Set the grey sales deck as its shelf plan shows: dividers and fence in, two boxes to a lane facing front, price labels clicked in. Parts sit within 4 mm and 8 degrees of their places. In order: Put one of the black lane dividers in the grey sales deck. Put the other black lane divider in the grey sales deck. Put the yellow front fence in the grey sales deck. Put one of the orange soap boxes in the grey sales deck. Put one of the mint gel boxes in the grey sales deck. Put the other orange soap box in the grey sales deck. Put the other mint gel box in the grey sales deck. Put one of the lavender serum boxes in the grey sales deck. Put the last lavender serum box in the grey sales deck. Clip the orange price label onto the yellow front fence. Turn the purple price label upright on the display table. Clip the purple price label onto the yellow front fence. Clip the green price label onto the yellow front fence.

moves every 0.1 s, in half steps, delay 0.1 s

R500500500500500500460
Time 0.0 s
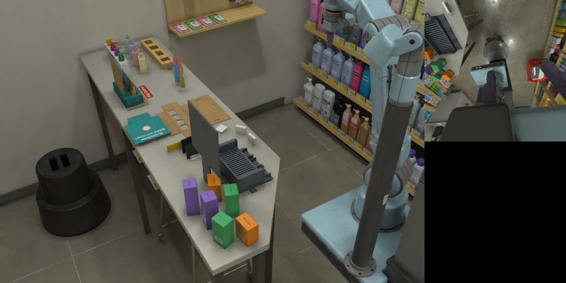C539 R590673587500600500588500548072e604629507

R486508501500496500460
R462522499501490502460
R434538499501484502460
R417550499501478502472
R407556499501474504500
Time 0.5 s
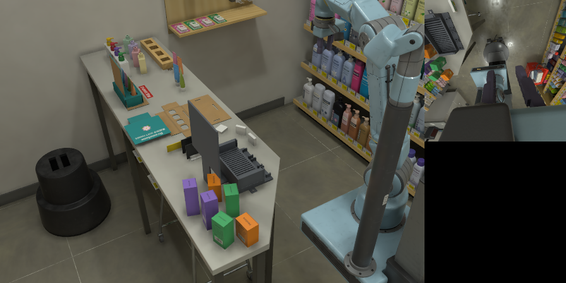C539 R580679587499600501583501556025e602629508

R403558497501470504500
R405556496502466503500
R405556496502464503500
R406558498502464506500
R409556498502464506500
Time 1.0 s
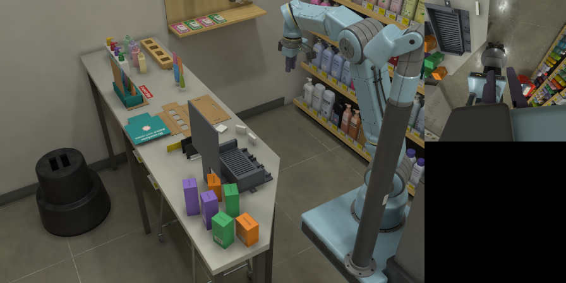C539 R554694586495600501562502579018e590633512

R409556495504462505500
R410556497504462505500e447526520
R412554499502462506500e446530521
R414554499501462504500
R416554498501462504500
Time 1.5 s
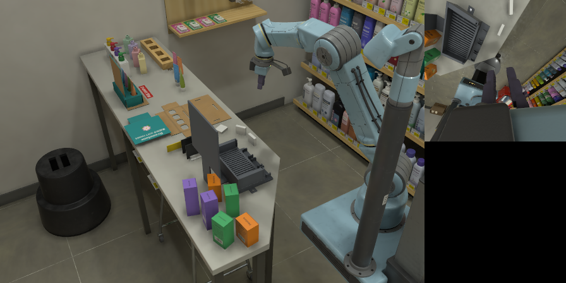C539 R529710585491600500530503595018e577639517

R414554499502462506500
R413556500504462505500
R412558499504464505500
R409560498502464506500
R407560499502462506500
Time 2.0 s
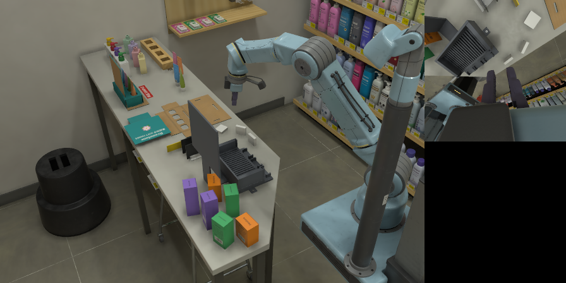C539 R505725584487599498494501600018e563650525

R408562501502464506500
R410562500501468504500
R410562500502470503500
R411564501504472505500
R423560500501476504500
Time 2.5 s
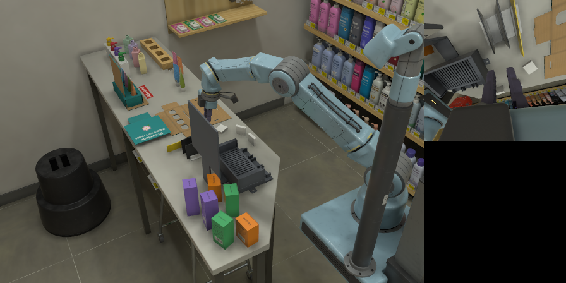C539 R479742584485599495463499593018e548670534

R441550502500482503500
R466530501501490502500
R486512501
R498500501
R501500502
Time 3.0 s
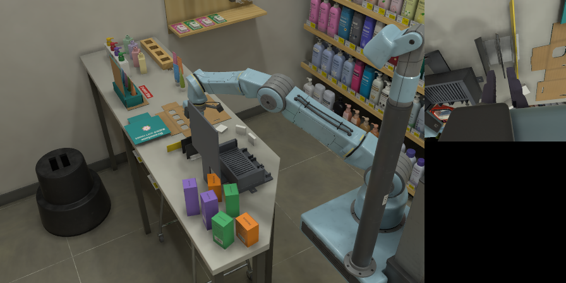C539 R468751584484598494452498588018e540686538

R500500500500500500494
R497512502497500500500
R492532509492500496500
R490548510491502494500
R492552503493502498500
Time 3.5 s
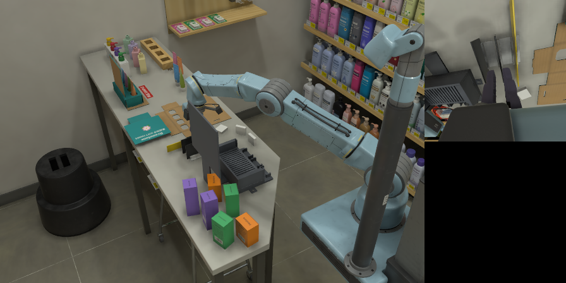C539 R467756585486598490452502588012e538691540

R492546499497500500500
R491538502
R493526500
R497510500
hold
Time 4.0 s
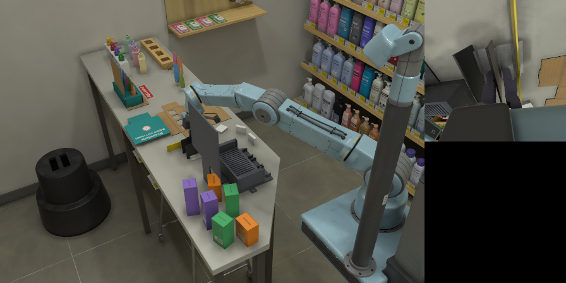C539 R465766585487598488453504588012e536702543

hold
R500500500500500500487
hold
hold
hold
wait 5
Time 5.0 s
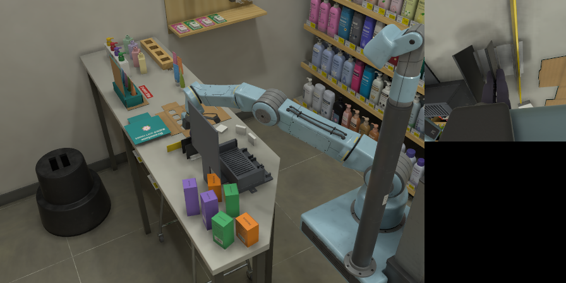C539 R465766585486598488453504588002e536702543

hold
hold
hold
R501478502
R503454500
R514434495
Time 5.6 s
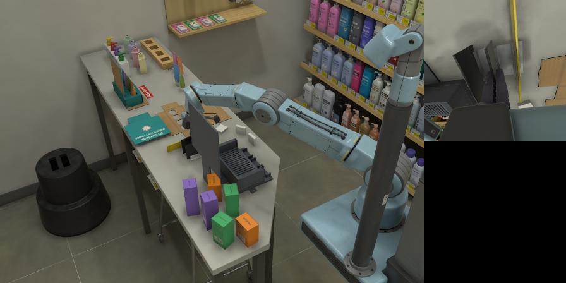C539 R465764585487598488453504588002e536702543

R529428488e518420477
R544432479
R552446473
R562462466501500502500
R573474458
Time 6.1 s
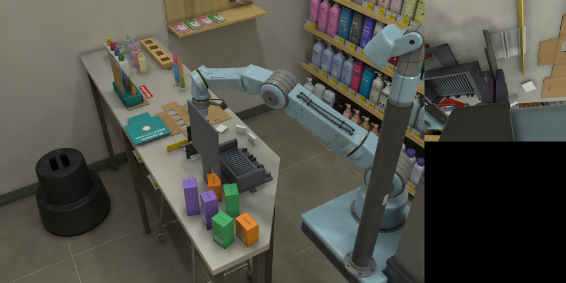C539 R474747581486598488453504588002e542680537

R580482450502500499500
R583492448502500499500
R582502443
R582506439502500499500
R576512431502500499500e542444453
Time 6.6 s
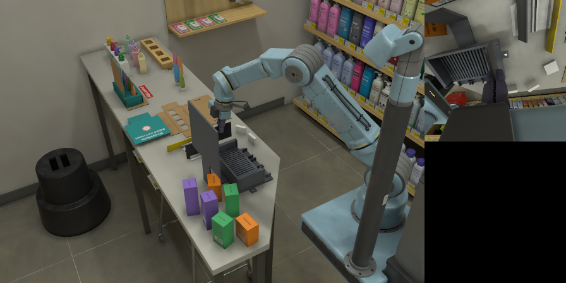C539 R496743568485598490453502588002e557655527

R569518426e536454455
R557528425502500499500
R542534429
R526542441
R510542463500500500500
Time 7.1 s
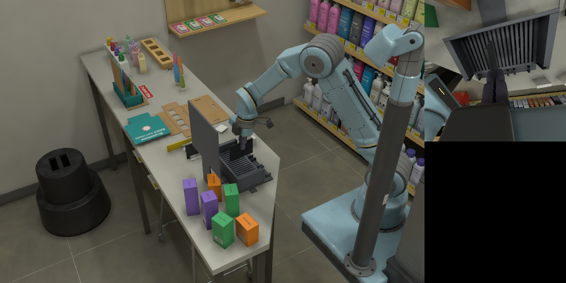C539 R513750548485598492453500588002e567644516

R501532482
R498514494
hold
hold
hold
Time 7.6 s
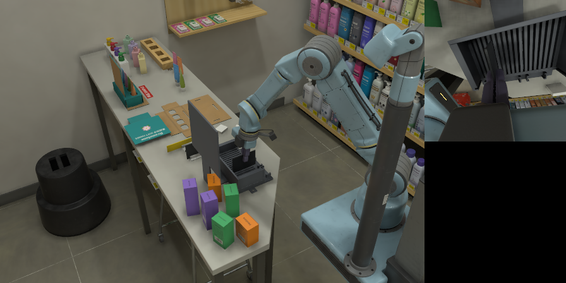C539 R514756543485598492453500588002e565645516

R499500498
R495504496501500502500
R491508494501498502500
R494508495
R495510496
R498510497
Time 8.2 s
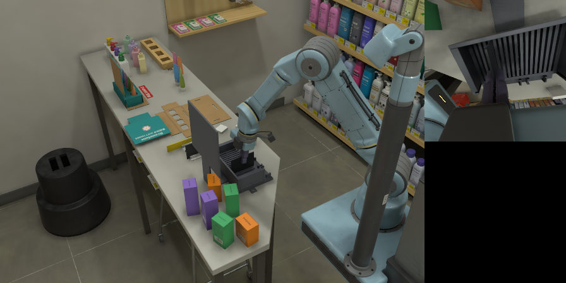C539 R513758542484598492452499588002e564646516

R497510500501500502500
R500510500
R502512499503500500500
R500512500
R500510500504500502500
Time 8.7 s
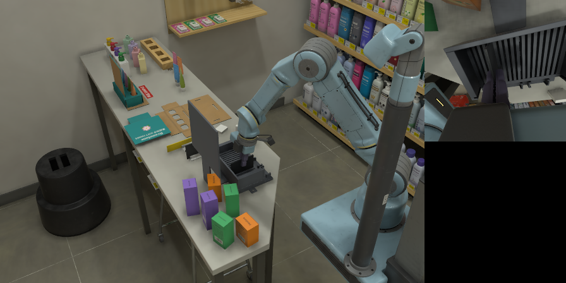C539 R512761542484598493452498588002e562647517

R500508500
hold
R500502500
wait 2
R500500500500500500510
R500500500500500500506
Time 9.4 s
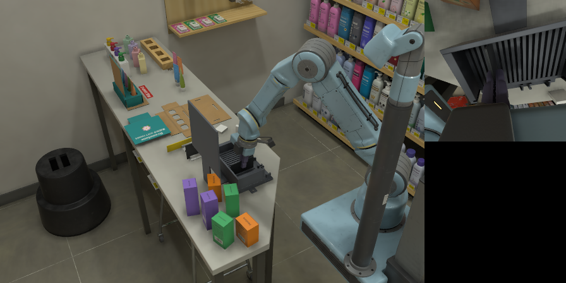C539 R512762541483598495452496588002e562648517

hold
hold
hold
hold
R504482499
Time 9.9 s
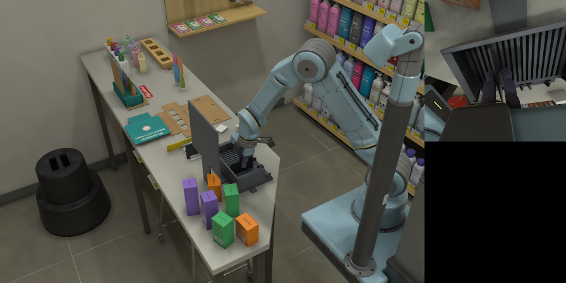C539 R512762541483598495452496588012e562648517

R509462498
R510446500
R506442505
R490442520e517486482
R469446536497500500500
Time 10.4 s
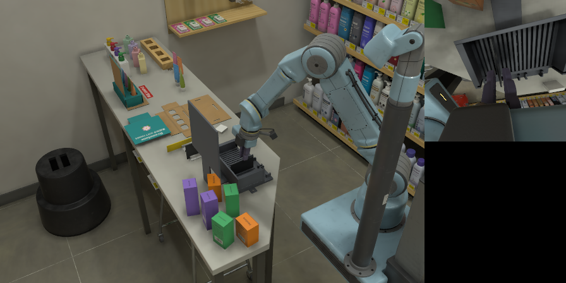C539 R514752542483598495452496588012e568642513

R447458552495500496500
R432470566494500495507
R425486566495500496500
R422496566493500498500
R419506565493500498500
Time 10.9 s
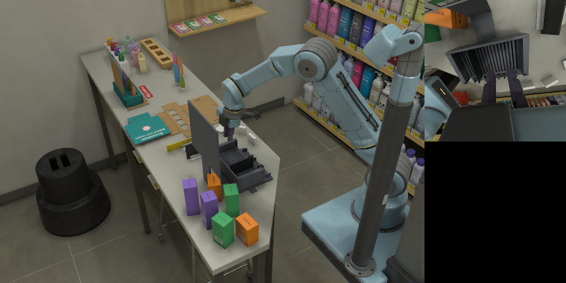C539 R499741556485599491452501588019e561649518

R419516565
R418528561
R425538553500500500500e442596539
R440546537
R462546519
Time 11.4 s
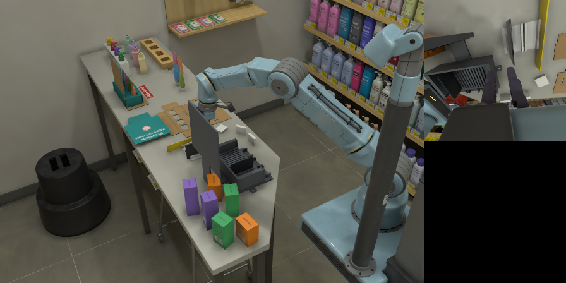C539 R478747573488598488452505588019e544672532

R484526509
R495510504
hold
hold
R497516502500500500494
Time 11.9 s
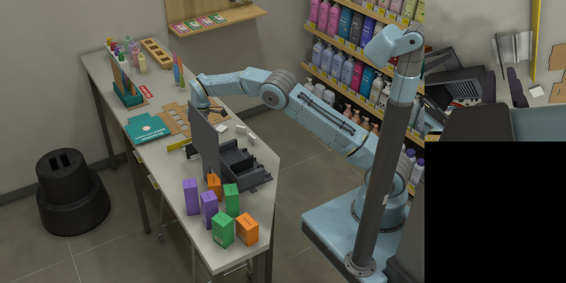C539 R473753576487598488452505588019e540680534

R494532505
R492544503500502500500
R493544498
R493538498
R493528500
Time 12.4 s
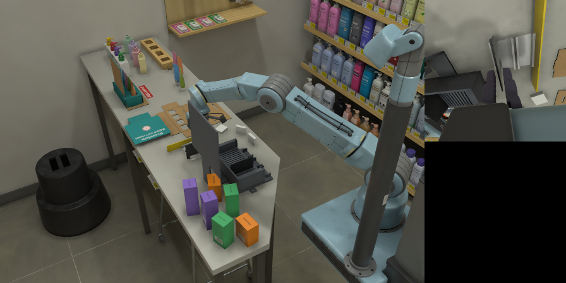C539 R471761576487598488453505588013e538685536

R497516502
hold
hold
hold
R500500500500500500487
hold
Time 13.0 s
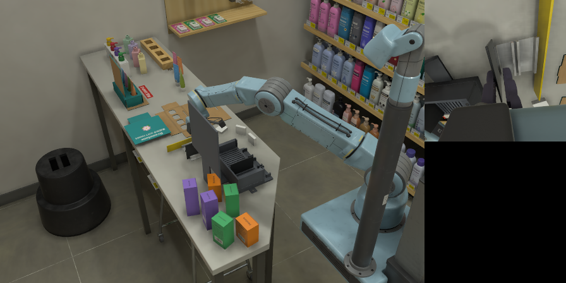C539 R470765576487598488453505588013e537688536

hold
hold
hold
hold
hold
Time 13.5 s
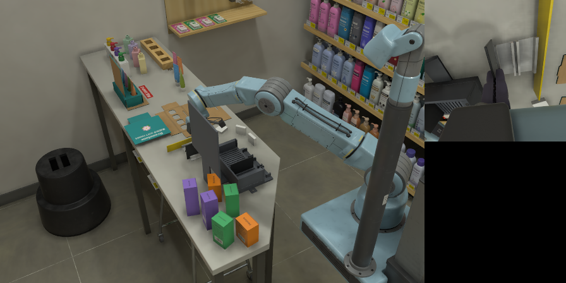C539 R470765577487598488453504588002e537688536

hold
R502478499498500501500
R504454499
R520438490500500500500
R538436481503500500500
R561436475504500502500
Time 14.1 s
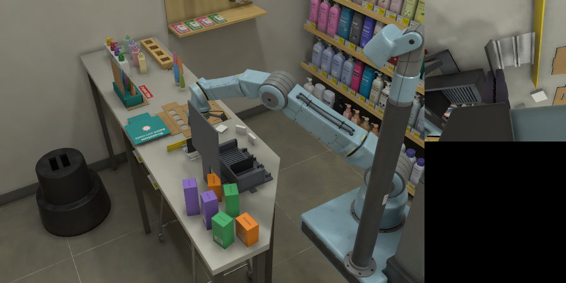C539 R473755575486598488453504588002e540682535

R578446471e553404460
R590462470503498500500
R594478469503498500500
R591496465503500500500
R579512459
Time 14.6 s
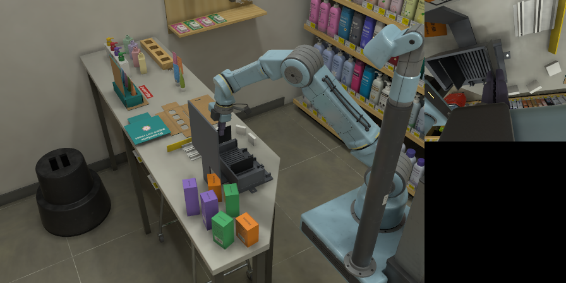C539 R496745567485598491452500588002e555657526

R555528454
R535538456
R514546465
R500544477
R497530490
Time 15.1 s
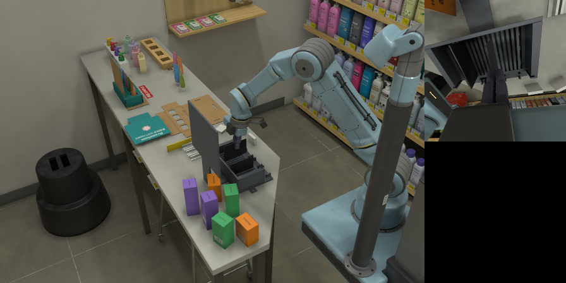C539 R507754556485598491452500588002e562650522

hold
hold
hold
hold
R496502498503500500500
R493506498
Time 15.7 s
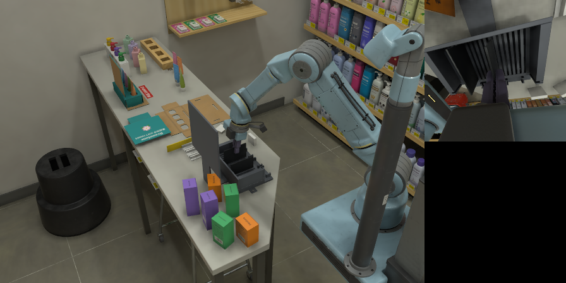C539 R507757555485598492452500588002e560651522

R493510498
R497510500
R500510500
R500512500497500500500
R498512501
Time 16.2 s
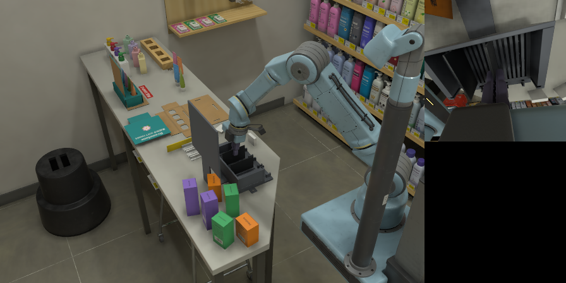C539 R506759555485599492452499588002e559652522

R498512501496500498500
R500508500
R501504502497500500500
hold
hold
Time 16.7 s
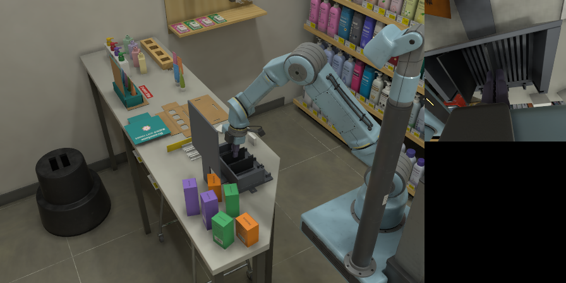C539 R505761555486598490452502588002e557654525

hold
R500502500500500500510
R500502500500500500506
hold
hold
hold
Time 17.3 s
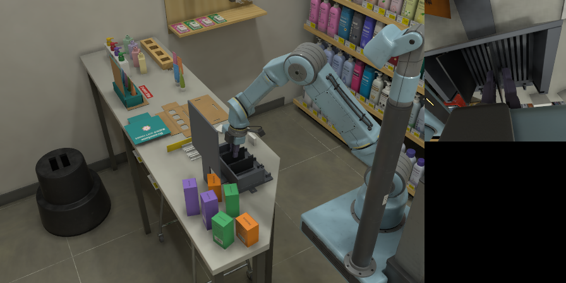C539 R505762555486598490452502588012e557655525

hold
R503480500
R507460502
R508446504e522474479
R504440509
R490444523500500503500
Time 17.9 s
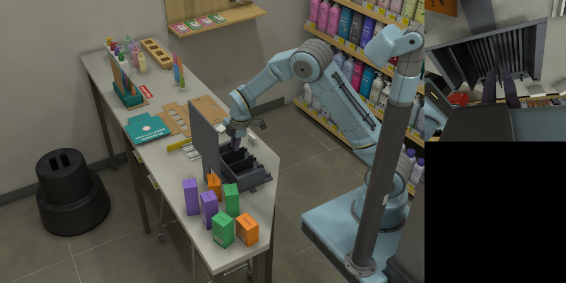C539 R507753556485598490452502588012e561651522

R474456539498500507500
R452476556496500511500
R436492568495500514516
R428510571495500514500
R424522572494500515500
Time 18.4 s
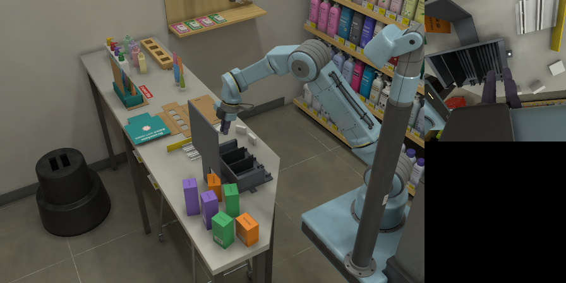C539 R495744570477596487452501588016e560654528

R423532570494500515500e459582558
R425536566495500514500
R429540558499502508500
R434544555499502506500
R442548539
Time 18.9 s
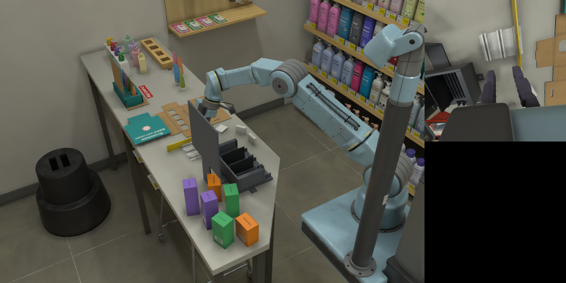C539 R475753588468593483452500588028e549677544

R457548522501500502500
R474532509
R490514503
hold
hold
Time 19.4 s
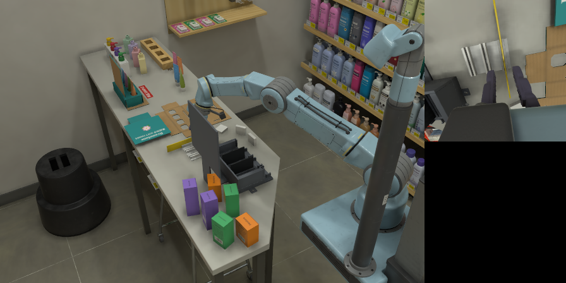C539 R467761592467593483452499588028e543695549

R495512506500500500485
R488522514
R486532511
R485532504
R487526502
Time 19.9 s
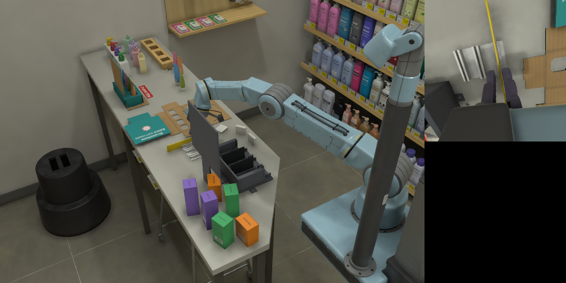C539 R464766594467593483452499588013e541701550

R490522503
R494510502
hold
R500500500
hold
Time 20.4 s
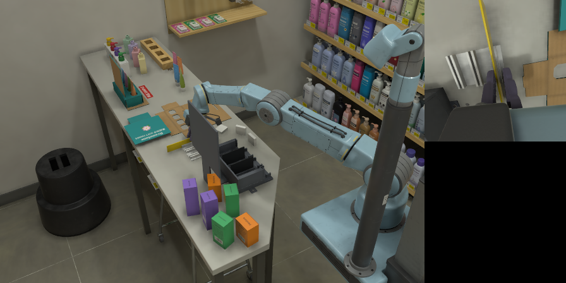C539 R462770595467593483452499588013e540708551

R500500500501500502487
hold
hold
hold
hold
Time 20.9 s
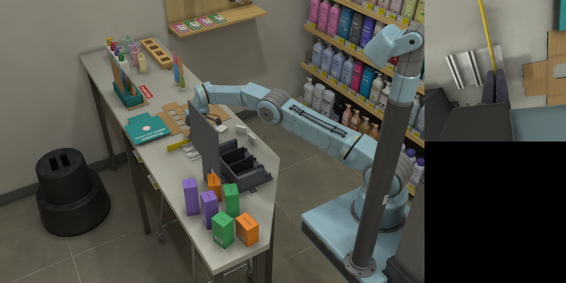C539 R462770595466593484452498588002e540707551

hold
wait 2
R500478500499502498500
R502454499499506498500
R511436492500514500500
R524432485500524500500
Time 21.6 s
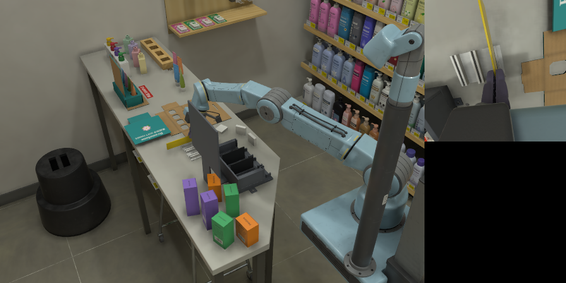C539 R463765595466593484454499589002e540704550

R534434479500532500500
R542442473500536500500
R547454470500536500500e526400445
R547462470499536498500
R547466472500536497500
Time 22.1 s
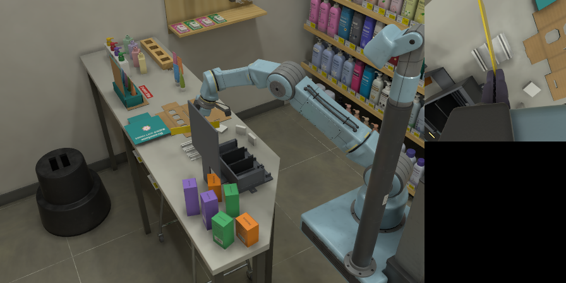C539 R472749588462592494482499598002e548675539

R547468472502536499500
R547472470500536500500
R546478471499534498500
R547480472499534498500
R548482471500536500500
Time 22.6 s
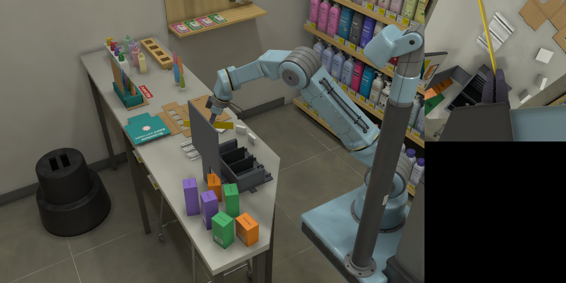C539 R486741580463592507517499599002e555657525

R548484471500536500500
R550488470500536497500
R550494470500534497500
R552498469500534500500
R553502468500536500500
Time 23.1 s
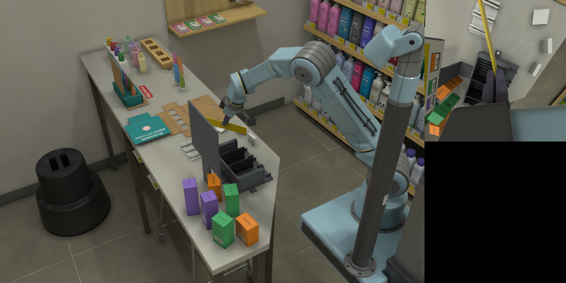C539 R499737572468593519549499587002e560647511

R554506465500536500500
R551516462500536500500
R553524460500536500500
R547534460500534497500e487502450
R542544463500532497500e475510456
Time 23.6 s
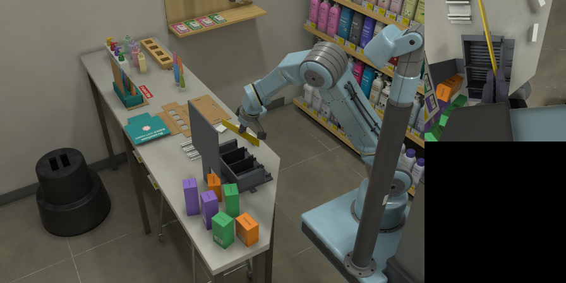C539 R514741562475592529576500565002e564642497

R524550472500526500500e471516474
R510548483500518500500
R502528493500510500500
hold
hold
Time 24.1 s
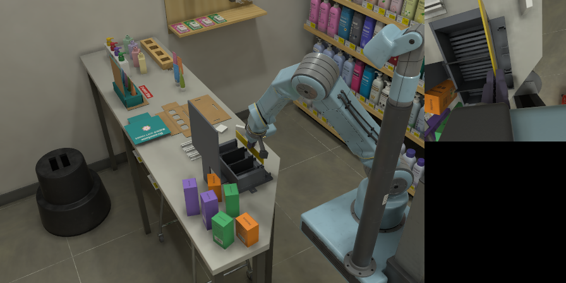C539 R520752556482593533588500547002e558646491

hold
hold
hold
R497502500
R495504496
R494506492
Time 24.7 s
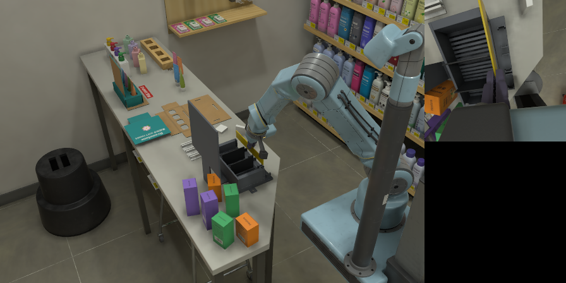C539 R520752556482593533588500547002e557646491

R494506492
R496508495
R499510498
R500512500
R501510502
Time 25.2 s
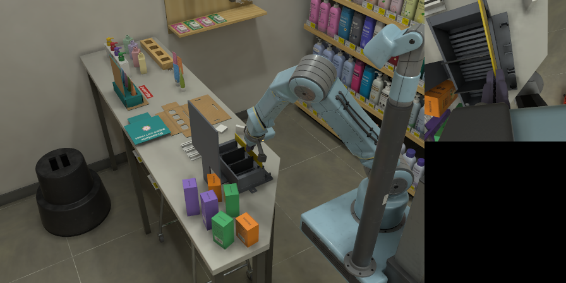C539 R519755554482593533588500547002e556647491

R500506500
hold
hold
R500510500
R500522500
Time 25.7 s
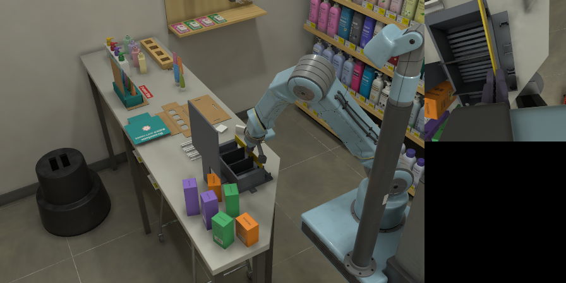C539 R519756554482593533588500547002e556647492

R500528500
R502526499501498502500
R502522499
R500516500500500500500
R500508500
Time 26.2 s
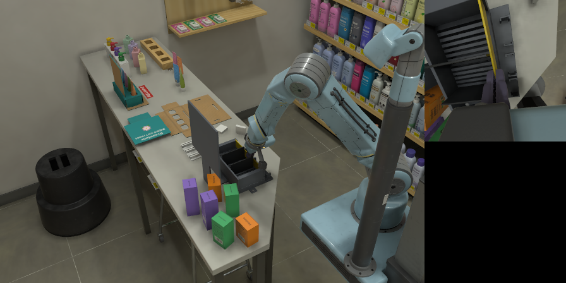C539 R519763554481592534588500548002e554649497

hold
R500502500
hold
R500502500500500500510
R500502500500500500506
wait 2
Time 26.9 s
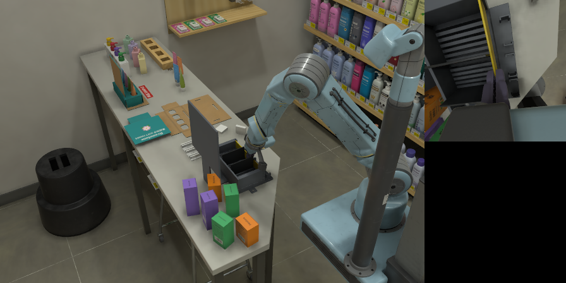C539 R519763554482592534588500548002e553649498

hold
hold
hold
hold
R502482493
R504462485500498500500
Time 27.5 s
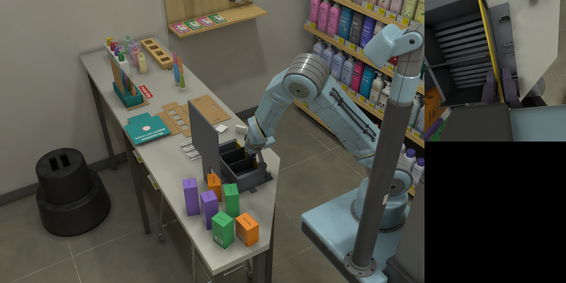C539 R519763554482592534588500548012e553650498

R506444475500492497500
R509434468499482496500
R508432457498474494500
R506436448498468491540
R501446437497464490540
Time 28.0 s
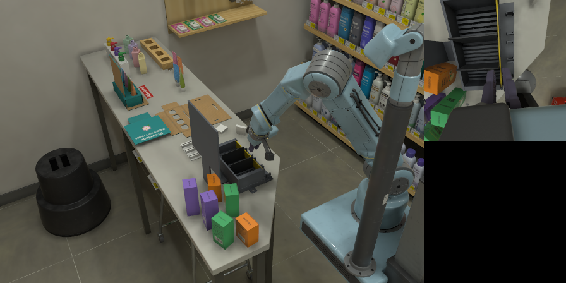C539 R521746545480593530579498561012e564642486

R498458434497464490540
R494472435497466490540
R491480432497464490540
R492484433498464491500
R494486432498464491500
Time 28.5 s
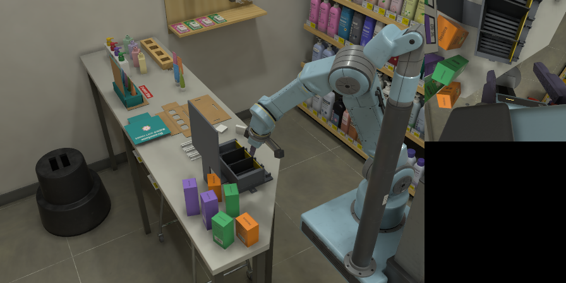C539 R520737527480596521554492584067e577635478

R494490432497464490500e523492488
R494492435496464491500e519494488
R497496435496464491500
R497498435497464490500
R498500434497464490500
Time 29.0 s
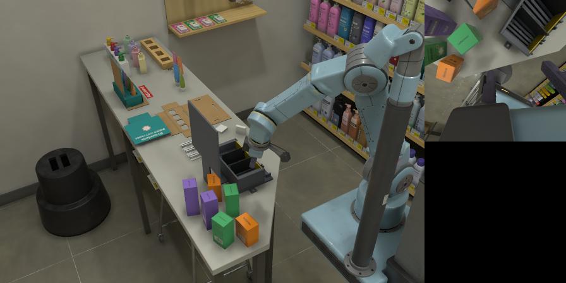C539 R519735509483598512521491597072e583633475

R498504434498464491500
R498506434497464492500
R497508432496464491500
R499512431497464490500
R500514430497464490500
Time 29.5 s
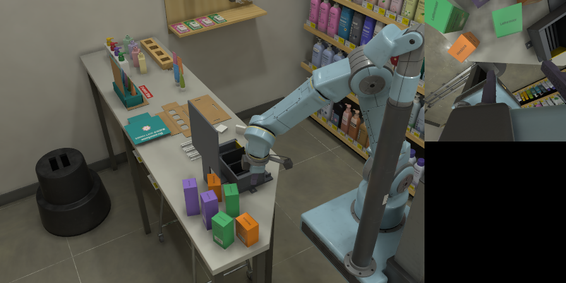C539 R519736490489599506485493599072e584633473

R500518430497464490500
R499524428496466491500
R499534426497466492500e474518469
R500544430498466491500e468522464
R502550449497472492500e464524472
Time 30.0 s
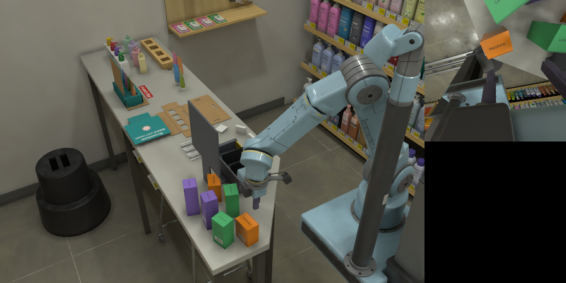C539 R519743470497600501453497588072e580636467

R501548472498480494500e465520484
R502528489e480512493
hold
R500500503498500501500
hold
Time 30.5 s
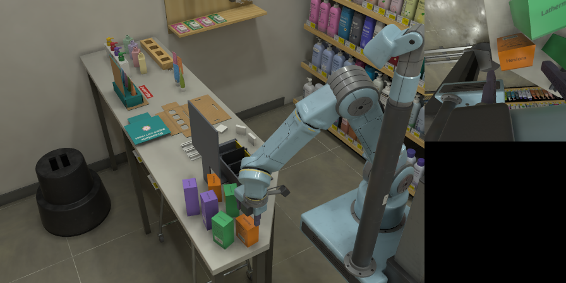C539 R519751464500600500442500582072e573640463

R500500500
hold
hold
R497514502
R495528504500502500500
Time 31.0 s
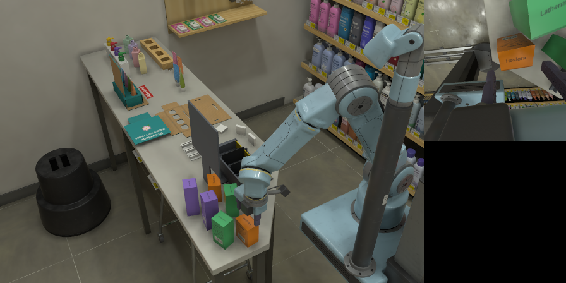C539 R519752465500600500442500582072e573640463

R495536504
R497536502
R498530504
R496522505
hold
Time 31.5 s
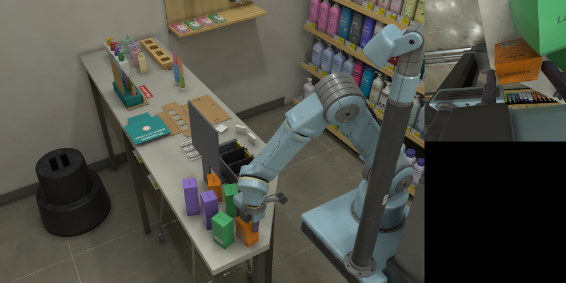C539 R518760466500600500443500582072e566644462

hold
hold
R500500500
R500502500500500500488
hold
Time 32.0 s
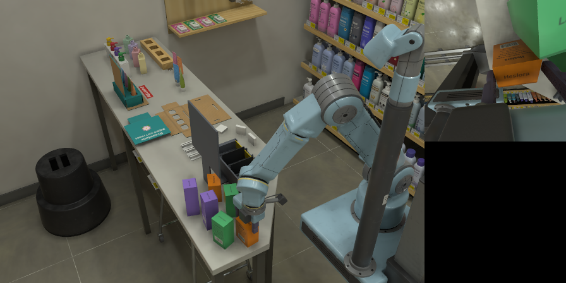C539 R518761466500600500443500582072e565645462

hold
hold
R500498500500500500497
hold
hold
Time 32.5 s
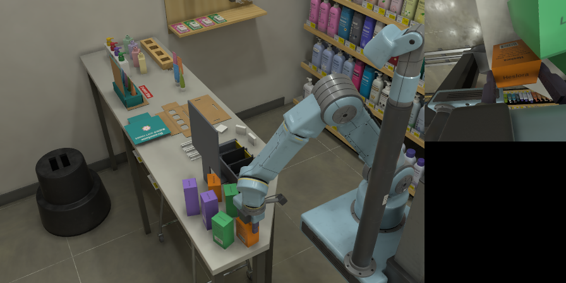C539 R518761466500600500443500582061e565645462

hold
R500480503501502502500
R502456509501504502500
R513442530500508500500
R522436556500512500500
R525440576500512500500e549468538
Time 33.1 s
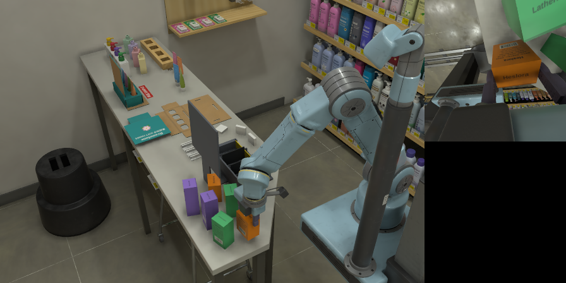C539 R519753469500600500446500584061e571641465

R522444586502512499500
R511450589
R503456590
R492460596
R483464598
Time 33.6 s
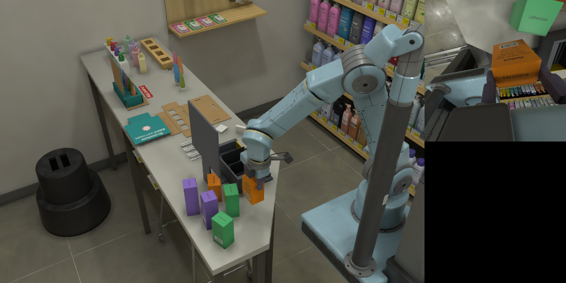C539 R523739492500600500452499588061e581634477

R474474599
R468482601e459516526
R462490603
R461498599500500500500
R461506599
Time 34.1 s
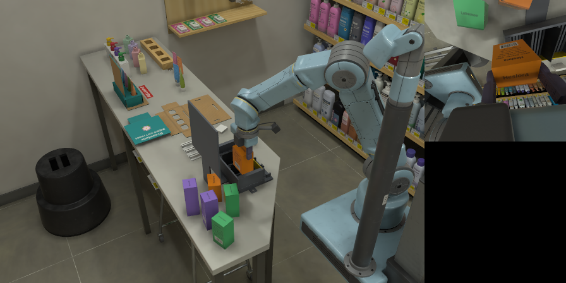C539 R515732520500600501452500588061e574636485

R457510600
R456516598e438544547
R457520592e440546547
R465522571e453540540
R476520548
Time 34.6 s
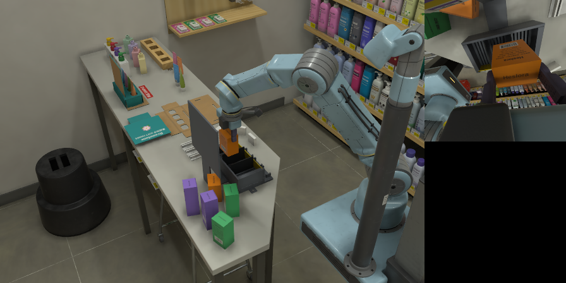C539 R504735546501600500452500588061e557647498

R487512522
hold
hold
hold
R495500504498502501500
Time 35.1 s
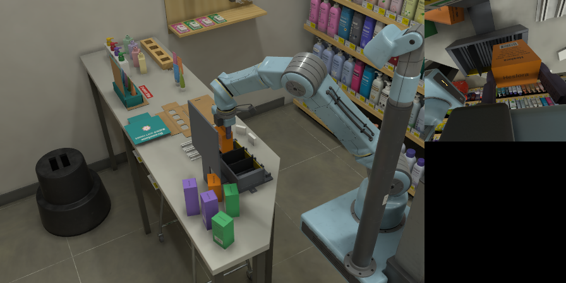C539 R500738553500600501452500588061e553651503

R493502508
R496508508
R500516503
R500520497
R501522494
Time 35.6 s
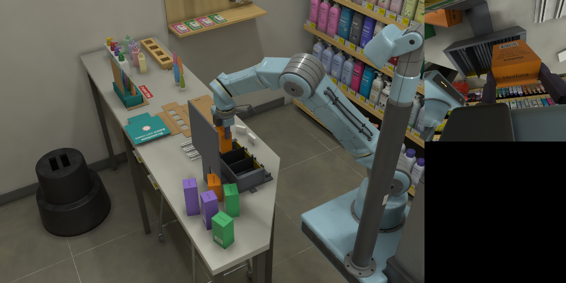C539 R499740554500600500453500588061e551652504

R502528496
R502534499
R502538499
R502536499
R500526500
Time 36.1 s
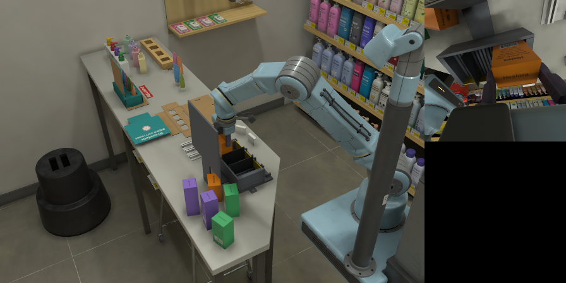C539 R500748553500600500453500588061e549655505

R500516500
R500508500
hold
hold
R500500500500500500505
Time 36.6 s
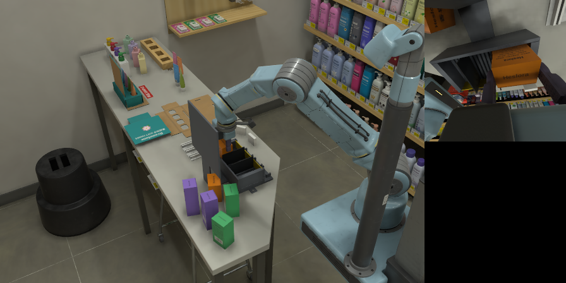C539 R500752553500600500453500588061e547657506

hold
hold
hold
hold
hold
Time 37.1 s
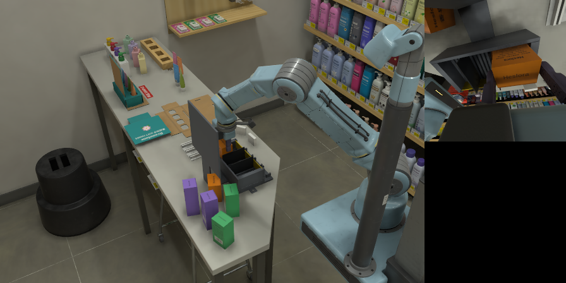C539 R500752553500600500453500588066e547657506

R502482499
R502460496e514484485
R503448490
R504446482500502500500
R513450458500508500500
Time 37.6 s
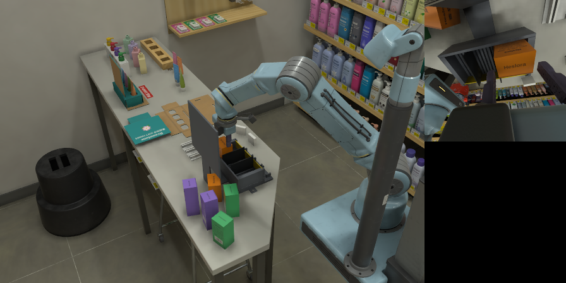C539 R500745552500600500453500588066e550654503

R521456427500514500496
R526464408500520500500
R529474401500524500500e545462434
R526484398502526499500
R523492393502526499500
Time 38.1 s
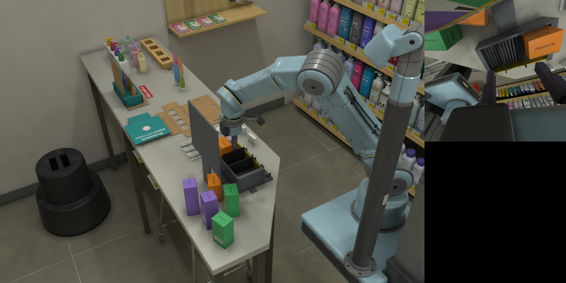C539 R506734533499600500467500594062e562643490

R517498392499524498500
R508508394499520498500
R493524400500512500500
R482540409500506500500e484516449
R478548434
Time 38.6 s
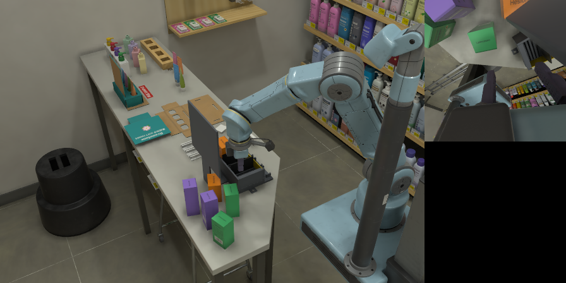C539 R509736504499600500486500599062e570639476

R482546459
R491526484
R496510495
hold
hold
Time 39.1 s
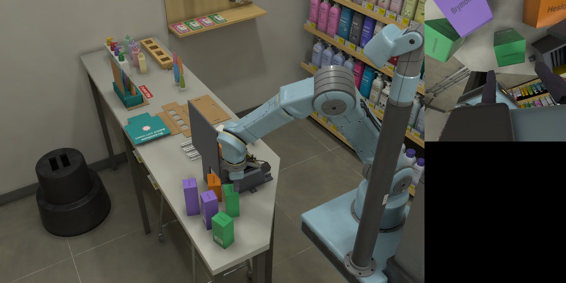C539 R506745494500600500487500599062e564643469

R498514501
R497528500
R498538501498500501500
R500538503
R499532506
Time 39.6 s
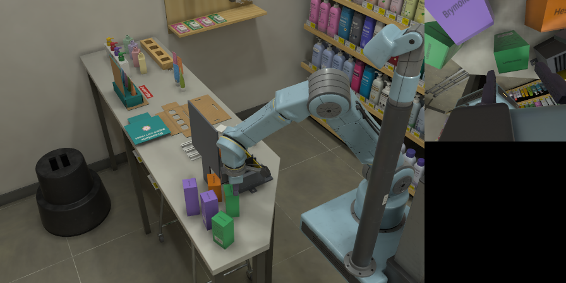C539 R505750494499600500487500599062e561645469

R498522504
R500510503
hold
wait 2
R500500500500500500488
hold
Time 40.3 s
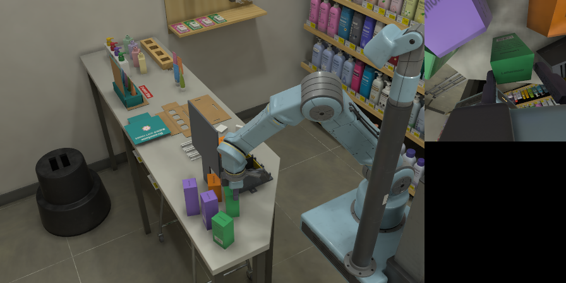C539 R505755495499600499487500599062e558648470

hold
hold
R500500500500500500497
hold
hold
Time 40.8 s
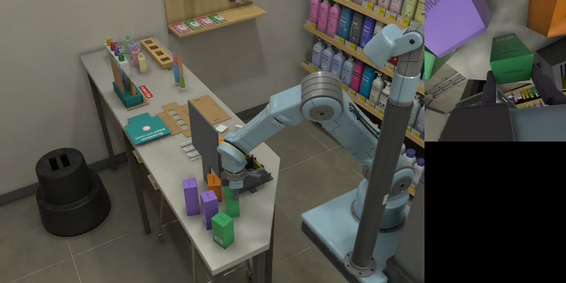C539 R505755495499600499487500599051e558648470

R502480503
R504458509
R509436526502498499500e536474508
R514422542502494499500e544468519
R519418556500488500500e547466532
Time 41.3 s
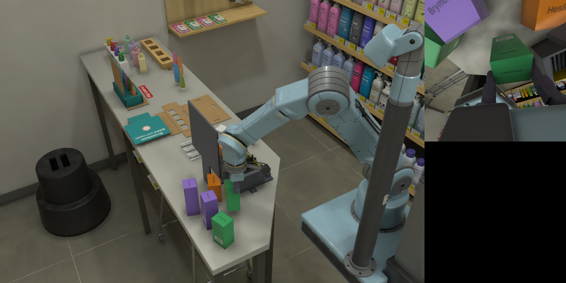C539 R506747498499600500486500599051e563644471

R520426567500482500500e540472540
R516438578500478500500e528480544
R513446588500478500500e516488545
R509460596500478500500e501496544
R506478598500476500500e488506544
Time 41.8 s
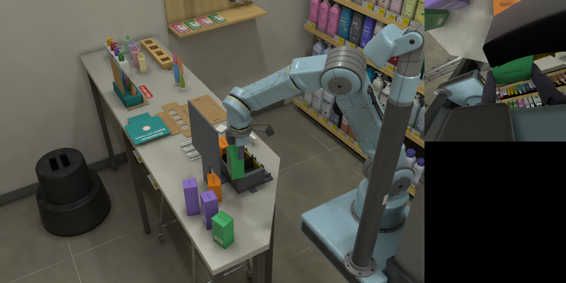C539 R511728517499600500470500595051e572637482

R501498594500480500500
R495514584500484500500
R491528554500488500500
R491534532500492500500
R493522510
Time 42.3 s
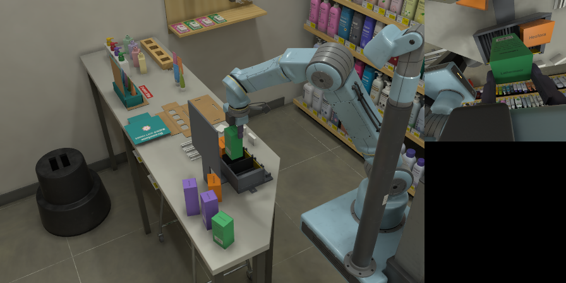C539 R510728540500600500454500589051e566641494

R497506502
R500500500
hold
hold
R499502498
R497506500
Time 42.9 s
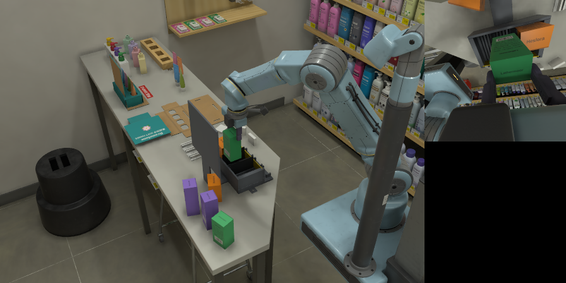C539 R509731542500600500453500588051e563642495

R497512500
R499516498
R502520499
R500524500
R500528500
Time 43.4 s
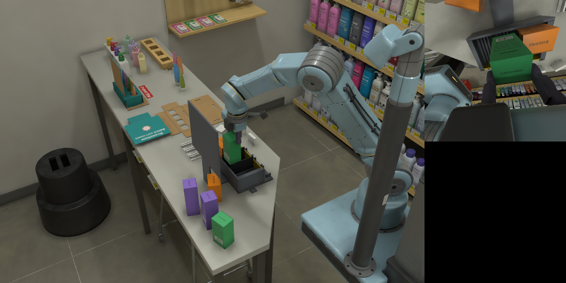C539 R509736541500600500453500588051e562643495

R500534500501498502500
R501536502
R500534500500500500500
R500526500e483512498
R500516500
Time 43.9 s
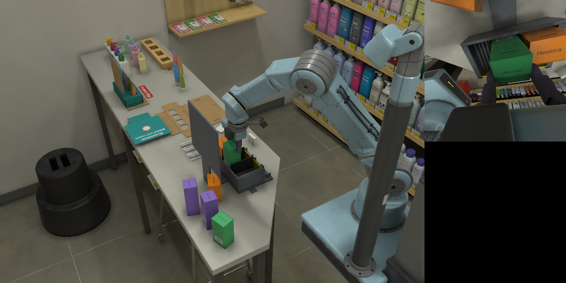C539 R509745541500600500452500588051e558646497

R502508499
hold
hold
R500502500500500500505
hold
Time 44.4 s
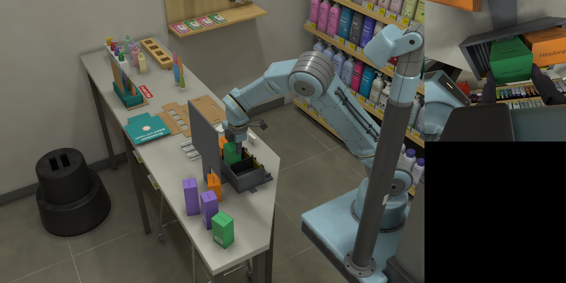C539 R509746541499600500452500588051e556647496

hold
hold
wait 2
R500488497
R500474497
R502464499
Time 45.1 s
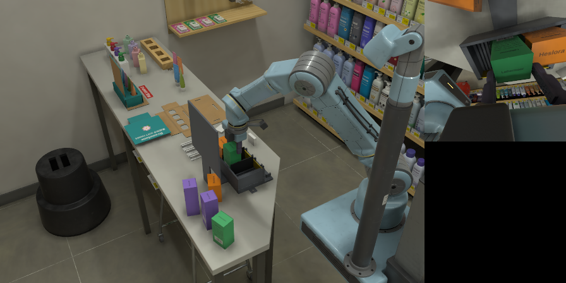C539 R509745541499600500452500588056e557647496

R502464499
R500478500
hold
hold
hold
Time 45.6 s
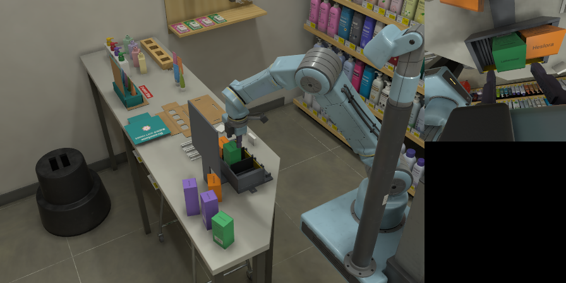C539 R509739541499600500452500588056e560644495

B499500500
B493500500
B481500500
B467500500
R502498496 B455500500
B446501500
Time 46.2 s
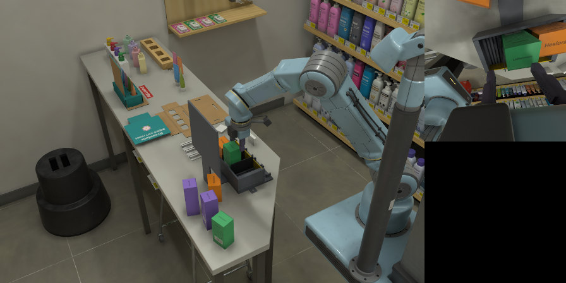C539 R513739535499600500452500588056e564644489

B443501500
B442500500
B445500500
B452500500
B461500500
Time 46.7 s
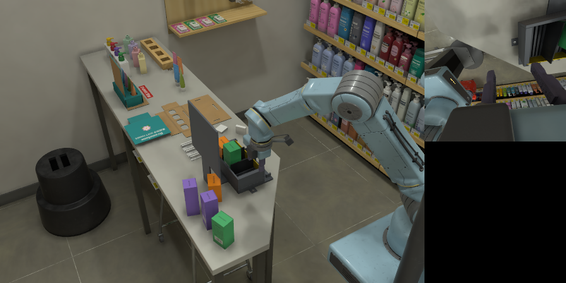C539 R527739507499600500452500588056e578644462

B473500500
B488500500
hold
hold
hold
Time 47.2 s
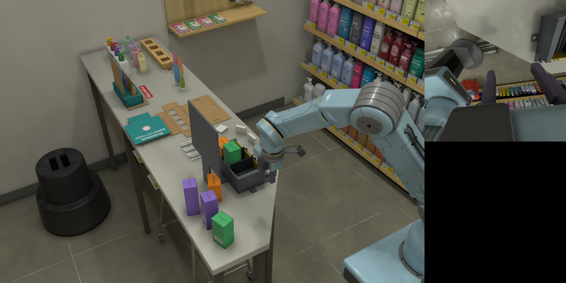C539 R533739496499600500452500588056e584644451

hold
hold
R487506510499504508516
R476512518495508516500
R469514526491510524500
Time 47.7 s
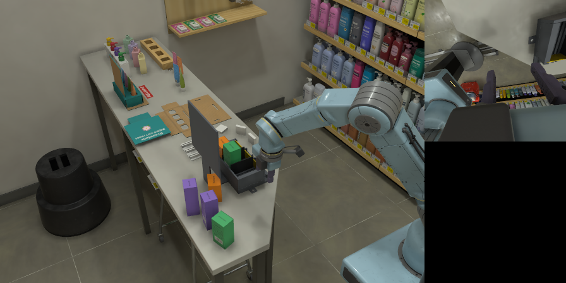C539 R531740498495600499454499589059e584645452

R465514526491512532500
R465514526492514533500
R465514524490514533500
R465514524490514533500
R467512522491514534500e508508547
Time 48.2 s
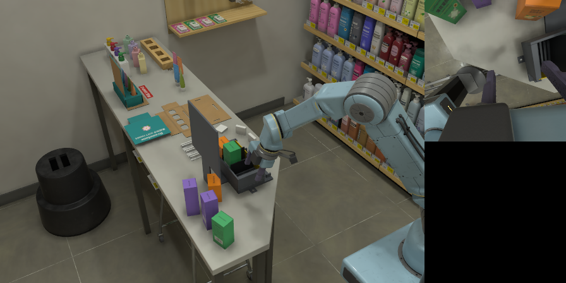C539 R522744505466594492466496594072e584646463

R466512518491514534500
R466514518491514534500
R464514519491514534500
R465514516490514533500
R462516513490514533500e496526548
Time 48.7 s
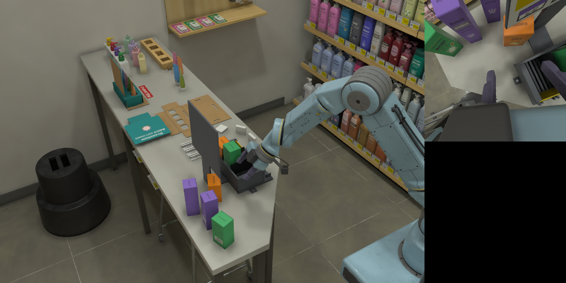C539 R512747510438578491480496598072e587649477

R460518513490514533500e484532539
R462518509492512529500
R469516506494510522500
R482510503
hold
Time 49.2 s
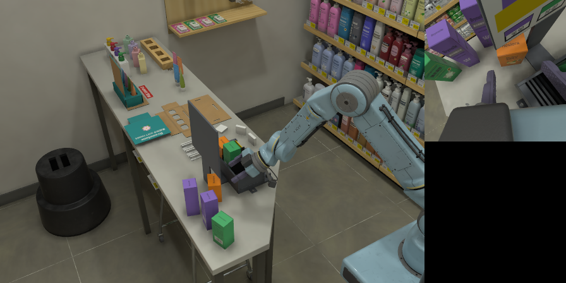C539 R502752512420560493491500600072e583657487

hold
hold
R484510499501502502500
R468522497
R458530497
R459530498
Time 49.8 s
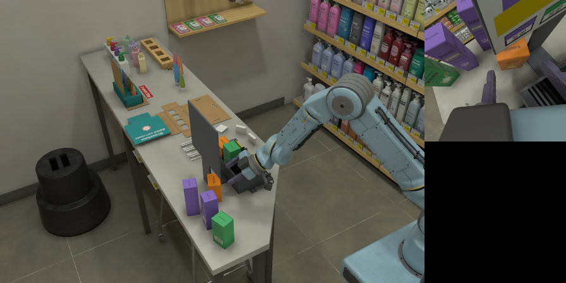C539 R499754512419559494492499600072e579660487

R466526501
R472520503
hold
R496502501
R500500500
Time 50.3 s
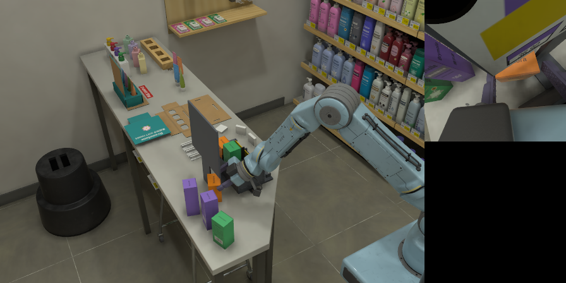C539 R490760512419559494492500600072e573667488

hold
hold
hold
R500500500500502500488
hold
hold
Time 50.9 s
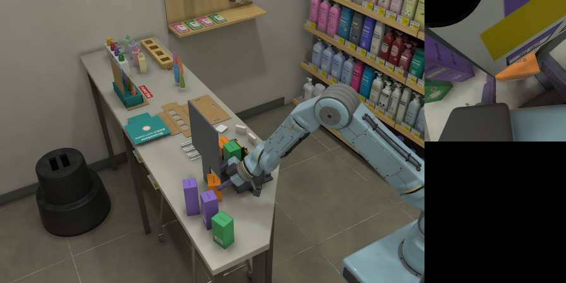C539 R490760512419559494492500600072e573667488

hold
R500500500500498500497
hold
hold
R506496498
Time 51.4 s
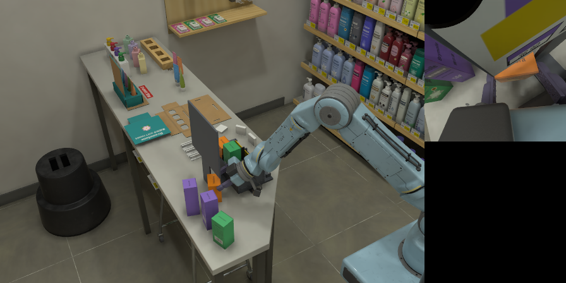C539 R490760512419559494492500600061e573667488

R514490495500498500500
R522488489501494502500
R528490484501492502500
R531494482500492500500
R531494484499492498500
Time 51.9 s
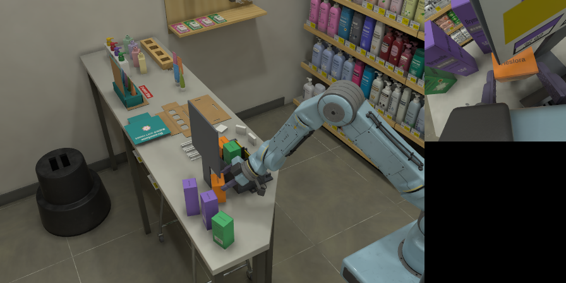C539 R495758510419558491488499599061e576664487

R531492484500492500500
R530494483498492501500
R530494483498492501500
R531492484500490500500
R526488488500490500500
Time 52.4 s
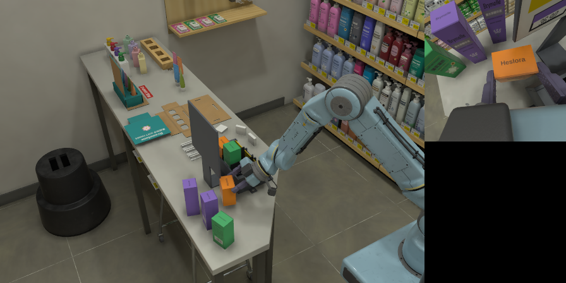C539 R503757505420558485481500598061e580659488

R520486493500490500500
R512480496500488500500
R512474499500486500500
R513462498
R518448494
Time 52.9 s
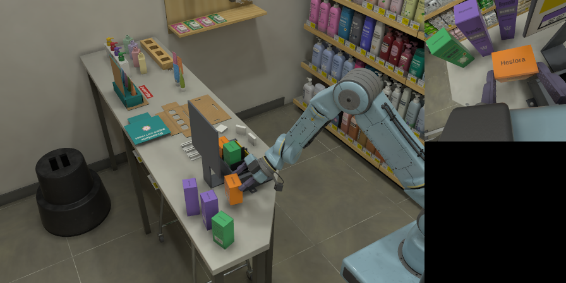C539 R509752504423559476470500595061e585656489

R529432496500498500500
R539420506
R542420529
R537430550500498500500
R529442573498494501500
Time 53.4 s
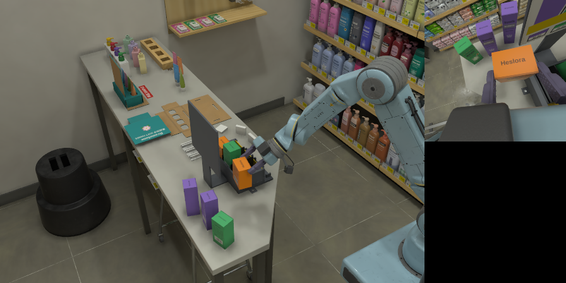C539 R517733505423559475469500595061e598644482

R523452588498492501500
R515466601500492500500
R507476602500492500500
R498490601500490500500
R492500603501490502500
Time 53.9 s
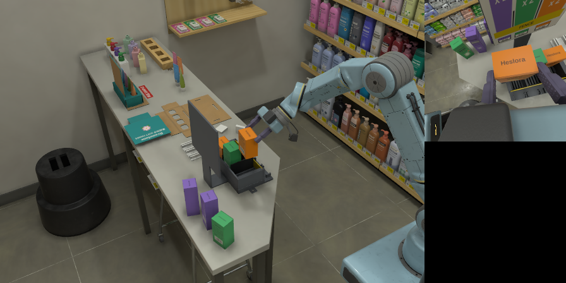C539 R523721529425559470463500593061e602647492

R486514598500492503500
R478524594500492503500
R473540580500492500500
R469552563500494500500
R474556539
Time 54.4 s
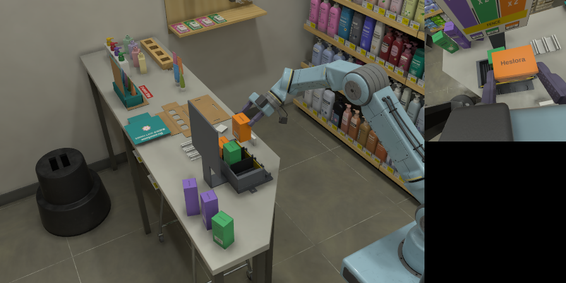C539 R518726555428559463454500589061e596667511

R482550519501498502500e477546520
R491528504
hold
hold
hold
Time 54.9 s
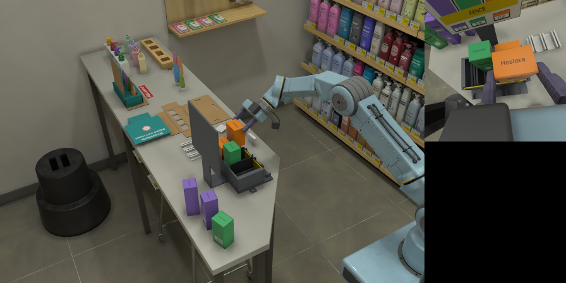C539 R514737561429559462452500588061e591678517

hold
R494500499
R490500500
R490504500502500499500
R494506499
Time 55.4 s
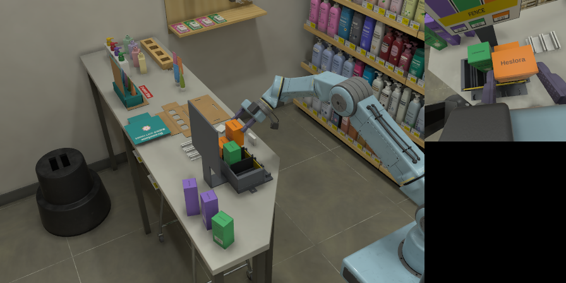C539 R512737561429559462453500588061e591678517

R499508498
R500510500
R502510499
R500510497
R502510496
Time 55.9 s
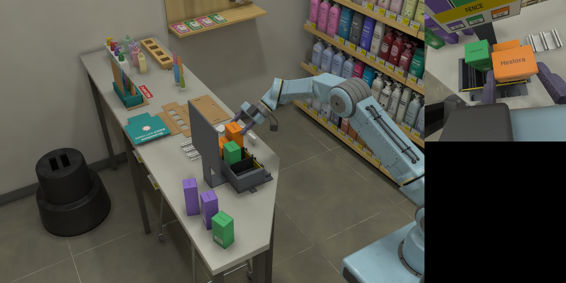C539 R512739561429559462453499588061e590679517

R503512498
R502510499
R500510500
R499510498
R500510500
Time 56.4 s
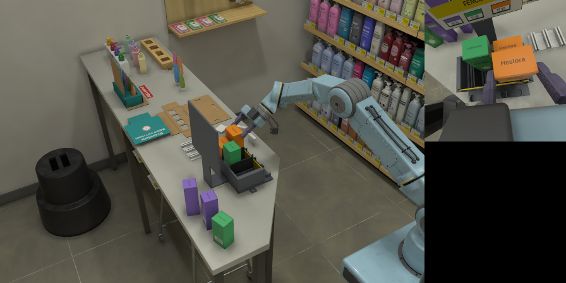C539 R512742560429559462453499588061e590680518

R500510500
hold
hold
hold
hold
R500510500
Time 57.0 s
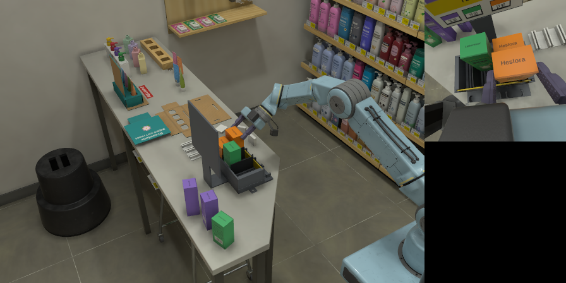C539 R512744560429559462453499588061e590681518

R500520500
R500526500
R500524500
R500520500
R501516502
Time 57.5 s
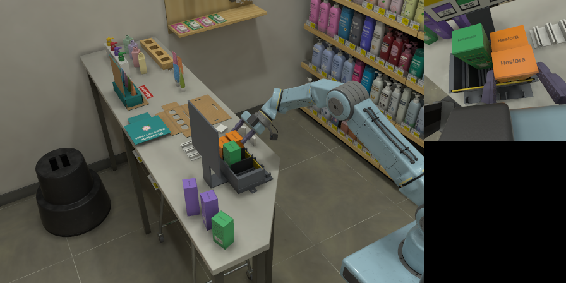C539 R512750560429559462453499588061e589683519

hold
hold
R500500500
hold
R500500500500500500505
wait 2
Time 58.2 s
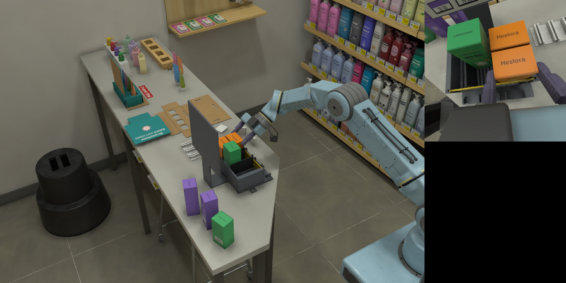C539 R512751560429559462453499588061e589685520

hold
hold
hold
R514490505
R528478511
R538470517
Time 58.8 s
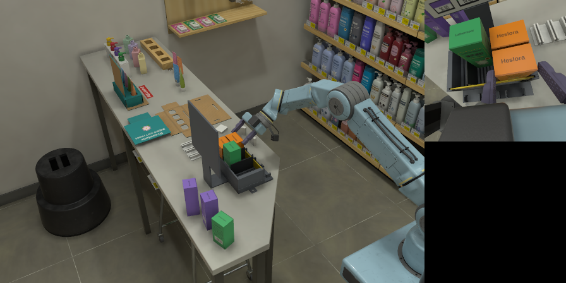C539 R514750561429559462453499588066e590684520

R536468515
R527472500
R515478474
R506480441504496495500e498444457
R504480415509494488496e489428436
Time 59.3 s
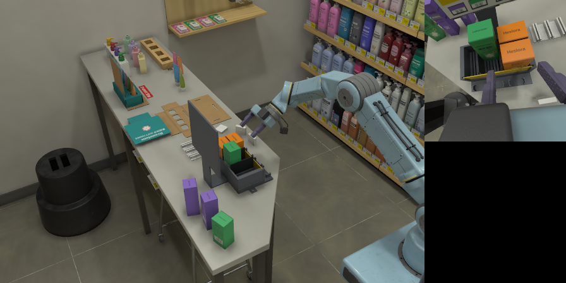C539 R522742559429560462453499588066e596676519

R500480400512494483500
R500482400514492479500
R497484402516492478500
R494484402516490478500
R492484399516490475500
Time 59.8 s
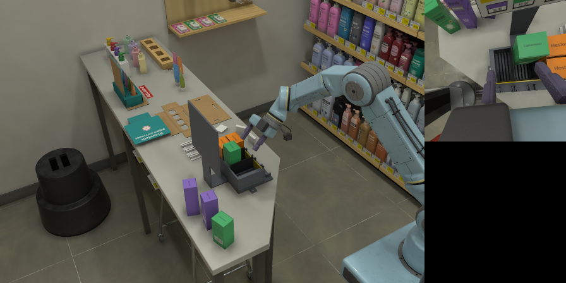C539 R522737533443575467447497584062e593657499

R491486402518490474500
R489488401521490474500
R487488402520490473500e481472407
R481488402518490474500
R477492405518490474500
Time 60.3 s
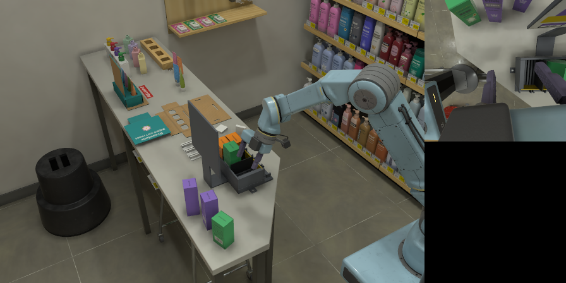C539 R519734505466591478438496579062e590646474

R472494409519490476500
R463498408519490476500
R457506410518490477500
R455514414514492479500
R456526421513492480500e448536441
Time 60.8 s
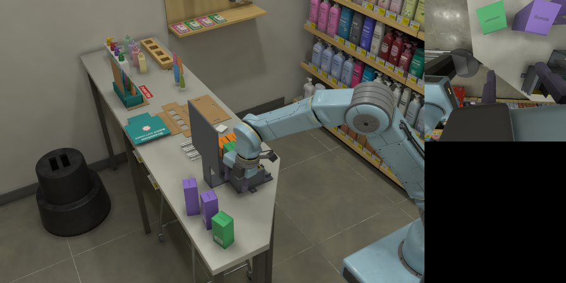C539 R510734480489599492431498572062e582646454

R459538428512494483500e446542445
R469546446507496490500e457538462
R484544469504498495500
R494526489
hold
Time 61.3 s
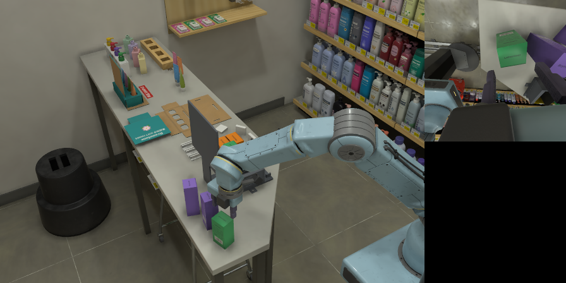C539 R502744465500600500428500569062e570656442

R500500500
hold
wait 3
R498500501
hold
hold
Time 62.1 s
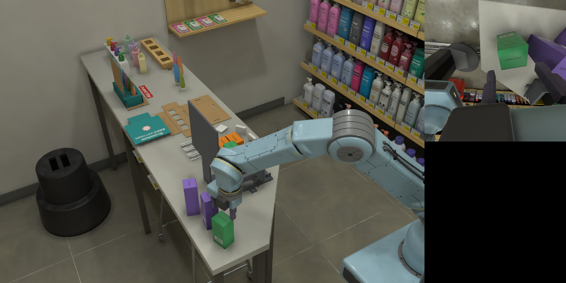C539 R501744465500600500428500569062e570656442

hold
R497514500
R493528500
R494538502
R497538502
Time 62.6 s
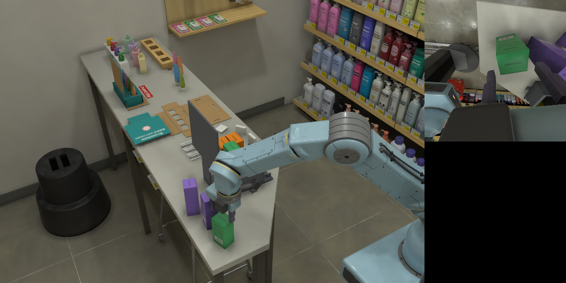C539 R500748465500600500428500569062e568658442

R497532502
R495524504
R497512502
hold
hold
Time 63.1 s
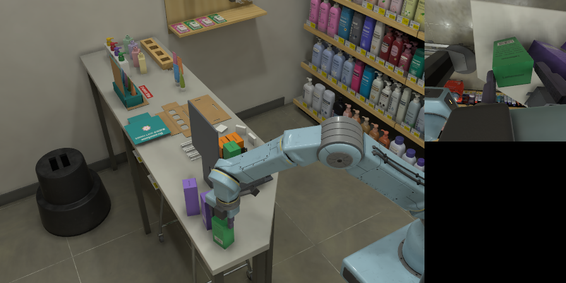C539 R499755466500600500428500569062e565662443

hold
R500500500500502500488
hold
R500500500500500500500
hold
R500500500500500500497
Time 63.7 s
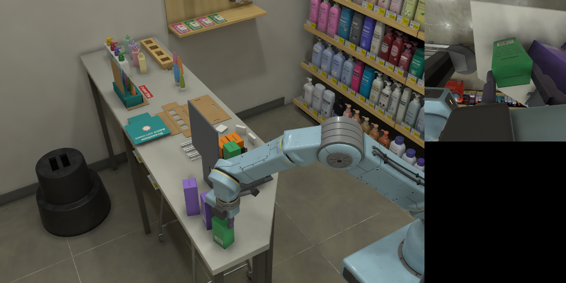C539 R499755466500600500428500570052e565662443

hold
hold
R500474503
R502448506
R514434522
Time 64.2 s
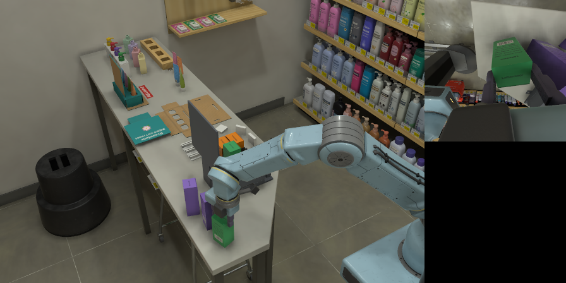C539 R499751466500600500428500570051e565661443

R527434542
R537444562e534466522
R546454575500502500500
R549464583500508500500
R553470590500514500500
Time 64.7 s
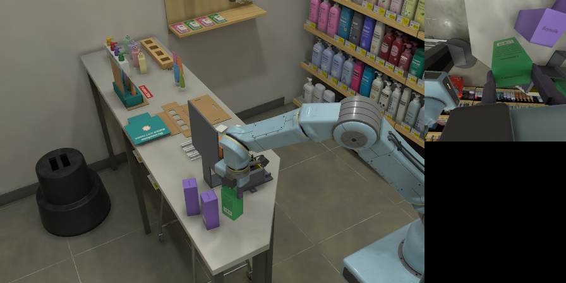C539 R509736481499600500429500571051e574652449

R552472596500520500500
R549472596500522500500
R545470596502524499500
R539472598502522499500e506504535
R529474603500520500500e497512542
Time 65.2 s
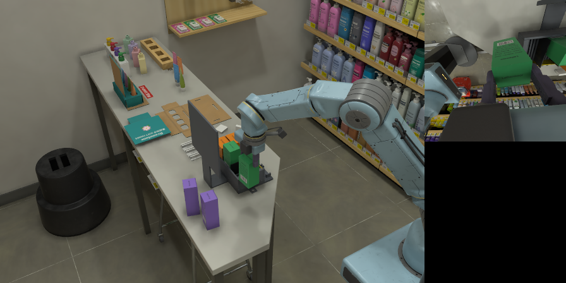C539 R522728507500600500445500583051e581648460

R522478606500516500500
R509486606500508500500
R497496600
R483510595
R475520584
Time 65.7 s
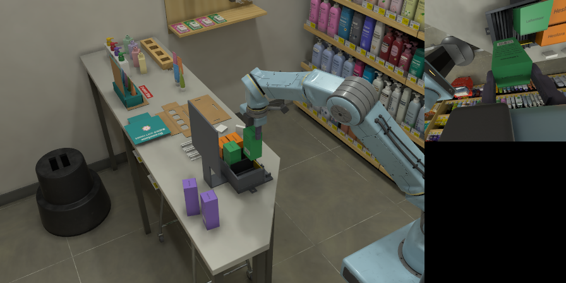C539 R525724536500600500452500588051e578655475

R474532559
R481534532
R490520510
hold
hold
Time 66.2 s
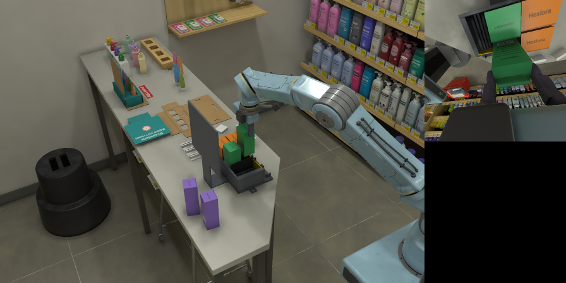C539 R520731547500600500452500588051e572667487

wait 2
R500500500
R495500496
R487502492
R487506492
R495512496
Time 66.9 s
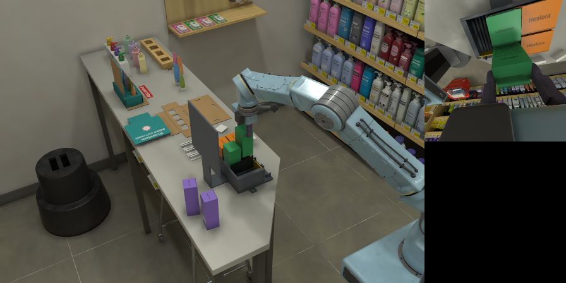C539 R518731546500600500452500588051e572667486

R499518498e490508497
R500522500
R500526500
R500530500
R498536501
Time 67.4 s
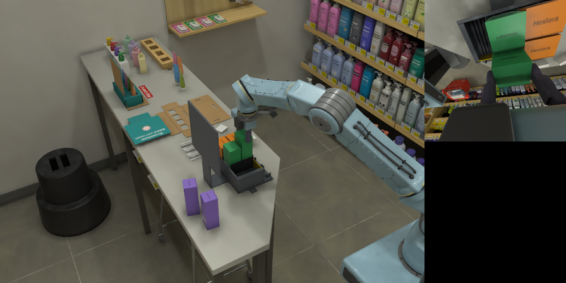C539 R518737546500600500452500588051e570669486

R500536500
R500530500
R500522500
R500514500
hold
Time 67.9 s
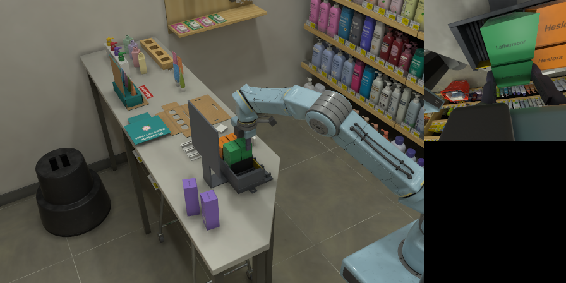C539 R517746546500600500452500588051e568672487

hold
R500500500497502500505
hold
R500500500500500500500
hold
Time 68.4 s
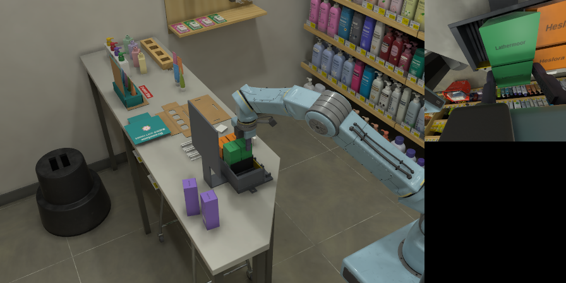C539 R517746546500600499453501588056e568672487

hold
hold
R502482499
R503464498
R502456493
R499460486
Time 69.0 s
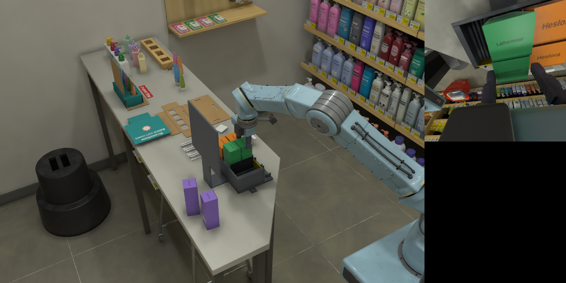C539 R518742545500600499453500588056e569671487

R500460460500502500500
R500462433500504500497e510454443
R500462413500504500500e510450430
R497468405502504499500
R494470402502506499500
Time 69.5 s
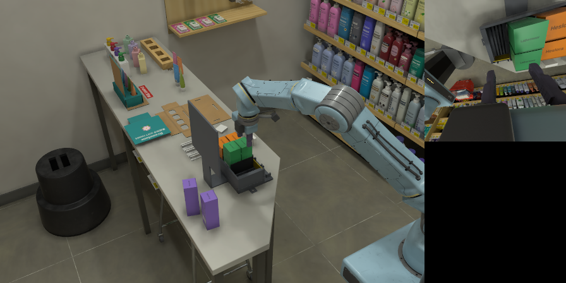C539 R518731532500600499455500589053e572660475

R491474402499506498500
R484480402499506498500
R476486401500506500500
R463496408500504500500
R451506414500504500500
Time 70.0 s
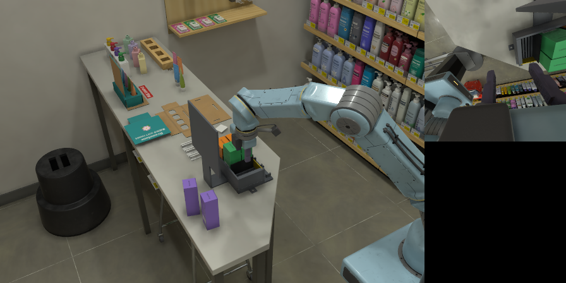C539 R514725504500600500460500592053e577651458

R434516425500506500500e462530463
R424526439e447548472
R416536455500502500500
R420540467
R440544477
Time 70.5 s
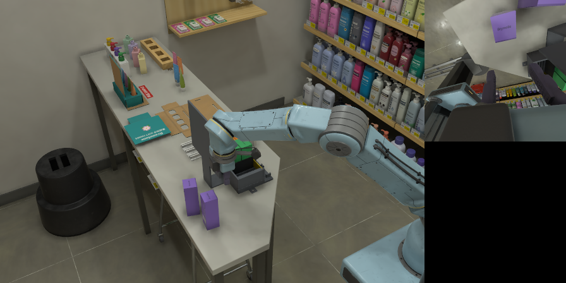C539 R496730486500600500464500593053e566660449

R467540490
R488522497
hold
hold
hold
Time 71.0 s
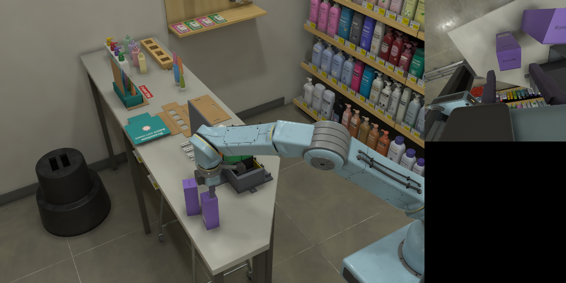C539 R487738482500600500464500593053e559669450

R498516501
R497530502500502500500
R498538504
R498536504
R498530504
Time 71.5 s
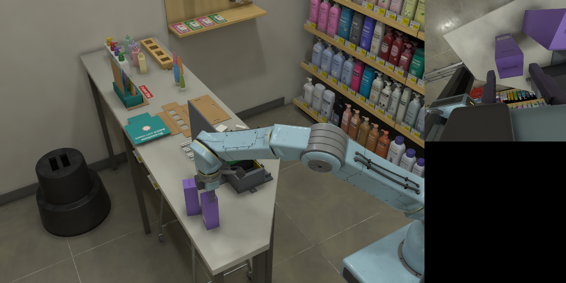C539 R487744483500600500465500593053e558671450

R499522506
R501512504
hold
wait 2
R500500500500500500488
hold
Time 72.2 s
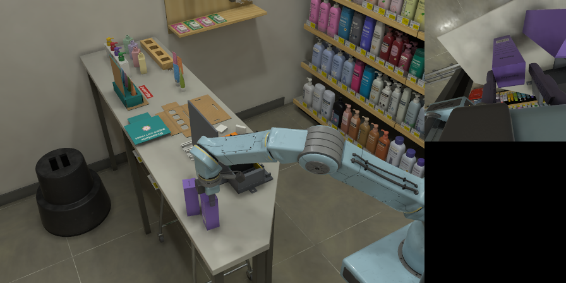C539 R486748483500600500464500593053e557673451

hold
hold
R500500500500500500497
hold
hold
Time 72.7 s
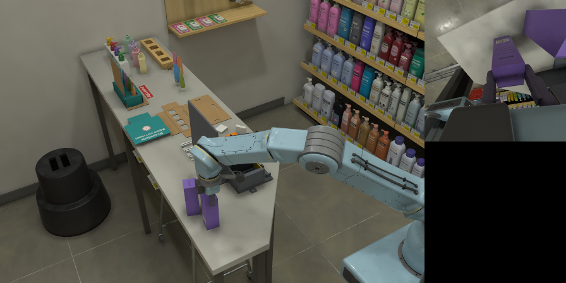C539 R486748483500600500464500593042e556673451

R503482500
R508466501
R530450510
R555444516e542442493
R570438527e554432495
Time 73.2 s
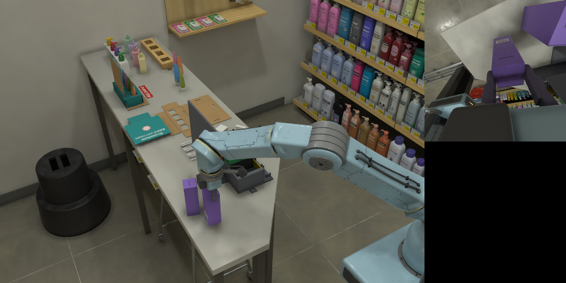C539 R490742484500600500464500593042e560668451

R575438534e558434504
R573440548500496500500e556444515
R563446558500494500500e548460524
R549452573500492500500e534476535
R539458586500492500500
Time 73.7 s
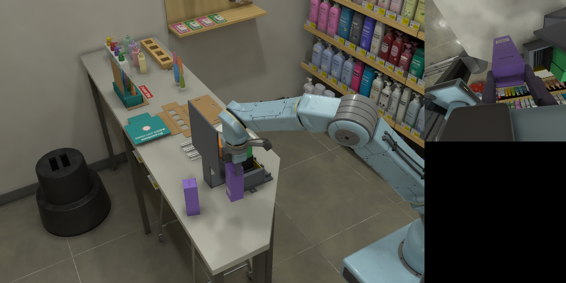C539 R509726495499600500462500593042e574652453

R525468596499490498500
R514478599499490498500
R503498595502492499500
R498516581502494499500
R494530555500496500500
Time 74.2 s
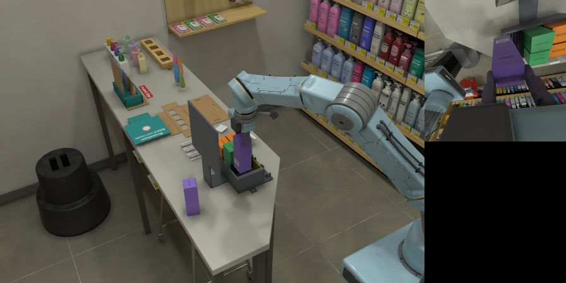C539 R515719521500600500455500589042e575655468

R493534530
R497520512
R498506504
R500500500
hold
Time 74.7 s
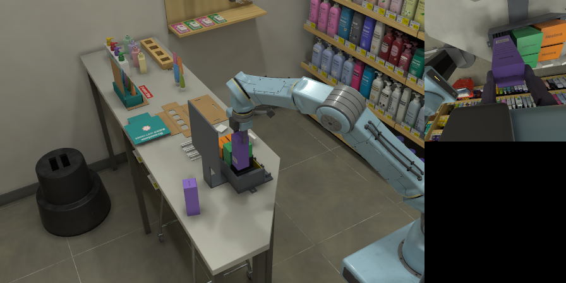C539 R514725529500600500453500588042e572661475

hold
hold
R501500494
R501504492
R500508493501498502500
R499514498
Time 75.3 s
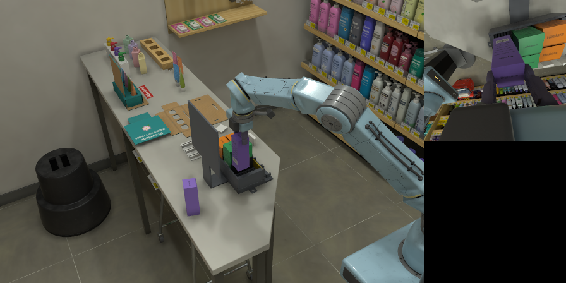C539 R514725528500600500453500588042e572660474

R498520504500500500500
R498524507e488512501
R498528504e487512500
R500534500
R500536500
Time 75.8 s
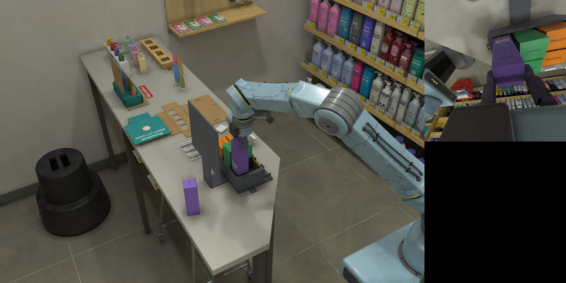C539 R513731529500600500452500588042e570662474

R501534502
R500528500
R500518500
hold
hold
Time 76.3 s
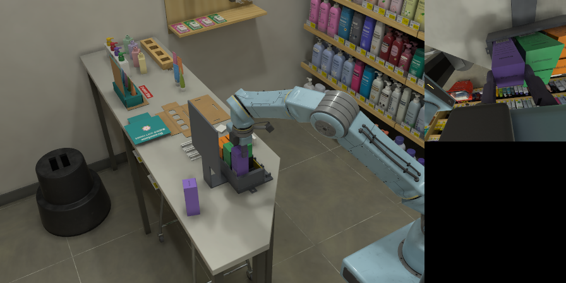C539 R513740529500600500453500588042e569664475

R500500500
hold
R500500500500500500505
hold
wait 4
R502488499
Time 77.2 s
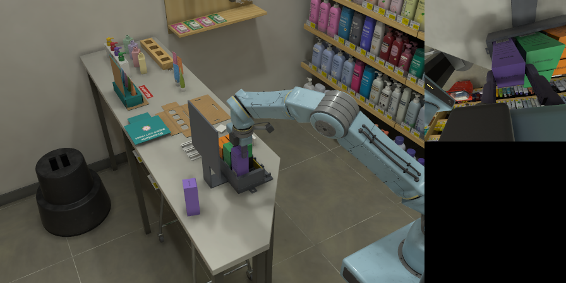C539 R513740529500600500453500588047e569664475

R500474497
R500466497
R500466497
R500478500
hold
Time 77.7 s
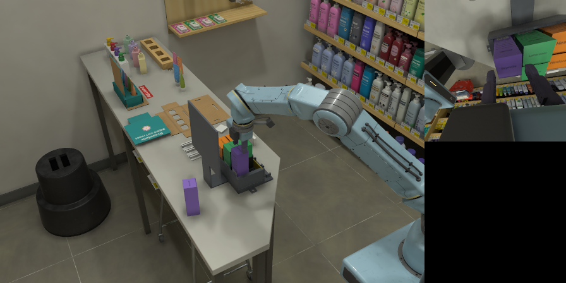C539 R513733528500600500453500588047e570662474

hold
R500500500
B501500500
B508500500
B520500500
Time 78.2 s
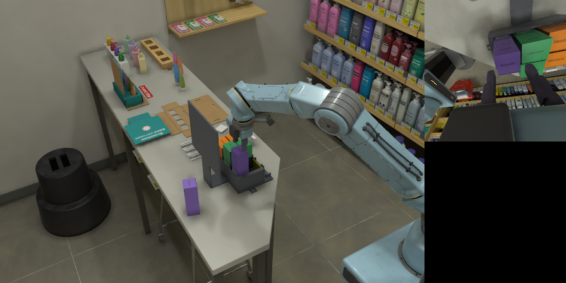C539 R513732529500600500453500588047e571662474

B534500500
B544500500
B553500500
B557500499
B557499499
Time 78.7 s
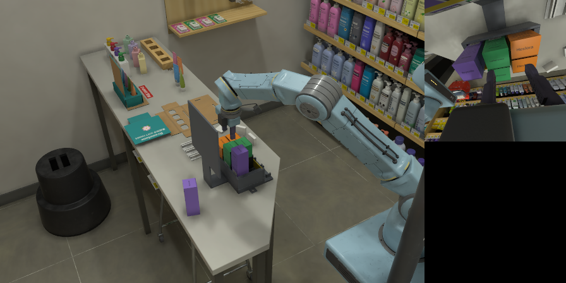C539 R503732548500600500453500588047e561662491

B554499500
B547500500
B537500500
B524500500
B510500500
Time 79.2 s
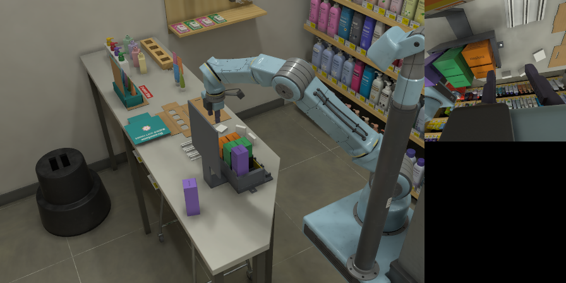C539 R491732572500600500453500588047e548662516

hold
hold
hold
hold
hold
R501480484500500500506
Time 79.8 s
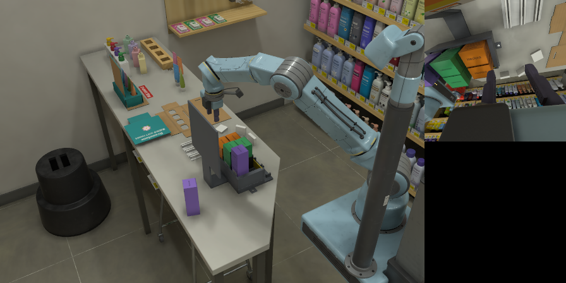C539 R490732572500600500453500588047e547662518

R500456467
R502436449
R499424438
R497418430
R495420426
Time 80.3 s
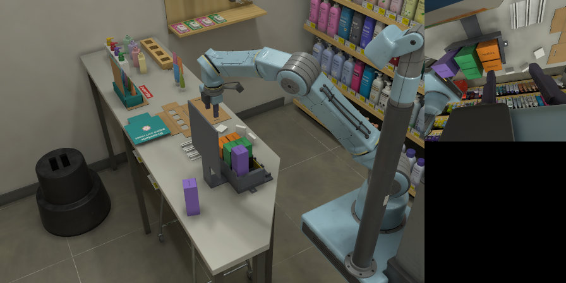C539 R490720562500600500453500588053e552654511

R491424424
R487428422
R478440421500506500500
R470454417500510500500e493498458
R461478414499512498500
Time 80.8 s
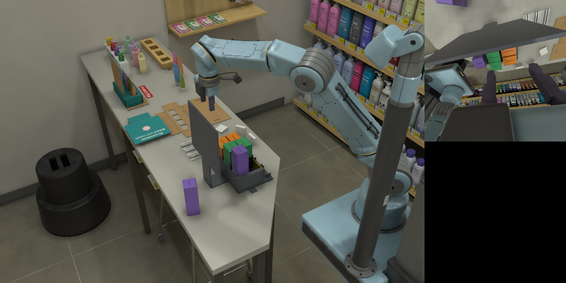C539 R487699541499600501454499589053e558647500

R458502417499514498500
R457528422500516500500
R458548421500518500500
R465562424500518500500
R473572430500518500500
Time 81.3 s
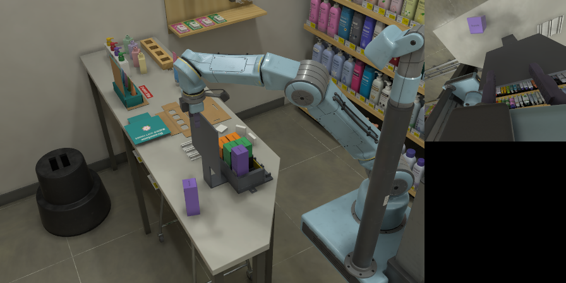C539 R476702518500600500468500595053e552651489

R480578433500516500500
R483584438500514500500e480520457
R489590448500510500500e480522460
R493594458500506500500e482524469
R496582475e483522480
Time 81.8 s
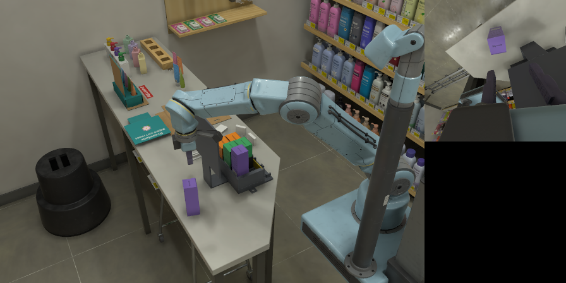C539 R471724501500600500481500598053e547656478

R499562488
R500534497
R502510499
R502500499
hold
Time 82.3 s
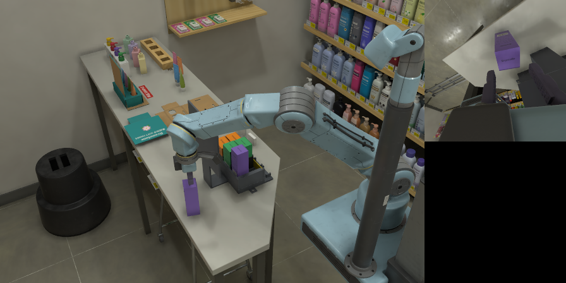C539 R470738497500600500482500598053e543660475

hold
hold
hold
R500498497
hold
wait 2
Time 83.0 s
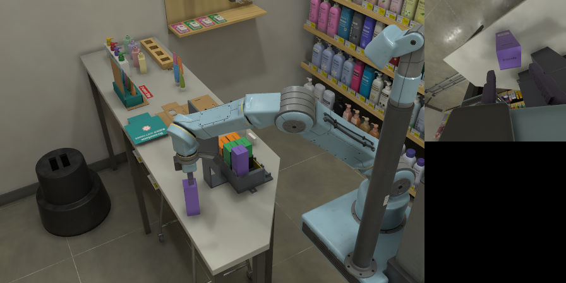C539 R470738497500600500482500598053e544660475

R498516501
R495530504498500501500
R495538504
R498538504
R500532503501500502500
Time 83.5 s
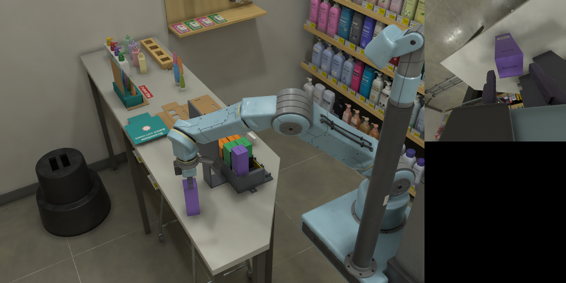C539 R470744497500600499482501598053e542662476

R499524506
R498512504
hold
R500500500
hold
R500500500500500500488
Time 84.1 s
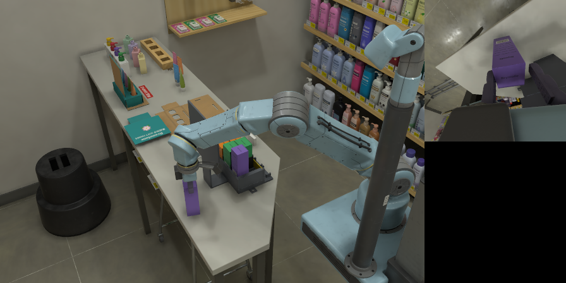C539 R469748498499600500482500598053e540664476

hold
hold
hold
R500500500500500500497
hold
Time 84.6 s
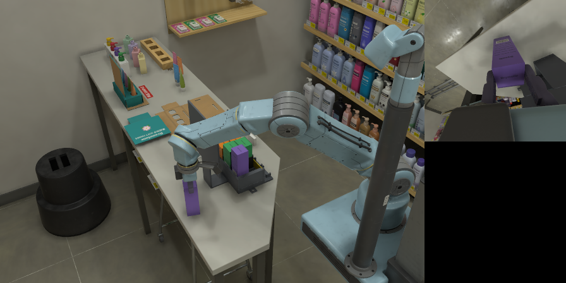C539 R469748498499600500482500598042e540664476

hold
R502474499
R503446498
R512420493
R525406486e543456490
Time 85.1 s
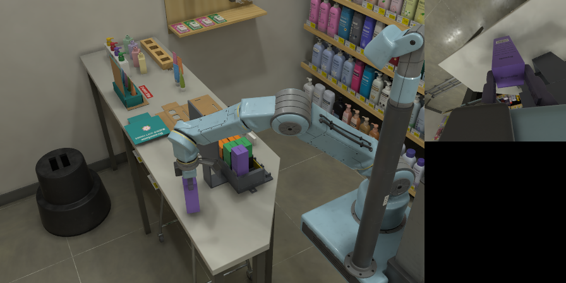C539 R470743498499600500482500598042e542662476

R540406483e553450488
R550410483e561446492
R562416489e568444497
R570424493499496498500
R577434502499492498500
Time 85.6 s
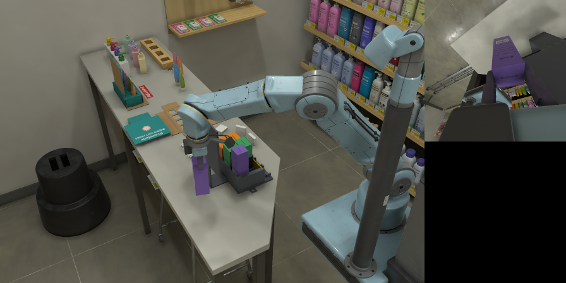C539 R481718494499600500482500598042e558647474

R581446512502490499500
R588454524502490499500
R588462534500490500500
R585472546500488500500
R584478559500486500500
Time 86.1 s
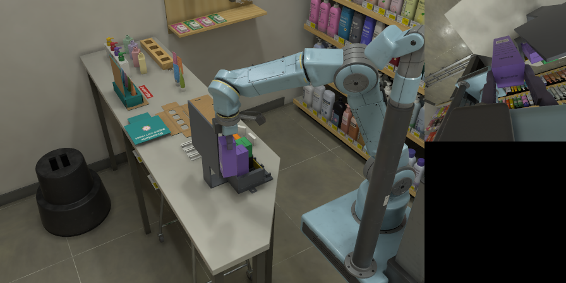C539 R504704499499600500474500597042e581634480

R574486569500488500500
R564494579500488497500
R554504589500486497500
R542516589500488500500
R527532580500490500500e484502509
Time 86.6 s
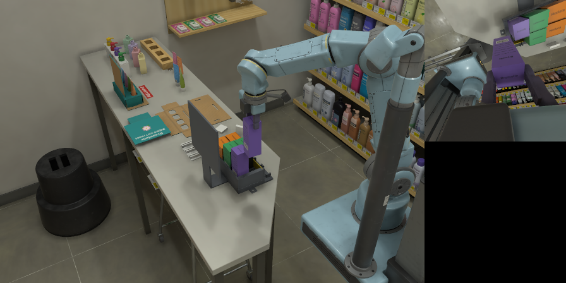C539 R524702519500600500462500592042e595629489

R516548568500490500500e465508506
R502566546500492500500e455512506
R496578531502494499500e448516507
R490572513503494500500e452516503
R490558503
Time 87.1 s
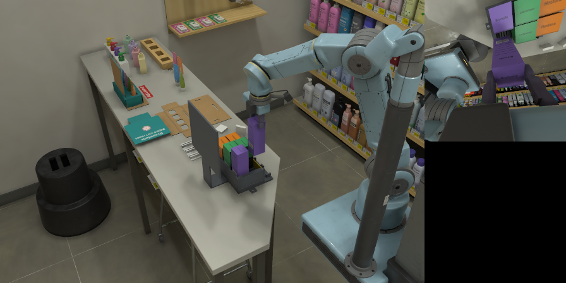C539 R527717535500600499454501589042e586632491

R494530499
R497510500500500500500
hold
hold
R494502492
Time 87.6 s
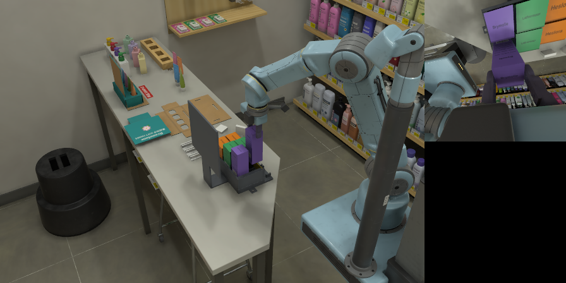C539 R525725535500600500453500588042e580634491

R489506486500500503500
R492512489
R499516498
R498520504
R496524505
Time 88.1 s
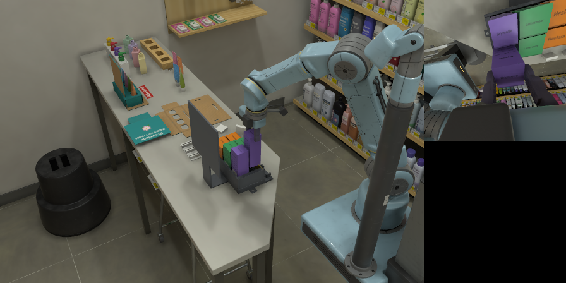C539 R524727533499600500453500588042e579634491

R498528504
R501532502
R500536500
R500538500
R500526500
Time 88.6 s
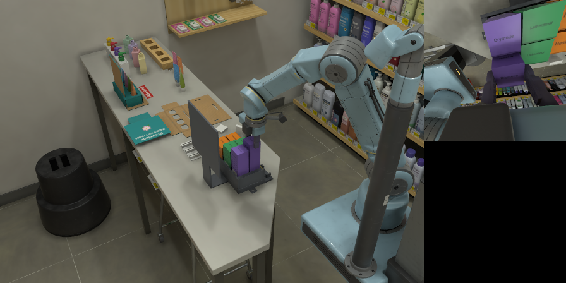C539 R523736534499600500453500588042e573637492

R500516500
hold
R501502502
hold
hold
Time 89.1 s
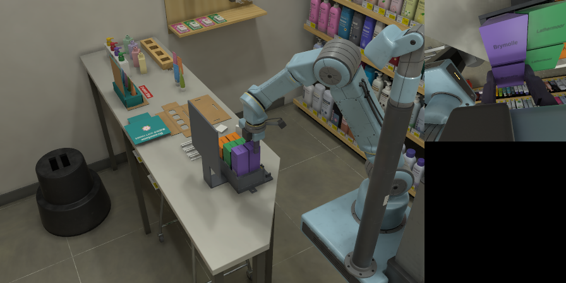C539 R523740534499600500453500588042e571638493

R500500500500500500505
hold
hold
hold
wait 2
R500484497
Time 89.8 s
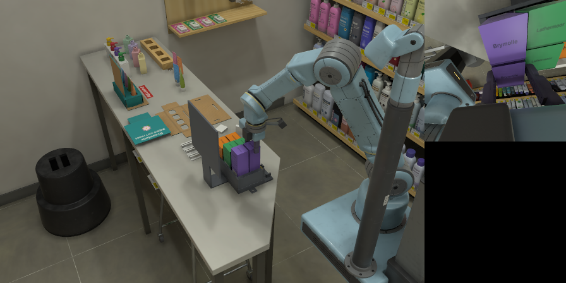C539 R524740534499600500453500588047e571638493

R500466497
R502456499e524488489
R501458504500498500500e521490492
R498462517498496501500
R498468531498494501505
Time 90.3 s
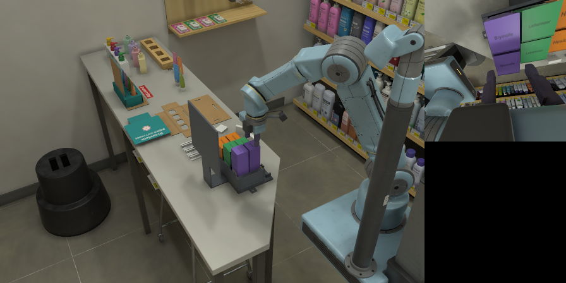C539 R524732534499600500452500588047e576635491

R498478547498492501500
R499486558497488502500
R500502573497486502500
R501516584495482504500
R498530591495478504500e460532560
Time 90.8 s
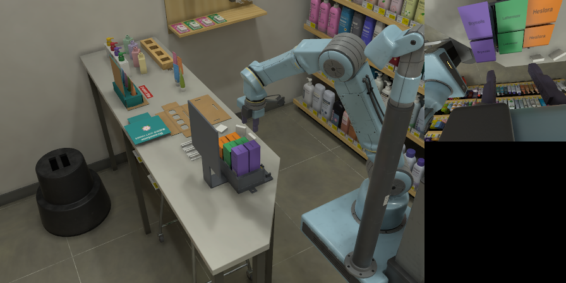C539 R523727548497600497444500583052e574637499

R498540597495478506500e457540570
R496548595495476506500
R498552594495474506500
R498556594495474506500
R497556592495474506500
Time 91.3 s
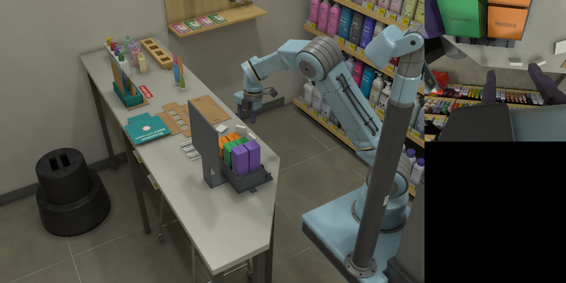C539 R522738574494599491427502568052e564648519

R497556590495476506500
R496558588496478505500e482570583
R495558586495480504500e483576578
R494558582495482504500
R497550560498488504500
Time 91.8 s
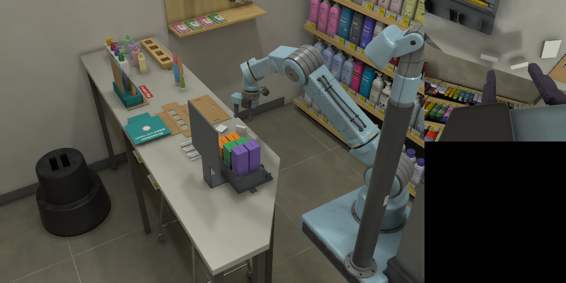C539 R521753599492598485413501550052e559667543

R498536534500492503500
R496516515
hold
hold
hold
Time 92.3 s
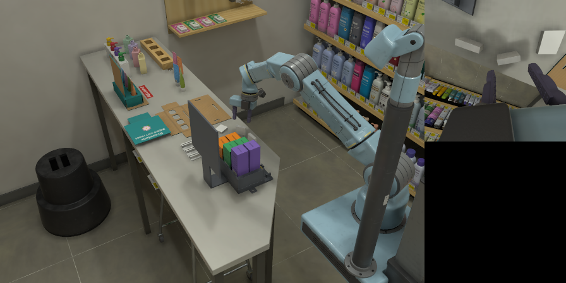C539 R520761609492598483410500544052e558677552

R498518497
R496534495501500502500
R496538495
R499530496
R498516497
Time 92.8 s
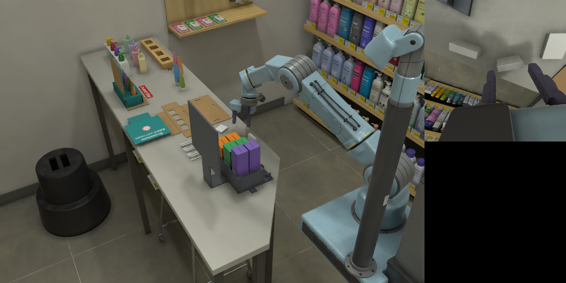C539 R520767608491598483410499544052e557679553

R499506498
hold
hold
R497500502
R494498502500500500486
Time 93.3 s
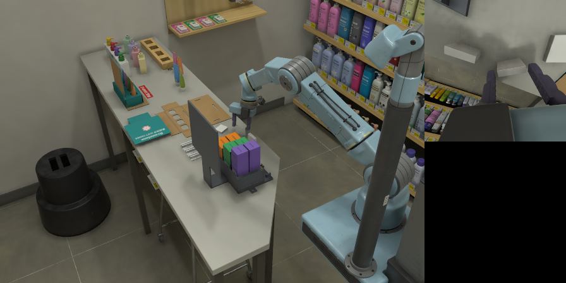C539 R520769607491598483410499544052e557680553

R496500501
R498500501
hold
R500500500500500500491
hold
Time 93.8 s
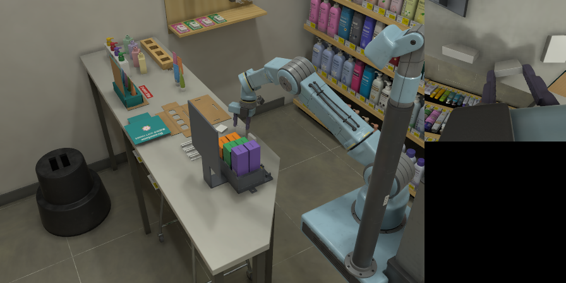C539 R519769608491598483410499544043e557680554

hold
hold
R500478497502502499500
R501454492502508499500
R507440470500518500500e504448459
R513440448499526498500
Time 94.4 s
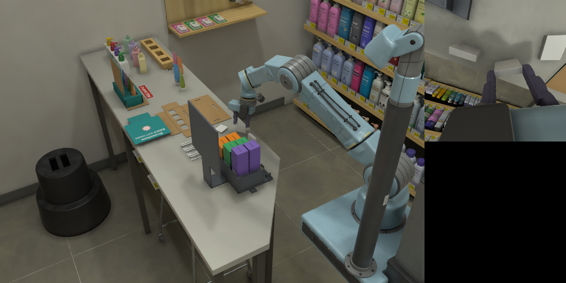C539 R519764607491598484411499546043e557677552

R513450430499532498500
R515466424500534500500
R514484419500536500500
R511498414500536500500
R507514412499536498500e495464436
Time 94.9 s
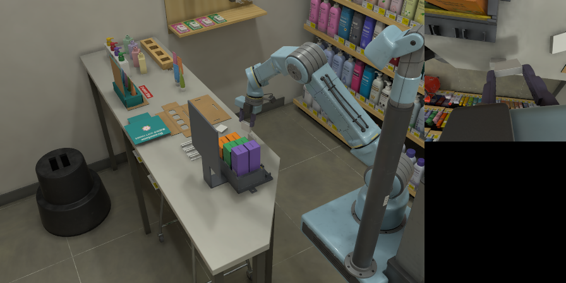C539 R523753588486598487429499571043e560659534

R502526413499534498500e487478442
R494536435500526500500e484494462
R487538460500518500500
R491526482
R498508494500502500500
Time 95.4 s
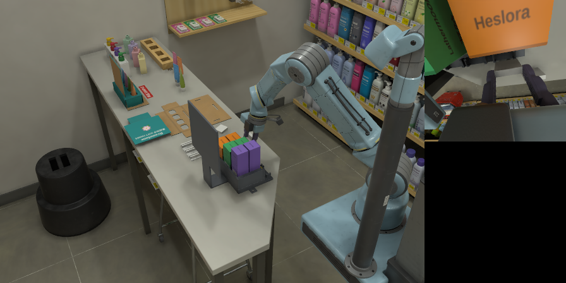C539 R523761569483598491452500587043e557654522

hold
hold
R494508499
R494514499500500503500
R496518498
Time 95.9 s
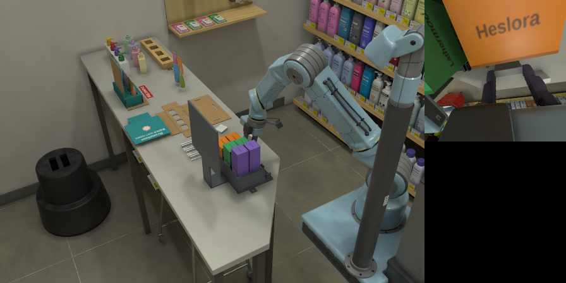C539 R522762568483598491452500588043e557655522

R500516500
R500510500
hold
hold
R500506500
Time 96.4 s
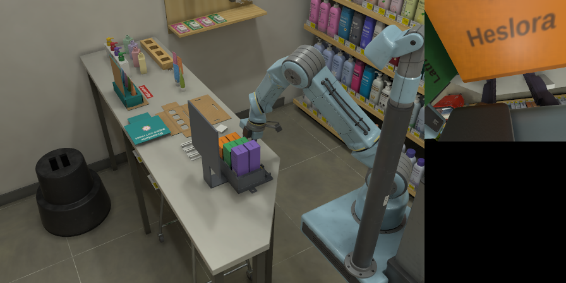C539 R521766568482598491452499588043e556656524

R500514500
R500518500
R502518499
R502524499
R502528499
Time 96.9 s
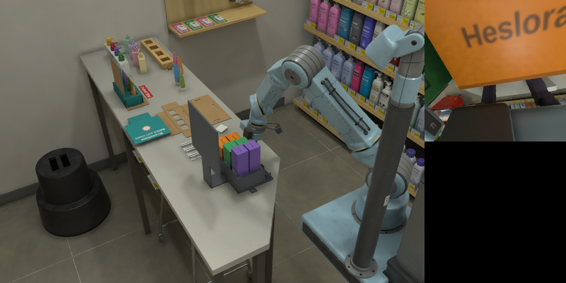C539 R521767568481598492452498588043e556657525

R502528499
R502526499
R502520499
R502512499
R502506499
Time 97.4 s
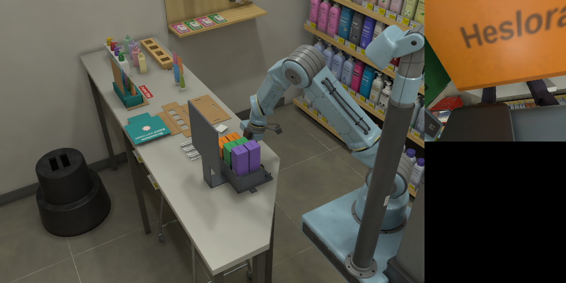C539 R521768568480598492452497588043e556657525

R502498499
hold
hold
R502498499
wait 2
R502498499499500498510
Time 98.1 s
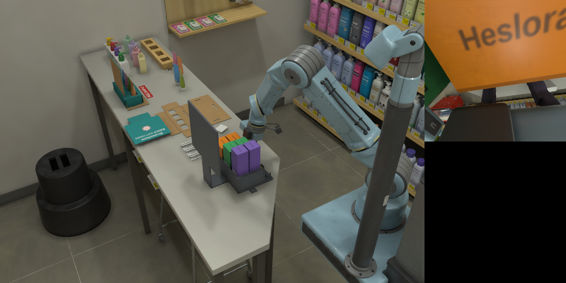C539 R521768568481598492452498588043e556657525

R502498499499500498506
hold
hold
hold
hold
R502496499
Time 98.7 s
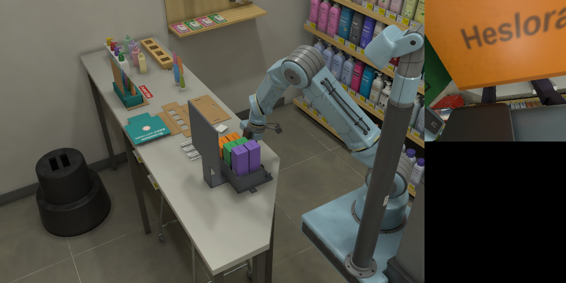C539 R521767568482598492452499588049e556657525

R503490498
R505470504498504501500e510484487
R506450511498510504500e520476483
R502440526502520509500e526474488
R496446541501528512503e523480498
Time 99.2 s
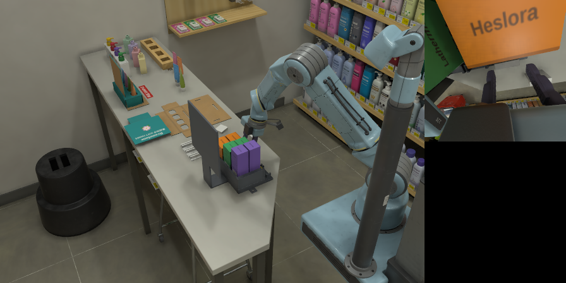C539 R522761569480598491456499590049e558653522

R487458552500532513500e512492506
R482468556501534514500
R475480554502534513500
R472490553502534513500
R470500550501534514500
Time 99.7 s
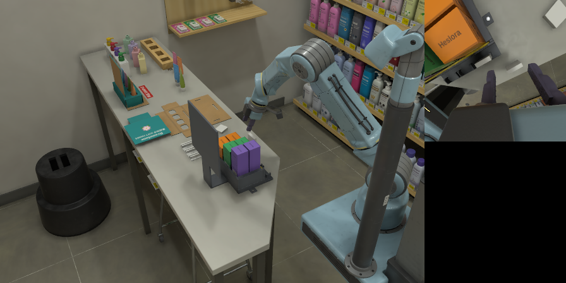C539 R519750582467595501484494599052e561652524

R470506547501534514500
R468510544501534514500
R467514542502534513500e476526511
R467518542502534513500e474530509
R466522538502532513500e476530511
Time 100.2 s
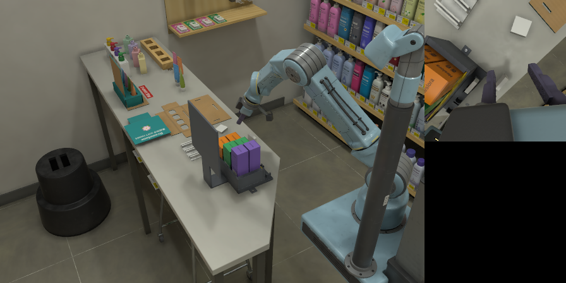C539 R510752595457589514518494598052e557658528

R466530538502534516500e474534512
R465536534502534516500e472536513
R463544528502532513500
R464550522501532512500
R469548516500526510500
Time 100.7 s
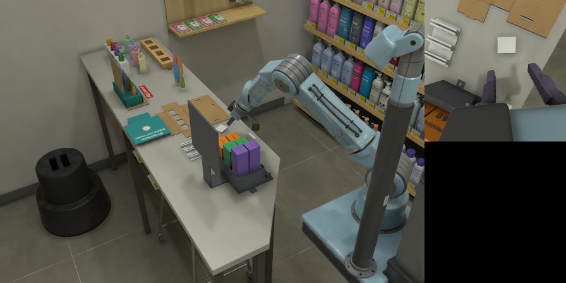C539 R500760605452583529548497587052e549668531

R477538510502520509500
R488520507
hold
hold
hold
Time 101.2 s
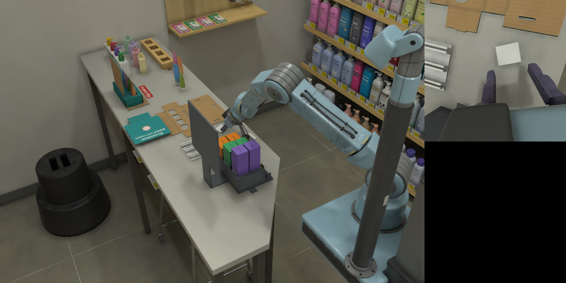C539 R495769607452580536561500579052e545674533

R493514508500502500500
R485528514503502500500
R482530516
R485524514
R490514507
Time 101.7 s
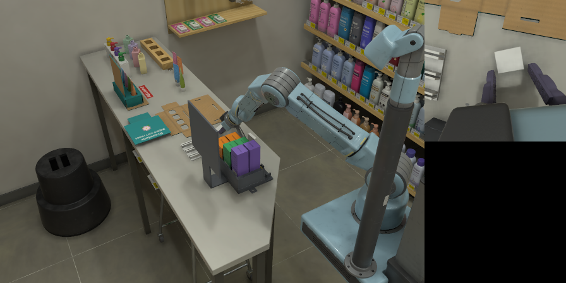C539 R492774610453579538561499579052e542679535

hold
hold
hold
R502500503
R504498505500500500486
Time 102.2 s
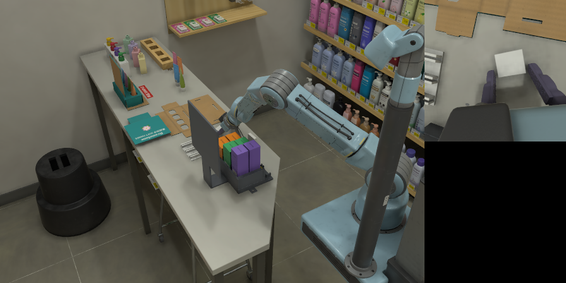C539 R491775610452579538561499579052e542681536

R504498505
R501500502
hold
hold
R500500500500500500492
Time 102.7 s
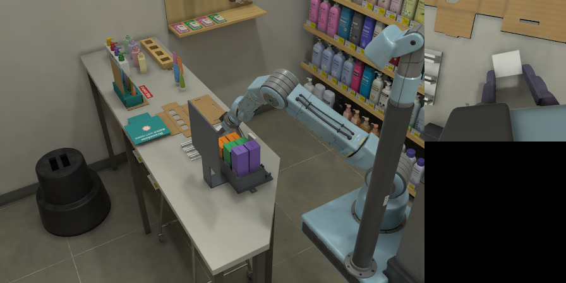C539 R492775611452579538561499579043e542681536

hold
hold
R500488500
R500476500499498496500
R502474499498492487500e486498475
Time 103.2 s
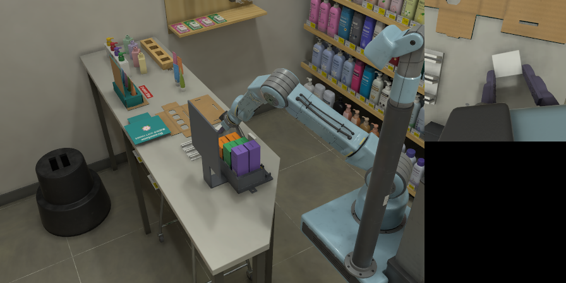C539 R492773611453580538561499579043e542681536

R503478498498486477500e476508468
R508480497498484471500e474514469
R512478499497484470500
R512482496496484468500
R512484496498482467500
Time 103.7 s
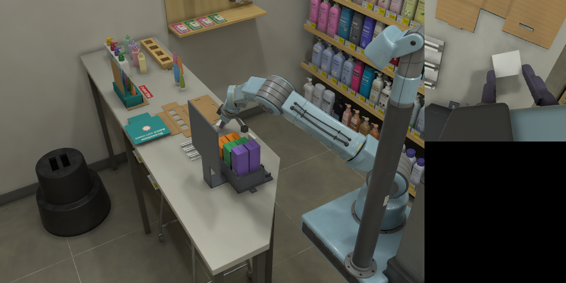C539 R494767610468590530549488586043e537682529

R514484495498482467500
R515486496496482468500
R516488495496482468500
R518488497499484468500
R516488495499484468500
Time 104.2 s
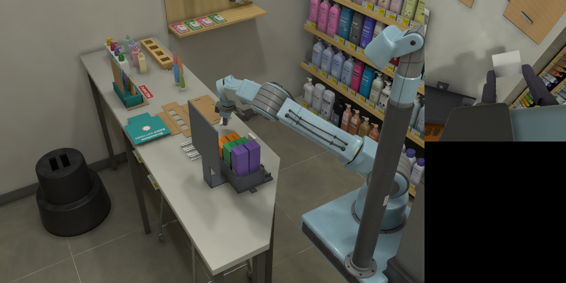C539 R498763609493597525528478593043e534687527

R518490494496482468500
R519492496496482468500
R519492496496482468500
R520492493496482468500
R521494494497484470500
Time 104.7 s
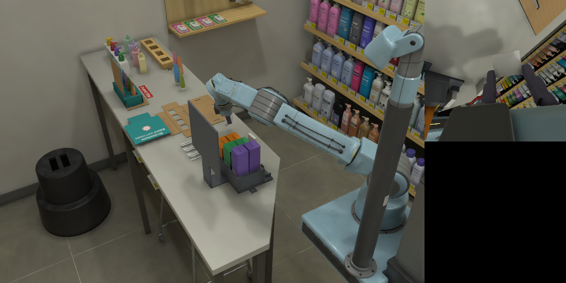C539 R503760608518596523505475597043e532691527

R521496494499484468500
R521498494496482468500
R521498494496482468500e486528491
R521502494496484468500e486530488
R520504493497482470500
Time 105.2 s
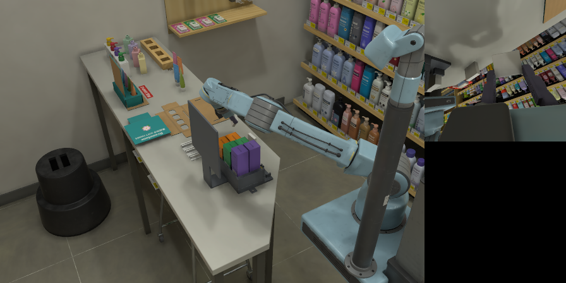C539 R509759606542587526482480596043e529697525

R522506496499482468500
R519506496499484468500
R516510495496484468500
R516514495496482468500
R515518496497482470500
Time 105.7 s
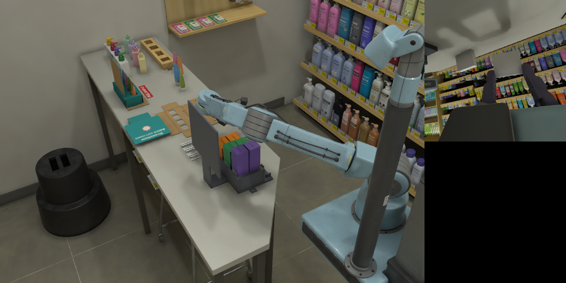C539 R514761605562572532462491592043e525704522

R510518497498486474500
R507514500497490480500
R503508500500494490500
R500504500500498497500
hold
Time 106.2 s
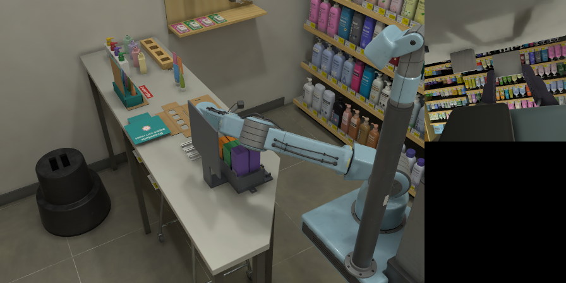C539 R516765605570560538452500588043e523711520

hold
hold
R498504501
R497508500
R497512500
R496512501498500501500
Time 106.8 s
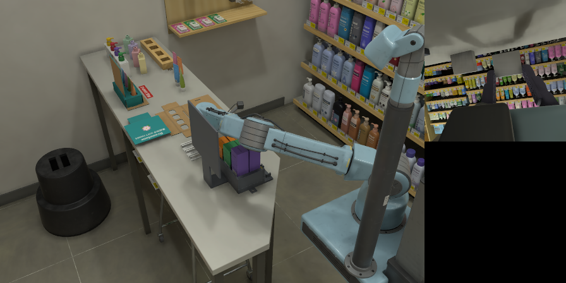C539 R516766605570560538452500588043e523712520

R498512501
R500510500
R500510500
R498512501
R500512500
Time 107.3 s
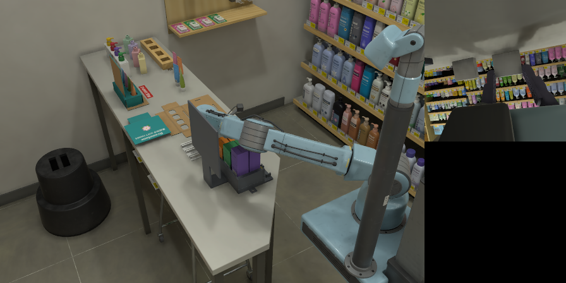C539 R515769605570561537452501588043e523714521

R500500500
hold
hold
hold
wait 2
R500500500500500500510
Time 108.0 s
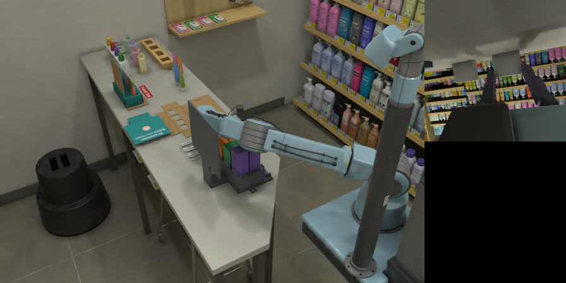C539 R515769605570561538452500588043e523714521

R500500497500500500506
hold
hold
hold
hold
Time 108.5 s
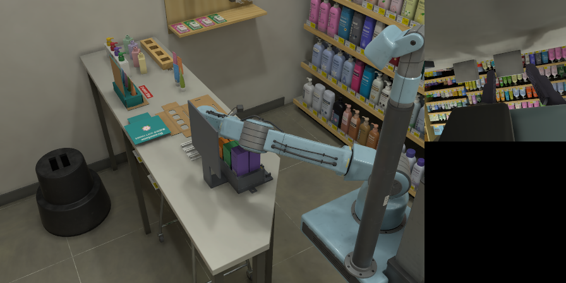C539 R515769605570561538452501588049e523714521

R490490493
R476480485500500503500
R470472483496500508500
R470470483492500516500
R474464485488500524500
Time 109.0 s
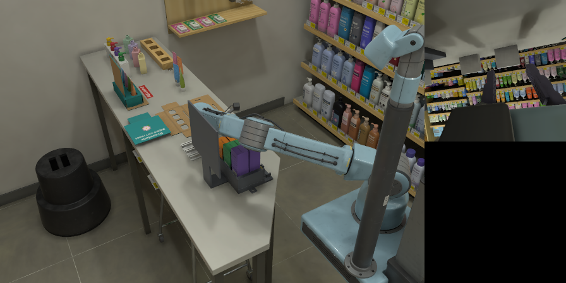C539 R510765602567564536452500588049e523712520

R479460488484500529503
R486460495483500530500
R493460498483500530500
R501464502484502532500
R506466505484502532500
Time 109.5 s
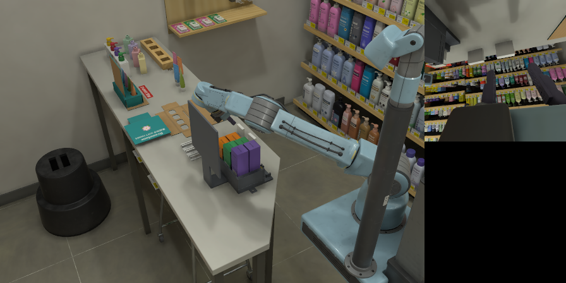C539 R506754599546585525452500588052e528695522

R513472508483500530500e535442516
R520476510483500530500
R524484512484500532500
R528490514484500532500
R528500514483500530500
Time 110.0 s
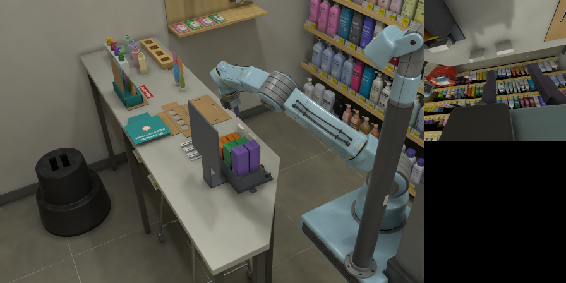C539 R511748602519598511452500588052e539678527

R527508512483500530500
R527516512484502532500
R523524510484502532500
R517536510483500530500e538496544
R511542504483500530500e532506543
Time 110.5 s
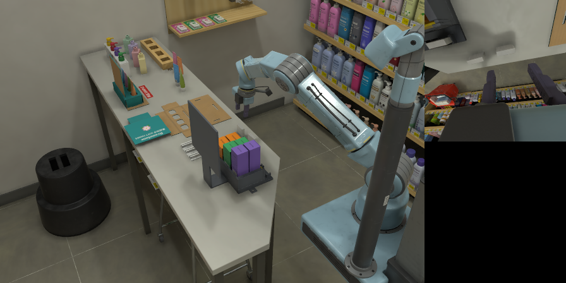C539 R518752605490599495452500588052e552670538

R503542500486500525500
R497534500492500519500
R496520498496502511500
R500506500498502504500
hold
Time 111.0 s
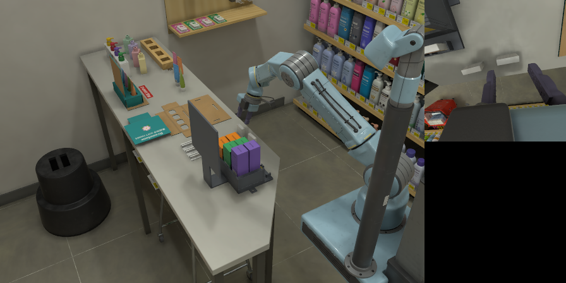C539 R519761606473595486453499588052e557672547

R500500500
hold
hold
hold
R500502500
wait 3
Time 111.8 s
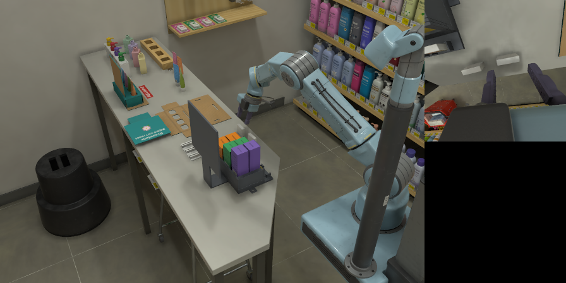C539 R518761605472595486453499588052e558672547

R496518498
R492538496
R491542494
R492534496
R495520496
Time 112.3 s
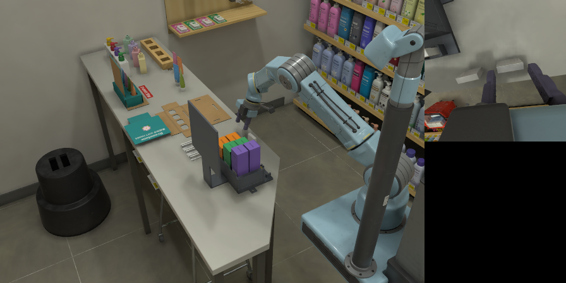C539 R517768605472595486453500588052e556675549

hold
hold
hold
R498500504
R498500507500500500486
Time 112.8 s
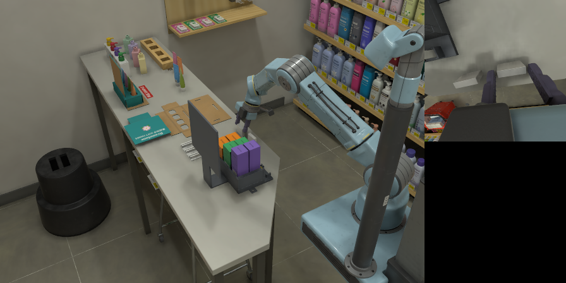C539 R516770604472595486453500588052e555676549

hold
R500500500
hold
hold
R500500500500500500492
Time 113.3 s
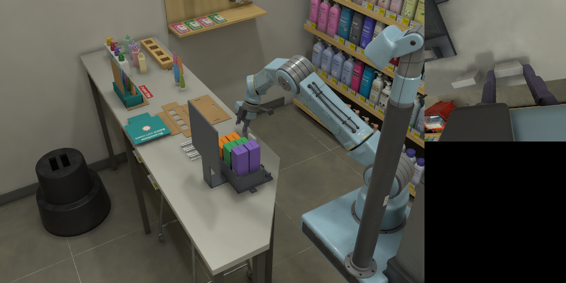C539 R516770605472595486453500588043e555677549

hold
hold
R500480497
R502458493
R511442474e506454465
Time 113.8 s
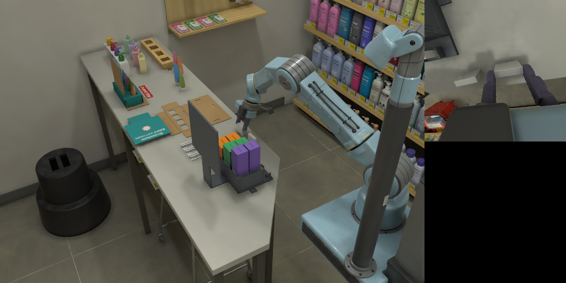C539 R516767605472595486453500588043e556676549

R518440451e511438452
R526450431499500498500
R535462416
R536476408
R537486402
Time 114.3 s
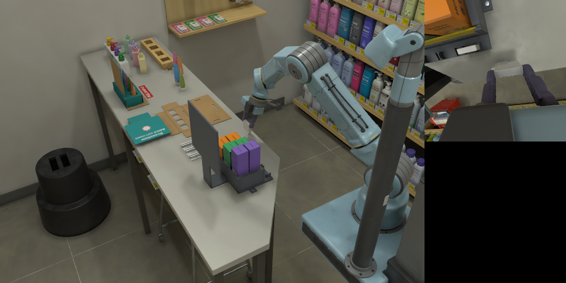C539 R523754588473595486453500588043e561659536

R538496401e526448441
R537502402e525456444
R534506399e527462450
R533510400e526466455
R527518402e521474462
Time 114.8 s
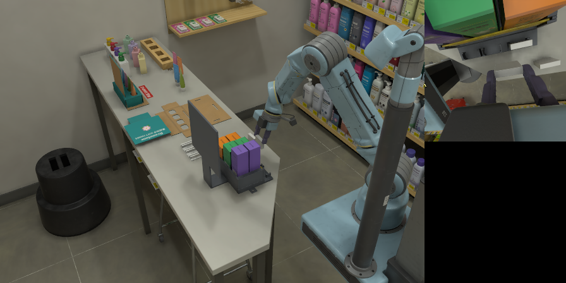C539 R533754560473595485453500588043e569645521

R520526407e513484470
R510532430
R500530457
R497520480
hold
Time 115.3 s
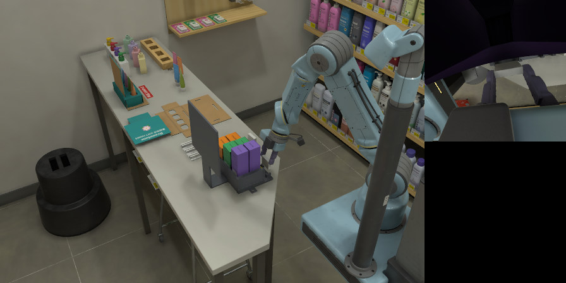C539 R537761541473595485453500588043e571642515

hold
hold
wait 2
R497506500
R493512498501498502500
R494516499
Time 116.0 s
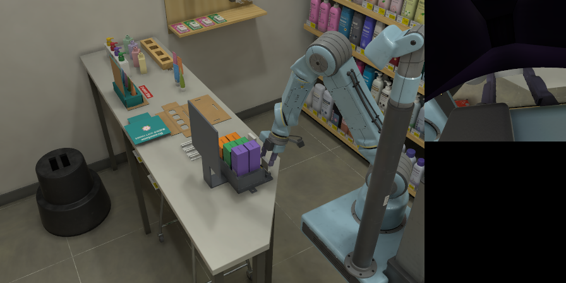C539 R536762541473595485452500588043e570642515

R499516498
R499514498
R499512498
hold
R501502502
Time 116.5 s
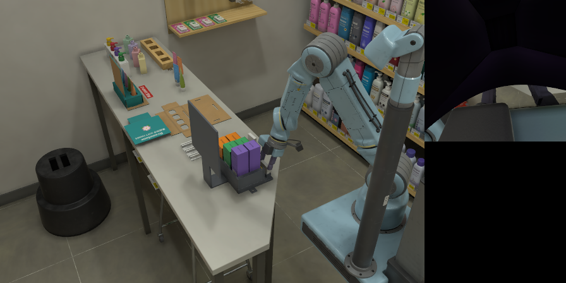C539 R535766541472595485452500588043e568645518

hold
R500500500
R500502500
R500508500
R500514500
R500516500
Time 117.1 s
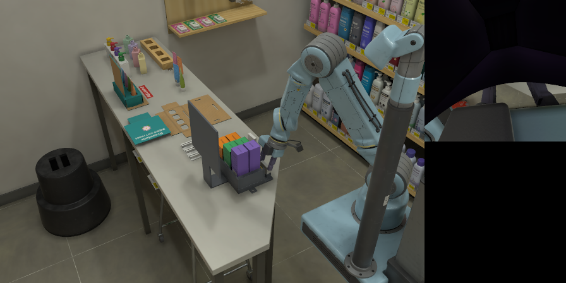C539 R536767541472595485452499588043e568645519

R502516499
R502520499
R502526499500502497500
R502528499
R502524499
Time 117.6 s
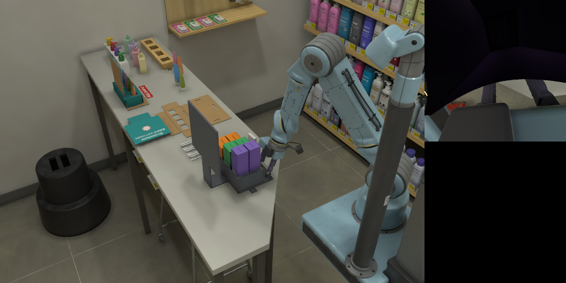C539 R536768541470595487452497588043e568646521

R500516500496500495500
R502510499
R502502499
R502496499
R500494500
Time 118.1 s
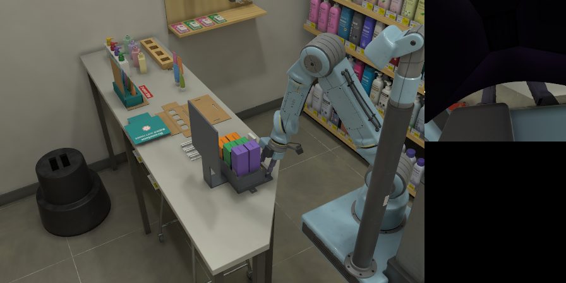C539 R535769541471595487452497588043e568646520

hold
hold
R500500500500500500500
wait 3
R500500500500500500510
R500500500500500500506
hold
hold
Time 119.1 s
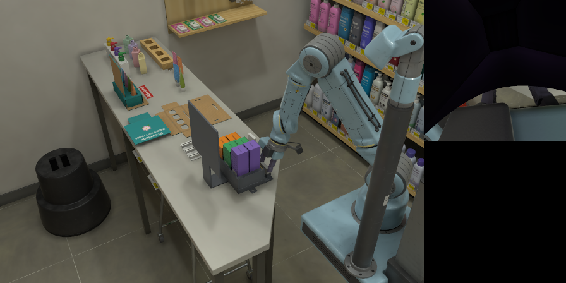C539 R536769541472595487452498588043e567646520

hold
hold
hold
hold
R502496499
R504490499
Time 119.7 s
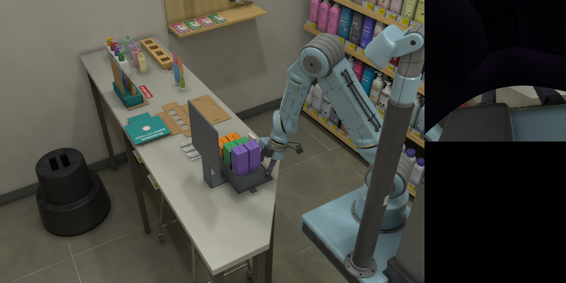C539 R536768541472595487452499588049e567646520

R508474501497500500500
R510460507
R509452526500500500500
R506452548
R500458570500496500500
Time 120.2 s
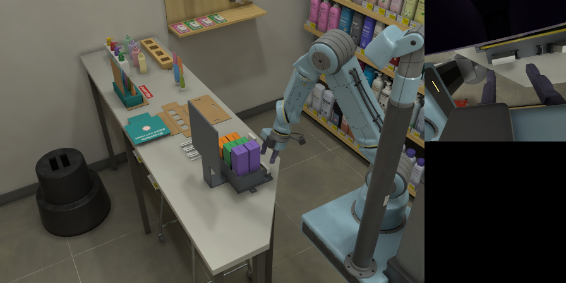C539 R538759545472595486452499588049e572642516

R496466588499494498503
R491478594499494498500e484522535
R487486600500494500500e478530544
R485498596500494500500e477538552
R483508598e476544561
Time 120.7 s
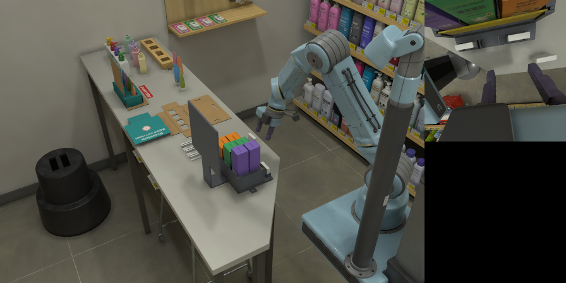C539 R536752569474595484448500585052e571645523

R480522587498498501500e473550560
R480534573
R482540549
R485536524
R490520507
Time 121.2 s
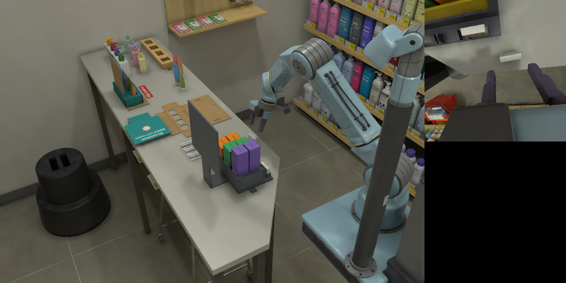C539 R531759589474595483446501584052e564658538

hold
hold
hold
R498518497
R494534495502500499500
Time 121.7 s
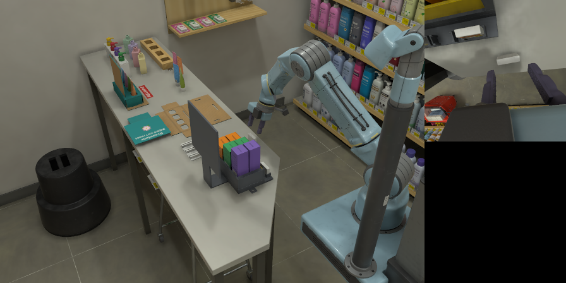C539 R530761589474595483446500584052e563660540

R491540494
R492532493
R496518495
R499506498
hold
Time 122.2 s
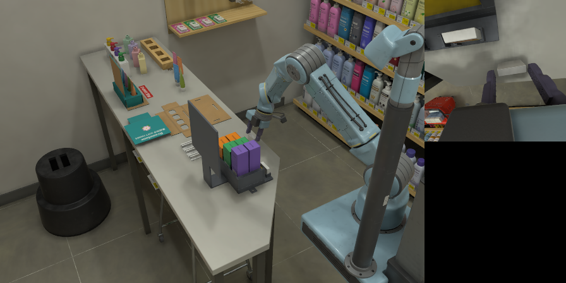C539 R528769588474595484446500584052e561664542

hold
R498500504
R496500505500500500486
R498500504
hold
hold
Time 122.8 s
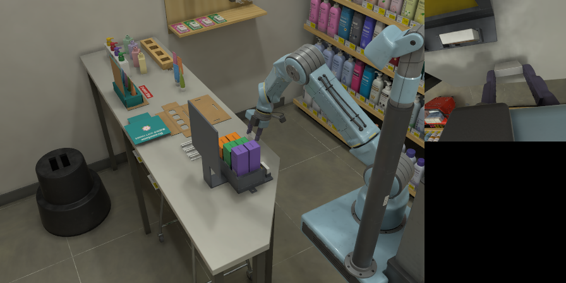C539 R527769588474595484446500584043e560664542

hold
R500500500500500500492
hold
hold
R500482500
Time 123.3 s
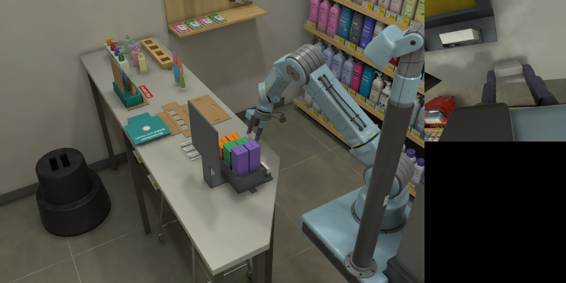C539 R527769588474595484446500584043e560664542

R502464496501502502500
R506454478
R509452456500502500500e514456455
R512454436499504498500e517450442
R517464422499506498500e523448440
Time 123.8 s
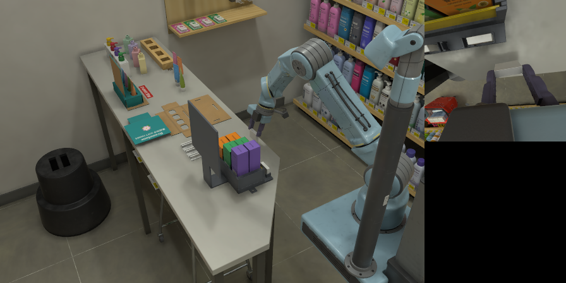C539 R529759582473595485448499585043e564657536

R519478416500504500500e524454442
R515492414500504500500e519462448
R504508419e507476460
R493520430499502498500
R484528449499502498500
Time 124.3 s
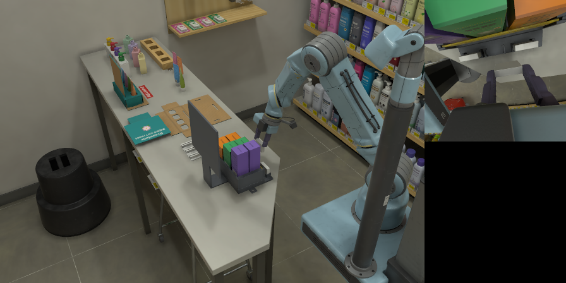C539 R532756559473595485452500587043e569646521

R483530468
R489520486
R496506495
hold
hold
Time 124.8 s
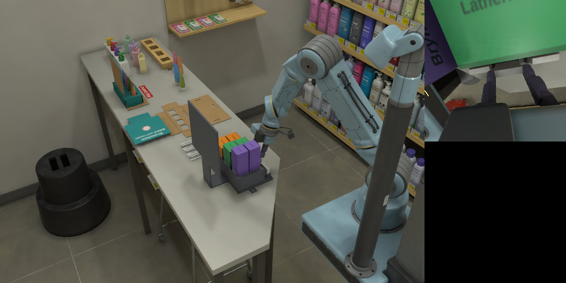C539 R530761553473595485452500588043e566647520

R498506501501500502500
R497512500
R497512500501500502500
R498512501
R500512500
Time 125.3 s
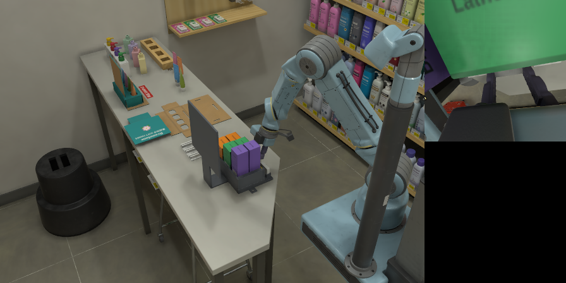C539 R529763553472595486452499588043e565648521

R500512500
R500508500
hold
hold
R500506500
R500514500
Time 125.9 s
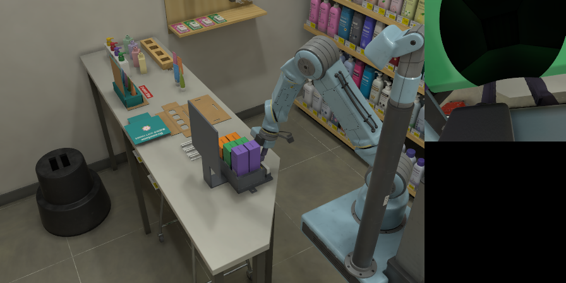C539 R529765553472595486452499588043e564649522

R500518500
R500516500
R500522500
R500528500
hold
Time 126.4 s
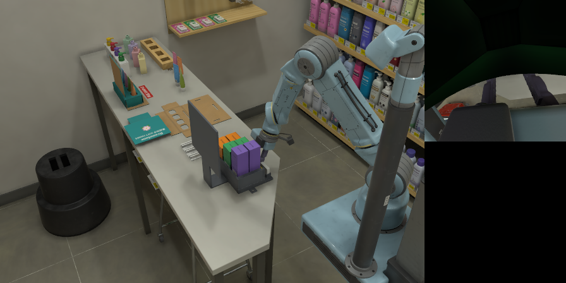C539 R529768553471595487452497588043e564650524

R502524499
R502518499
R502510499
R502504499
R502498499
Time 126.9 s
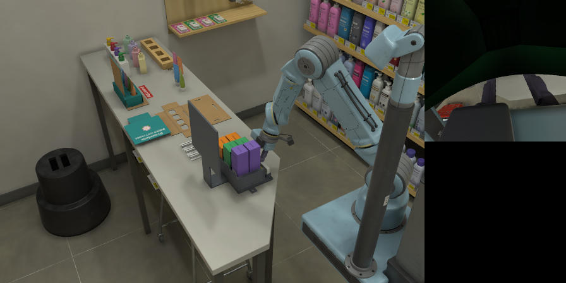C539 R529768553471595487452497588043e565650525

R502496499
hold
hold
R500500500500500500500
hold
hold
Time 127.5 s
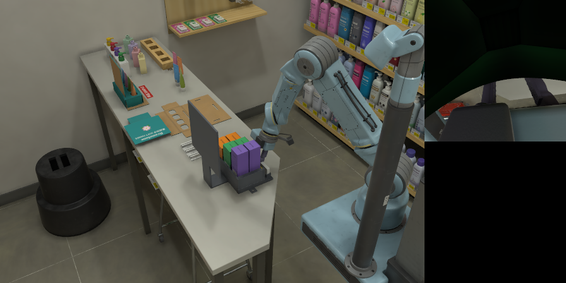C539 R529768553472595487452498588043e564650524

hold
R500500500500500500510
R500500500500500500506
hold
hold
R500500500
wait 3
R500498500499500498500
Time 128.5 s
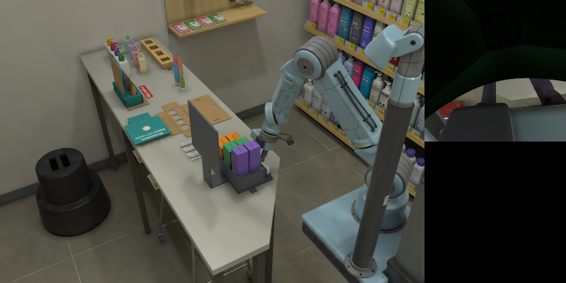C539 R529768553472595487452498588049e564650524

hold
R500496500
R504484502
R509468506
R516446508
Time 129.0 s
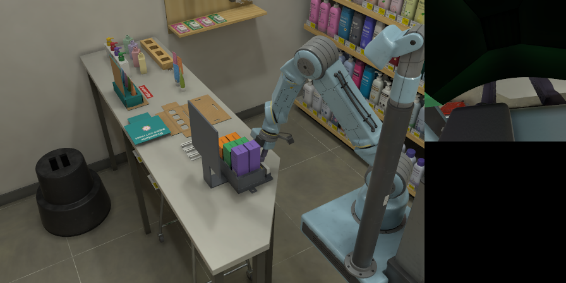C539 R529766553472595487452499588049e565649523

R520430510500500500523
R523420510
R524418512
R520430510
R516448508
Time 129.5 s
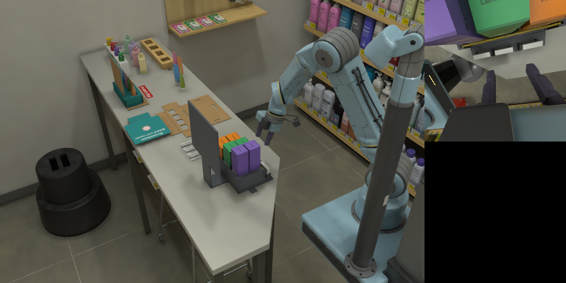C539 R535747556472595487453498588049e577639515

R506474505
hold
hold
hold
hold
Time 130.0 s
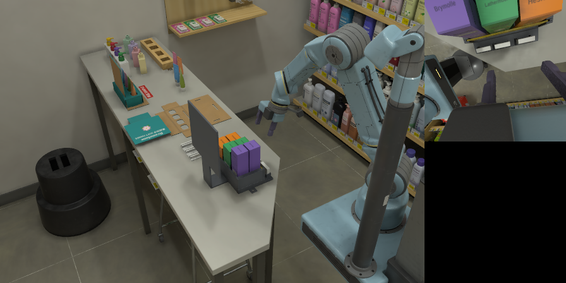C539 R537740557472595487452499588072e581637513

hold
hold
hold
hold
hold
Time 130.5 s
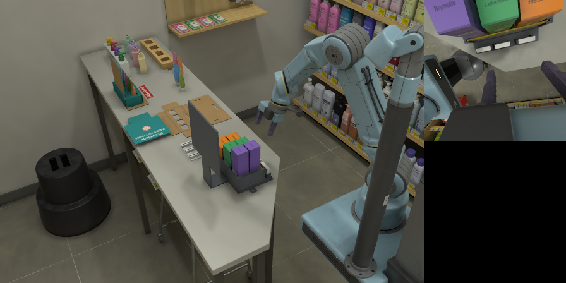C539 R537740557472595487452499588072e581637513

hold
hold
hold
hold
hold
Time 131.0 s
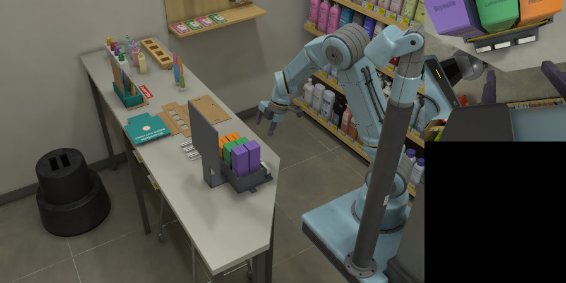C539 R537740557472595487452499588072e581637513

done
